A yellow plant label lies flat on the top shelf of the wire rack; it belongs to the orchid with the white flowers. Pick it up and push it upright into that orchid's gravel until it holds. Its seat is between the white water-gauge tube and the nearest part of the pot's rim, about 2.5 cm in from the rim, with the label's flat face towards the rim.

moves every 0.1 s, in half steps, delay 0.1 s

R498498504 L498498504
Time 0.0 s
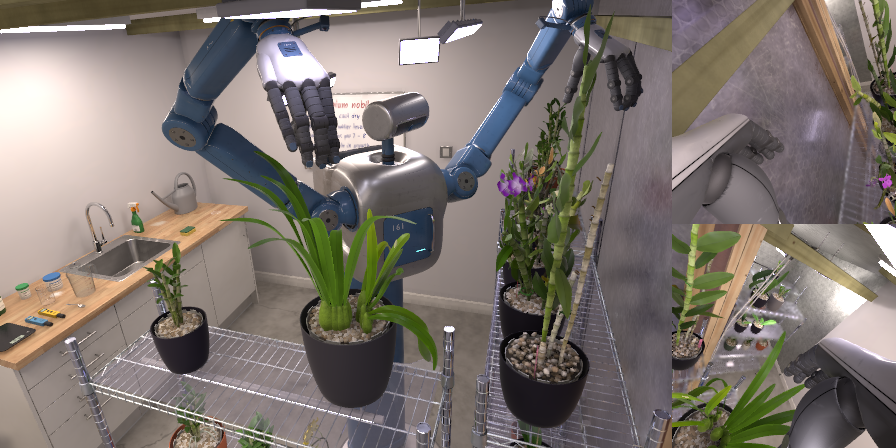C523 R489545453500600499540500408136t521485675i530648677m506649678r482650673l460647646e407546542 L675555568501600500459501591136t521515675i530352677m506351678r482350673l460353646e672560685

E492495
E472483
R497498503 E441464
E407444
E377425
E354411
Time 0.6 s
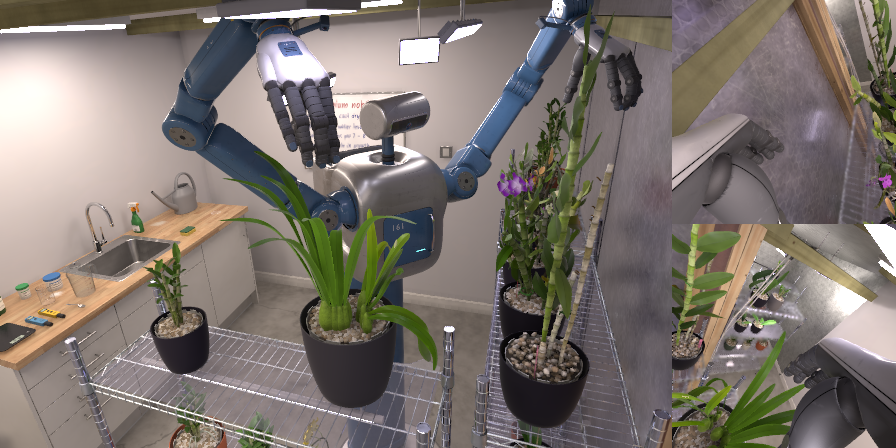C523 R489545453500600499540500408136t521485675i530648677m506649678r482650673l460647646e407546542 L675555568501600500459500591136t521515675i530352677m506351678r482350673l460353646e672560685

E340402
L497498503 E337401
E345406
E363417
E391433
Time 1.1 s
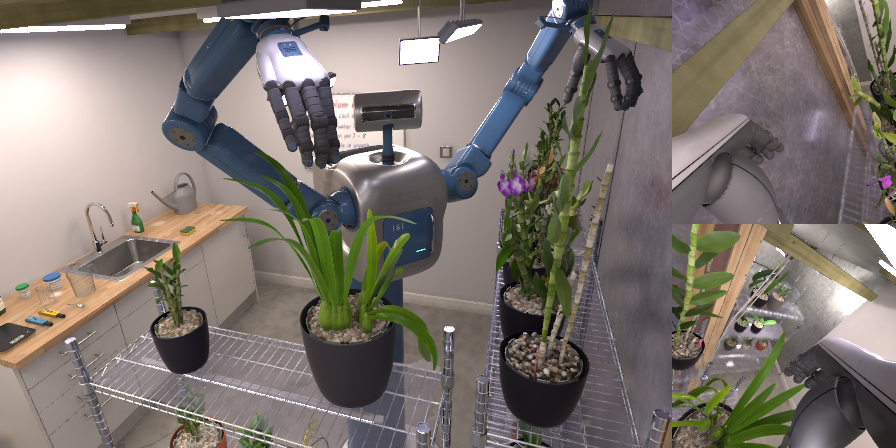C523 R489545453500600499540500408136t521485675i530648677m506649678r482650673l460647646e407546542 L675555568501600500459500591136t521515675i530352677m506351678r482350673l460353646e672560685

E426454
hold
hold
hold
hold
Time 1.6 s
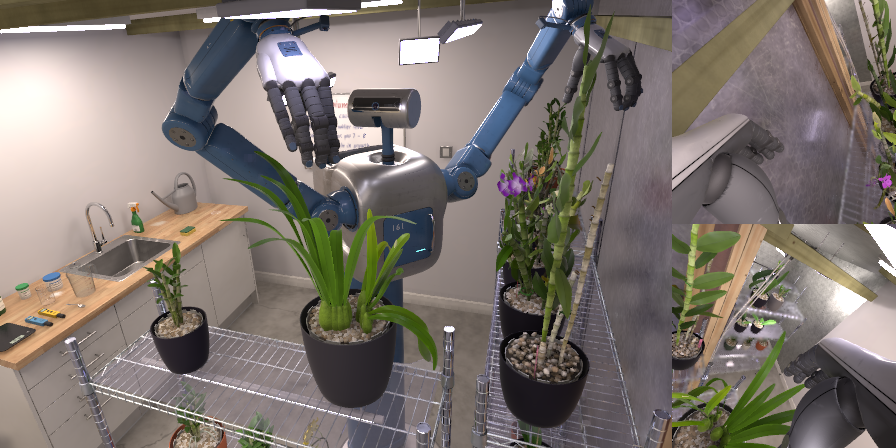C523 R489545453500600499540500408136t521485675i530648677m506649678r482650673l460647646e407546542 L675555568501600500459500591136t521515675i530352677m506351678r482350673l460353646e672560685

hold
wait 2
E497509
E488532
E475566
E463598
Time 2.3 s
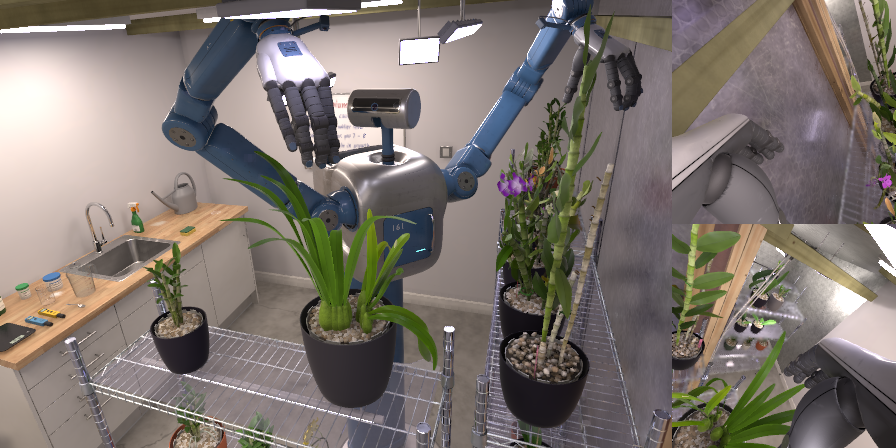C523 R489545453500600499540500408136t521485675i530648677m506649678r482650673l460647646e407546542 L675555568501600500459500591136t521515675i530352677m506351678r482350673l460353646e672560685

E456617
E456617
E463598
E476564
hold
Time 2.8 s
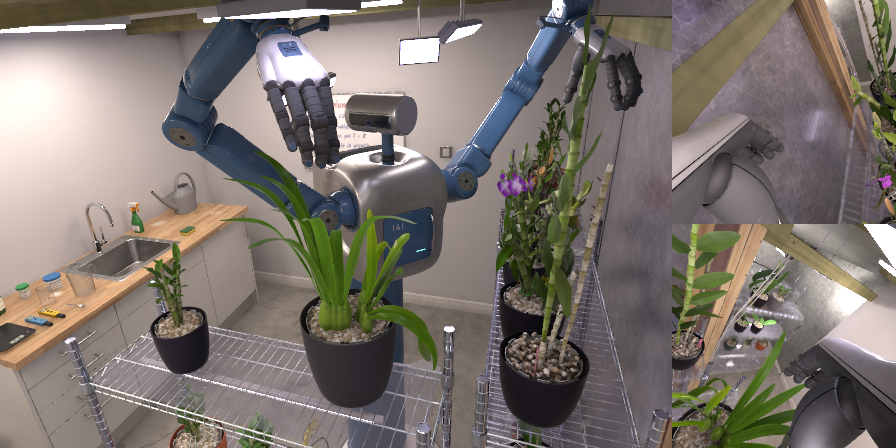C523 R489545453500600499540500408136t521485675i530648677m506649678r482650673l460647646e407546542 L675555568501600500459500591136t521515675i530352677m506351678r482350673l460353646e672560685

hold
hold
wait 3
E501500
E510499
E527498
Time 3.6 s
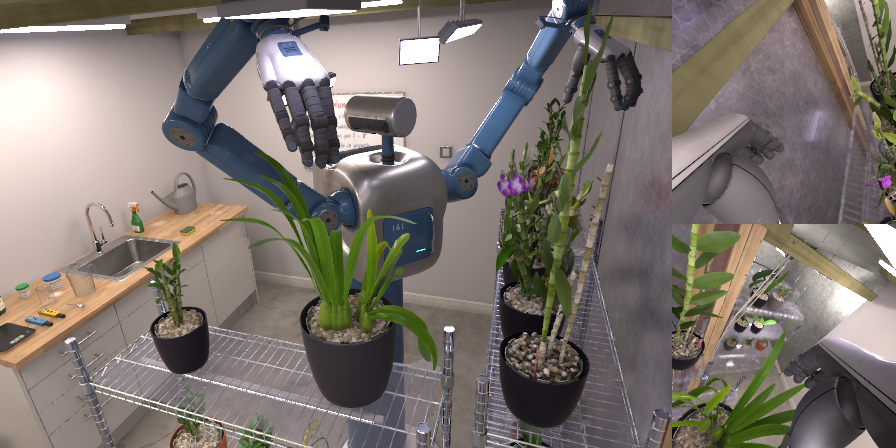C523 R489545453500600499540500408136t521485675i530648677m506649678r482650673l460647646e407546542 L675555568501600500459500591136t521515675i530352677m506351678r482350673l460353646e672560685

E551497
E578495
E604493
E627491
E648490
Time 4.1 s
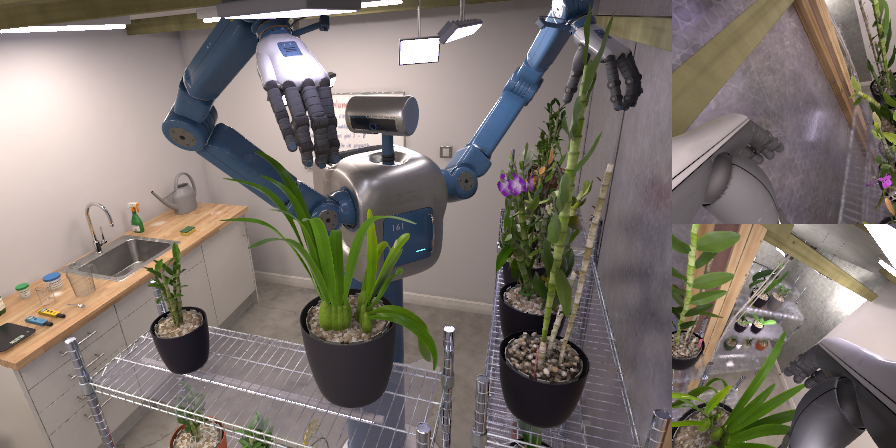C523 R489545453500600499540500408136t521485675i530648677m506649678r482650673l460647646e407546542 L675555568501600500459500591136t521515675i530352677m506351678r482350673l460353646e672560685

E665489
E678489
E687488
E691488
E691487
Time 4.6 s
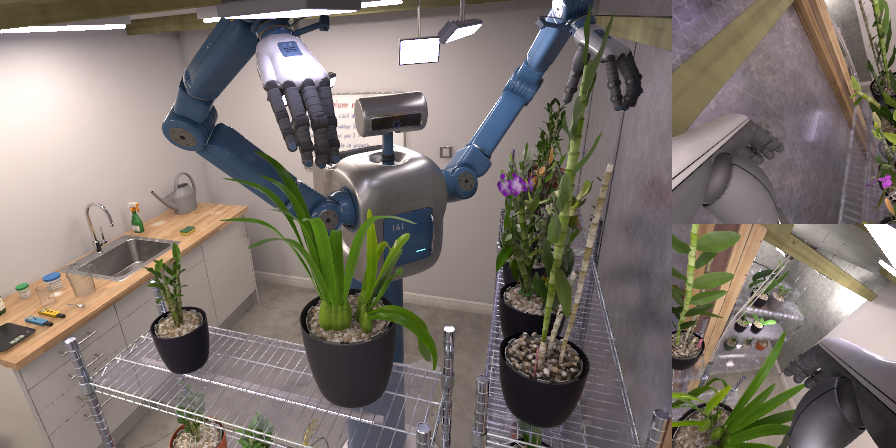C523 R489545453500600499540500408136t521485675i530648677m506649678r482650673l460647646e407546542 L675555568501600500459500591136t521515675i530352677m506351678r482350673l460353646e672560685

E687488
E678488
E665489
E647490
E626492
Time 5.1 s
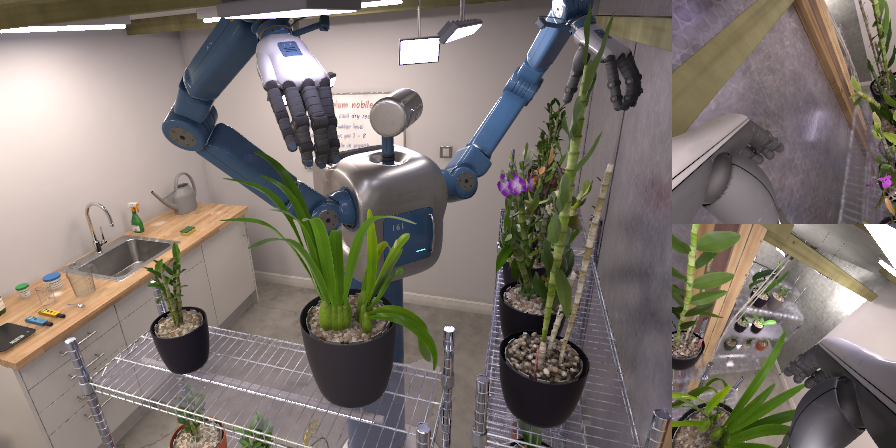C523 R489545453500600499540500408136t521485675i530648677m506649678r482650673l460647646e407546542 L675555568501600500459500591136t521515675i530352677m506351678r482350673l460353646e672560685

E602493
E576495
E548497
hold
hold
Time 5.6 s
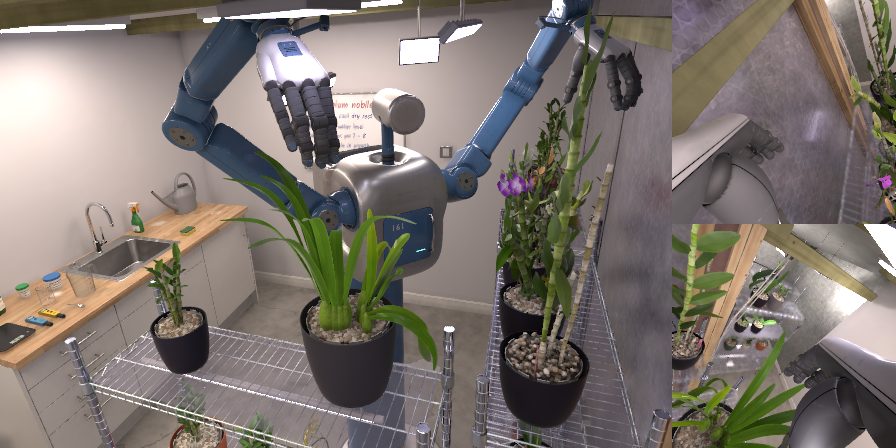C523 R489545453500600499540500408136t521485675i530648677m506649678r482650673l460647646e407546542 L675555568501600500459500591136t521515675i530352677m506351678r482350673l460353646e672560685

hold
hold
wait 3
E489501
E465503
E430505
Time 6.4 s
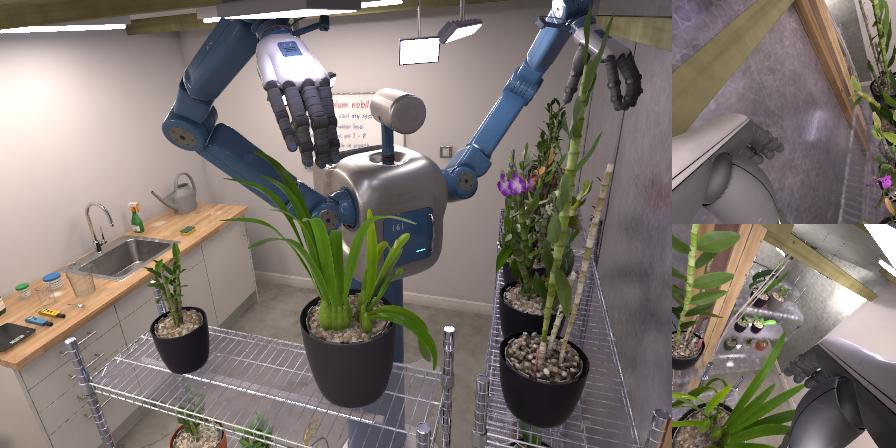C523 R489545453500600499540500408136t521485675i530648677m506649678r482650673l460647646e407546542 L675555568501600500459500591136t521515675i530352677m506351678r482350673l460353646e672560685

E395508
E369511
E356512
E359512
E376510
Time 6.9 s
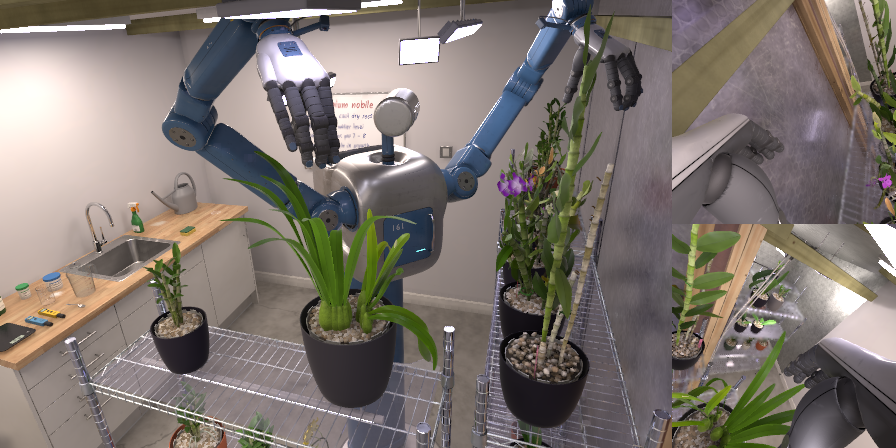C523 R489545453500600499540500408136t521485675i530648677m506649678r482650673l460647646e407546542 L675555568501600500459500591136t521515675i530352677m506351678r482350673l460353646e672560685

E407507
E444504
hold
hold
hold
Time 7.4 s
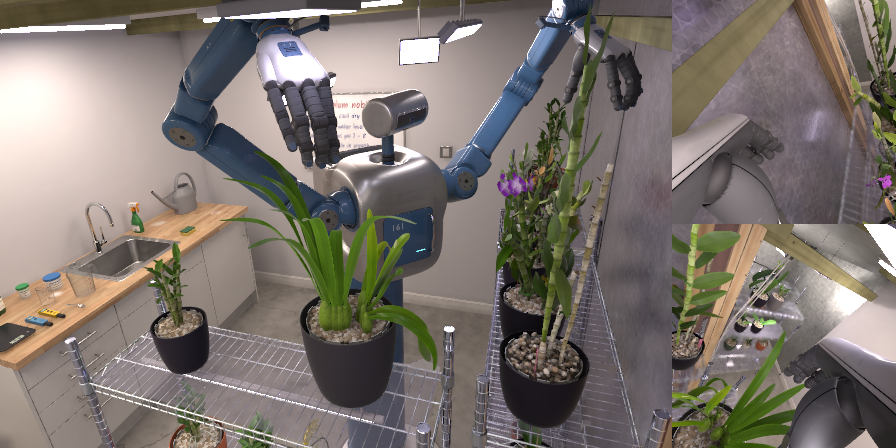C523 R489545453500600499540500408136t521485675i530648677m506649678r482650673l460647646e407546542 L675555568501600500459500591136t521515675i530352677m506351678r482350673l460353646e672560685

hold
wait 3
Ri498500500m500486500r500495501
Ri495500500m500451489r500467498l502483507
Ri493500499m502424457r502420471l506440504
Ri494500499m503436437r503420436l510413471
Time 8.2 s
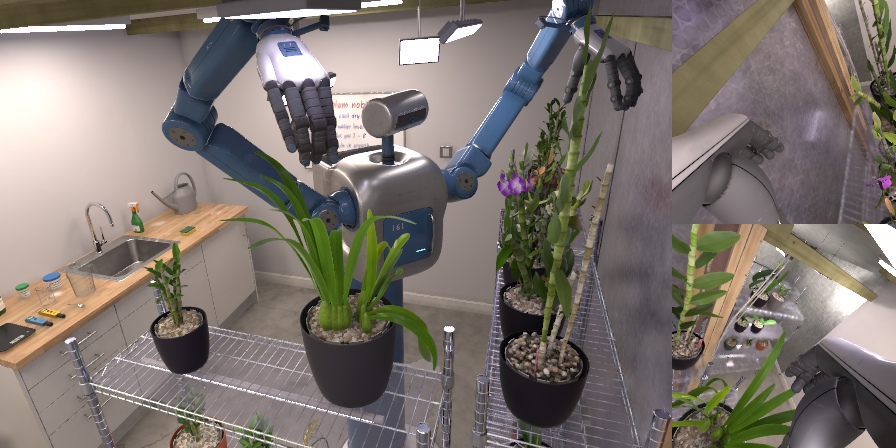C523 R489545453500600499540500408114t521485675i525648677m505593661r483603667l463619655e407546542 L675555568501600500459500591136t521515675i530352677m506351678r482350673l460353646e672560685

Rm504469450r502453431l507436435
Rr502488461l503475442
Rm500498491r501499489l500499474
Rm500500493r501500497l501500496
R499498499499500499500t500502501i500491502r500501494l501501495 L498500507500500497500
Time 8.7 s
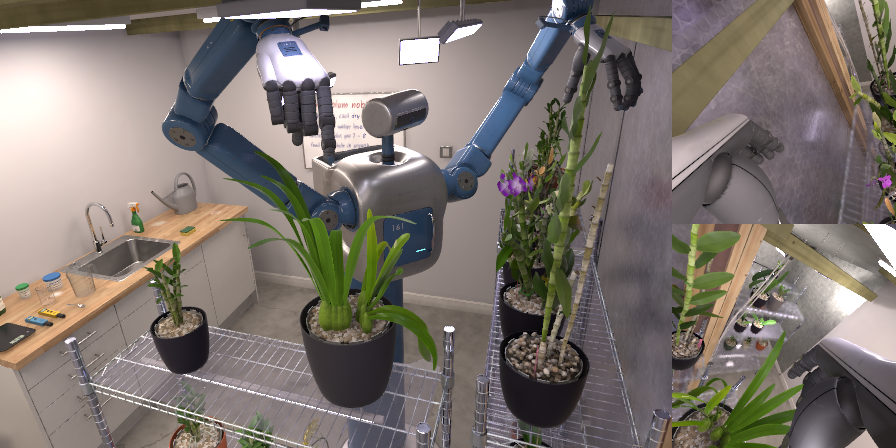C523 R489545453500600499540500408099t521484675i521648676m509562607r486556600l470554589e407546542 L675555568501600500459500591136t521515675i530352677m506351678r482350673l460353646e672560685

R499494484495500494500t500506501i500487502m500500498r500501494 L502502520503498492500
R497490464489500488500t500509501i500486501l500501497 L507506537508494482500
R493486439485500484500t500511501i500489500 L509508554511490474500
R484486420482498484500t500511501i500490500 L510510564516490467500
R472490409481498488500i500490500 L511510568516490464500
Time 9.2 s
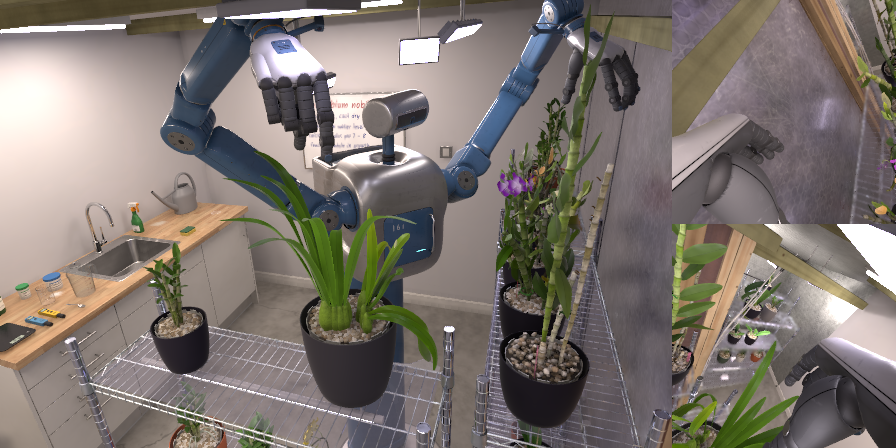C523 R489543441509599491540488409076t522498679i522628678m509562605r486557594l470555585e406549538 L679558578516598507454501589136t521515675i530352677m506351678r482350673l460353646e668561690

R457490414479500492500i500494500 L512512567517488463500
R437490433483502494500t500501498i500494500 L514514571519488464500
R417486462489504494500t500505499i500495500 L515514573519488464500
R403486494498508491500t500508499 L515516579517490465500
R399486519503512489500t500510500 L513514583516490464500
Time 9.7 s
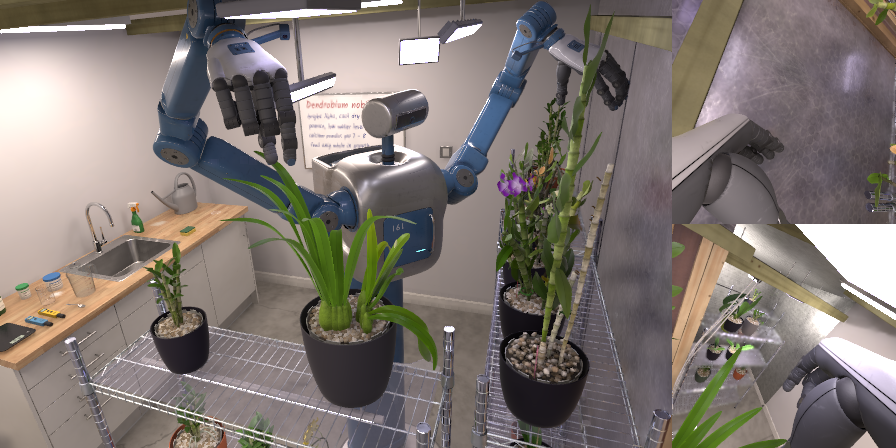C523 R473541426514597481537477410062t522506676i522618678m509562605r486557594l470555585e400557534 L684561595544587523446505584136t521515675i530352677m506351678r482350673l460353646e661565700

R399488535508514490500t500506500 L514514587517488463500
R402490541510516491500t500506500 L517514590519488464500
R406490542513516491500t500501500i500498500 L520514596519488464500
R409492542515516492500t500505500i500494500m500500498r500501498l500500498 L519514601517488465500
R410492544515514492500t500502500i499500500m500501500r500501500l501500500 L518512608517488468500
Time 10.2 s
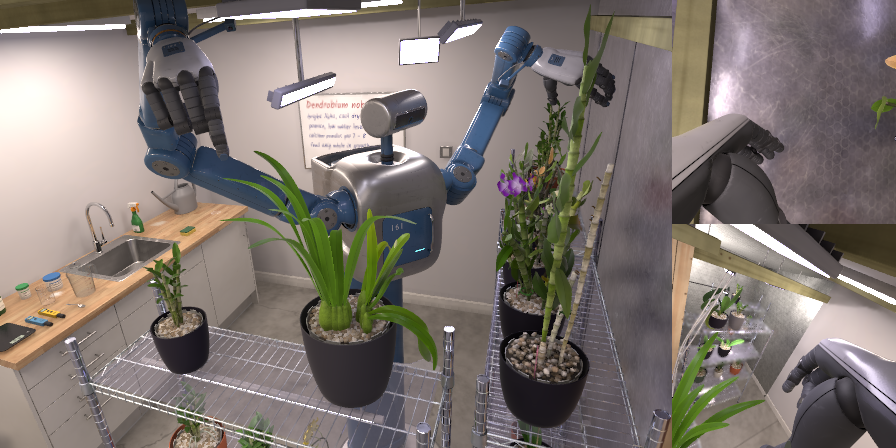C523 R448539435523596487522482404053t522514676i522615678m509562605r486557593l470555584e391565540 L689564619564566539440511580136t521515675i530352677m506351678r482350673l460353646e657577713

R411492548515516492500i500502500m500500501r500500501l500500501 L516510613516490470500e479584557
R413494552516516491500l500500501 L513506612514490474500e469586561
R415494555517516492500 L510502612513490475500e427576572
R418494558517516492500i500501500 L509502611514490477500e406576575
R421494561516516491500 L506502614514492477500e419592563
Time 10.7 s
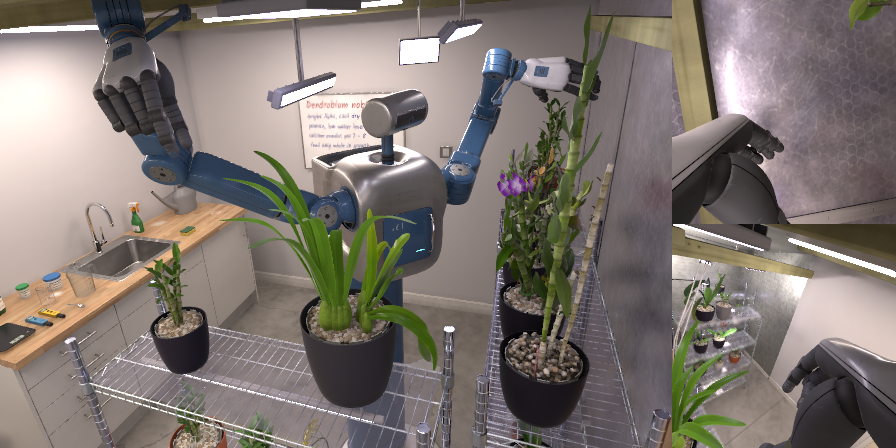C523 R428538447531595495508493401052t522516676i522617678m509562606r486557594l470555585e386570545 L693564646573545551437517576136t521515675i530352677m506351678r482350673l460353646e645598729

R422496566516516491500 L507502612511494476500e451612544
R430498569516518491500 L512502611510492478500
R445498561516516494500 L514504596508492482500e486608521
R461498549514512495500e496496528 L512504570506494486500e517590501
R482496527e502488523 L511502539e529554493
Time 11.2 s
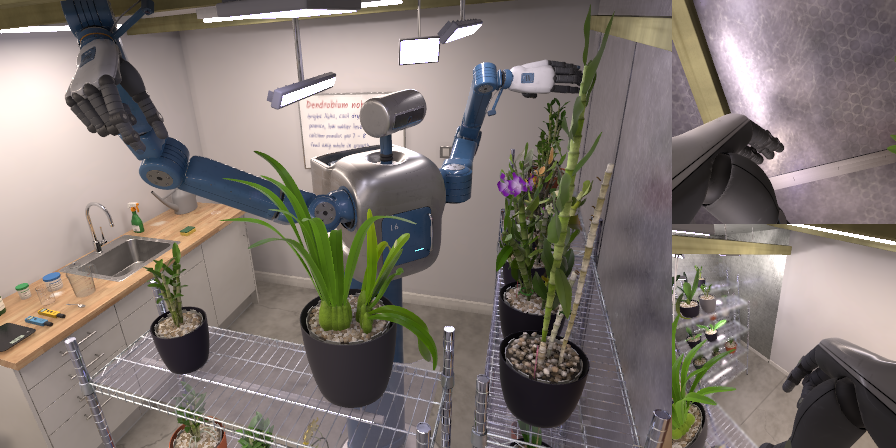C523 R411538463540591501494504400052t522516676i522617678m509562606r486557594l470555585e382574551 L695564671577528557437522574136t521515675i530352677m506351678r482350673l460353646e639625736

R497498511e502490514 L508502512503498497500e516520494
R503498497501500501500
L502500496
R500500497
hold
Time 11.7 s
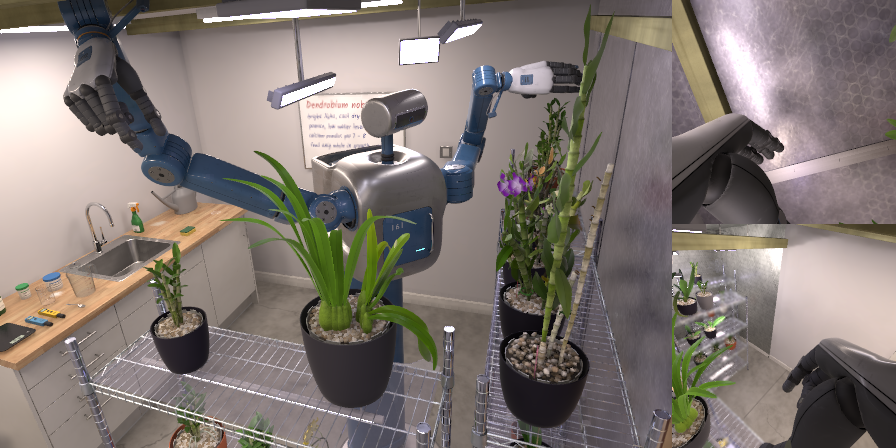C523 R410538464540591502493506400052t522516676i522617678m509562606r486557594l470555585e382573553 L696565672577526558436522574136t521515675i530352677m506351678r482350673l460353646e641628735

hold
R504496507 L504500507
R507496507
R507496505
hold
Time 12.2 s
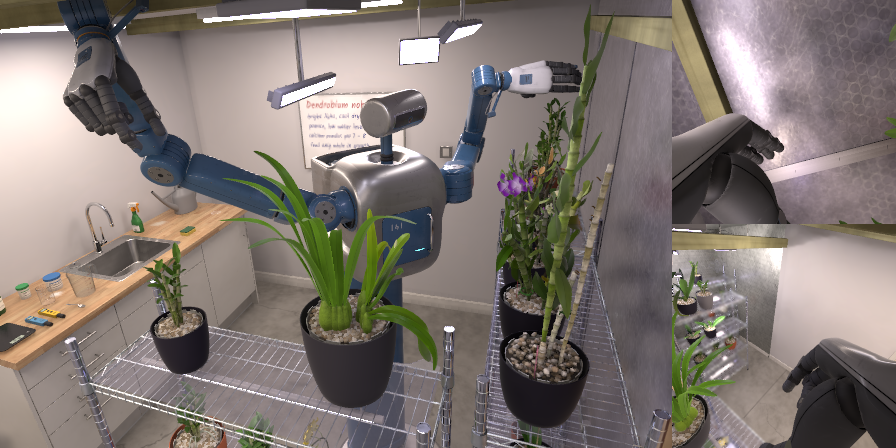C523 R410538465540591502493506400052t522516676i522617678m509562606r486557594l470555585e382573553 L695564673577527558436522574136t521515675i530352677m506351678r482350673l460353646e641628735

L503500500
hold
hold
R503498503
R505498506499498501500e500498508
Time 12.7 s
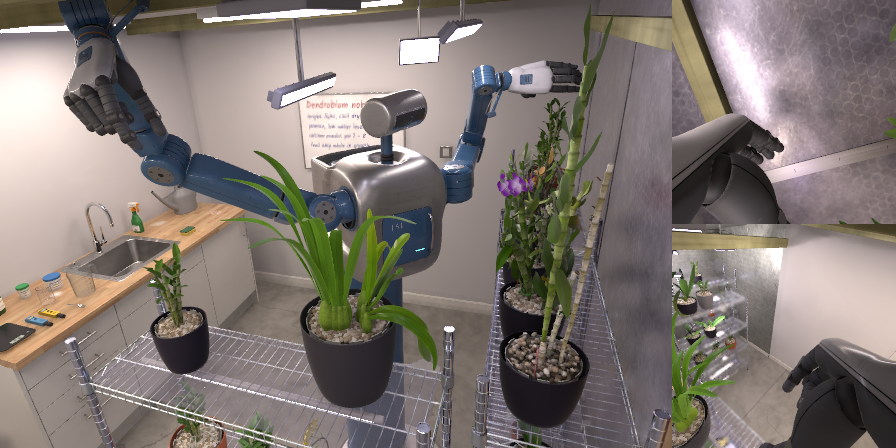C523 R410538465540591503493506400052t522516676i522617678m509562606r486557594l470555585e382573553 L695564673577526558436522574136t521515675i530352677m506351678r482350673l460353646e641628735

R507496510496494501500e498496518
R508496515494492500500e497496527
R508498520493490498500e496498534
R507500523492488497500e494502541
R504502526490488495500e491502546
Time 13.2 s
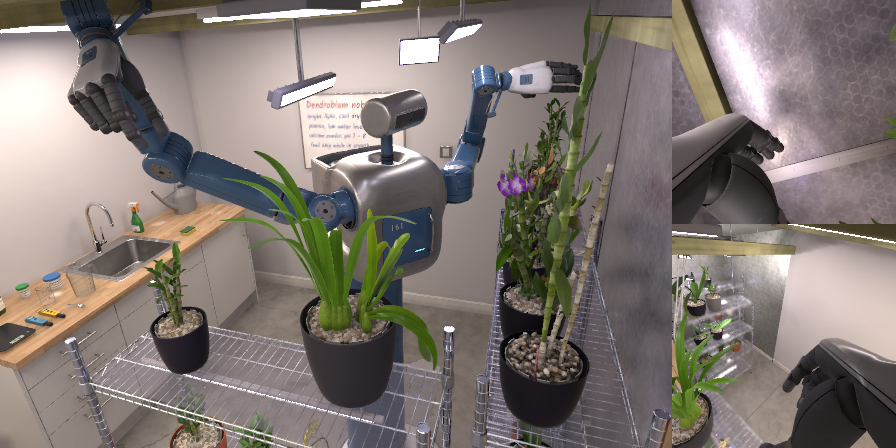C523 R411538468540591501501501400052t522516676i522617678m509562606r486557594l470555585e381572560 L696564673577527559436522574136t521515675i530352677m506351678r482350673l460353646e641628735

R500502527490488495500e490504552
R496506525489488494500e490508552
R494508527489490491500e490510555
R493510525489490491500e490514555
R492510524491492490500e492514551
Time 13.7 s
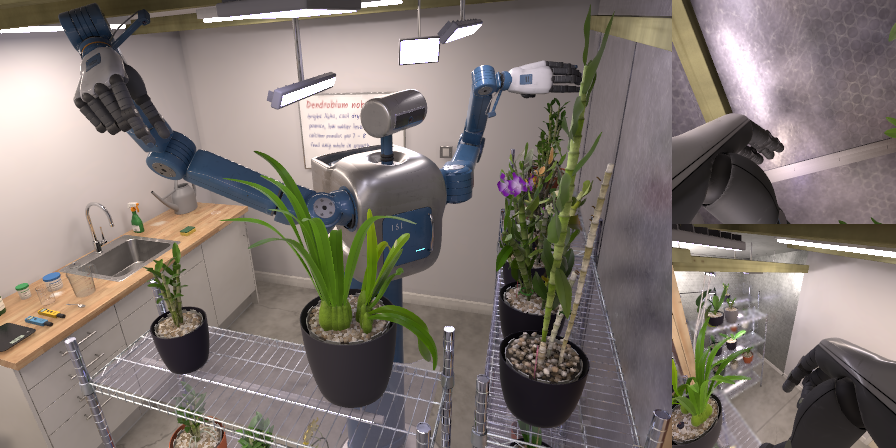C523 R410540474546589497511491401052t522516676i522617678m509562606r486557594l470555585e379574573 L695564673577527558436522574136t521515675i530351677m506351678r482350673l460353646e641628735

R489510521492494491500e494514546
R489510518492494491500e494514541
R491508514493496493500e495512537
R494506511495498494500e496510525
R498502504497498497500e499506514
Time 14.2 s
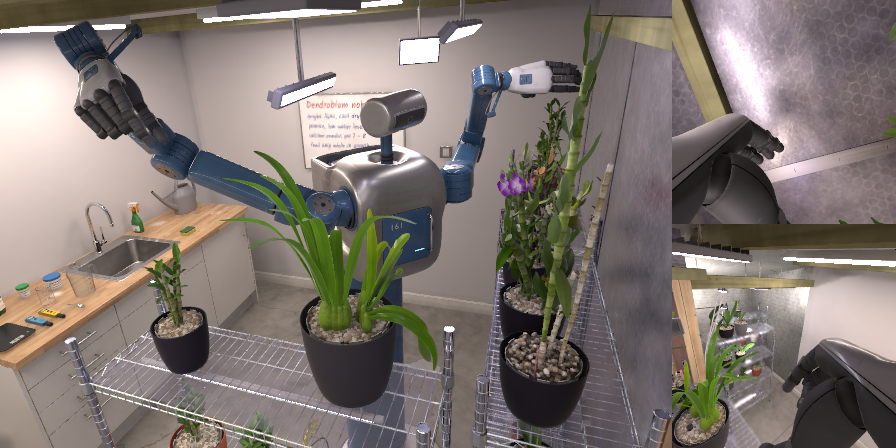C523 R407542478552585493514484402052t522516676i522617678m509562606r486557594l470555585e377578583 L695564673577527558436522574136t521515675i530352677m506351678r482350673l460353646e641628735

R501500501
R504500499500500500500
hold
hold
hold
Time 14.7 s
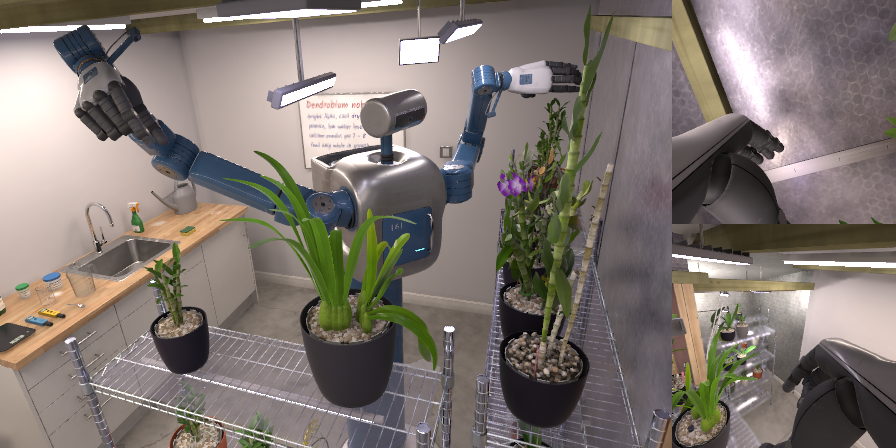C523 R407542479553584493514483403052t522516676i522617678m509562606r486557594l470555585e377578584 L695564673577527558436522574136t521515675i530352677m506351678r482350673l460353646e641628735

hold
hold
R504498496
R506498495
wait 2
R504498499
hold
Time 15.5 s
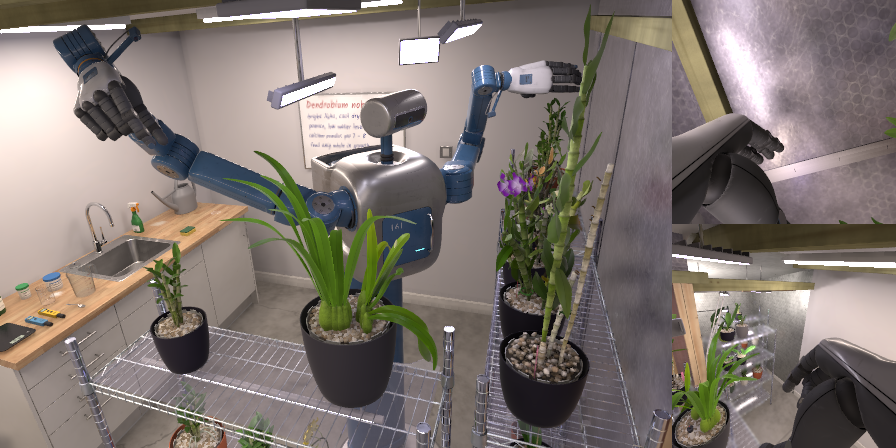C523 R407542478553584493514483403052t522516676i522617678m509562606r486557594l470555585e377578583 L695564673577527558436522574136t521515675i530352677m506351678r482350673l460353646e641628735

E498500
E486498
E464493
E435487
E405481
E377476
E354471
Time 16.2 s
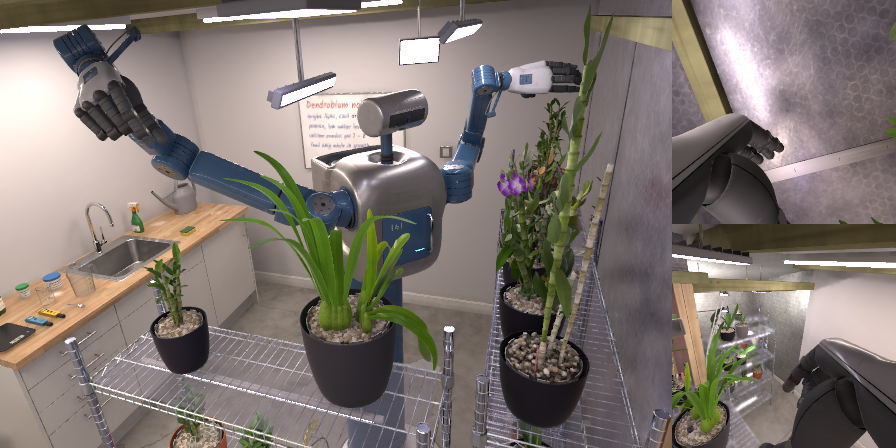C523 R407542478553584493514483403052t522516676i522617678m509562606r486557594l470555585e377578583 L695564673577527558436522574136t521515675i530352677m506351678r482350673l460353646e641628735

E336468
E325465
E320464
E323465
E332467
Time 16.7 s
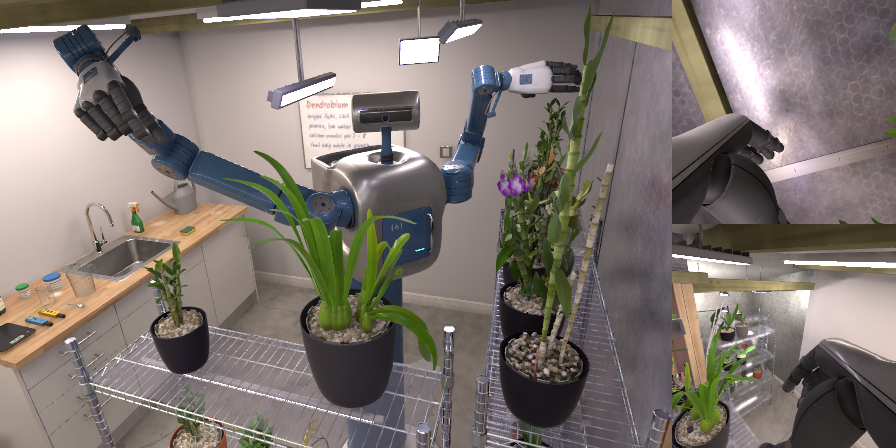C523 R407542478553584493514483403052t522516676i522617678m509562606r486557594l470555585e377578583 L695564673577527558436522574136t521515675i530352677m506351678r482350673l460353646e641628735

E348470
E371474
E398480
E430486
hold
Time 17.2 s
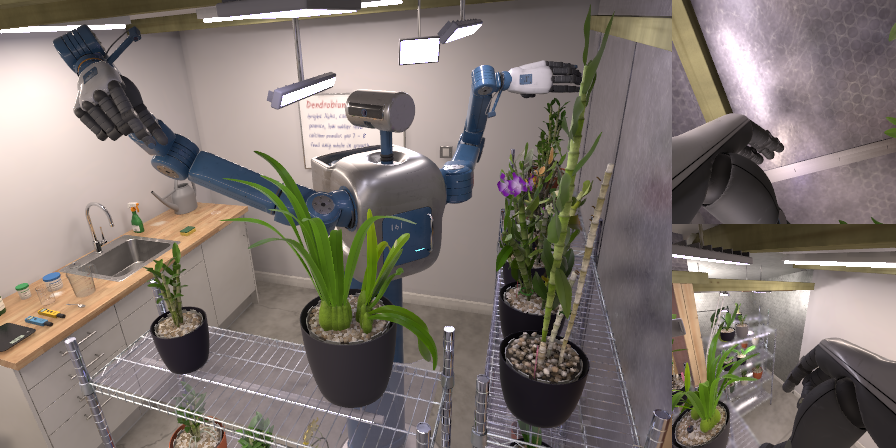C523 R407542478553584493514483403052t522516676i522617678m509562606r486557594l470555585e377578583 L695564673577527558436522574136t521515675i530352677m506351678r482350673l460353646e641628735

hold
hold
hold
hold
hold
hold
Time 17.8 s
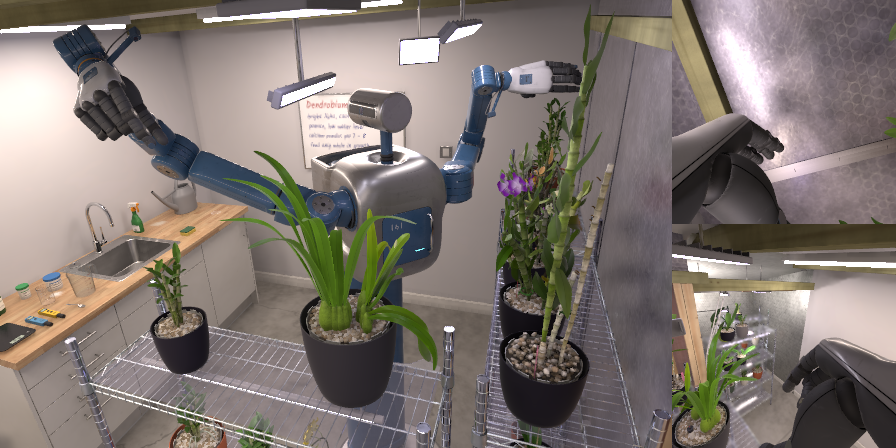C523 R407542478553584493514483403052t522516676i522617678m509562606r486557594l470555585e377578583 L695564673577527558436522574136t521515675i530352677m506351678r482350673l460353646e641628735

E503501
E517503
E540508
E570514
E601520
E628525
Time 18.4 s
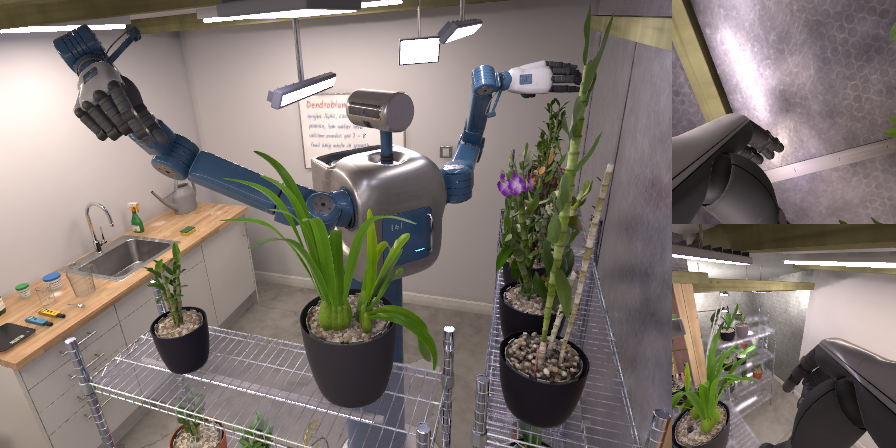C523 R407542478553584493514483403052t522516676i522617678m509562606r486557594l470555585e377578583 L695564673577527558436522574136t521515675i530352677m506351678r482350673l460353646e641628735

E651530
E667533
E677535
E680536
E676535
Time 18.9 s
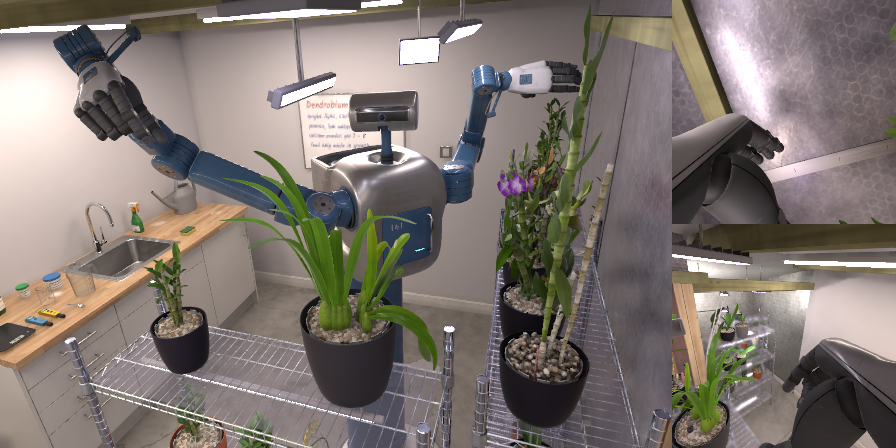C523 R407542478553584493514483403052t522516676i522617678m509562606r486557594l470555585e377578583 L695564673577527558436522574136t521515675i530352677m506351678r482350673l460353646e641628735

E665533
E647529
E624525
E596519
E564513
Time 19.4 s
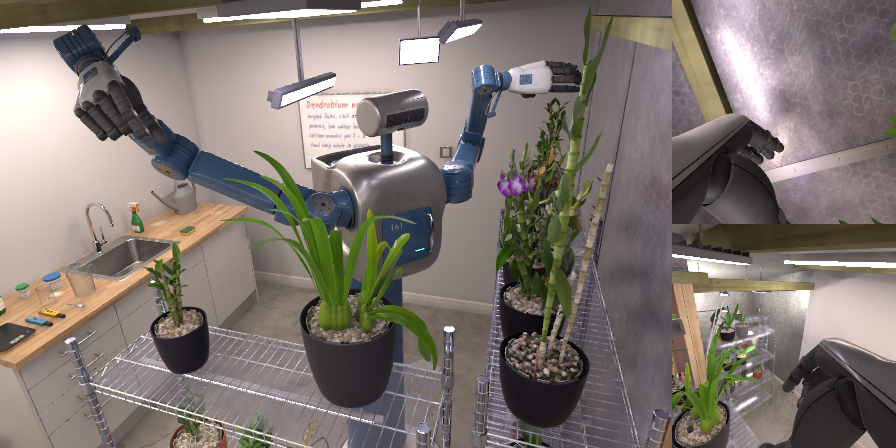C523 R407542478553584493514483403052t522516676i522617678m509562606r486557594l470555585e377578583 L695564673577527558436522574136t521515675i530352677m506351678r482350673l460353646e641628735

hold
hold
hold
hold
hold
hold
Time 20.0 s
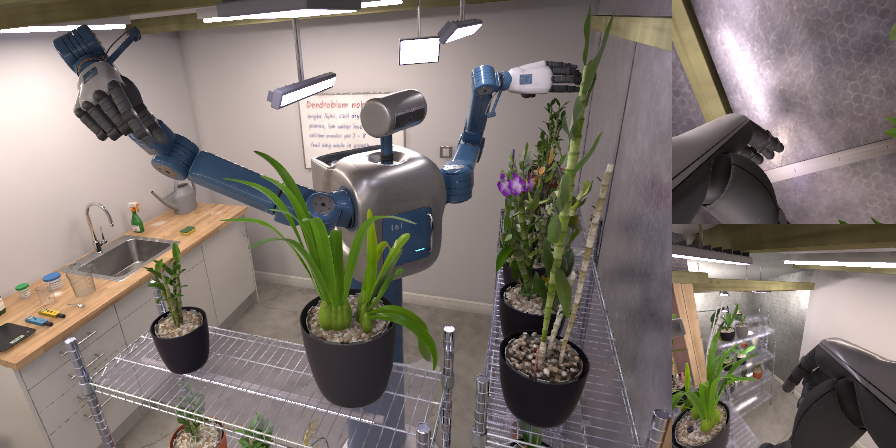C523 R407542478553584493514483403052t522516676i522617678m509562606r486557594l470555585e377578583 L695564673577527558436522574136t521515675i530352677m506351678r482350673l460353646e641628735

hold
R505496506493496501500e488524490
R506494516484490504500e477548481
R509494527476484506500e471562483
R507492534470480506500e474562489
R508492539467476506500e476562489
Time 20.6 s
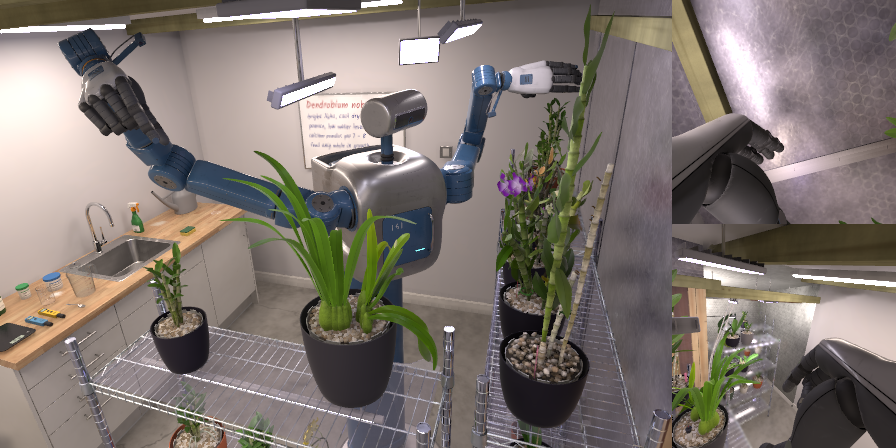C523 R408541482551585485524469408052t522516676i522617678m509562606r486557594l470555585e372589581 L695564673577527558436522574136t521515675i530351677m506351678r482350673l460353646e641628735

R510492537467476506500e479560486
R511492536467476506500e482556484
R511492536469476507500e484556479
R511492536469476507500e486556472
R511492536470476506500e489552473
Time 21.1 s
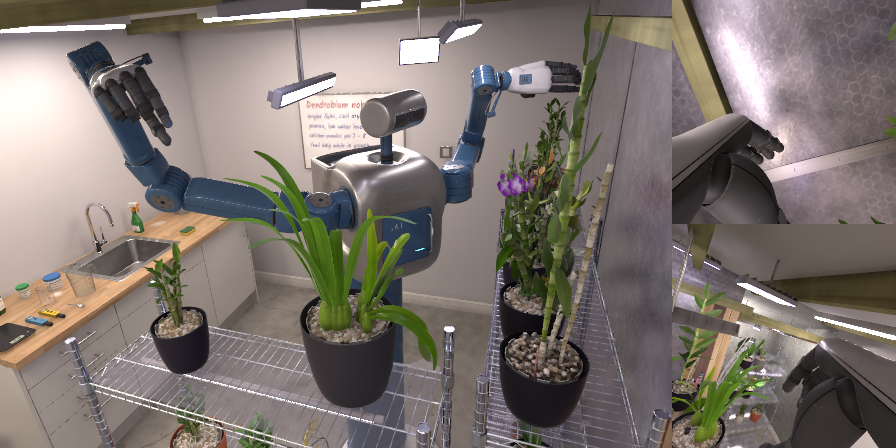C523 R409540491551581471543447427052t522516676i522617678m509562606r486557594l470555585e368604576 L695564673577527558436522574136t521515675i530352677m506351678r482350673l460353646e641628735

R510494534470476506500
R510494534470476506500
R508492536467476506500
R510494534467476506500
R508494533469478507500
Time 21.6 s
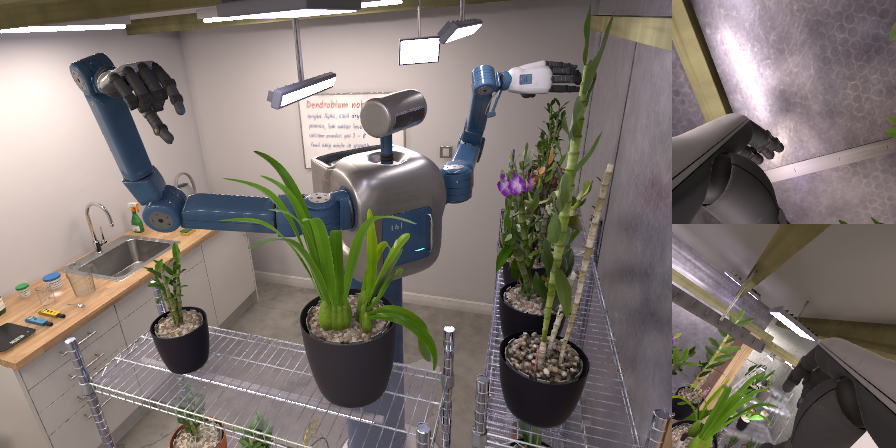C523 R411538500554573458558432456052t522516676i522617678m509562606r486557594l470555585e366617568 L695564673577527558436522574136t521515675i530352677m506351678r482350673l460353646e641628735

R508494533469478507500
R510494534469476507500
R510494534469476507500e503524459
R511492536469476507500e503518468
R511490539470478506500e504516466
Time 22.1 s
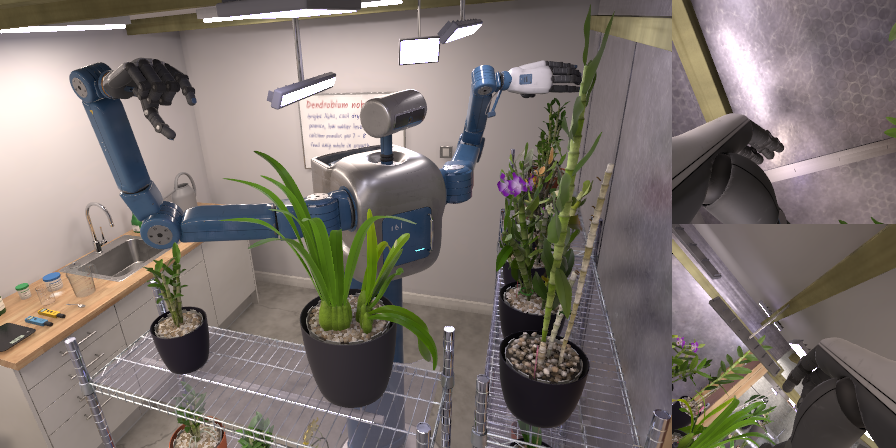C523 R412536508558563449568428489052t522516676i522617678m509562606r486557594l470555585e366624558 L695564673577527558436522574136t521515675i530352677m506351678r482350673l460353646e641628735

R512490537469478504500e505514463
R512492537467478506500e506512462
R512490537467476506500e506506465
R511490536469478507500
R511490536467478506500
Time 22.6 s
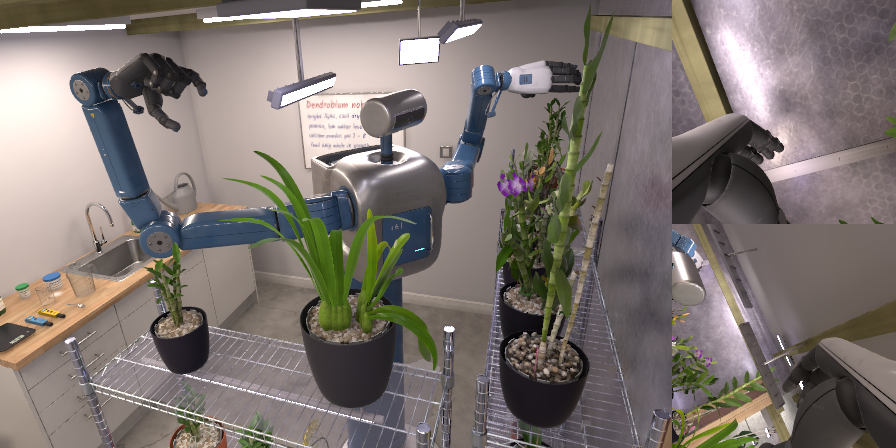C523 R415533517566550443570433523052t522516676i522617678m509562606r486557594l470555585e368627550 L695564673577527558436522574136t521515675i530352677m506351678r482350673l460353646e641628735

R512488537467478506500
R516482542467478503500
R521476546467480500500
R523472552466480498500
R526466555465482497500
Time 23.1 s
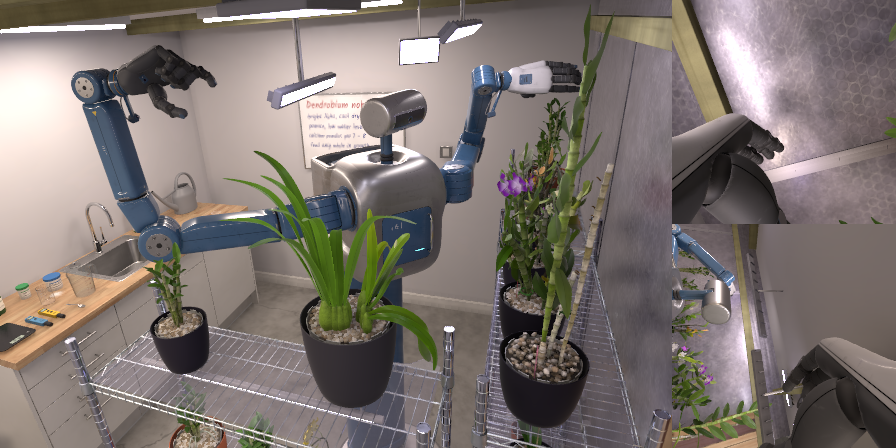C523 R418528529575533443565446553052t522516676i522617678m509562606r486557594l470555585e370627541 L695564673577526558436522574136t521515675i530351677m506351678r482350673l460353646e641628735

R533454562465486491500
R542442567470492484500
R552430569481498476500
R562428568493504471500
R578438567503508470500
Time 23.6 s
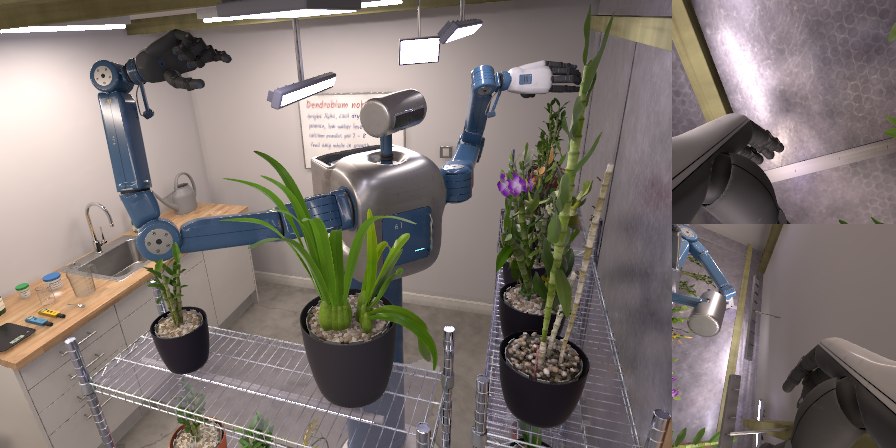C523 R428513545580511440556450566052t522516676i522617678m509562606r486557594l470555585e375620527 L695564673577526558436522574136t521515675i530352677m506351678r482350673l460353646e641628735

R592452568510510469500
R602470564517510471500
R606488560522508474500
R611506553526506479500
R613518546531506480500
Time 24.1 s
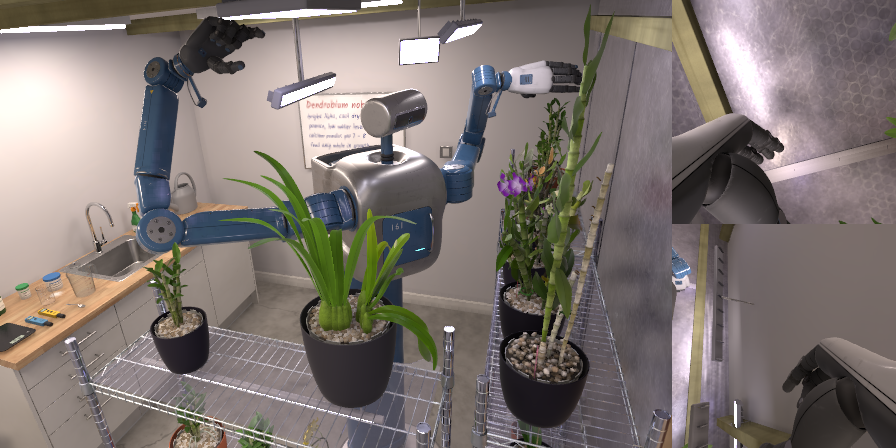C523 R452507560575505434549430551052t522516676i522617678m509562606r486557594l470555585e380611520 L696564673577526558436522574136t521515675i530352677m506351678r482350673l460353646e641628735

R613526541532504482500
R612530536532504484500
R610536535533504486500e523434493
R609538533535504487500e527422497
R607540535535504487500e534410502
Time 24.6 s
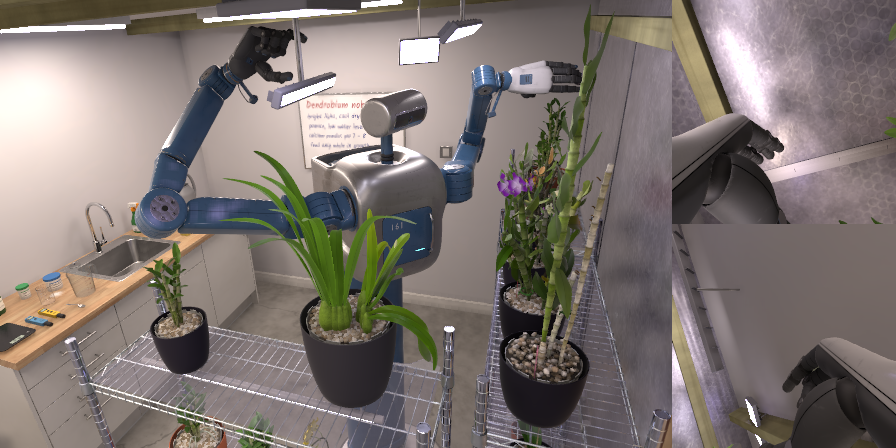C523 R479515570573515433541412525052t522516676i522617678m509562606r486557594l470555585e386595518 L696565673577526558436522574136t521515675i530351677m506351678r482350673l460353646e641628735

R606538533533504489500e542398505
R606540533533504489500e546392515
R602538532533504489500
R582530525527502491500e556402517
R559520517519502494500e558420504
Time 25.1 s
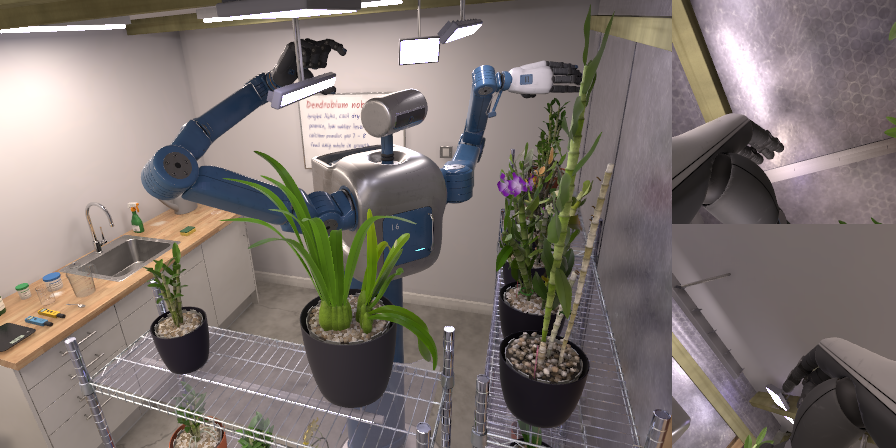C523 R505525578573526437532405498052t522516676i522617678m509562606r486557594l470555585e398569521 L696565673577527558436522574136t521515675i530351677m506351678r482350673l460353646e641628735

R529512506e540452496
R507504499503500500500e517480498
R493500495501500501500e503498500
hold
hold
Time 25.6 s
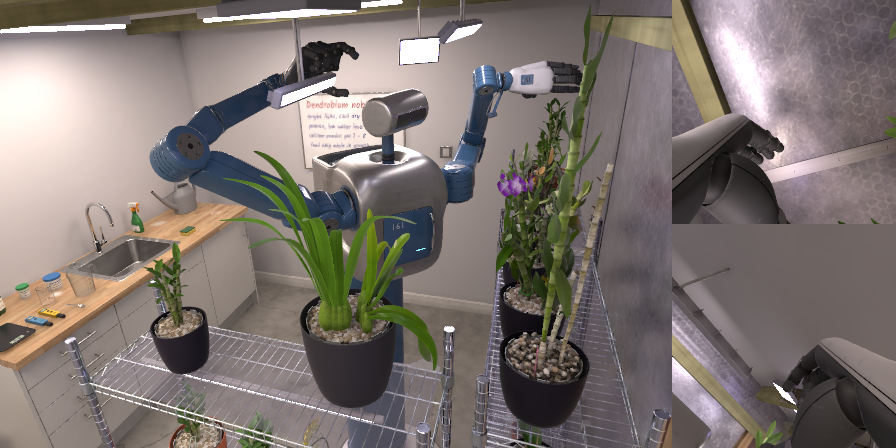C523 R509527579573528438531405494052t522516676i522617678m509562606r486557594l470555585e403563521 L696565673577527558436522574136t521515675i530352677m506351678r482350673l460353646e641628735

R499498499
R501498499
hold
Re503506500 Le501500499
Re506510500 Le501500499
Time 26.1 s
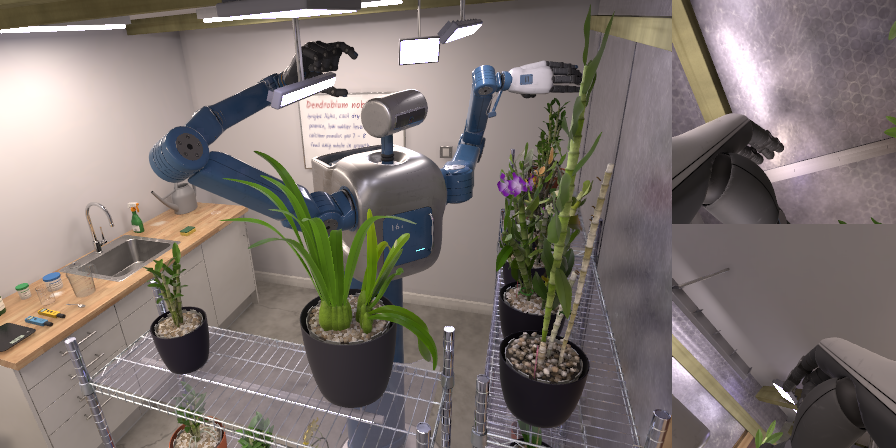C523 R509526579573528438531405494052t522516676i522617678m509562606r486557594l470555585e403563521 L696565673577527558436522574136t521515675i530352677m506351678r482350673l460353646e641628735

Re507512499 L497496497e501500499
Re507512499 Le501498499
R499498499e507514502 Le501502499
Re507516502 Le501502499
Re508518500 Le500502497
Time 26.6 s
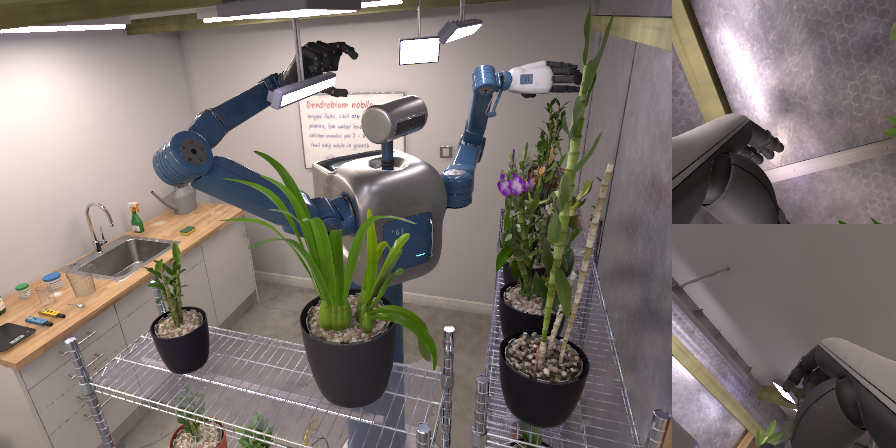C523 R509527579573529438532405494052t522516676i522617678m509562606r486557594l470555585e405566521 L696564673577527558436522574136t521515675i530352677m506351678r482350673l460353646e641628735

Re510520499 Le500502497
Re511522501 L500498497e500504497
Re511524501 L500498497e499504496
Re513526502 Le499506496
Re513526502 Le499506496
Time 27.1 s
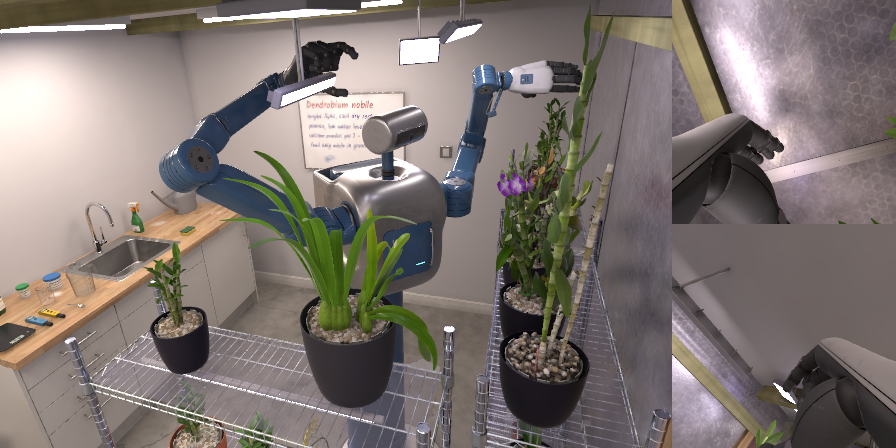C523 R509526579573529438532405494052t522516676i522617678m509562606r486557594l470555585e408571521 L696564673577527558436522574136t521515675i530352677m506351678r482350673l460353646e641629734

R499498499e513526502 Le496506496
Re514528503 L500498497e496506496
Re514530503 Le495508494
Re514530503 Le495508494
Re514528503 Le492508494
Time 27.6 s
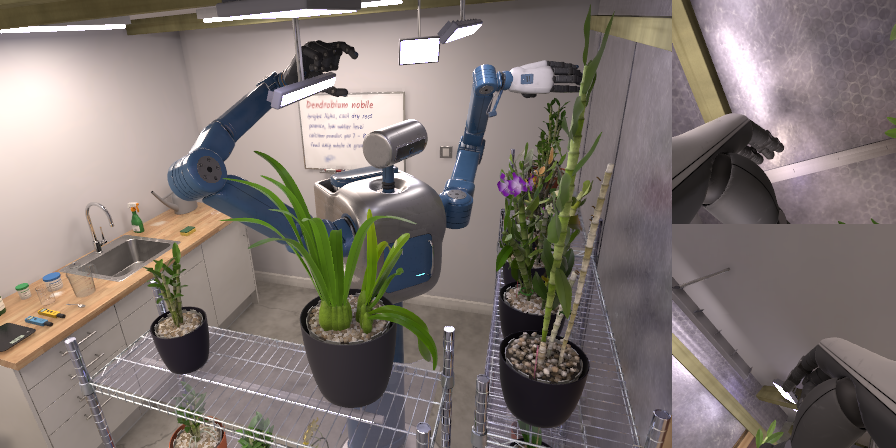C523 R509526580573529438532405494052t522516676i522617678m509562606r486557594l470555585e412578523 L696564673576527558436522574136t521515675i530351677m506351678r482350673l460353646e640630732

Re514530503 Le493510493
Re515530505 Le493510493
R499498499e515530505 Le493510493
Re514530506 Le492510491
Re514530506 L500500497e492512491
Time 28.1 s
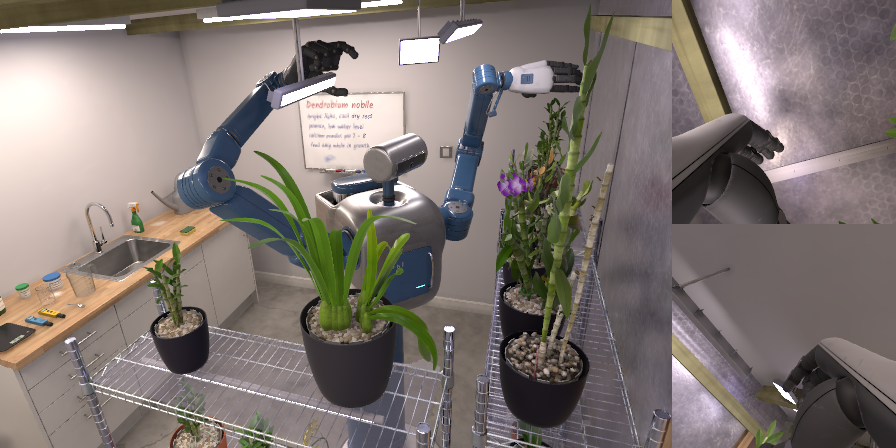C523 R509526579573529438532405493052t522516676i522617678m509562606r486557594l470555585e416585524 L696564673576527558436522574136t521515675i530352677m506351678r482350673l460353646e638632730

Re514530506 Le492512491
Re514530506 Le491512490
Re515530508 Le491512490
Re515530508 Le491512490
Re514530509 Le491512490
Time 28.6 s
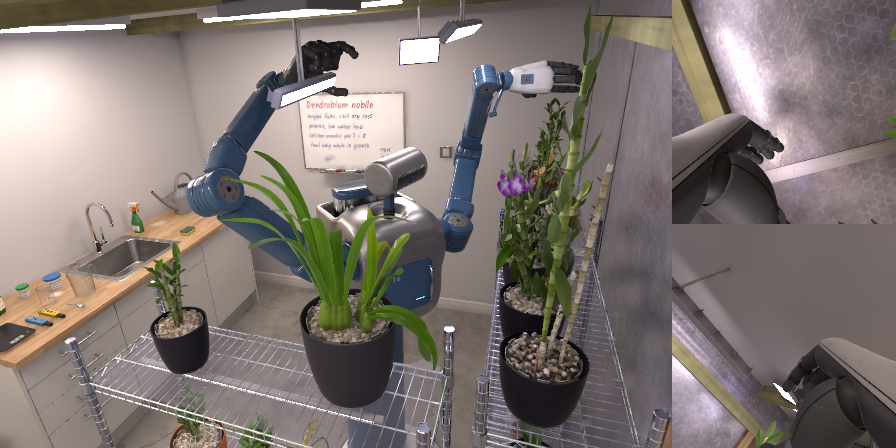C523 R509526579573529438532406493052t522516676i522617678m509562606r486557594l470555585e420592527 L696564673576527558436522574136t521515675i530351677m506351678r482350673l460353646e636634728

Re514530509 L499500499e489512488
R499500499e515530511 Le489514488
Re515530511 Le491514487
Re514530512 Le491512487
Re514530512 Le491512487
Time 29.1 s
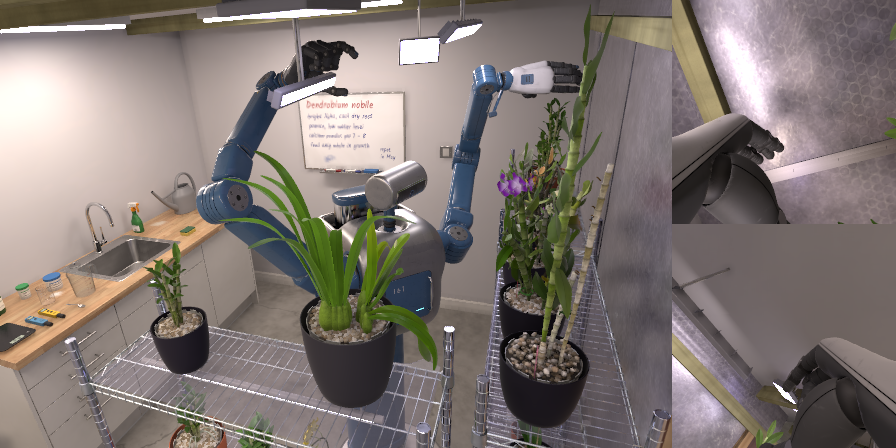C523 R509526579573529438532406493052t522516676i522617678m509562606r486557594l470555585e424599530 L696564673576527559436522574136t521515675i530351677m506351678r482350673l460353646e633637724

Re514530512 Le489512485
R499500499e514528512 L499500496e489512485
Re512524510 Le492512488
Re511522509 Le493510490
Re508520509 Le495510491
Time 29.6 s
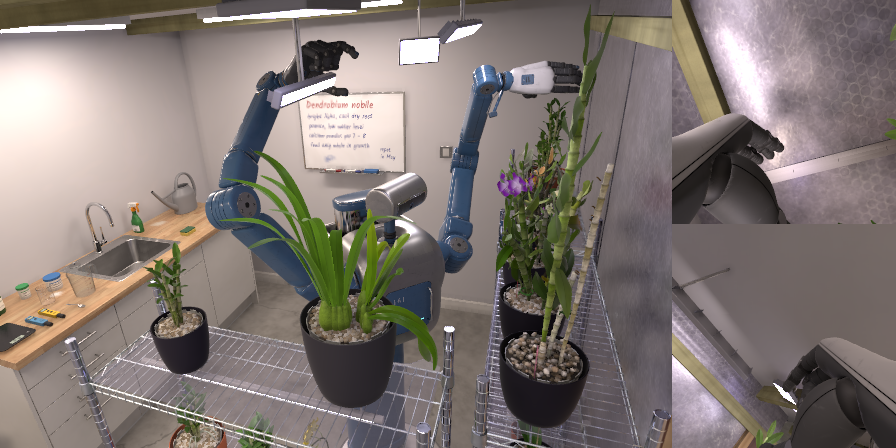C523 R509526579573529438532405493052t522516676i522617678m509562606r486557594l470555585e428605533 L696564673577527559436522574136t521515675i530352677m506351678r482350673l460353646e631639721

Re508518506 L499500499e495508491
Re507514505 Le496508493
Re506512503 Le497506494
hold
Re504508502 Le499504496
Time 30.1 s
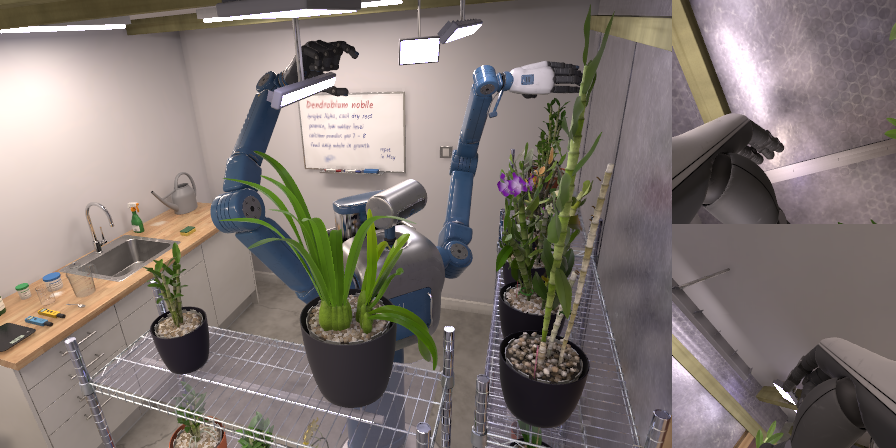C523 R509526579573529438532405494052t522516676i522617678m509562606r486557594l470555585e429608535 L696564673577527559436522574136t521515675i530352677m506351678r482350673l460353646e630641719

L497500497500500500500
hold
L499498499
hold
hold
hold
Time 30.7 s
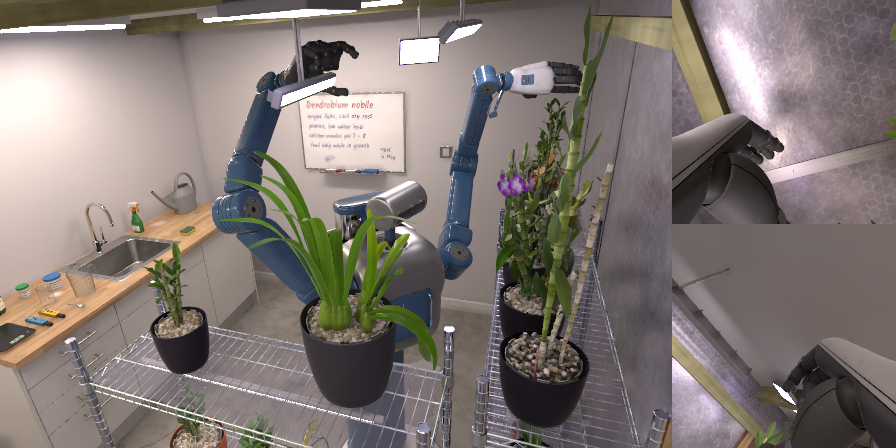C523 R509526579573528438532405494052t522516676i522617678m509562606r486557594l470555585e430608536 L696565673577527559436522574136t521515675i530352677m506351678r482350673l460353646e630641719

R508520488505500506500t500498500i500502500e522498483
R519540477511500515500t500495500i500505500e532496473
R536562462517500525500t500491500i500508500e533498470
R542576451523502531500t500492500i500507500e522502474
R546586447525504534500
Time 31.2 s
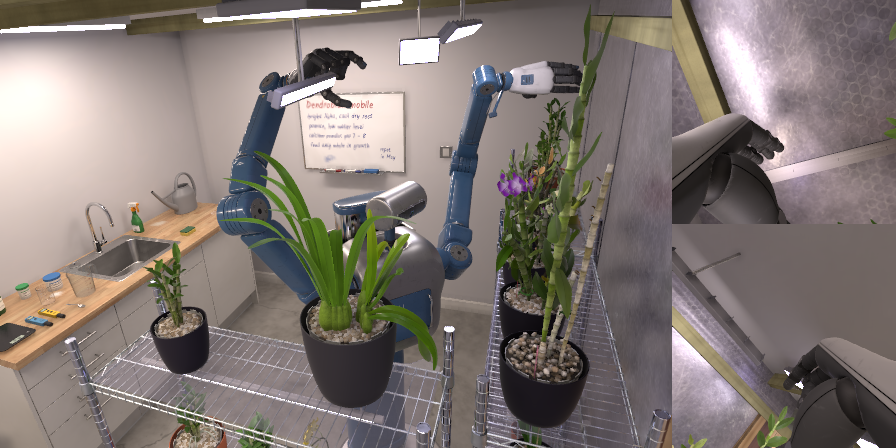C523 R515538574568544441544412484064t522508677i521625678m509562606r486557594l470555585e435608530 L696565673577527558436522574136t521515675i530352677m506351678r482350673l460353646e630641719

R546588450525504534500i500502500e520504474
R548588451524504535500e512504478
R546588453524506535500e515504478
R548590451525508534500e525502474
R550592451524510532500e533502470
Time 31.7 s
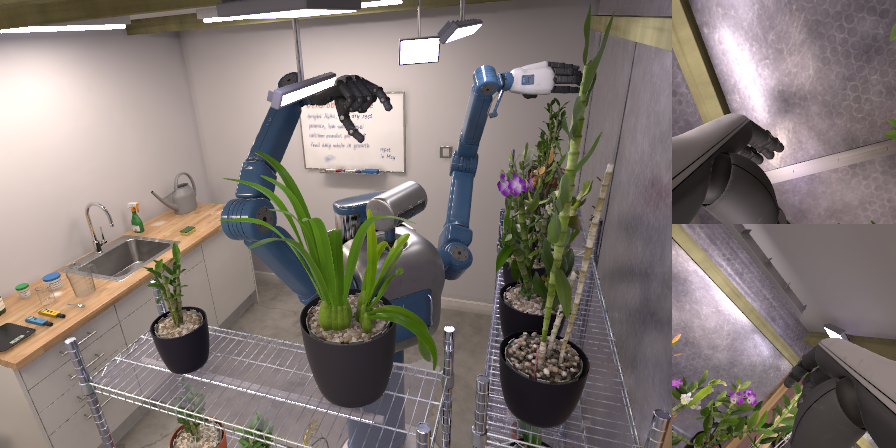C523 R526563562549573451565433465067t522506676i521627678m509562606r486557594l470555585e440610523 L696565673577527559436522574136t521515675i530352677m506351678r482350673l460353646e630641719

R552592450523512531500e535502470
R553592452523514531500e540502472
R555592453523516531500e529500482
R555594453521518529500e523498490
R553594454520520528500e510494502
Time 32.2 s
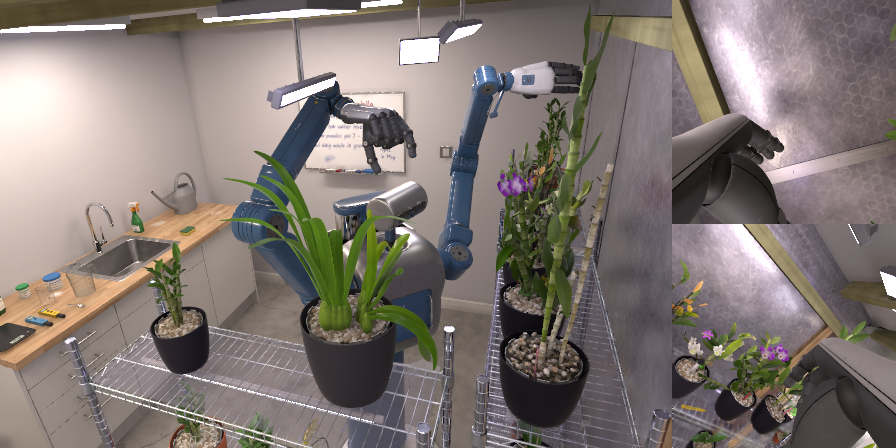C523 R540588550522590463574460446067t522506676i521627678m509562606r486557594l470555585e447610517 L697565673577527558436522574136t521515675i530351677m506351678r482350673l460353646e630641719

R552594456519522526500e518494499
R552592456519522526500e534494490
R553594454517522525500e536492495
R556596454516522523500e528490501
R553596457515522519500e533494494
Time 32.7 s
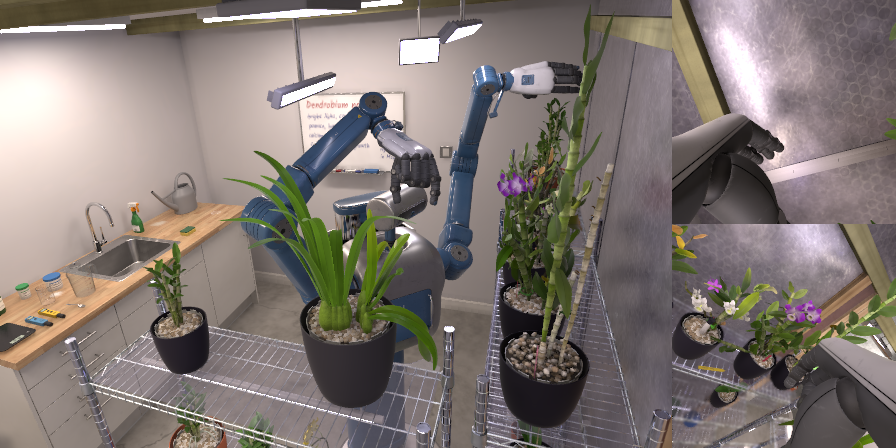C523 R553612539494597477568487427067t522506676i521627678m509562606r486557594l470555585e454608516 L697565673577527558436522574136t521515675i530351677m506351678r482350673l460353646e630641719

R551596458513522515500e543502479
R551596458512520510500e549506471
R551596459510518508500e547510468
R553596460508518503500e542512469
R554596464506516495500
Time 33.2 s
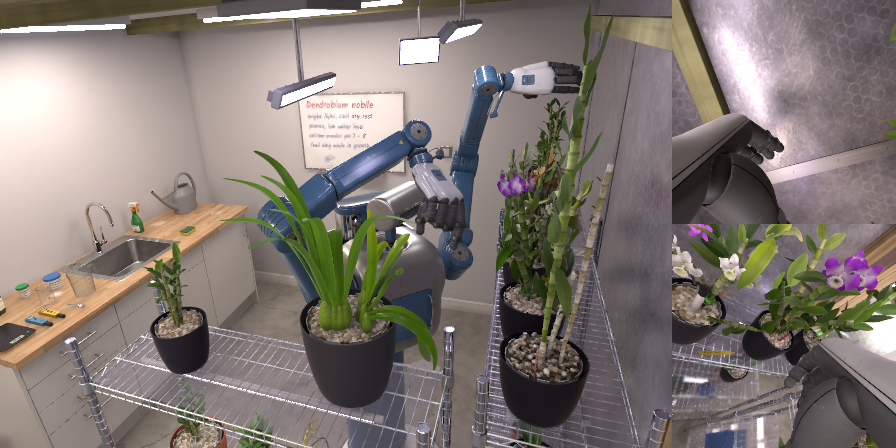C523 R566637529481598490554502416067t522506676i521627678m509562606r486557594l470555585e465610509 L697565673577527559436522574136t521515675i530351677m506351678r482350673l460353646e630641719

R552594468503514486500
R552592474498510474500
R551592478493508466500
R552590483488504460500e490522474
R554588488484502458500e498516480
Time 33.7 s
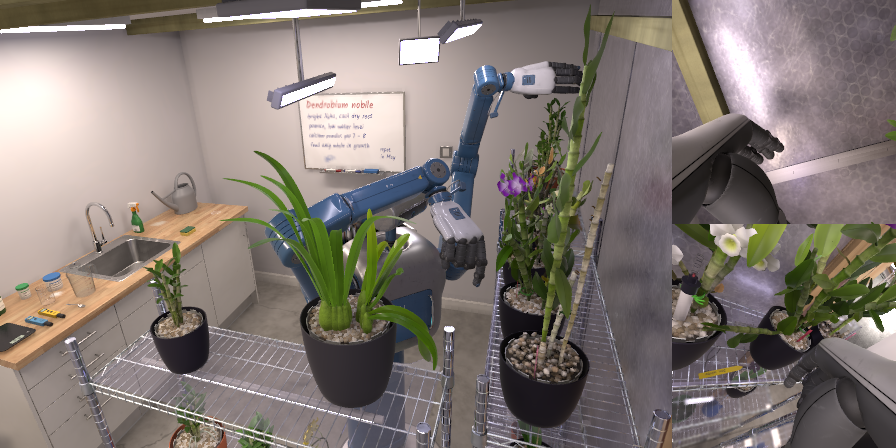C523 R582662522500599489546490412067t522506676i521627678m509562606r486557594l470555585e468616501 L696565673577527559436522574136t521515675i530352677m506351678r482350673l460353646e629641719

R557582497481498461500e521518475
R558578504478496464500e539516475
R558572510473494465500
R553564514472492469500
R539548516476492476500
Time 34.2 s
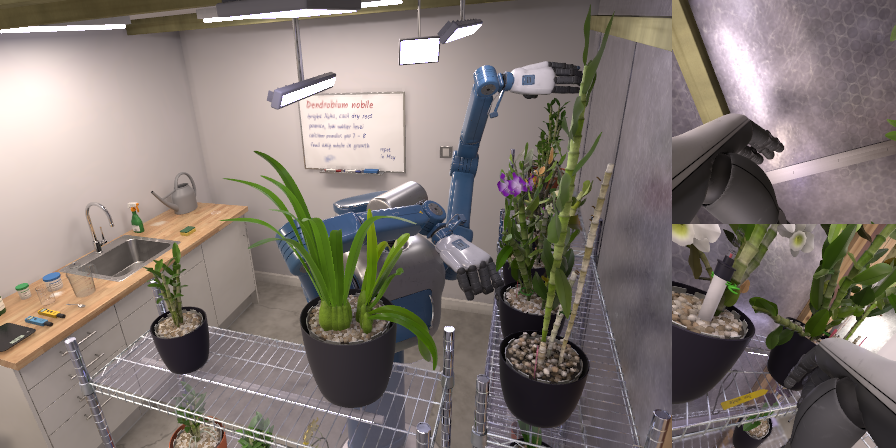C523 R599681521529591470541460418067t522506676i521627678m509562606r486557594l470555585e478618498 L697565673577527559436522574136t521515675i530351677m506351678r482350673l460353646e630641719

R526530514484494482500
R512512508492496488500
hold
R497498500499500499500
R496498501
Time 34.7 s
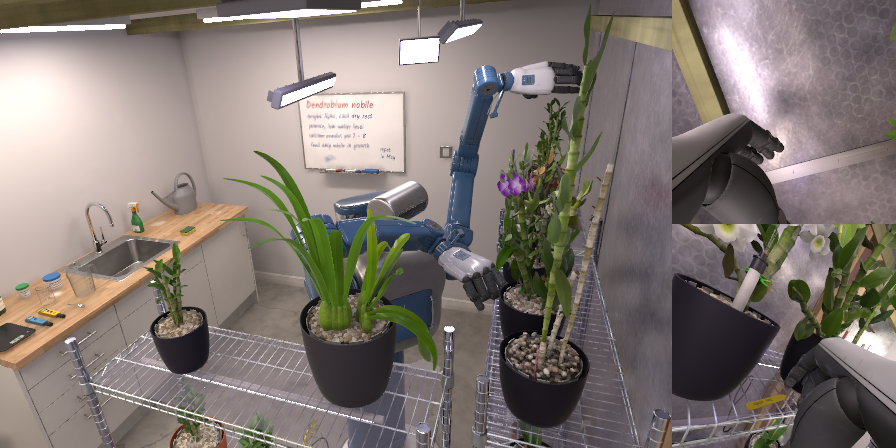C523 R603685522537586464540451423067t522506676i521627678m509562606r486557594l470555585e484617498 L696565673577527559436522574136t521515675i530351677m506351678r482350673l460353646e629641719

hold
Re497488514
Re487474531
R496498501e482464546
Re481462550
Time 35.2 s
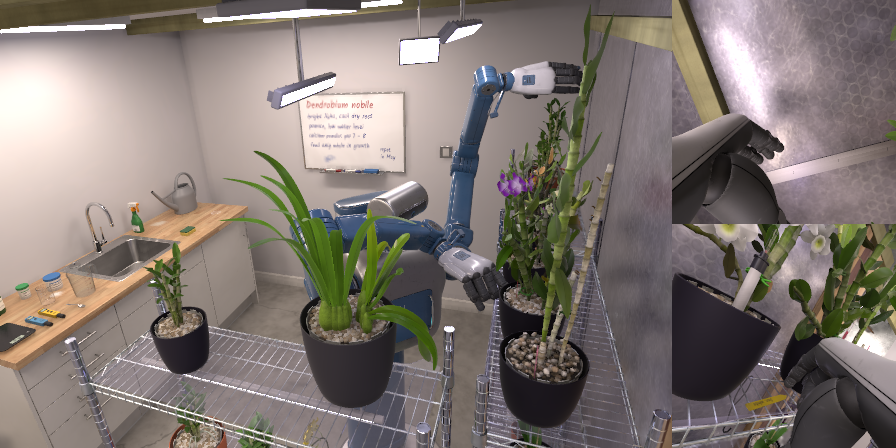C523 R603685522537586464540450423067t522506676i521627678m509562606r486557594l470555585e482613503 L697565673577527559436522574136t521515675i530352677m506351678r482350673l460353646e629641719

Re482462552
Re483464553
Re485466555
Re489474545
hold
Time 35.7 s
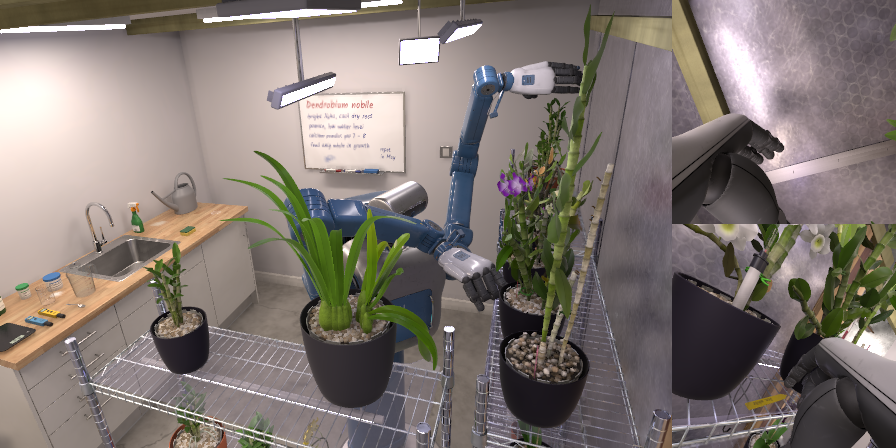C523 R603685522537586464540450423067t522506676i521627678m509562606r486557594l470555585e477605516 L697565673577527559436522574136t521515675i530351677m506351678r482350673l460353646e629641719

hold
hold
hold
R494500503
R493502507e509502495
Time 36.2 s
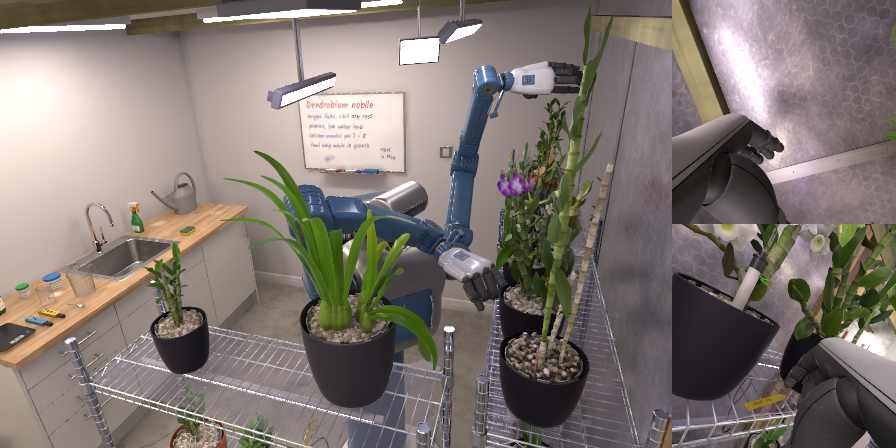C523 R603685522537586464540450423067t522506676i521627678m509562606r486557594l470555585e477604516 L697565672577527559436522574136t521515675i530352677m506351678r482350673l460353646e629641719

R491504511e513506491
R492504512e516508488
R494506511e516508488
R492504510500502500500e515508489
R492504510e513504494
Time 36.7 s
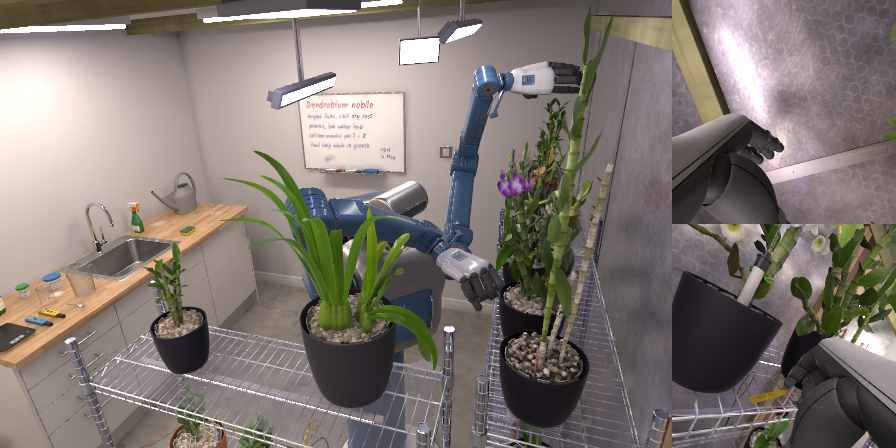C523 R602687524537586464539450423067t522506676i521627678m509562606r486557594l470555585e480606514 L697565673577527559436522574136t521515675i530351677m506351678r482350673l460353646e629641719

R492504512
R492504512
R494506505
R497504497
R499504490
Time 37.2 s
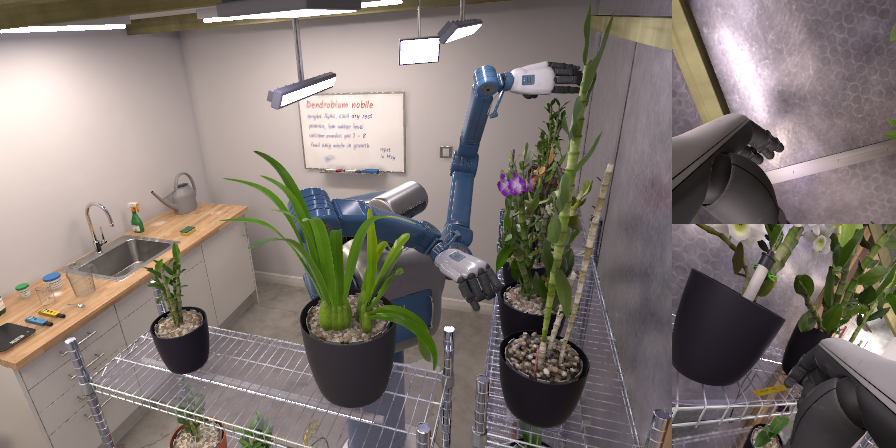C523 R601688526537586463539450423067t522506676i521627678m509562606r486557594l470555585e481606513 L696565673577527559436522574136t521515675i530352677m506351678r482350673l460353646e629641719

R498504489
R499504490
R498504491
R499502493
R499504490
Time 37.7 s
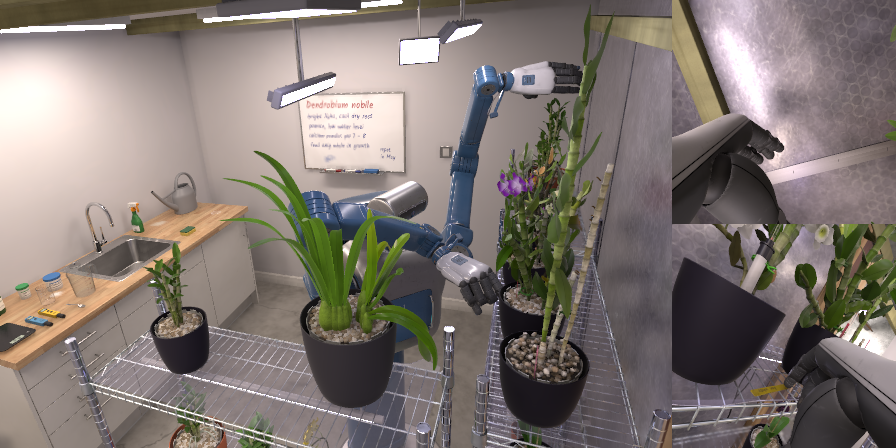C523 R602690523537586464539450422067t522506676i521627678m509562606r486557594l470555585e481607511 L697565673577527559436522574136t521515675i530352677m506351678r482350673l460353646e629641719

R499504490
R499504490
R499504490
R496498501
R495498507
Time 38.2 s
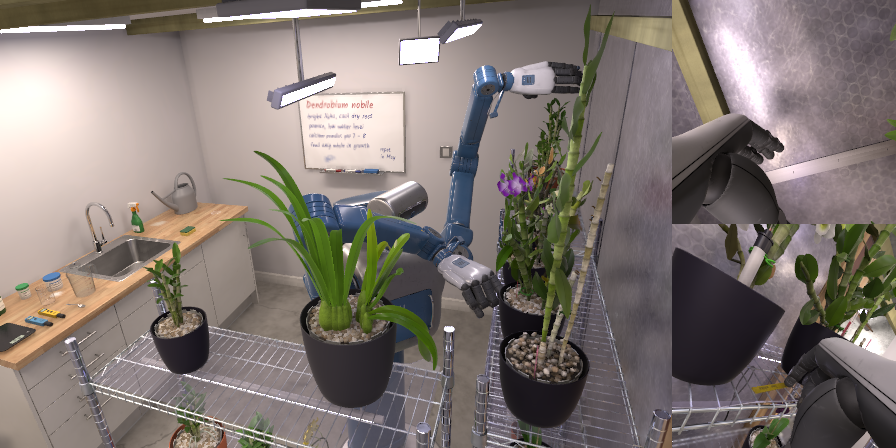C523 R603690520537585463539450423068t522506676i521629678m509562606r486557594l470555585e481608510 L696565673577527559436522574136t521515675i530352677m506351678r482350673l460353646e629641719

Ri500497501
hold
Ri500497500
Ri500496500
hold
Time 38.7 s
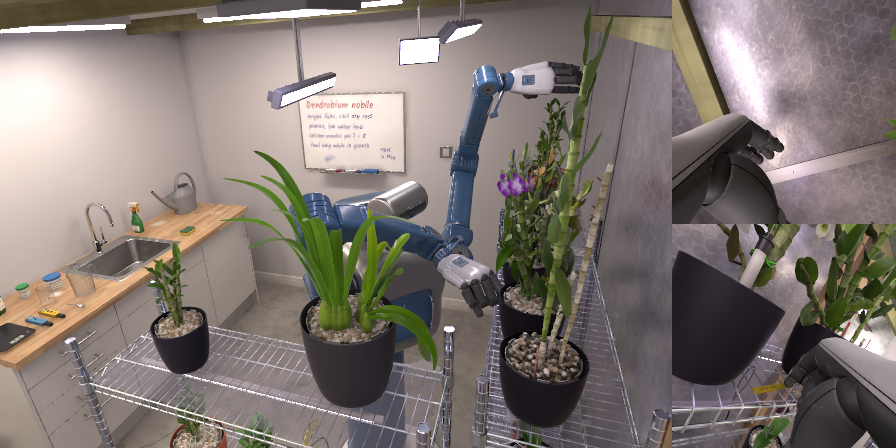C523 R603690521537585463539450423068t522506676i521628678m509562606r486557594l470555585e482608510 L697565673577527559436522574136t521515675i530352677m506351678r482350673l460353646e629641719

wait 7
Ri500496500
hold
hold
R496502501501500501500
R496502501501498501500
R492502497500486506500
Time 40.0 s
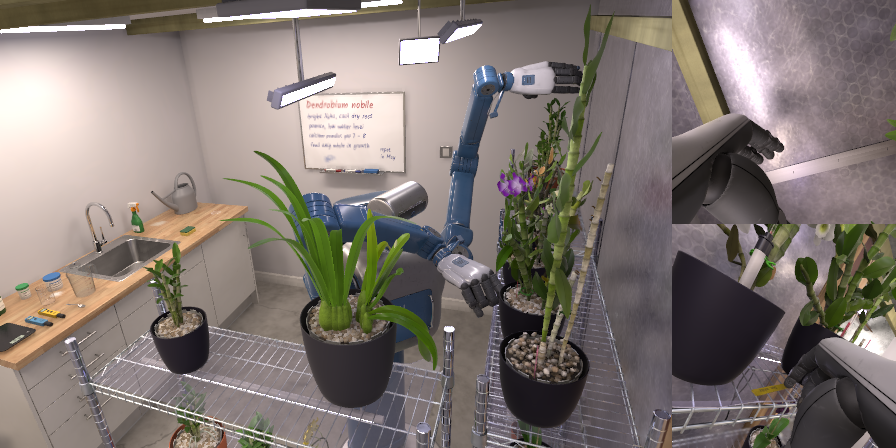C523 R602690521537586463539450423067t522506676i521627678m509562606r486557594l470555585e481608510 L696565673577527559436522574136t521515675i530352677m506351678r482350673l460353646e629641719

R486502494497472508500i500497501
R484502488495464510500i500497501
R484502485494462508500e426546451
R487502485494460508500e423550454
R489502485494460508500e424556455
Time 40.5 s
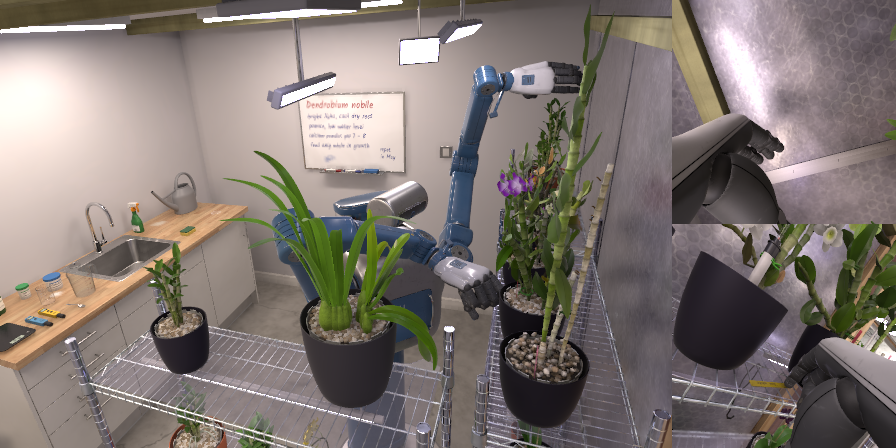C523 R600690519539586468560450438068t522506676i521627678m509562606r486557594l470555585e465617500 L696564673577527559436522574136t521515675i530351677m506351678r482350673l460353646e629641719

R491502484493460507500e427562456
R491502484493460507500e428562460
R492502483491460505500e432562464
R494502481491460505500
R494502481491462505500
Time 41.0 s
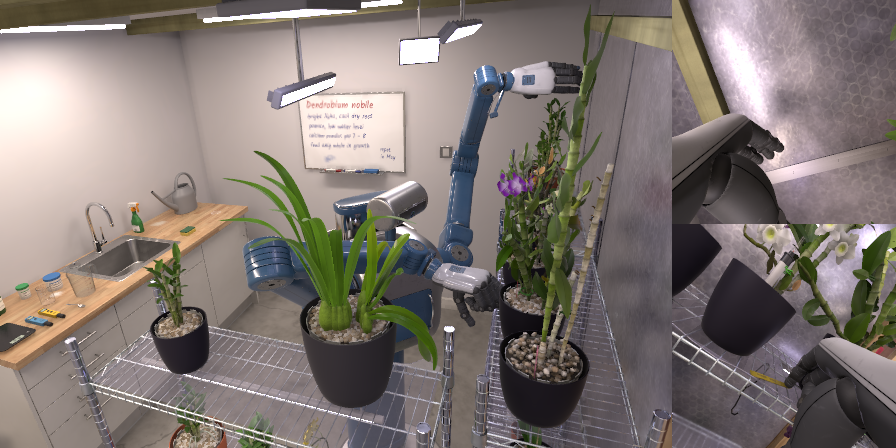C523 R599690515543586473580450466068t522506676i520628678m509562606r486557594l470555585e448631491 L697565673577527559436522574136t521515675i530352677m506351678r482350673l460353646e630641719

R495502480491462505500i502496500
R498502480490460504500e455540487
R500502479490460501500e462532494
R499496484494472500500i501496501e473516500
R497490494
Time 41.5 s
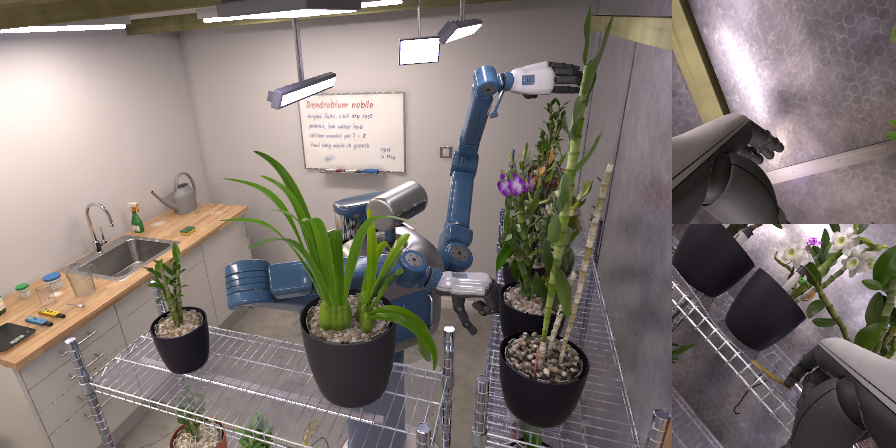C523 R599690510548585480587451498067t522506676i522627678m509562606r486557594l470555585e438639489 L697565673577527559436522574136t521515675i530352677m506351678r482350673l460353646e630641719

R497488506503506500500
R498488515506518500500
R499490520507528499500i500501500
R503490521509532498500i499503499
R506494522509536495500
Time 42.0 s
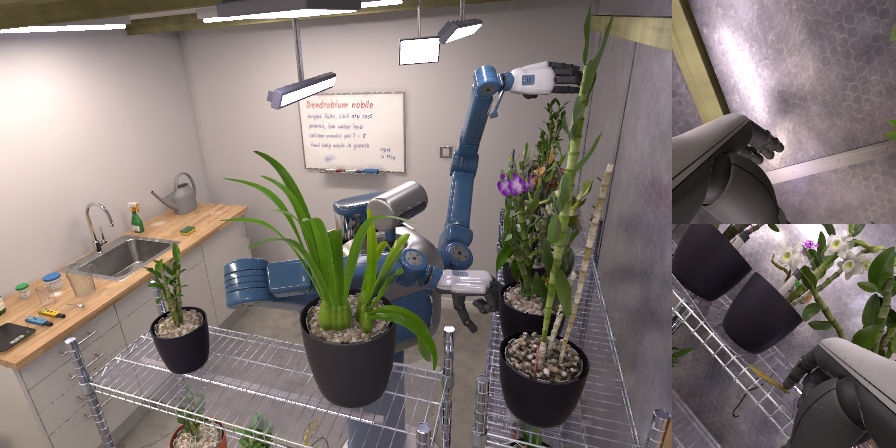C523 R599688512546586478586451487066t522506676i522624679m509562606r486557594l470555585e442635490 L696565673577527559436522574136t521515675i530352677m506351678r482350673l460353646e630641719

R506496522509536495500e556454517
R508496520507536493500i500501500e561448523
R508496520507536493500e565446527
R508498520507536493500e574446530
R508498520509536495500e576444536
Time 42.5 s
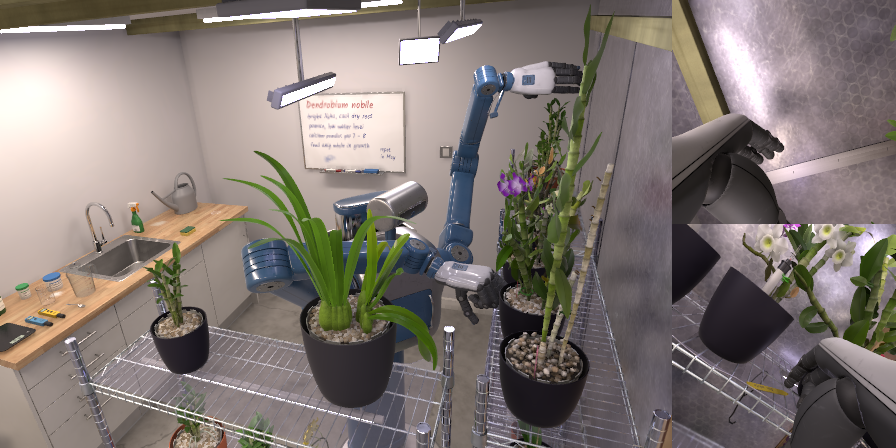C523 R602687516544586472574448457067t522506676i521627678m509562606r486557594l470555585e457624495 L697565673577527559436522574136t521515675i530352677m506351678r482350673l460353646e630641719

R509498519509538495500e582442542
R509498519509538495500e583444546
R510500520507536493500e584448551
R510498520506536495500e581452553
R508498517507534496500e576460550
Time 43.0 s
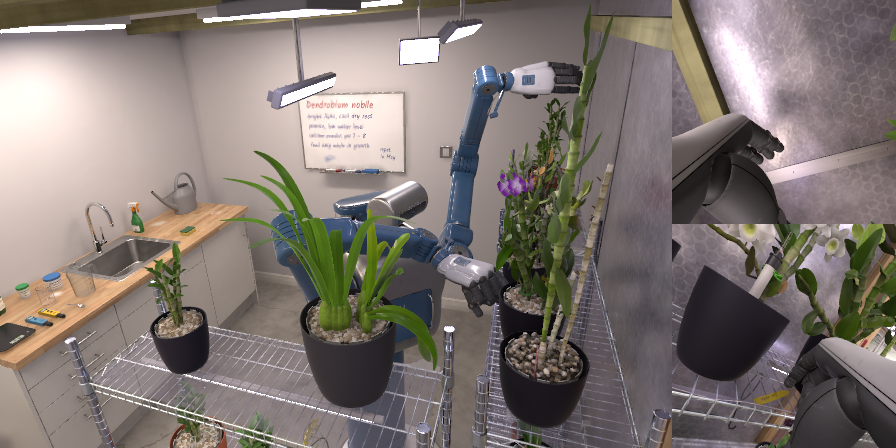C523 R605687521540586467553449433067t522506676i521627678m509562606r486557594l470555585e476611505 L697565673577527559436522574136t521515675i530352677m506351678r482350673l460353646e629641719

R506498516506528497500e563468543
R504498510503518497500e543480529
hold
R496498501500502500500
R494498500
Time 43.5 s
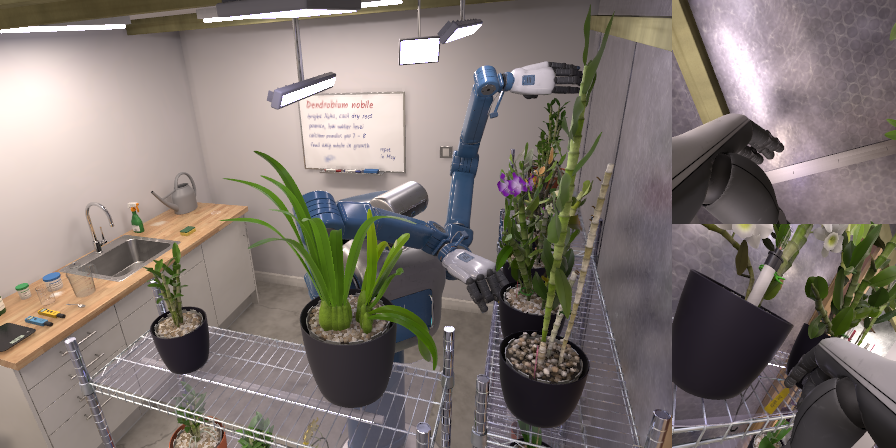C523 R606687523536586464540451423067t522506676i521627678m509562606r486557594l470555585e484607511 L697565673577527559436522574136t521515675i530352677m506351678r482350673l460353646e629641719

hold
hold
hold
R496498504
R493498504
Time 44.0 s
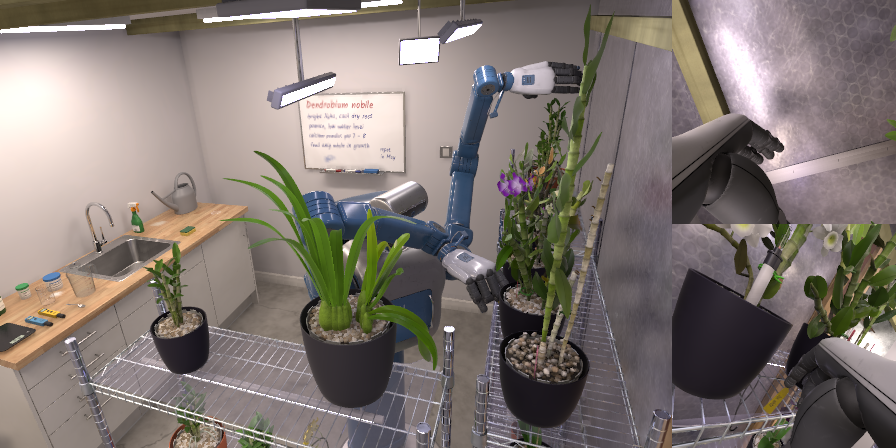C523 R606687523536586464540451423067t522506676i521627678m509562606r486557594l470555585e484607511 L697565673577527559436522574136t521515675i530352677m506351678r482350673l460353646e629641719

R491498502
hold
hold
hold
hold
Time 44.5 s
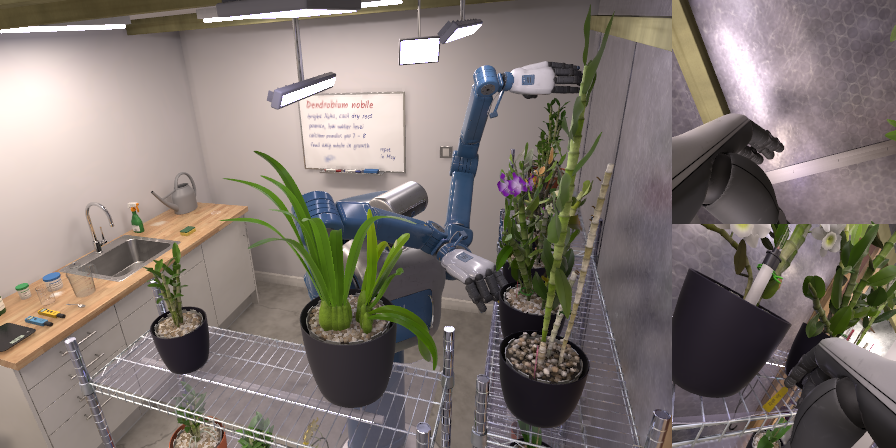C523 R606687523536586464540451423067t522506676i521627678m509562606r486557594l470555585e484607511 L696565673577527559436522574136t521515675i530352677m506351678r482350673l460353646e629641719

R499500499
R497502494
R498504491
R496504490
R498504491
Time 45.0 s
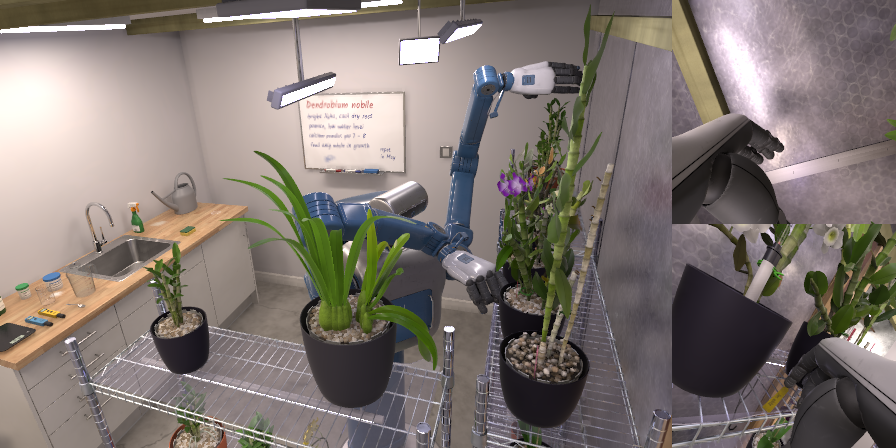C523 R606688522536586464540451422067t522506676i521627678m509562606r486557594l470555585e484608510 L696565673577527559436522574136t521515675i530352677m506351678r482350673l460353646e629641719

R497504494
R496504498
R496504501
hold
R496504501
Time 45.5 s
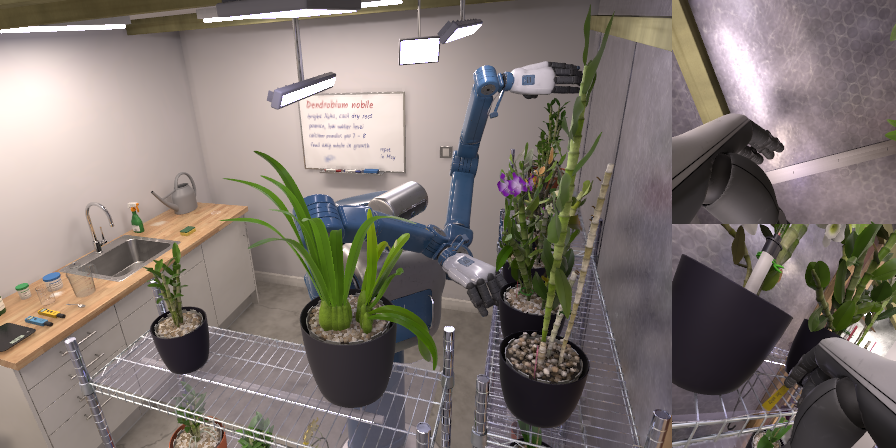C523 R606690521536586464540451423068t522506676i521628678m509562606r486557594l470555585e484609509 L697565673577527559436522574136t521515675i530352677m506351678r482350673l460353646e629641719

R496504501
R496498501
hold
Ri500498500
hold
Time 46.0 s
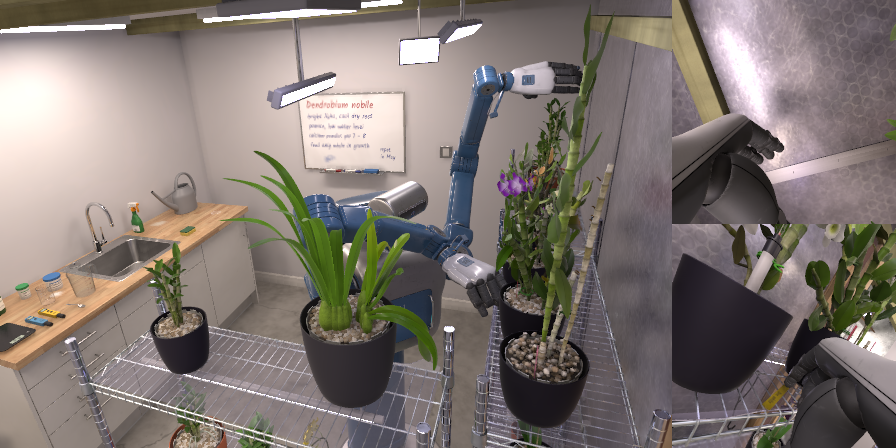C523 R606690521536586464540451423068t522506676i521627678m509562606r486557594l470555585e484609509 L697565673577527559436522574136t521515675i530352677m506351678r482350673l460353646e629641719

hold
Ri500498501
hold
R497500503
R497504503499500499500
R500504503499494499500
R503502506499482501500
R505502506498472504500
R505500506498470504500
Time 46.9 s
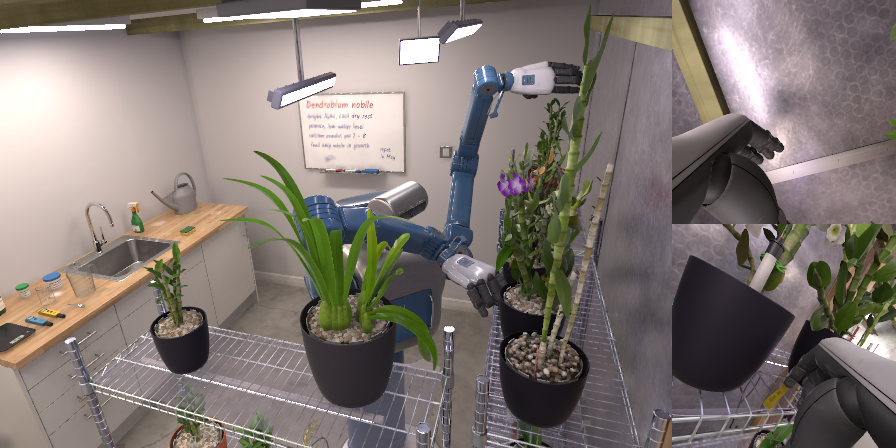C523 R607690522539585465545449427068t522506676i521628678m509562606r486557594l470555585e481611506 L697565673577527559436522574136t521515675i530352677m506351678r482350673l460353646e629641719

R499500501497468506500e452532460
R487500495495466507500i501496500
R478500488494464505500
R477500483494462505500e414556454
R477500481494462505500e414556459
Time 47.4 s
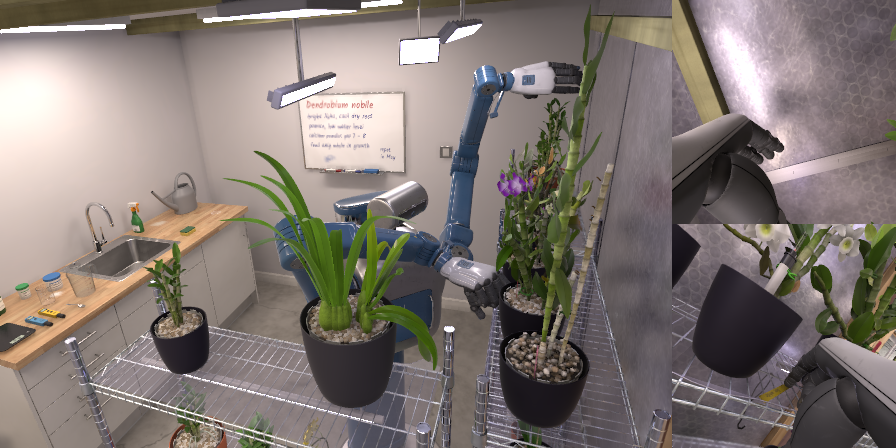C523 R606690521543586472566449445067t522506676i522627678m509562606r486557594l470555585e466621496 L697565673577527559436522574136t521515675i530352677m506351678r482350673l460353646e629641719

R478500482491462505500e420556465
R480500481491464505500
R481500479490464504500
R484500479488464505500i500496500
R485500478488464505500
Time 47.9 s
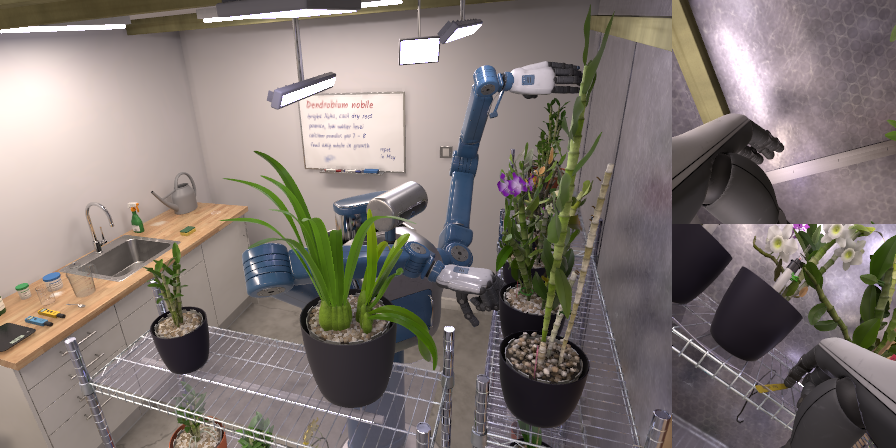C523 R602690516546586477582449473068t522506676i522627678m509562606r486557594l470555585e448634489 L697565673577527559436522574136t521515675i530352677m506351678r482350673l460353646e630641719

R485500478487464504500e448532496
R487500477489464502500e452526503
R489496483490474501500
R493490490
R496484498500496500500i500497501
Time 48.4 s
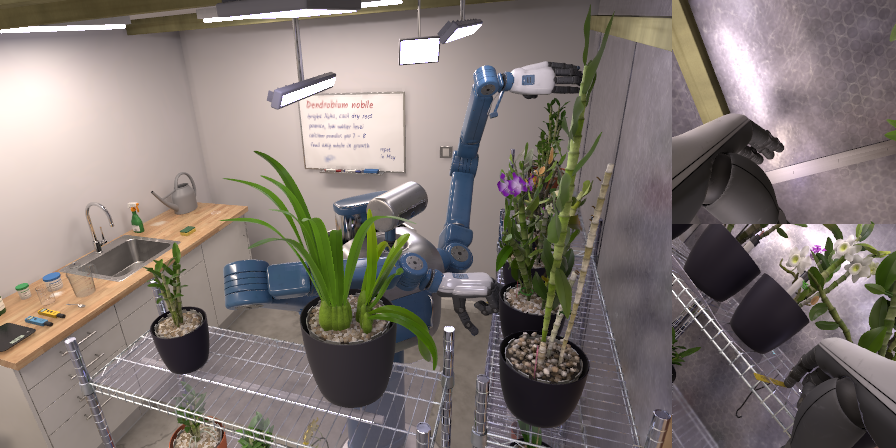C523 R600690511549585480587451501067t522506676i521626678m509562606r486557594l470555585e438639490 L696565673577527559436522574136t521515675i530352677m506351678r482350673l460353646e630641719

R499480501
R497482503i500502500
hold
Ri500503499
hold
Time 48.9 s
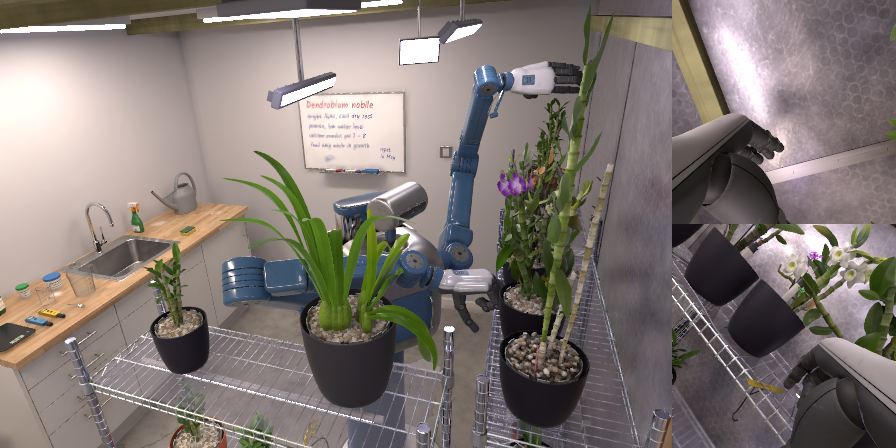C523 R600687511549585481587451502067t522506676i521626678m509562606r486557594l470555585e438637491 L697565673577527559436522574136t521515675i530352677m506351678r482350673l460353646e630641719

Ri500501500
hold
hold
R497500506501506499500
R500500508503516497500
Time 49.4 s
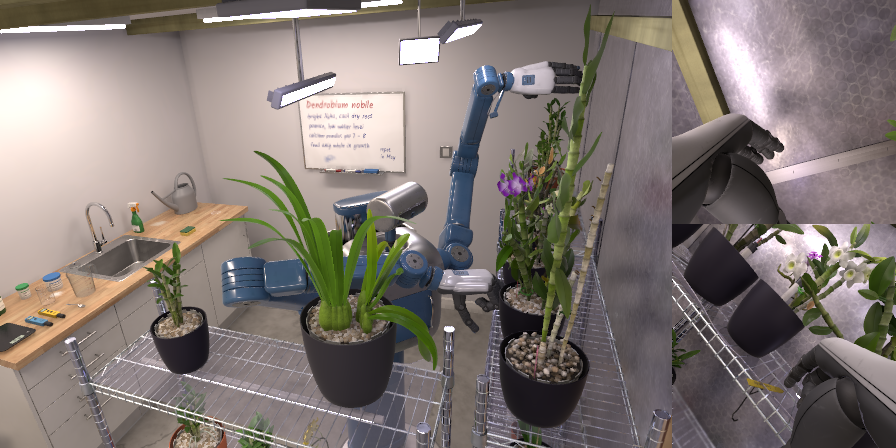C523 R600687511549585481587450501068t522506676i521627678m509562606r486557594l470555585e438637491 L697565673577527559436522574136t521515675i530352677m506351678r482350673l460353646e630641719

R502500514507526496500
R505500520509532495500
R506500522509536495500e551466505
R507500523509536495500e557454513
R508498520509536492500e563450518
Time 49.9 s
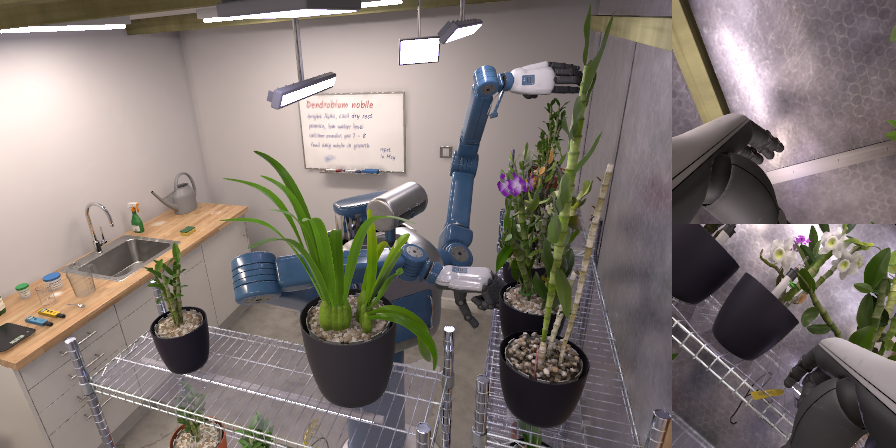C523 R602687515547585475581448474068t522506676i521627678m509562606r486557594l470555585e448632491 L696565673577527559436522574136t521515675i530351677m506351678r482350673l460353646e630641719

R506498522507536493500
R505500520509538495500
R505498520509538495500
R508500520510538496500
R508500520510536496500
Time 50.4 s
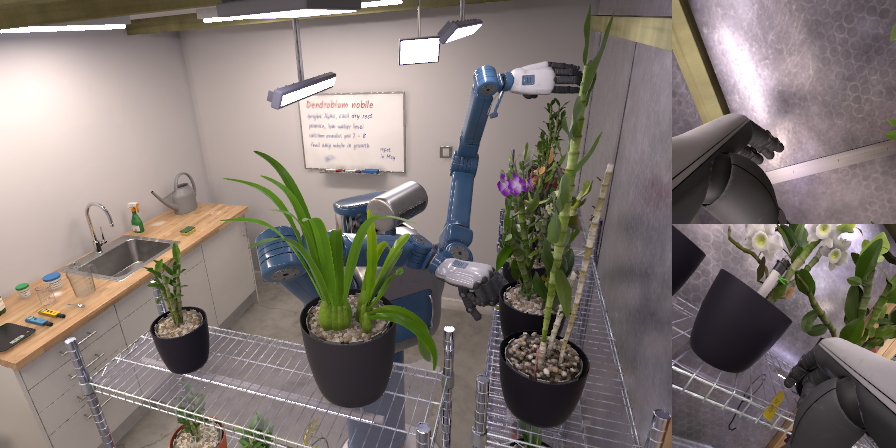C523 R604687519544584469564447445068t522506676i521627678m509562606r486557594l470555585e465620497 L696565673577527559436522574136t521515675i530352677m506351678r482350673l460353646e630641719

R508500520509536495500e580444555
R505500520507538496500
R505498520507536496500
R505498517509530498500
R502500511504520499500
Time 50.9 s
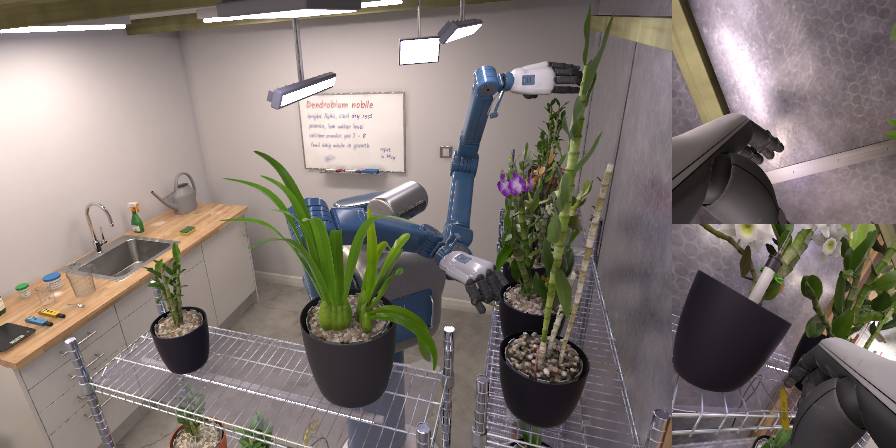C523 R606687524538585464542450425068t522506676i521627678m509562606r486557594l470555585e482609509 L697565673577527559436522574136t521515675i530352677m506351678r482350673l460353646e629641719

hold
hold
R494498500500500500500
hold
hold
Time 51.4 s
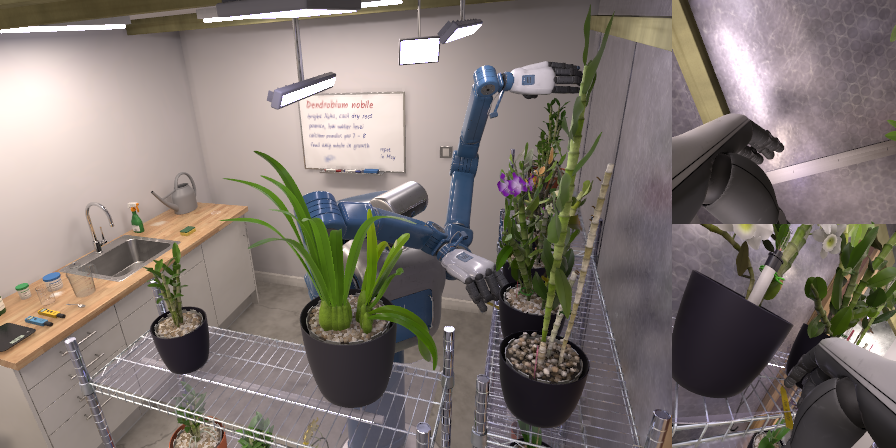C523 R606688524537585463539450423068t522506676i521627678m509562606r486557594l470555585e485607511 L696565672577527559436522574136t521515675i530351677m506351678r482350673l460353646e629641719

R500504503
R501510501
R500510500
R497508500
R494506500
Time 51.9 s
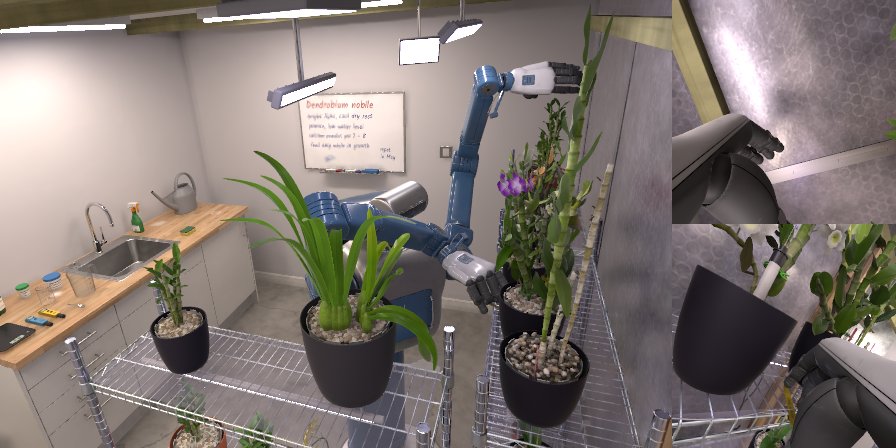C523 R607690524537585463539450423068t522506676i521627678m509562606r486557594l470555585e487608511 L697565673577527559436522574136t521515675i530351677m506351678r482350673l460353646e629641719

R494506500500498500500
R494502500500488503500
R496500498498478504500e462520470
R496500496498470504500i500498500
R496500493497468503500i500497500
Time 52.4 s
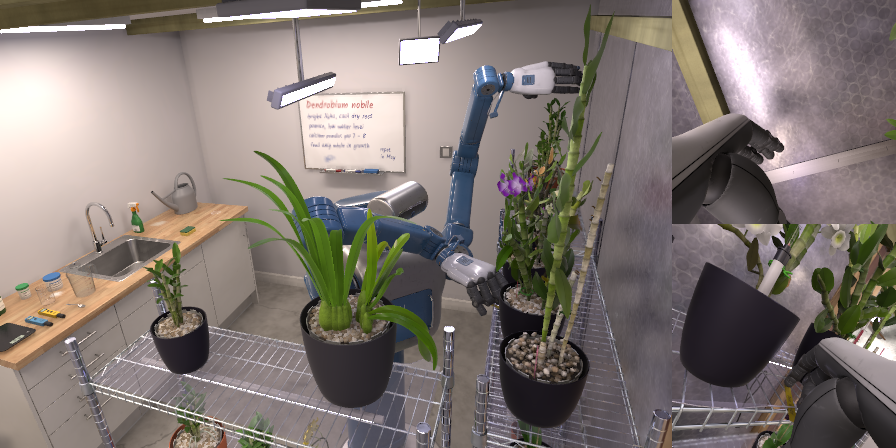C523 R607690523539586466550450429068t522506676i521629678m509562606r486557594l470555585e481611506 L697565673577527559436522574136t521515675i530352677m506351678r482350673l460353646e629641719

R491500490496466504500e436540453
R484500485494466505500i500497501
R480500483494464505500
R478500482494464505500
R480500481493464507500
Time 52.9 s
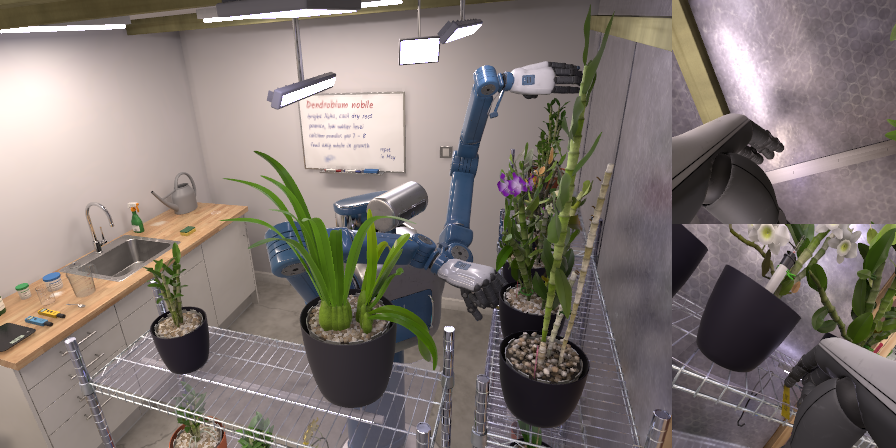C523 R604690520543586473570449450068t522506676i521628678m509562606r486557594l470555585e463623495 L697565673577527559436522574136t521515675i530352677m506351678r482350673l460353646e629641719

R481500479491464505500i500496500e424554470
R484500479491464505500
R485500478490464504500
R487500477488464505500
R487500477487464504500i501496500
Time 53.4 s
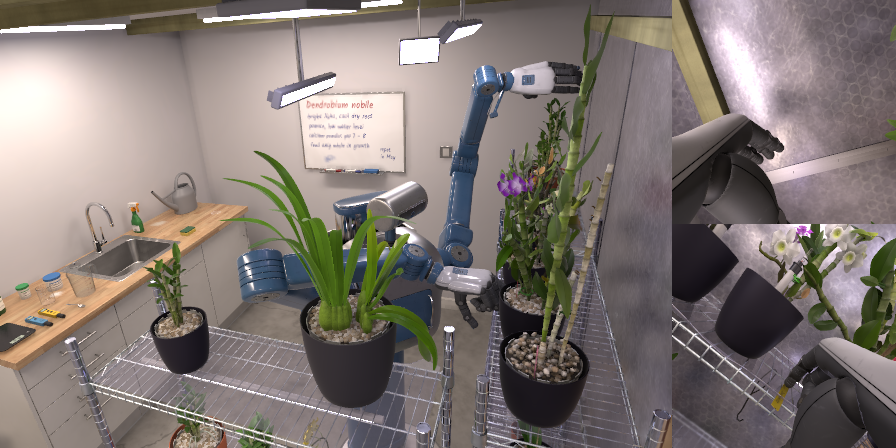C523 R601690515546586478584450480068t522506676i521627678m509562606r486557594l470555585e446635489 L696565673577527559436522574136t521515675i530352677m506351678r482350673l460353646e630641719

R488500475487464504500e452530498
R490498477489468502500i501497501e460520504
R492492485494480500500e474506507
R496488496e490498507
R497484500
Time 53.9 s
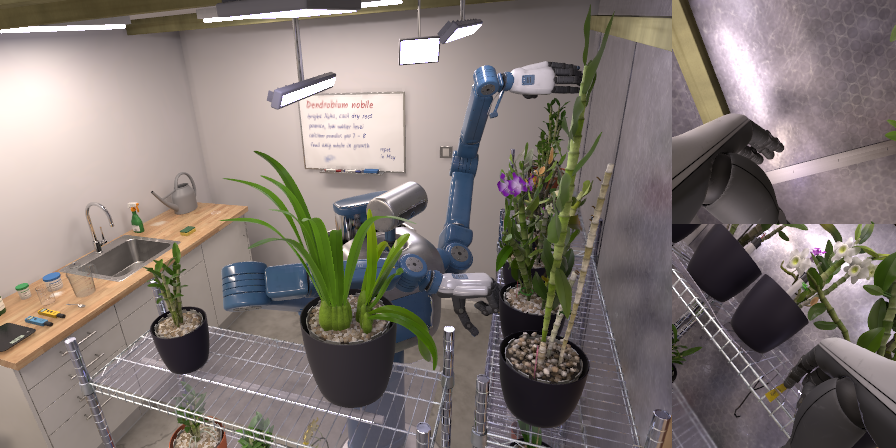C523 R600689510549585481587450502066t522506676i522625679m509562606r486557594l470555585e438639489 L696565673577527559436522574136t521515675i530351677m506351678r482350673l460353646e630641719

R496478504501502501500t500503500
R488472508506512500500t500507500i500498499
R480470513511522498500t500509500i500494499
R475472514514530495500t499510500i499492499
R477474513516534496500t500510498i500491498
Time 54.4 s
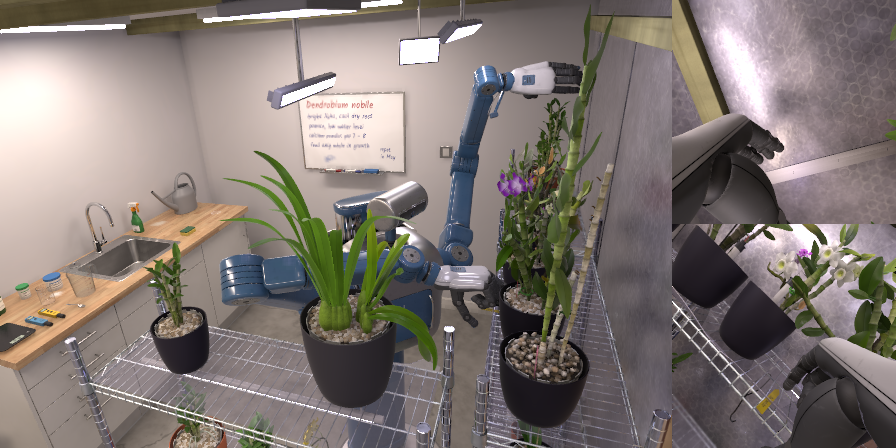C523 R597683512548586481585449487054t522515676i522618678m509562606r486557594l470555585e436636493 L697565673577527559436522574136t521515675i530352677m506351678r482350673l460353646e630641719

R481478512517536498500t500510492i500490492
R487484512517536498500t501510484i501490486e517458531
R490488512517536498500t500506487i501491482
R490490512517536498500t500503492i501497491
R490490509517536498500t501504493i501497495
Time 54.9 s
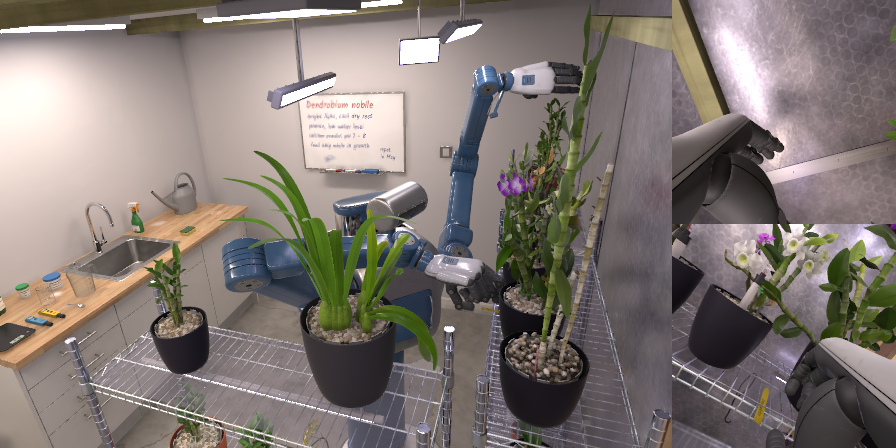C523 R594680515545587481575451454032t522529661i523602659m509562606r486557594l470555585e439627499 L697565673577527559436522574136t521515675i530352677m506351678r482350673l460353646e630641719

R491492508516536499500t502506494i500499502m500500499r500500499l500500499
R493494507516536499500t501509494i500495501m500500496r500500496l501501497e535452536
R495496507517536498500t500500499i500499498m500501500r499500500l501500500e538454533
R497498506517536498500t499499503i500498498m500500501r499500500l501500500e545468516
R498498504517536498500t501505499i502493495m500500497r500501497l500500498e554478500
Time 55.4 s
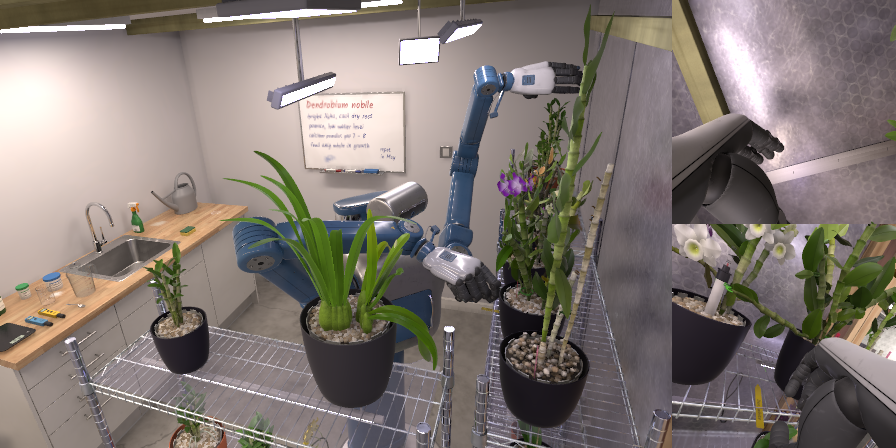C523 R593678516542589482555459427025t523534655i523599657m509562605r486557593l470556584e447618506 L697565673577527559436522574136t521515675i530352677m506351678r482350673l460353646e630641719

R500502503516534499500t500499499i500501499m500500501r500500501l500500501
R501502501517534498500t500497499m500500502
R501504501517536498500
R503502503517536498500
R504504502517536498500
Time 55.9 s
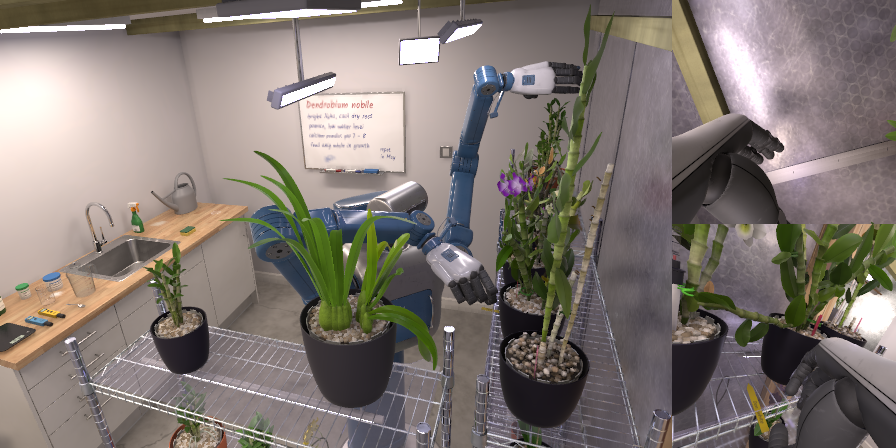C523 R593679517540590483528471409026t523533655i523600656m509562606r486557594l470556585e459612509 L696565673577527559436522574136t521515675i530352677m506351678r482350673l460353646e630641719

R506504500517536498500e558484507
R504506499517536498500e561496490
R504506499517534498500
R504506499518534499500
R506504500518534499500
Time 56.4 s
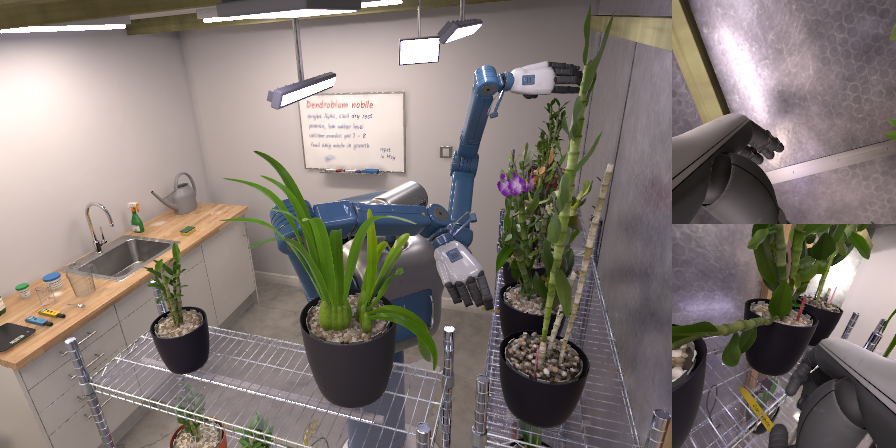C523 R595681516538592486498486401026t523533655i523600656m509562606r486557594l470556585e472609509 L697565672577527559436522574136t521515675i530351677m506351678r482350673l460353646e629641719

R504504502517534498500
R504504502516534496500
R503504500513528499500
R501502499510520499500
hold
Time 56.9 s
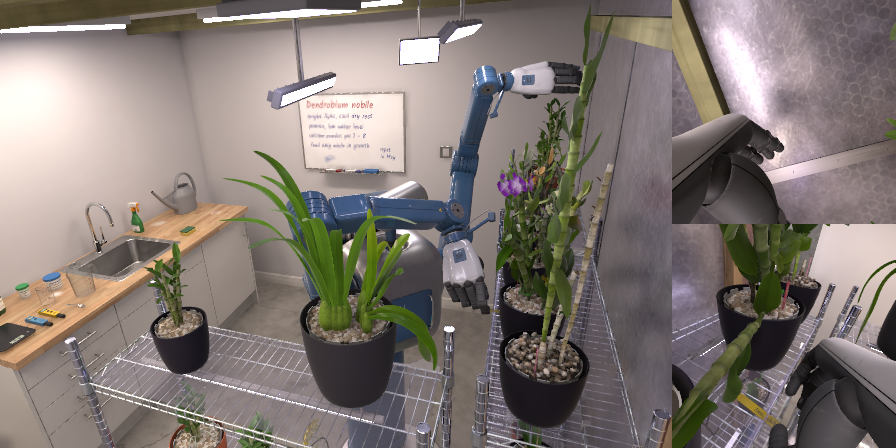C523 R597683517536593489473499404026t523533655i523600656m509562606r486557594l470556585e480607512 L697565673577527559436522574136t521515675i530352677m506351678r482350673l460353646e629641719

hold
R496498501
R497498503500500500500
hold
R500506506
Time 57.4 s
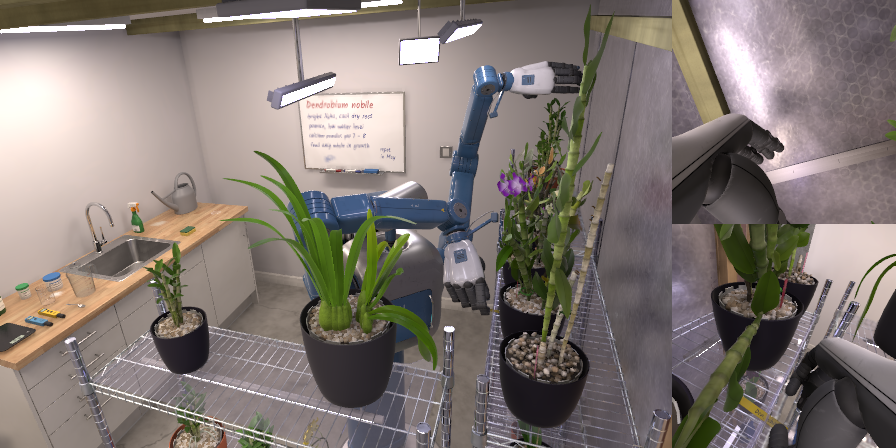C523 R597683517536593489471500404026t523533655i523600656m509562606r486557594l470556585e481607512 L696565673577527559436522574136t521515675i530352677m506351678r482350673l460353646e629641719

R502516509500502500500
R504524510500504500500
R502524509500504500500
R498520507500504500500
R496514504
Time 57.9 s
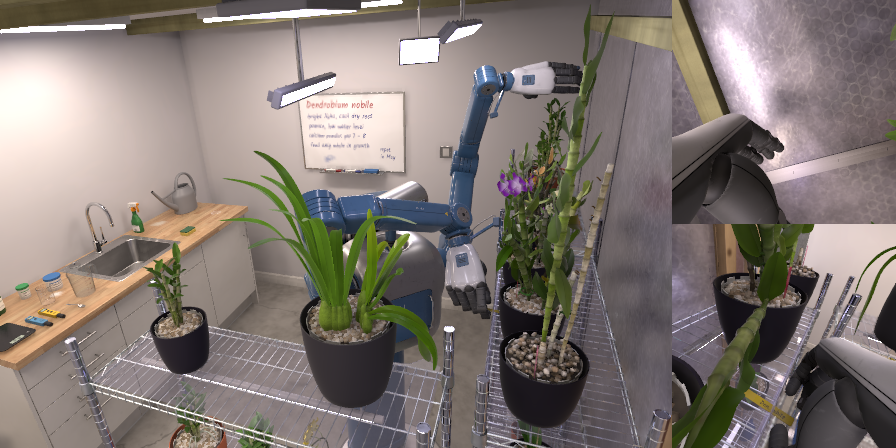C523 R598688518536593488469500405026t523533655i523600656m509562606r486557594l470556585e485607512 L697565673577527559436522574136t521515675i530352677m506351678r482350673l460353646e629641719

hold
hold
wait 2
Rt500502500
Rt501507500i500496500
Rt501507500i501495500
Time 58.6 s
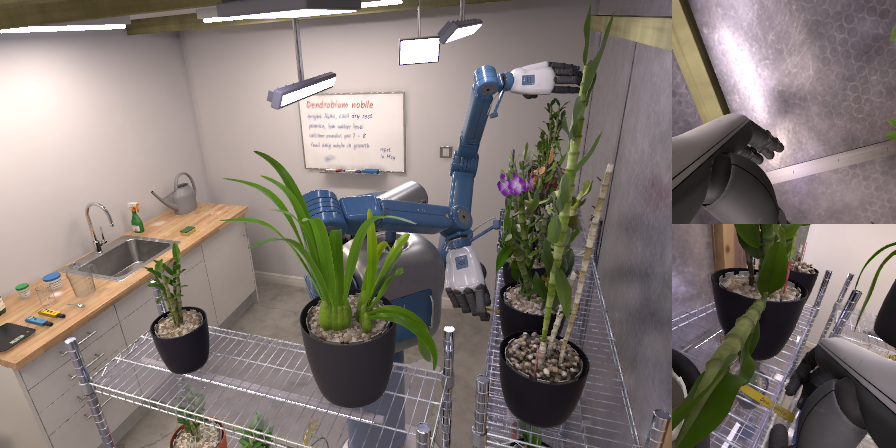C523 R598689518536593488468500405025t523534655i523600656m509562606r486557594l470556585e486607512 L697565673577527559436522574136t521515675i530352677m506351678r482350673l460353646e629641719

Ri501495500
Ri500495500
Ri500495500
Rt500501500i500495500
Rt500502500i501495500
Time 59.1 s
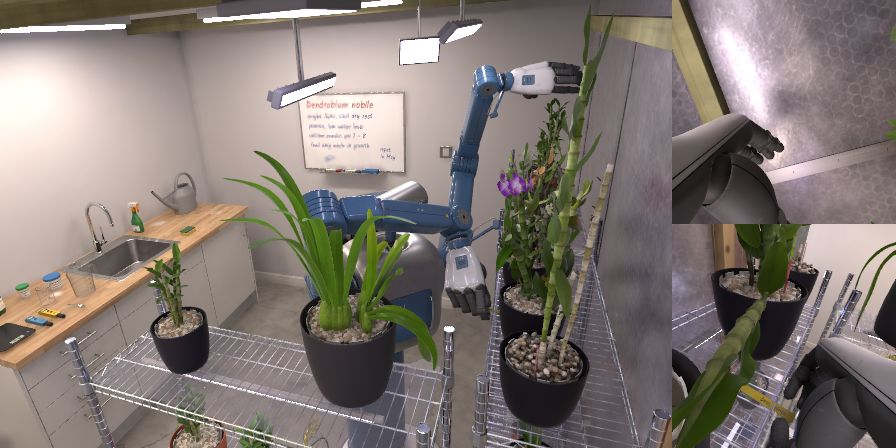C523 R598689518536593488468500405015t524541655i524592657m509562605r486557594l470556585e486607512 L696565673577527559436522574136t521515675i530352677m506351678r482350673l460353646e629641719

Rt500503500i501495500
Rt500503500i500495500
Rt500503500i500495500
Rt500504500i500495500
Rt500504500i501495500
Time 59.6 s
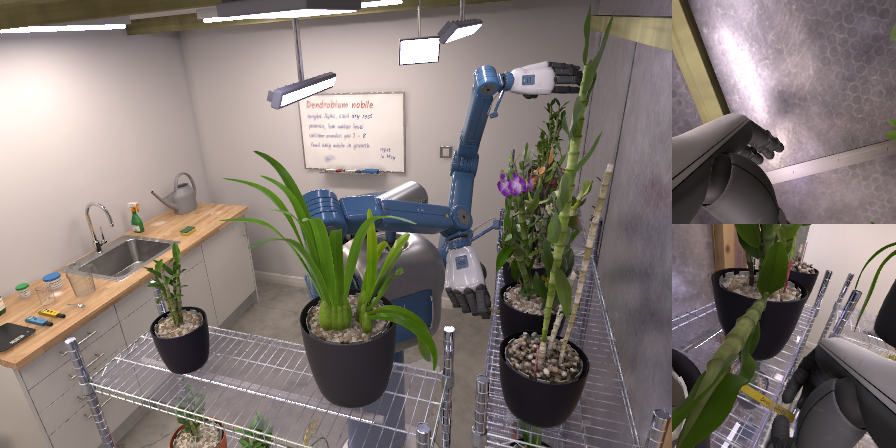C523 R598689518536593488468500405007t524545655i525584657m509562605r486557594l470556585e486607512 L697565673577527559436522574136t521515675i530352677m506351678r482350673l460353646e629641719

Rt500504500i501494500
Rt500504500i501494500
Rt500504500i500494500
Rt500504500
Rt500504500
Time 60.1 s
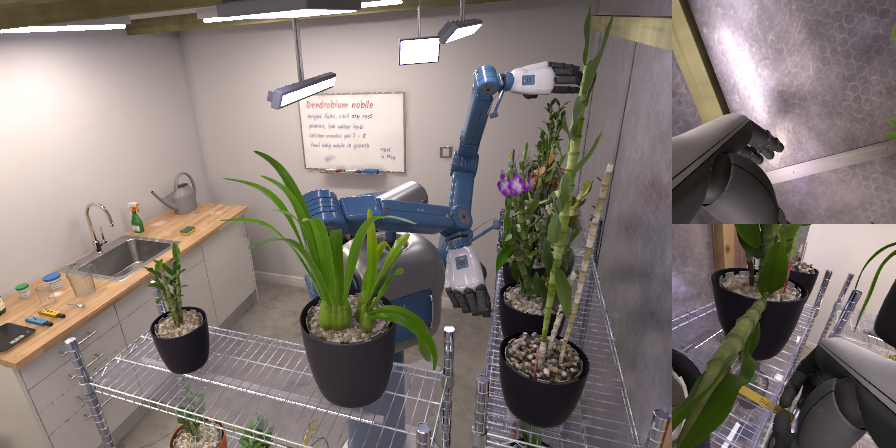C523 R598689518536593488468500405000t524551655i526576658m509562605r486557594l470556585e486607512 L697565673577527559436522574136t521515675i530352677m506351678r482350673l460353646e629641719

Rt500501499i500498498
Rt501502498i501495497m500500497r500500497l501500498
Rt501503498m500499495r500500496l501500496
Ri501495498r500500496
Rt500505498m500500495r500500496l501501496
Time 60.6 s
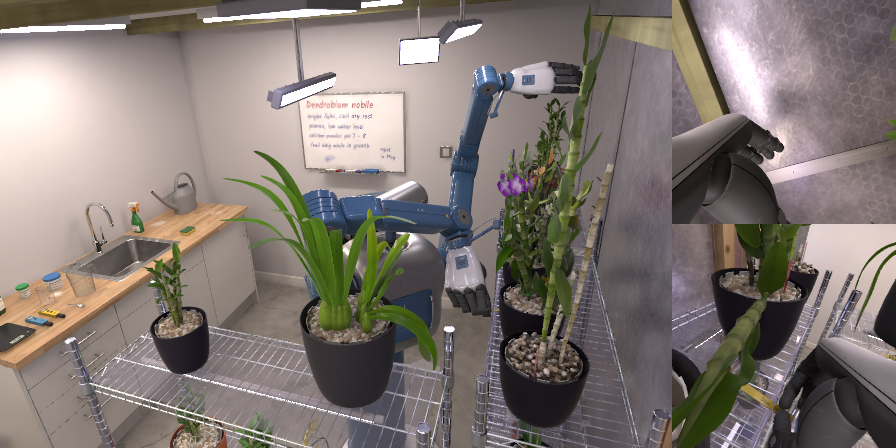C523 R598689518536593488468500405000t525551655i526575657m509561602r486557591l470556582e486607512 L697565673577527559436522574136t521515675i530352677m506351678r482350673l460353646e629641719

Rm500500495r500500496l501501496
Rm500500496r500501496
Rm500500496r500501496l500501497
hold
Rm500501497r500501497l500501497
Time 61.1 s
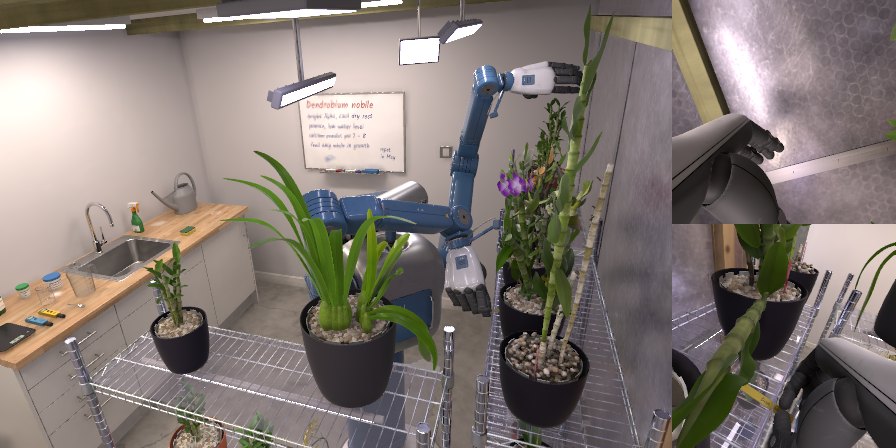C523 R598689518536593488468500405000t525551655i527575657m509561595r486557584l470557576e486607512 L697565673577527559436522574136t521515675i530352677m506351678r482350673l460353646e629641719

hold
Rm500502498r499502498
hold
R496500501
hold
hold
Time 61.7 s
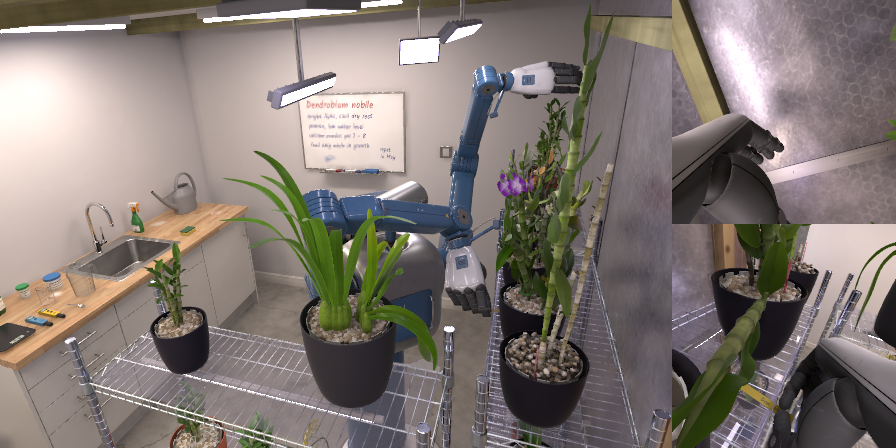C523 R598689518536593488468500405000t525551655i527575657m509564591r485559582l469558574e486607512 L697565673577527559436522574136t521515675i530352677m506351678r482350673l460353646e629641719

R496498501
R496492501
R496486501
R497480500e497494511
R496480501
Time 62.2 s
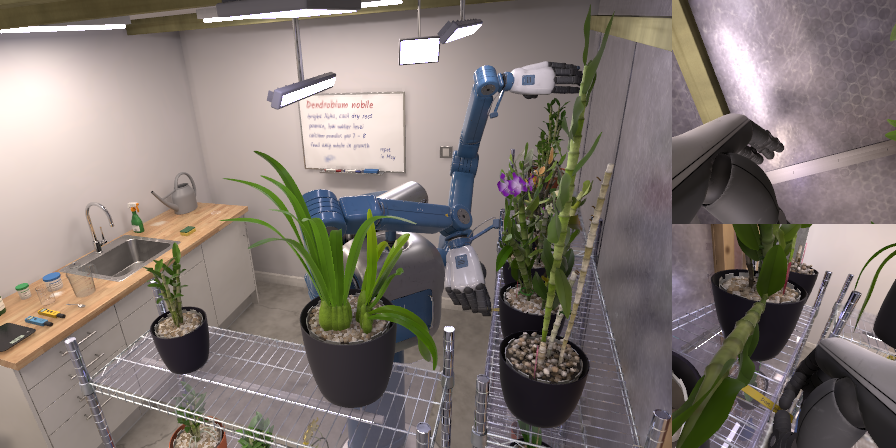C523 R598687518536593488468500405000t525551655i527575657m509564591r485559582l469558574e485606513 L697565673577527559436522574136t521515675i530352677m506351678r482350673l460353646e629641719

R497484503
hold
hold
hold
R486496502499492496500
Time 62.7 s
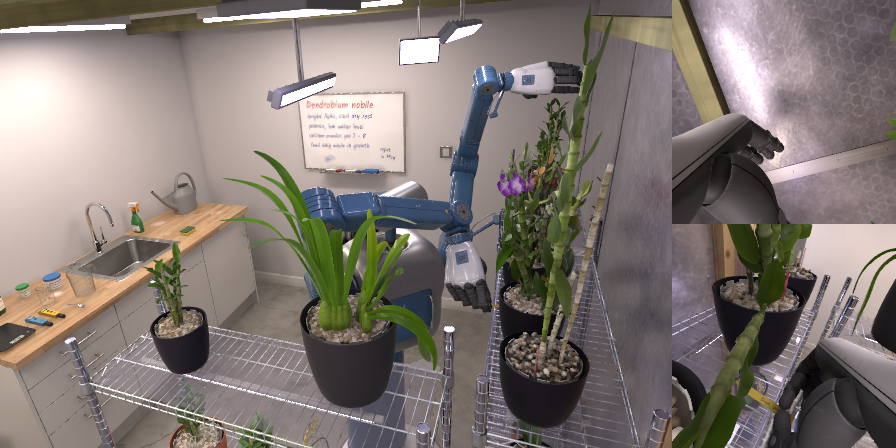C523 R598685518536593488468500405000t525551655i527575657m509564591r485559582l469558574e484606514 L696565673577527559436522574136t521515675i530352677m506351678r482350673l460353646e629641719

R473490506496484490500
R456484508494474484500
R449480509494468481500
R447476510494464481500
R454472512491464481500
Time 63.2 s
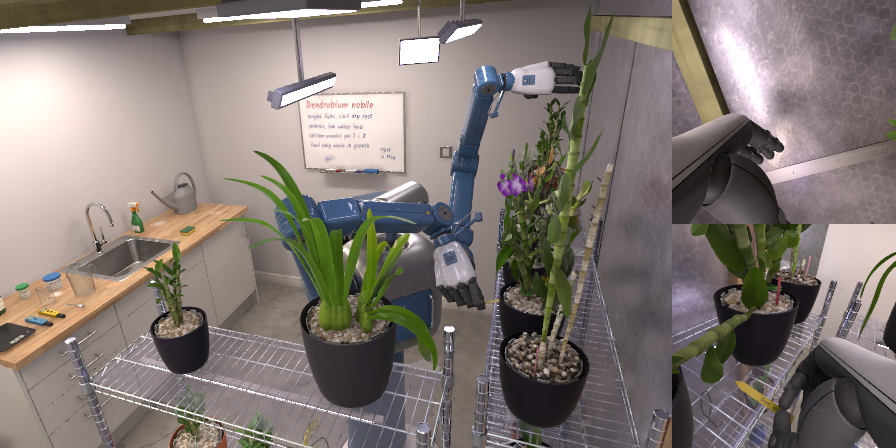C523 R591682520547588492487498401000t525551655i526575657m509564591r485559582l469558574e463612507 L696565673577527559436522574136t521515675i530352677m506351678r482350673l460353646e629641719

R465462515488464481500
R476452519487464482500e411542486
R486434523484466485500e425532495
R495422527479468486500e441526500
R506408530475470485500e459516502
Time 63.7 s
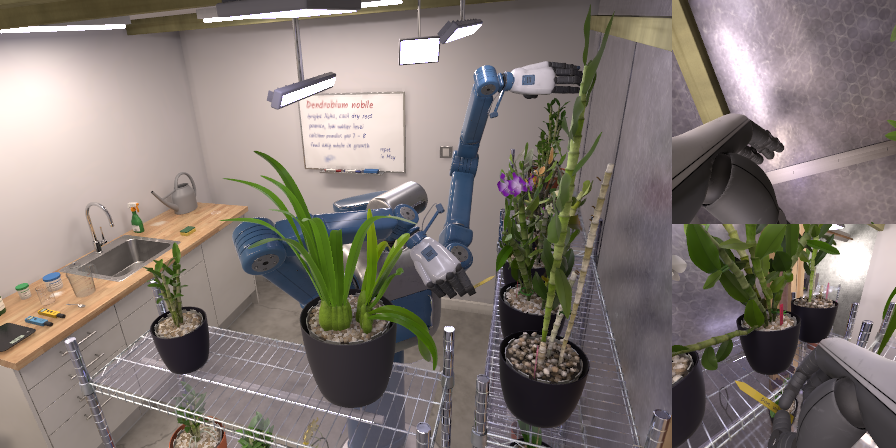C523 R586670524560580498517485403000t525551655i526575657m509564591r485559582l469558574e443621504 L697565672577527559436522574136t521515675i530351677m506351678r482350673l460353646e630641719

R513402532474470486500e473510506
R518404532472472487500e484502506
R521414529469474487500e490502504
R521426526469476487500e496500501
R520438522468476489500e497502497
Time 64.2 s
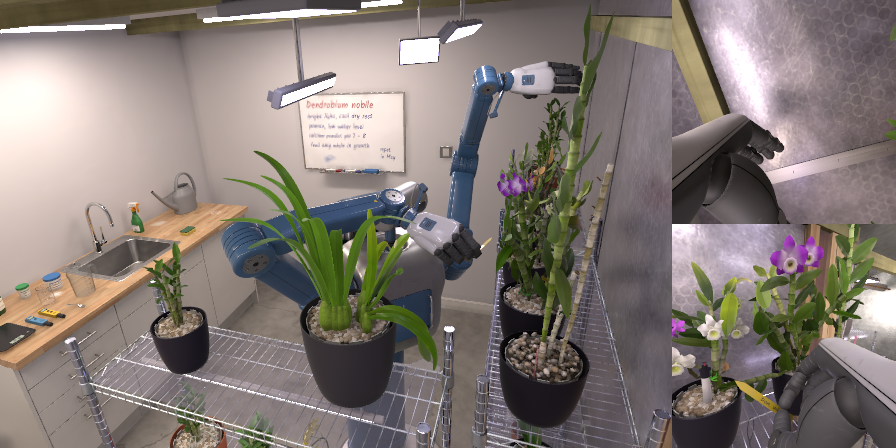C523 R591647531568573494536459416000t525551655i526575657m509564591r485559582l469558574e439622506 L697565673577527559436522574136t521515675i530352677m506351678r482350673l460353646e630641719

R520448522468476489500e500504494
R519456521466476490500
R518464519466478490500
R518470516465480491500
R519476515464480490500
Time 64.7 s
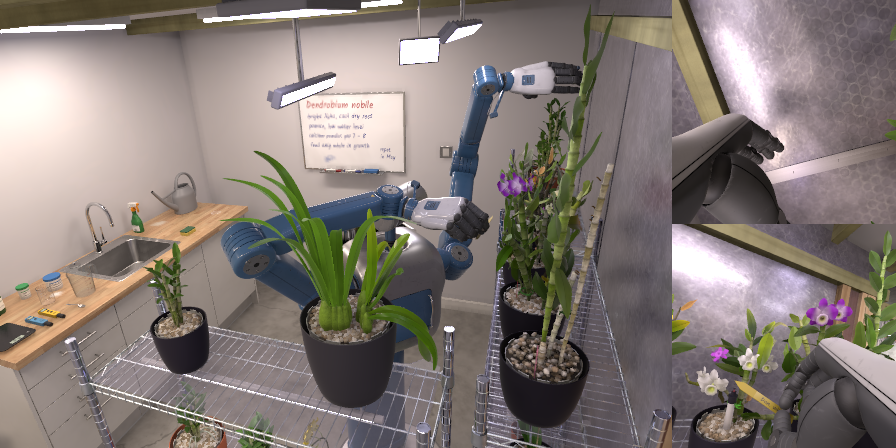C523 R596635536574566488547435440000t525551655i526575657m509564591r485559582l469558574e440623504 L696565673577527559436522574136t521515675i530352677m506351678r482350673l460353646e630641719

R519480515465480491500e505510485
R518484514465478491500e504514483
R515488513465480491500
R515490513465480491500
R516490512464480493500
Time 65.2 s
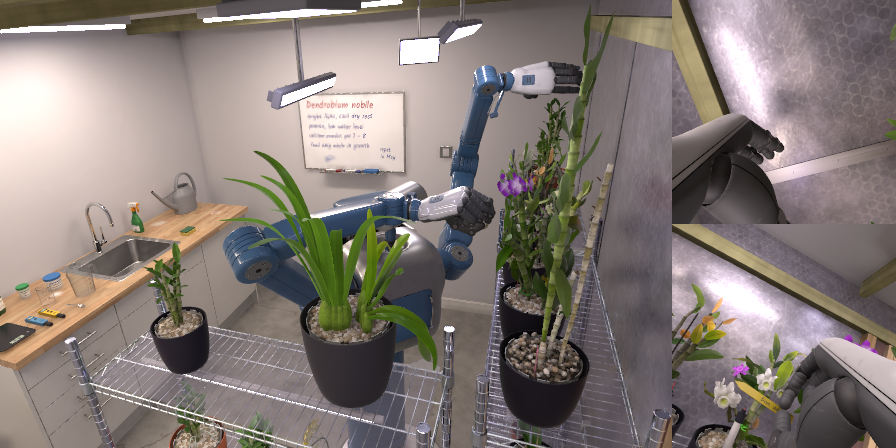C523 R602630539580556481551418472000t525551655i526575657m509564591r485559582l469558574e441625500 L697565673577527559436522574136t521515675i530352677m506351678r482350673l460353646e630641719

R516488512464480493500
R516490512465482494500e511514479
R515490513463482495500e509512483
R513490515463482495500e509512483
R512490513462482497500e509512483
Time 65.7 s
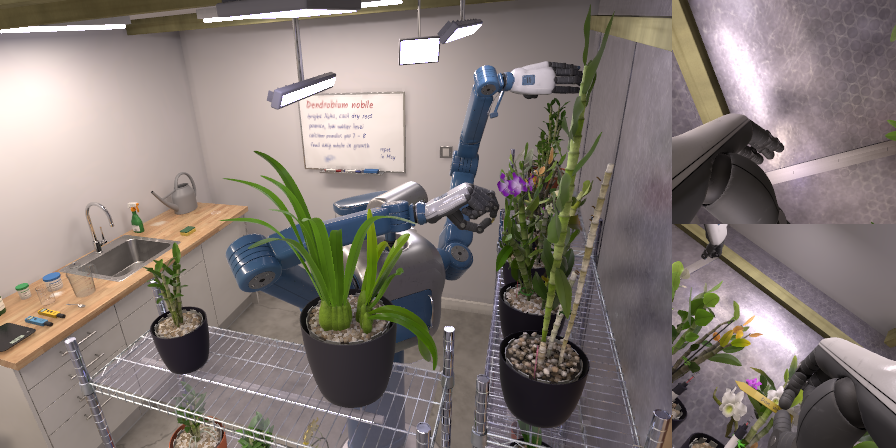C523 R607627542585546476549413509000t525551655i526575657m509564591r485559582l469558574e444628496 L697565673577527559436522574136t521515675i530351677m506351678r482350673l460353646e630641719

R512492513462484497500e509506489
R511492512462486497500
R511492515462486500500
R509490516460486501500
R508492517460488501500
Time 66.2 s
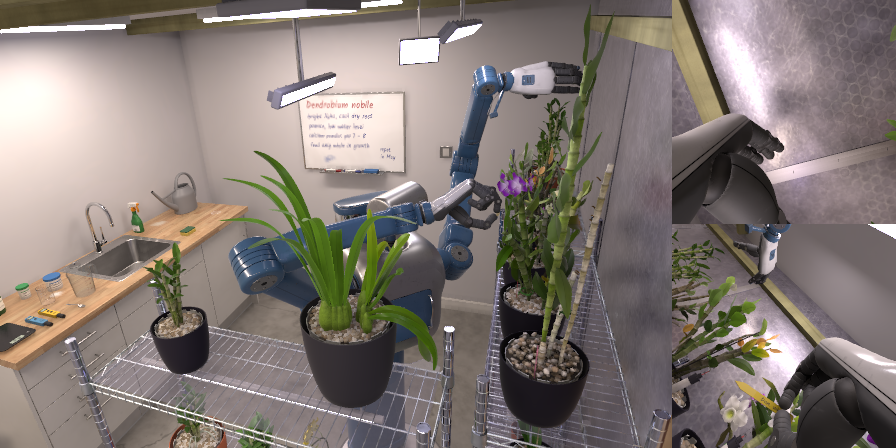C523 R611624545589537473546422543000t525551655i526575657m509564591r485559582l469558574e445627496 L696565673577527559436522574136t521515675i530351677m506351678r482350673l460353646e630641719

R505492517462490502500
R504494516462492505500
R502496517462494505500
R504498516460494504500
R505502514460494504500
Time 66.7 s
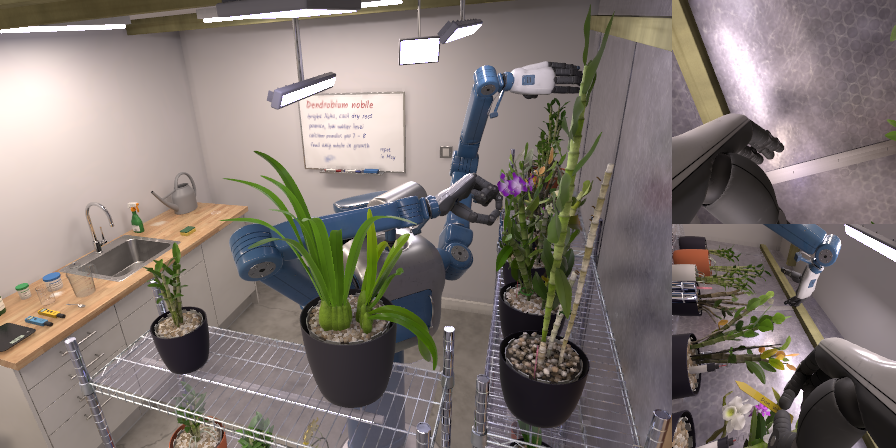C523 R614623549590530467544444570000t525551655i526575657m509564591r485559582l469558574e444620505 L696565673577527559436522574136t521515675i530352677m506351678r482350673l460353646e630641719

R508504512459494505500
R511508509459492505500
R512512508462492505500
R514520501462490505500
R517526498462490505500
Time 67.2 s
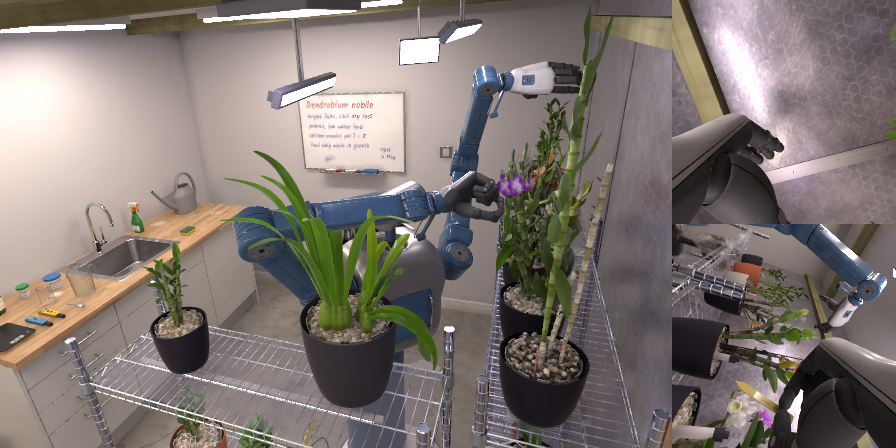C523 R617625551591521464541474588000t525551655i526575657m509564591r485559582l469558574e446613513 L697565673577527559436522574136t521515675i530351677m506351678r482350673l460353646e630641719

R522534494460488504500
R523536493463488504500
R519530491469490504500
R512520495479494503500
R503510500
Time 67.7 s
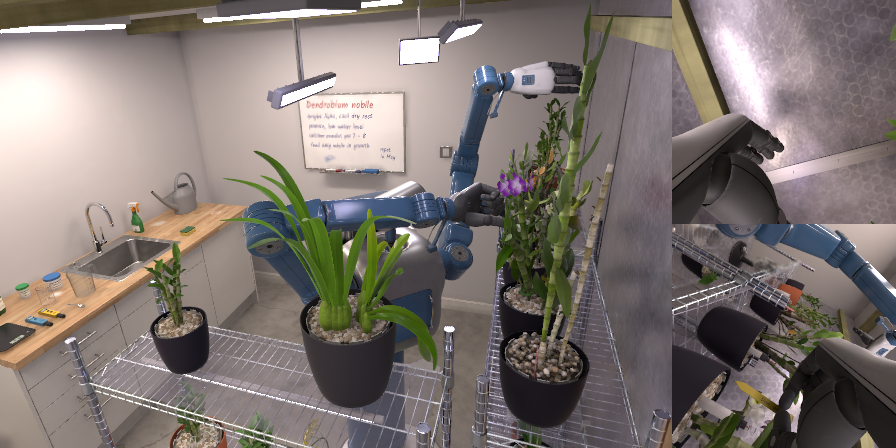C523 R624632549593513467533505594000t525551655i526575657m509564591r485559582l469558574e452611512 L697565673577527559436522574136t521515675i530351677m506351678r482350673l460353646e630641719

hold
R496498501500500500500
hold
hold
R502504493
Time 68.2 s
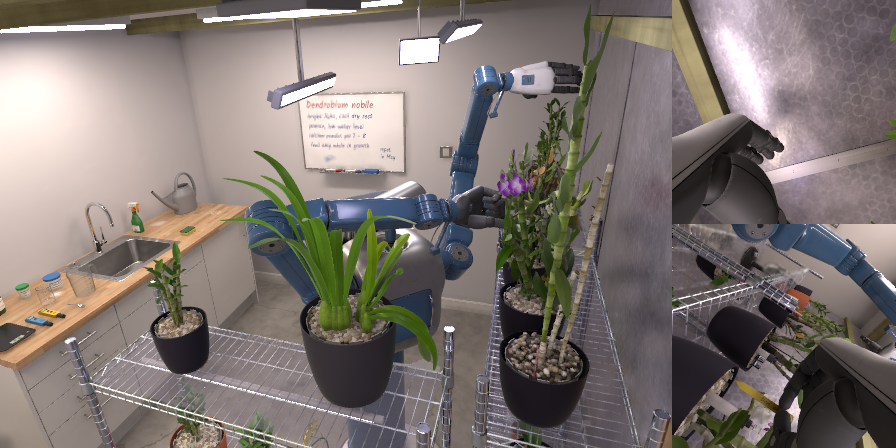C523 R624633549594512467532508594000t525551655i526575657m509564591r485559582l469558574e453611512 L696565673577527559436522574136t521515675i530352677m506351678r482350673l460353646e629641719

R508510488
R506516486
R505518490
R499516496
R497512500
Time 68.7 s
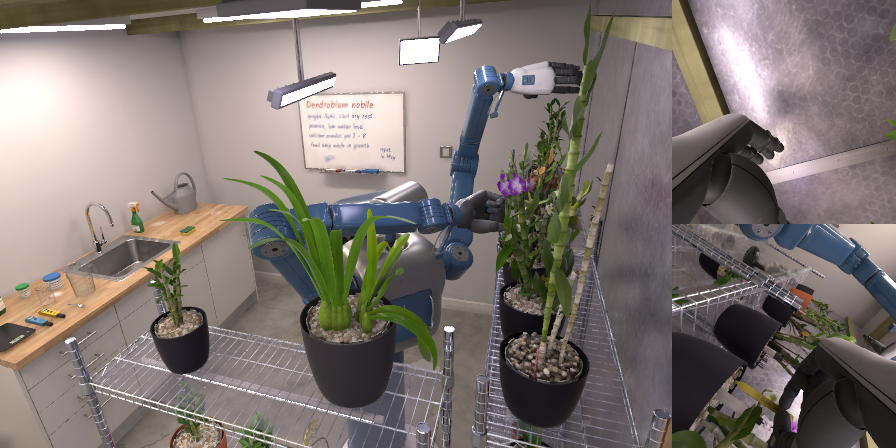C523 R626637546593512467533508594000t525551655i526575657m509564591r485559582l469558574e455613508 L697565673577527559436522574136t521515675i530352677m506351678r482350673l460353646e629641719

R494510503
R496508504
hold
R496500501
hold
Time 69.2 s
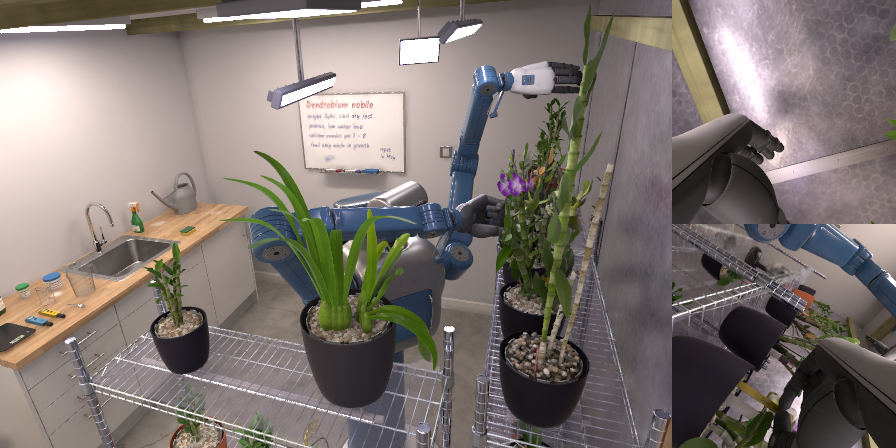C523 R626639546593512467533508594000t525551655i526575657m509564591r485559582l469558574e456614507 L696565673577527559436522574136t521515675i530352677m506351678r482350673l460353646e629641719

hold
hold
R497500503
R497502503
R497504503
R496502501
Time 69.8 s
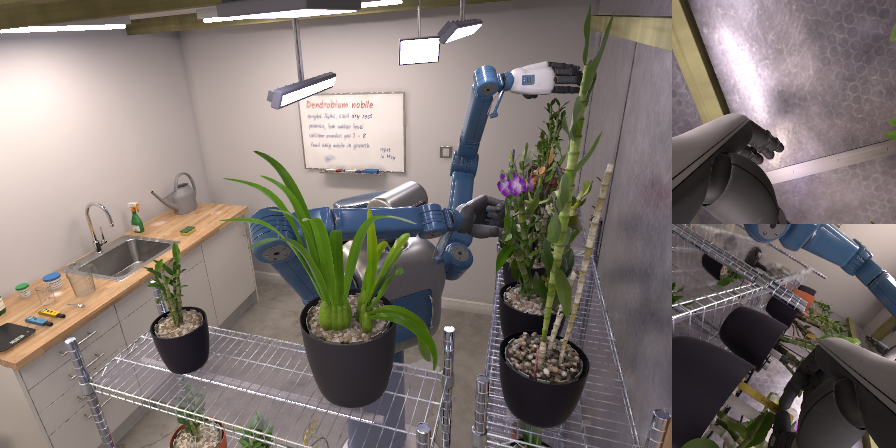C523 R626640546593512467533508594000t525551655i526575657m509564591r485559582l469558574e456614507 L696565673577527559436522574136t521515675i530352677m506351678r482350673l460353646e629641719

R496504501
R496504501
R496506501
R496508501
R494510503
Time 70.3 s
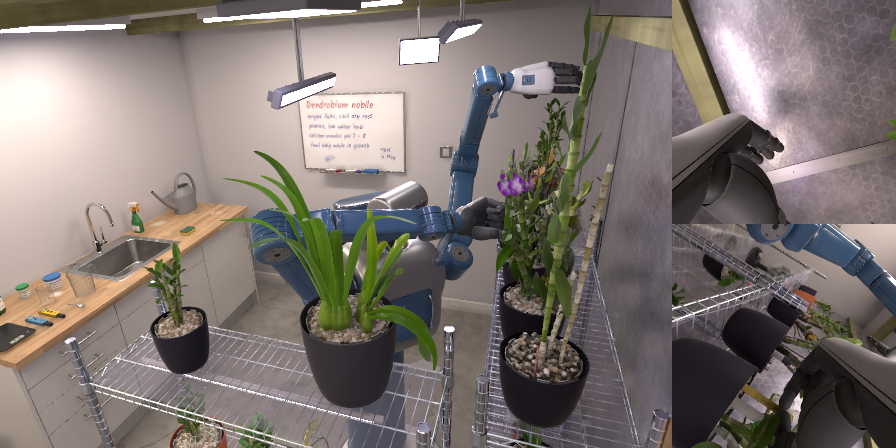C523 R626641546593512467533508594000t525551655i526575657m509564591r485559582l469558574e456615506 L696565673577527559436522574136t521515675i530352677m506351678r482350673l460353646e629641719

R494510503
R496506501
hold
hold
hold
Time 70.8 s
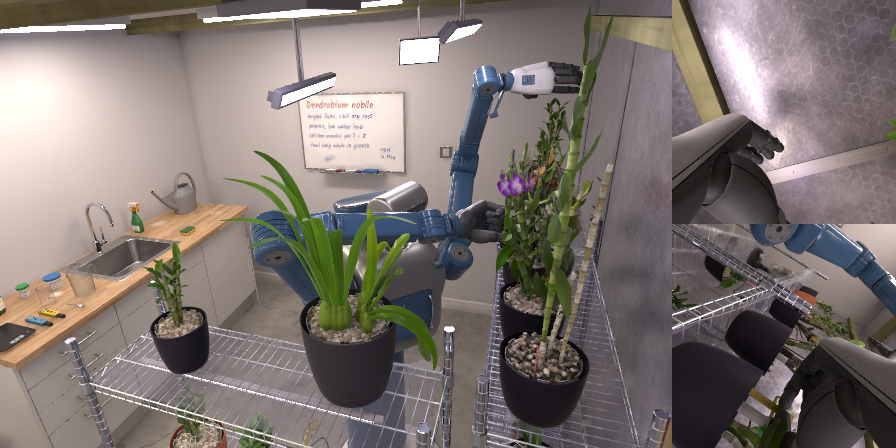C523 R626644546593512467533508594000t525551655i526575657m509564591r485559582l469558574e457616505 L697565673577527559436522574136t521515675i530352677m506351678r482350673l460353646e629641719

R496502501
R496506501
R496508501
R496506501
R496504501
R496502501
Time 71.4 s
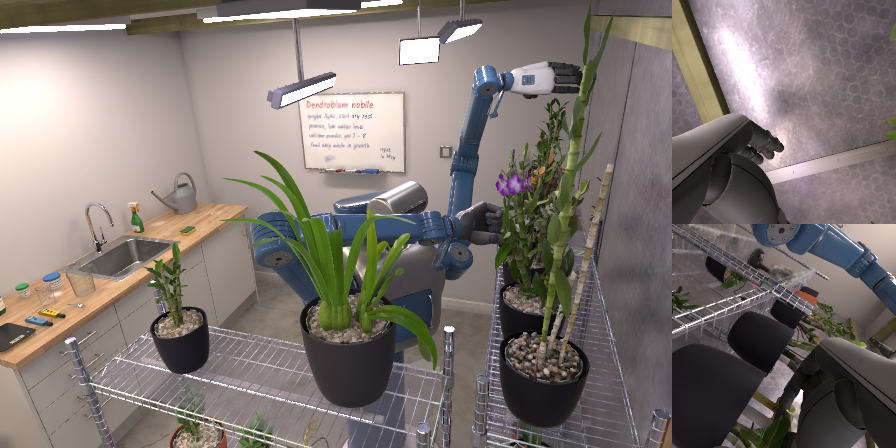C523 R626645546593512467533508594000t524551655i526575657m509564591r485559582l469558574e457616504 L697565673577527559436522574136t521515675i530352677m506351678r482350673l460353646e629641719

hold
hold
hold
R496502501
R496504501
hold
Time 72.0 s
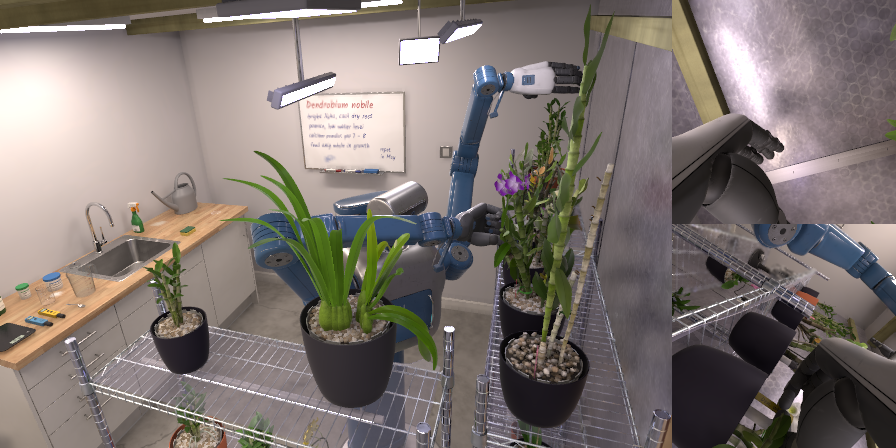C523 R626646546593512467533508594000t524552655i526575658m509564591r485559582l469558574e457617503 L696565673577527559436522574136t521515675i530352677m506351678r482350673l460353646e629641719

hold
R496498501
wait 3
Rr500501500
Rt500502498i500499498m500499502r500500502l501500502
Rt500496499i499508499m500498507r501497504l500499502
Rt500491500i498515499m499499511r500498509l501498507
Rt500490501i498515500r500500506l500499505
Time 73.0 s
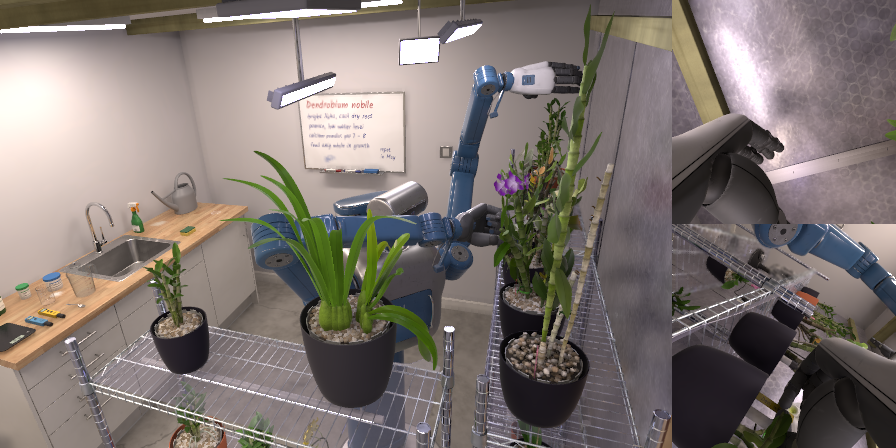C523 R626646546593512467533508594000t524550654i526580656m509562597r486557585l469557576e457617503 L697565673577527559436522574136t521515675i530352677m506351678r482350673l460353646e629641719

Rt500492501i499508500m500500507r500500505l500499503
Rt501497500m500500503r500500503l500500502
Rt500499500m500500502r500500503l501500502
Rt500501500r500500502l501500502
R490498504l500500502
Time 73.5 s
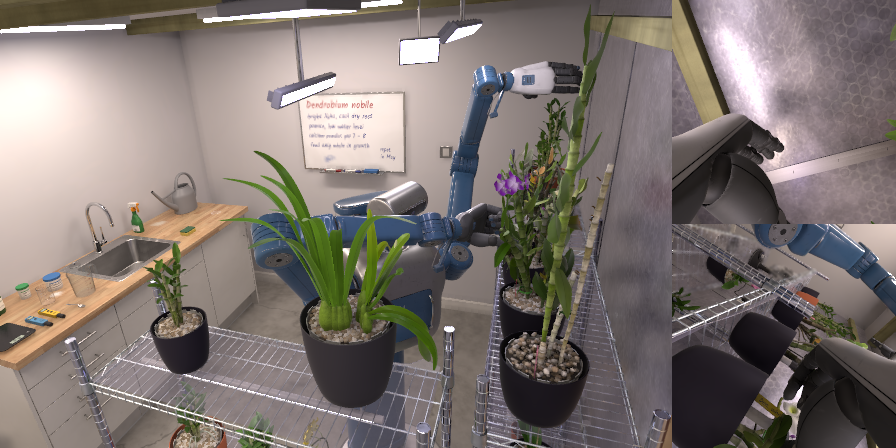C523 R626646546593512467533508594015t524541655i524592657m509562605r486557593l470556582e457617503 L696565673577527559436522574136t521515675i530352677m506351678r482350673l460353646e629641719

R481498509l500499502
R471490513
R462478515
R451466518
R439456523
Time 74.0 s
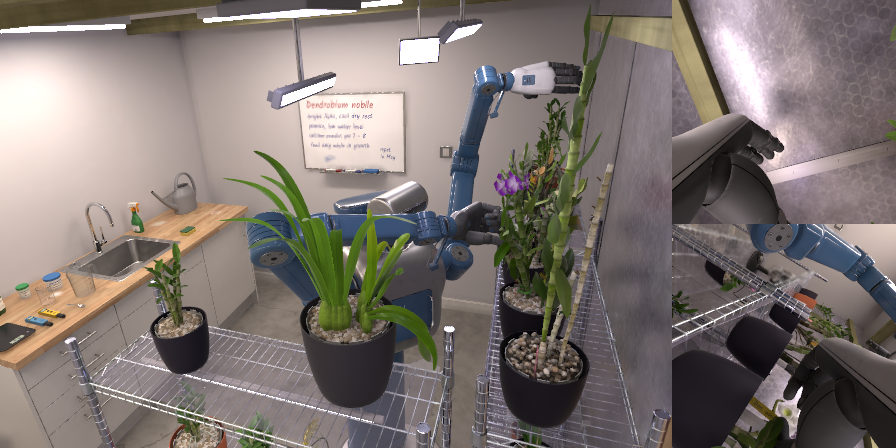C523 R621644548594512467532508594014t524541655i524592657m509562605r486557594l469555585e450616507 L697565673577527559436522574136t521515675i530352677m506351678r482350673l460353646e629641719

R432450524
R432452524
R444462519
R460474512
R478486506
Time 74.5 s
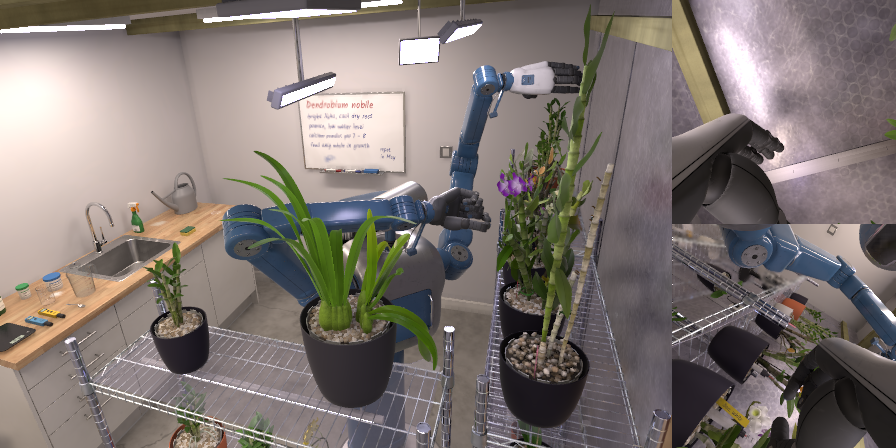C523 R606633553594512467532508594014t524541655i524592657m509562605r486557594l469555585e433615519 L696565673577527559436522574136t521515675i530352677m506351678r482350673l460353646e630641719

hold
hold
hold
hold
hold
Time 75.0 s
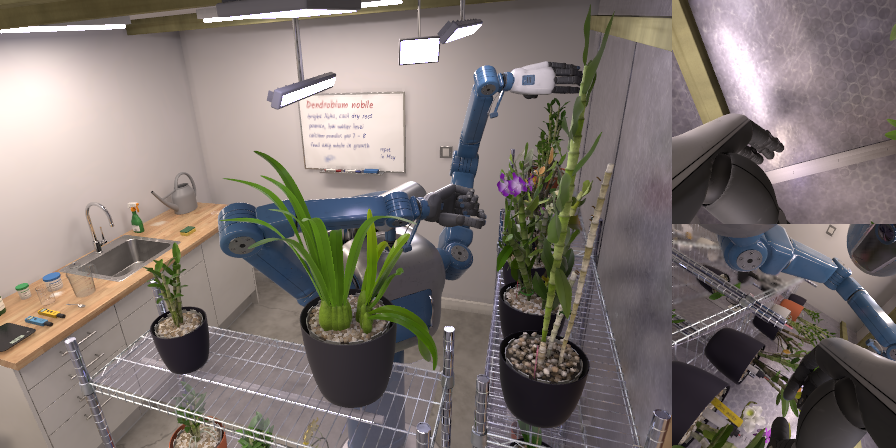C523 R605632554594512467532508594014t524541655i524592657m509562605r486557594l469555585e432615520 L697565673577527559436522574136t521515675i530352677m506351678r482350673l460353646e630641719

hold
R493498501
hold
hold
hold
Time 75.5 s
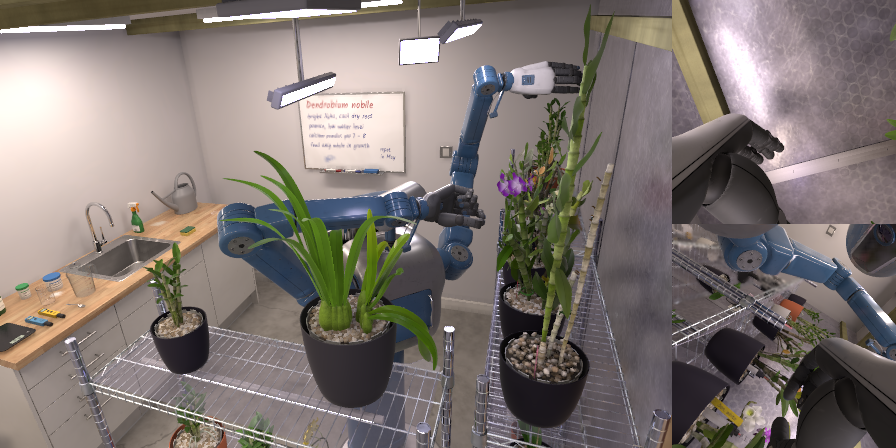C523 R604632554594512467532508594014t524541655i524592657m509562605r486557594l469555585e432615520 L696565673577527559436522574136t521515675i530352677m506351678r482350673l460353646e630641719

R510508493
R525518486
R538528479
R544530477
R546530477
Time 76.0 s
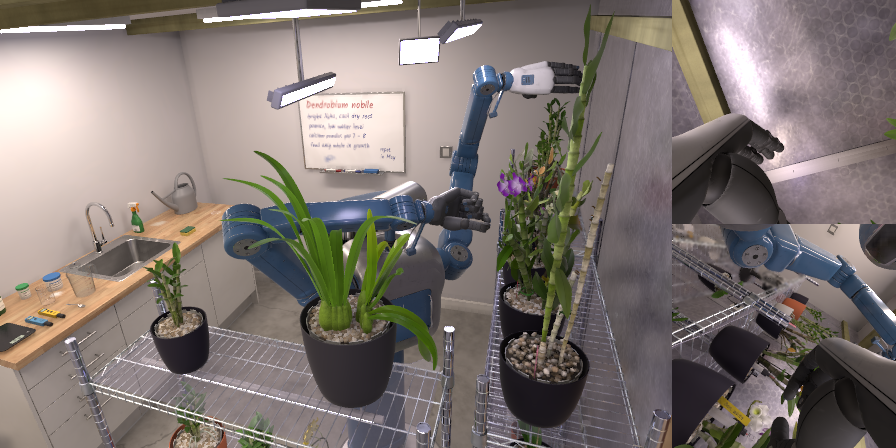C523 R610636551593513467533508594014t524541655i524592657m509562605r486557594l469555585e440615514 L696565673577527558436522574136t521515675i530352677m506351678r482350673l460353646e630641719

R546528477
R546526477
R546524479
R533516486
R519504494
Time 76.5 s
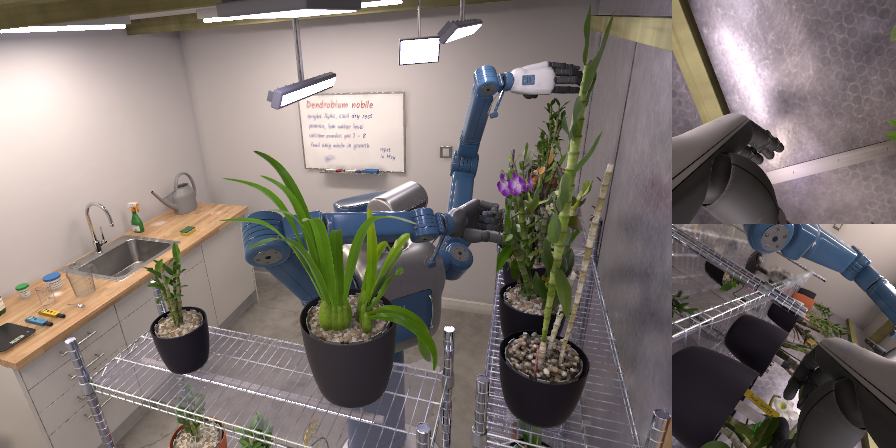C523 R623643545593513467533508594014t524541655i524592657m509562605r486557594l469555585e454617504 L696565673577527559436522574136t521515675i530352677m506351678r482350673l460353646e629641719

R503498500
hold
hold
R496498501
hold
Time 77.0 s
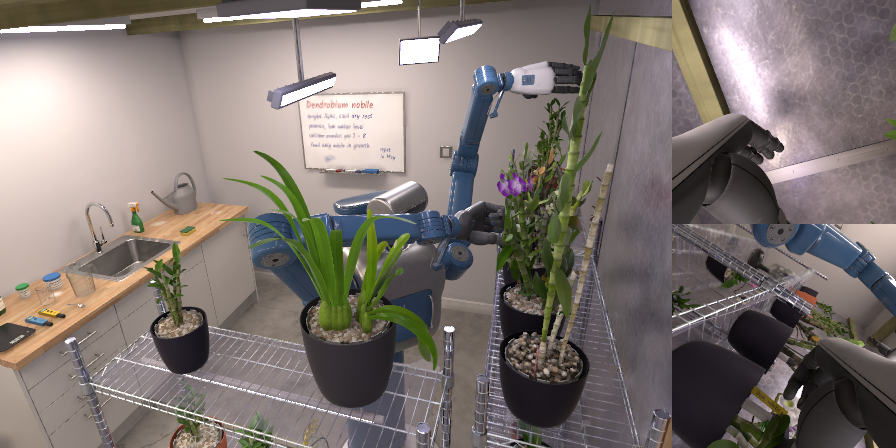C523 R625644544593512467533508594014t524541655i524592657m509562605r486557594l469555585e455617504 L696565673577527559436522574136t521515675i530352677m506351678r482350673l460353646e629641719

hold
hold
R497498503
hold
hold
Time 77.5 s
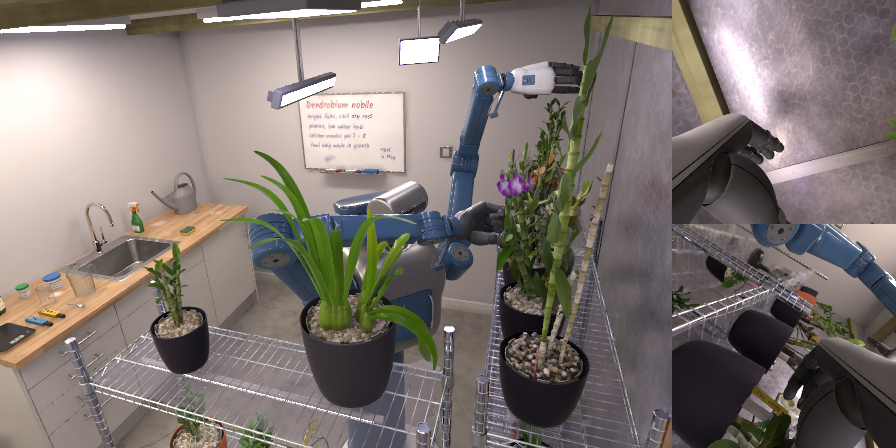C523 R625644544593512467533508594014t524541655i524592657m509562605r486557594l469555585e455617504 L697565673577527559436522574136t521515675i530352677m506351678r482350673l460353646e629641719

R497498500
R497498500
hold
R499498501
R501498501
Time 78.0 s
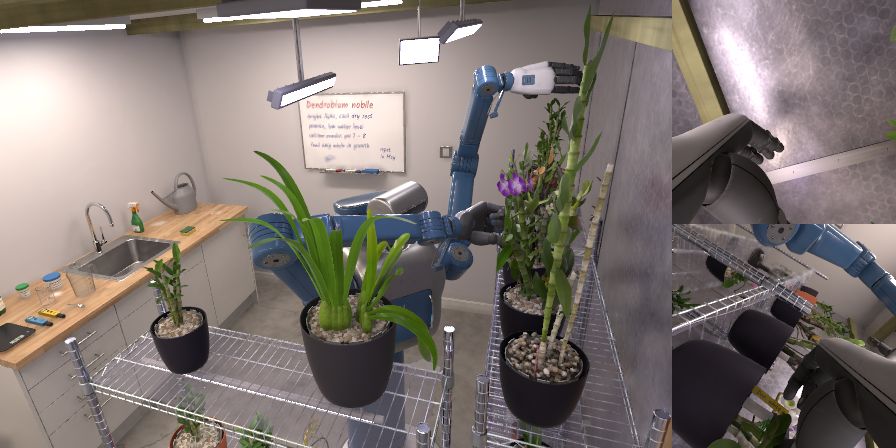C523 R626644544593512467533508594014t524541655i524592657m509562605r486557594l469555585e456617504 L697565673577527559436522574136t521515675i530352677m506351678r482350673l460353646e630641719

R504498504t500503500i500496500
R505498512t500505500i500495500
R504498513i501495500
Rt500503500i501495500
R496496504500500500500t500502500i500495500
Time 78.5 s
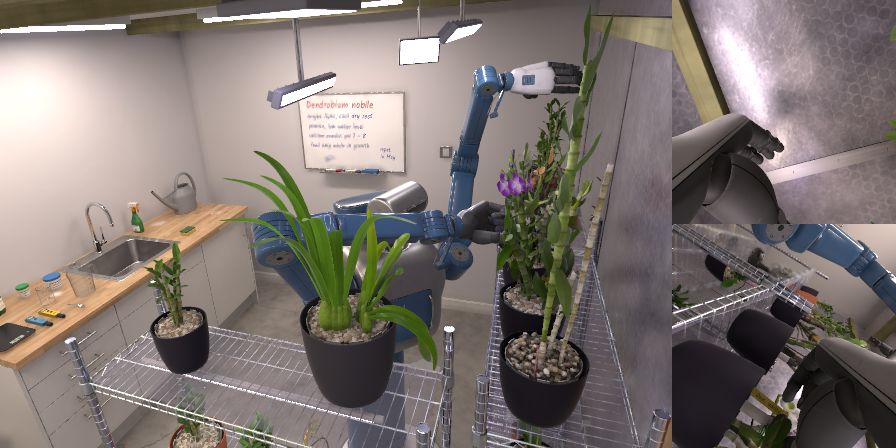C523 R627644545593513467533508594006t524546655i525586657m509562605r486557594l469555585e458616504 L697565673577527559436522574136t521515675i530352677m506351678r482350673l460353646e630641719

Rt500502500i500495500
R494498500t500503500i500495500
Rt500504500i501494500
Rt500504500i501494500
Rt500504499i501494499
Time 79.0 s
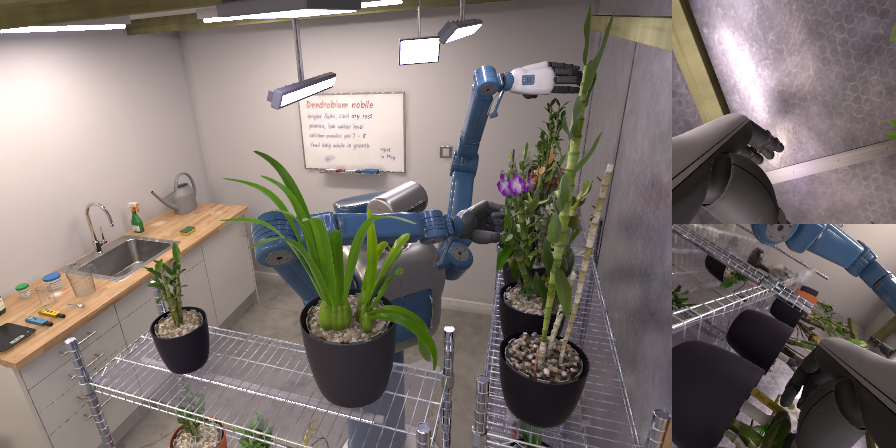C523 R627644545593513467532508594000t524551655i526578657m509562605r486557594l469555585e458616504 L696565673577527559436522574136t521515675i530352677m506351678r482350673l460353646e629641719

Rt500504499i500500499
Rt500500499i500499499
Rt500501499i500497499m500500498r500500498l501501499
Rm500500496r500500496l501501497
Rm500500496l501501496
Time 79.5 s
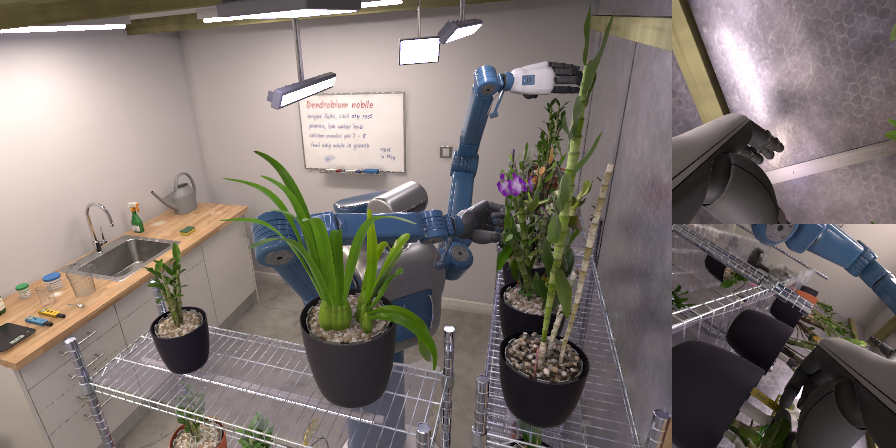C523 R627644545593513467533508594000t524552654i526577657m509562603r486557592l470556583e458616504 L696565673577527559436522574136t521515675i530352677m506351678r482350673l460353646e629641719

Rm500500496r500501497
hold
hold
R496492501m500500499r499500498l500500499
R496486504
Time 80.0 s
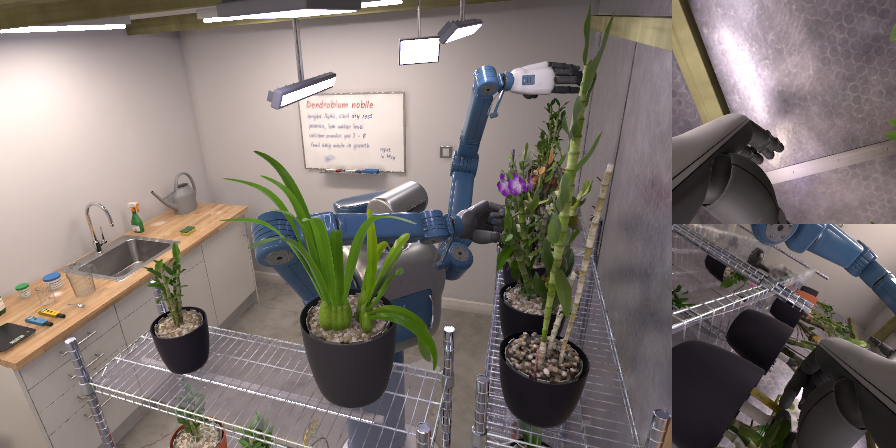C523 R627644545593513467532508594000t524552655i526576657m509562599r486558588l470557580e458616504 L697565673577527559436522574136t521515675i530352677m506351678r482350673l460353646e629641719

R496476504
R494472505
R494466503
R494466503
R496470501
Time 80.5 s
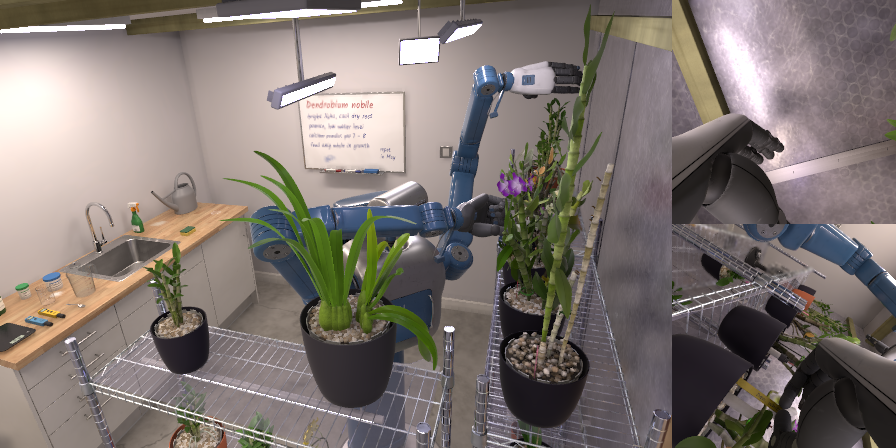C523 R627637546593513467532508594000t524552655i526576657m509562599r486558587l470557579e456613509 L696565673577527559436522574136t521515675i530352677m506351678r482350673l460353646e629641719

R496478501
hold
hold
R496498501
hold
hold
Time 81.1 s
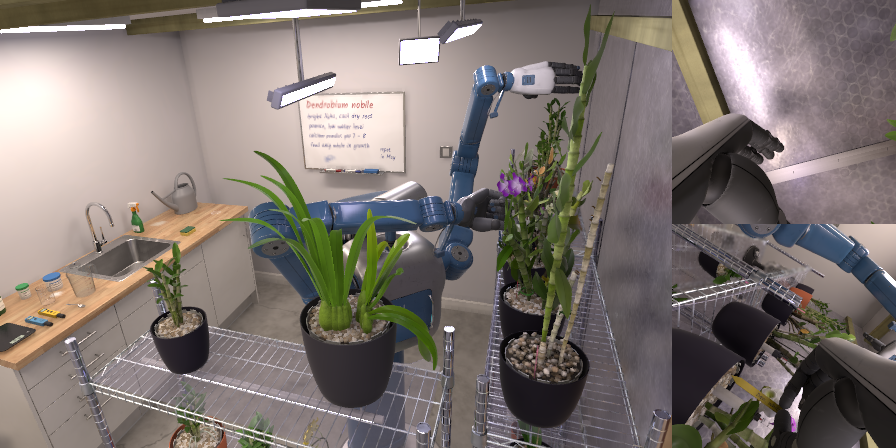C523 R627634546593513467532508594000t524552655i526576657m509562599r486558587l470557579e455612510 L697565673577527559436522574136t521515675i530352677m506351678r482350673l460353646e629641719

hold
hold
hold
R494498503
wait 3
R496500501499498499500
R496502501494494497500
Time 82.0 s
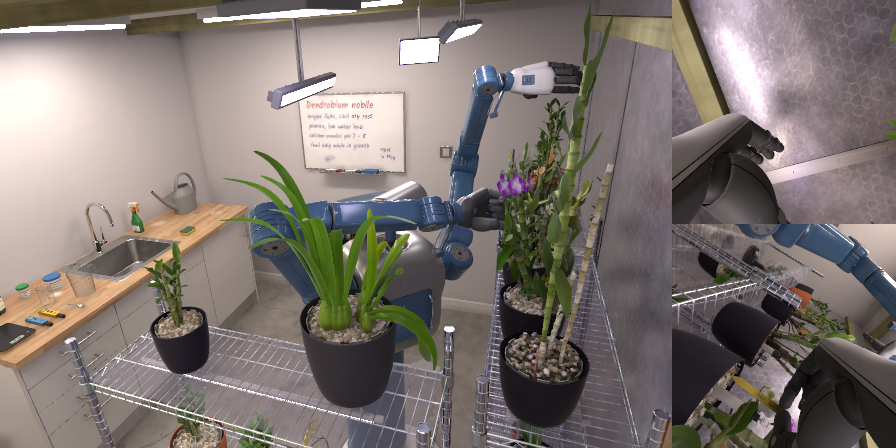C523 R626634546593513467532508594000t524552655i526576657m509562599r486558587l470557579e455612510 L696565673577527559436522574136t521515675i530351677m506351678r482350673l460353646e629641719

R496506498494494497500
R497510500
R496510501
R496510504
R496508504
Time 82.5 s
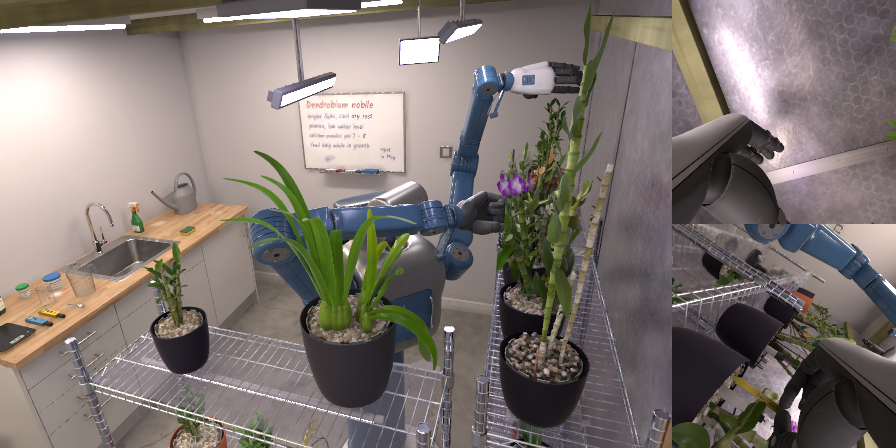C523 R627636546595510469530510595000t524552655i526576657m509562599r486558587l470557579e456615506 L697565672577527559436522574136t521515675i530351677m506351678r482350673l460353646e630641719

R496506504
R496504501
R496504501
R496506501
R496508501
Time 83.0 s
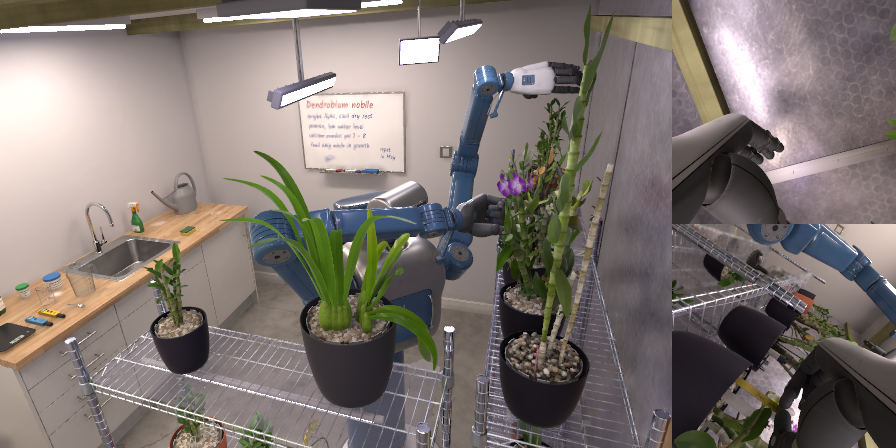C523 R626638546595510469530510595000t524552655i526576657m509562599r486558587l470557579e456616505 L697565673577527559436522574136t521515675i530351677m506351678r482350673l460353646e629641719

R496510501
R496510501
R496510501
R496510501
R496510501
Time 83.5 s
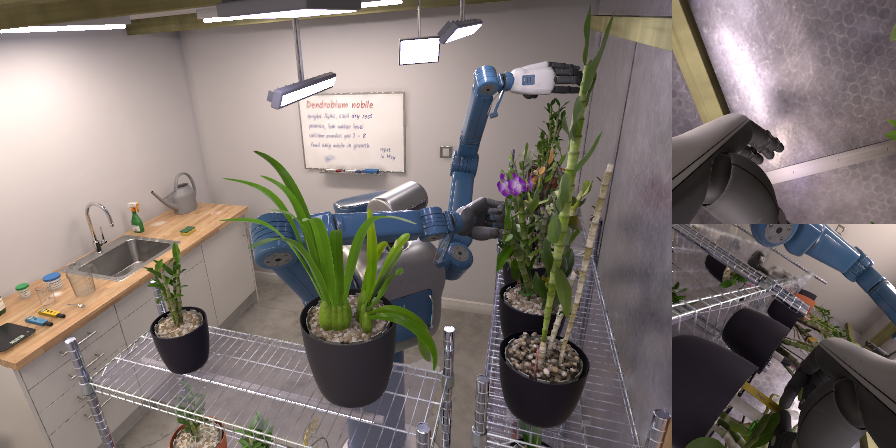C523 R627641546595510469530510595000t524552655i526576657m509562599r486558587l470557579e457617503 L697565673577527559436522574136t521515675i530352677m506351678r482350673l460353646e630641719

R496508501499500499500
R496506501
hold
hold
hold
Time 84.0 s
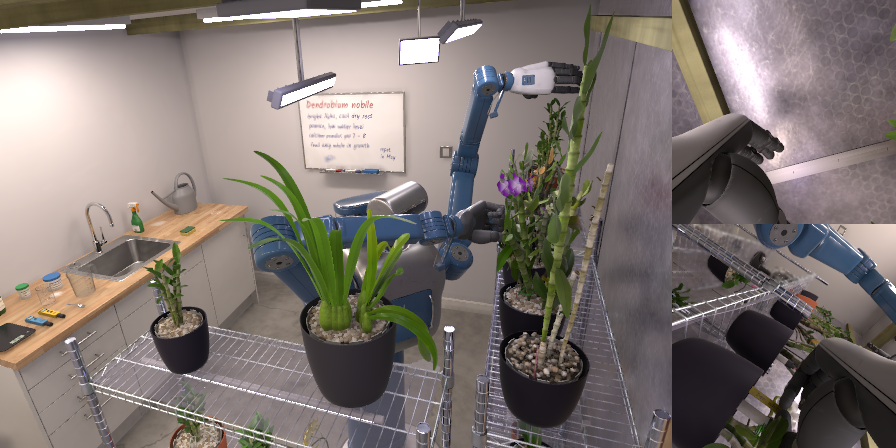C523 R626643546595510469530510595000t524552655i526576657m509562599r486558587l470557579e457618502 L697565673577527559436522574136t521515675i530352677m506351678r482350673l460353646e630641719

R497500503
R496504501
hold
hold
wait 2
R497498503t500501500i500499500
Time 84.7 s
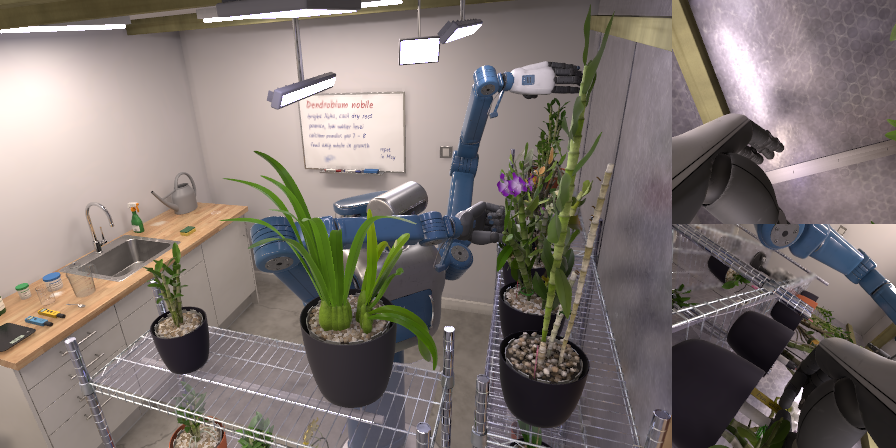C523 R626644546595510469530510595000t524552655i526576657m509562599r486558587l470557579e457618501 L696565673577527559436522574136t521515675i530352677m506351678r482350673l460353646e630641719

Rt500499500i500501500
hold
Rt500498500i500502500
Rt500498500
Rt500497500i499504500
Rt500494500i498509500m500500503r500500503l500499502
Rt500491500i498511499l500500502
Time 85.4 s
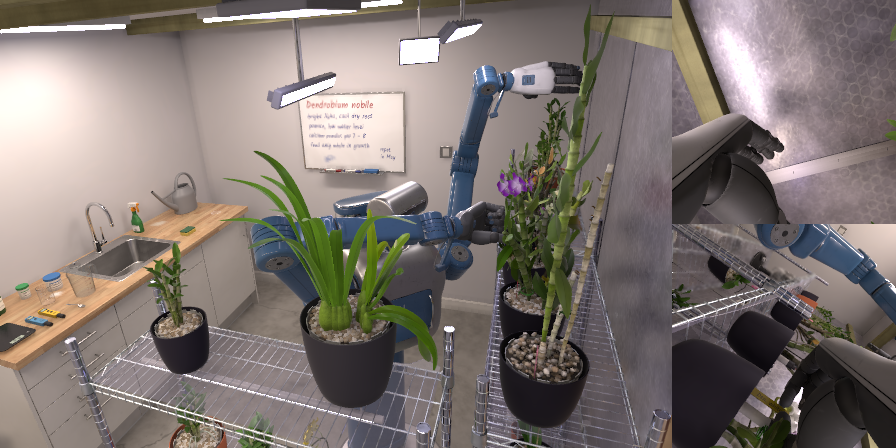C523 R627644546595510469530510595003t524547655i526582657m509562600r486557588l469556580e457618502 L697565673577527559436522574136t521515675i530352677m506351678r482350673l460353646e629641719

Rt500491500i499511500m500500503r500500503l500500502
Rt500495500m500500503r500500503l501500502
Rt501499500i500503500r500500503l501500502
Rt501502500m499500503l501500502
Rl500499501
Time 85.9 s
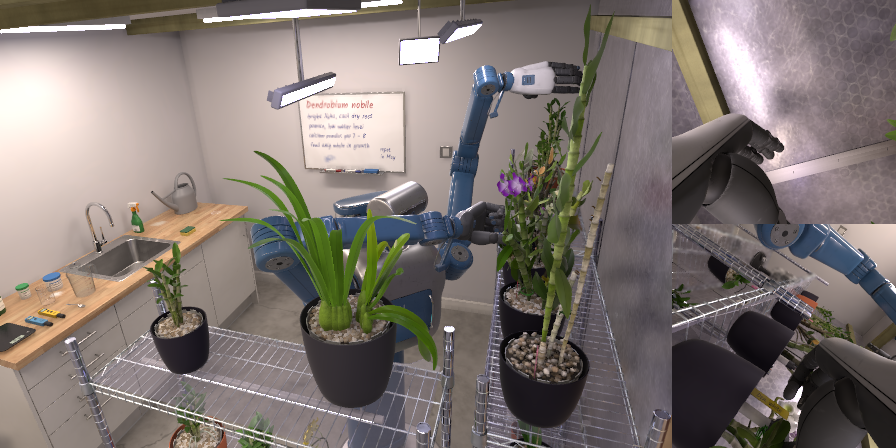C523 R627644546595510469530510595016t524540655i525593657m509562604r486557593l470556584e457618502 L696565673577527559436522574136t521515675i530352677m506351678r482350673l460353646e630641719

Rt500501500m500500501r500500501l500499501
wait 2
R489498502
R480494505
R467486508
R458478514
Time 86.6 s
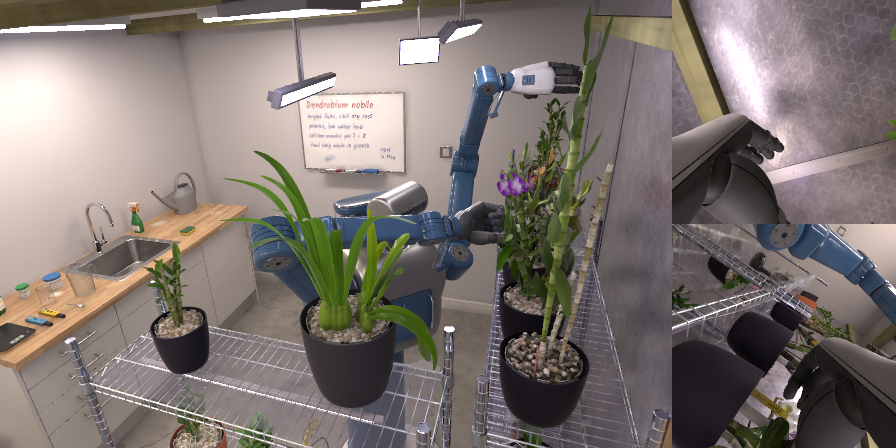C523 R625643546595510469530510595015t524541655i525593657m509562605r486557594l469555585e454618503 L697565673577527559436522574136t521515675i530352677m506351678r482350673l460353646e629641719

R444466519
R435458524
R428452528
R431456528
R442464523
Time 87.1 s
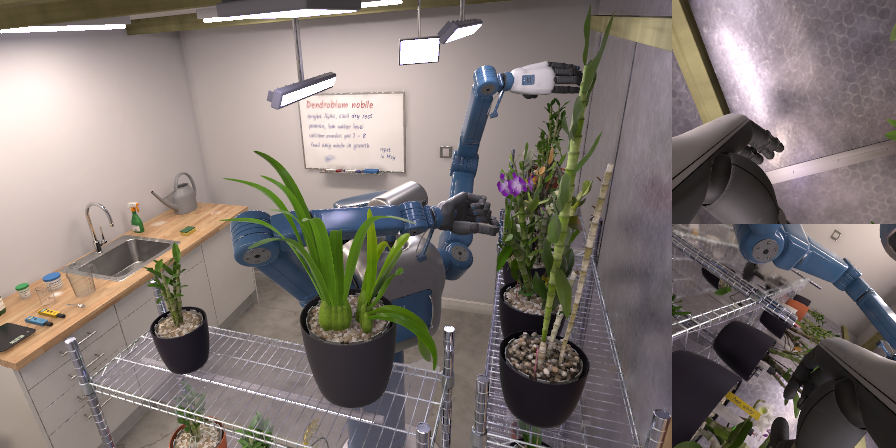C523 R610635552595510469530510595015t524541655i525593657m509562605r486557594l469555585e437617514 L696565673577527559436522574136t521515675i530352677m506351678r482350673l460353646e629641719

R460476515
R478488506
hold
hold
R497498500
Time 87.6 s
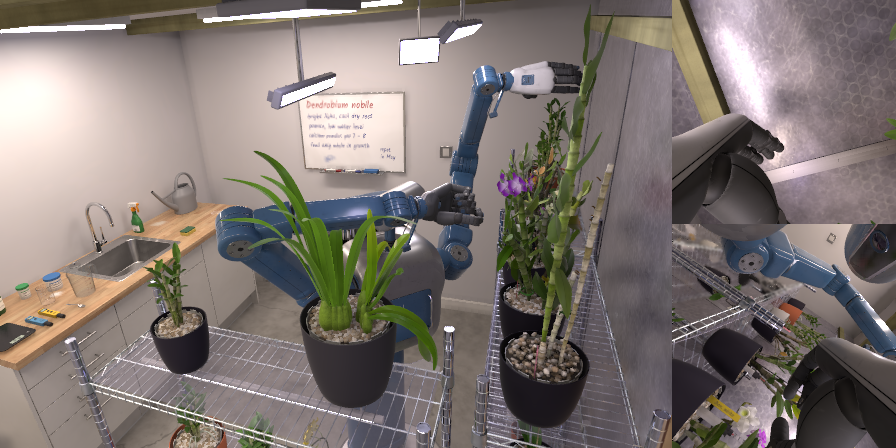C523 R603631554595510469530510595015t524541655i525593657m509562605r486557594l469555585e431617519 L696565673577527559436522574136t521515675i530352677m506351678r482350673l460353646e630641719

R496498501
hold
hold
hold
hold
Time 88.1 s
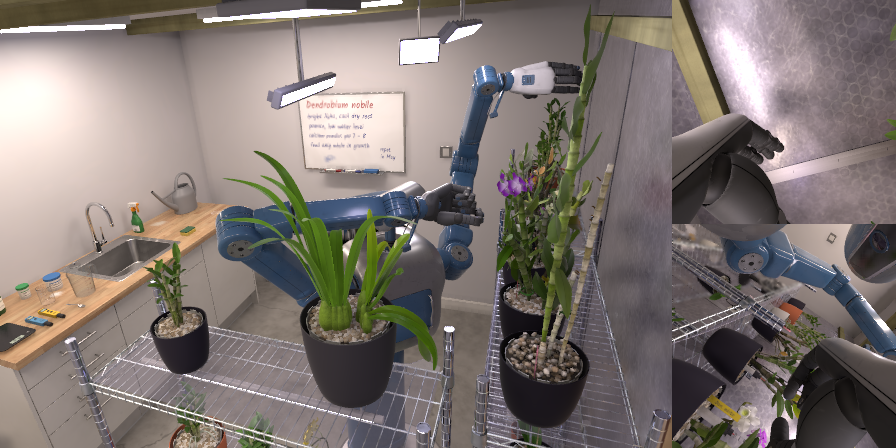C523 R603630554595510469530510595015t524541655i525593657m509562605r486557594l469555585e431617519 L696565673577527559436522574136t521515675i530352677m506351678r482350673l460353646e630641719

hold
hold
hold
hold
hold
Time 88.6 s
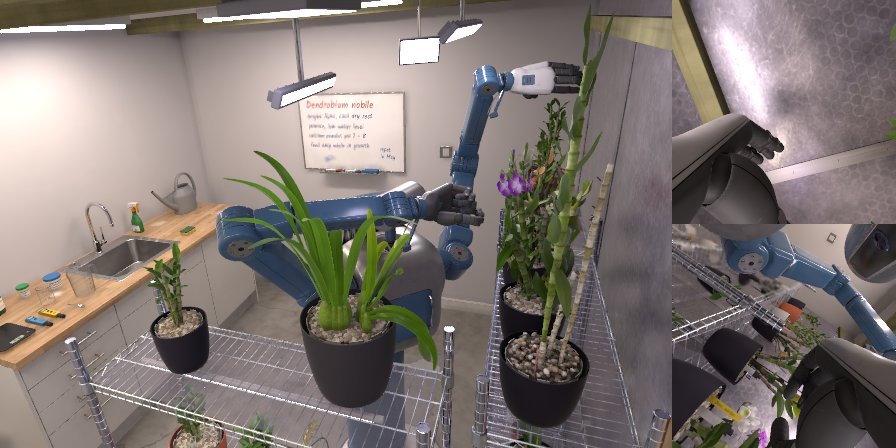C523 R603630554595510469530510595015t524541655i525593657m509562605r486557594l469555585e431617519 L696565673577527559436522574136t521515675i530352677m506351678r482350673l460353646e630641719

hold
hold
hold
hold
hold
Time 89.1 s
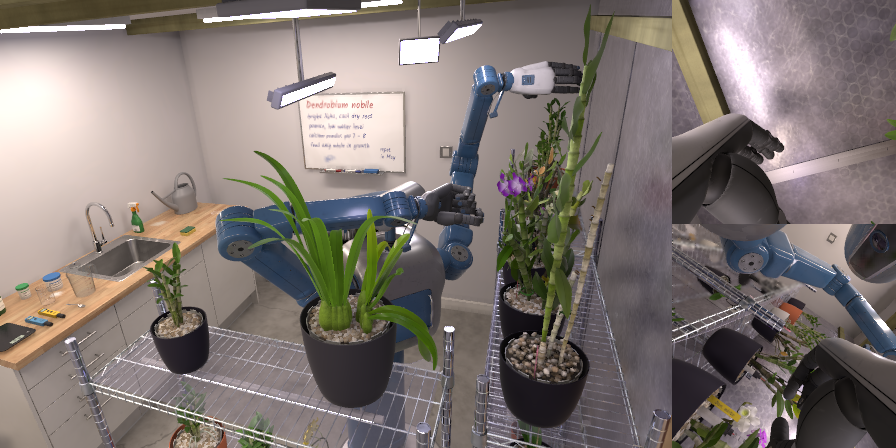C523 R603630554595510469530510595015t524541655i525593657m509562605r486557594l469555585e431616519 L696565673577527559436522574136t521515675i530352677m506351678r482350673l460353646e630641719

done
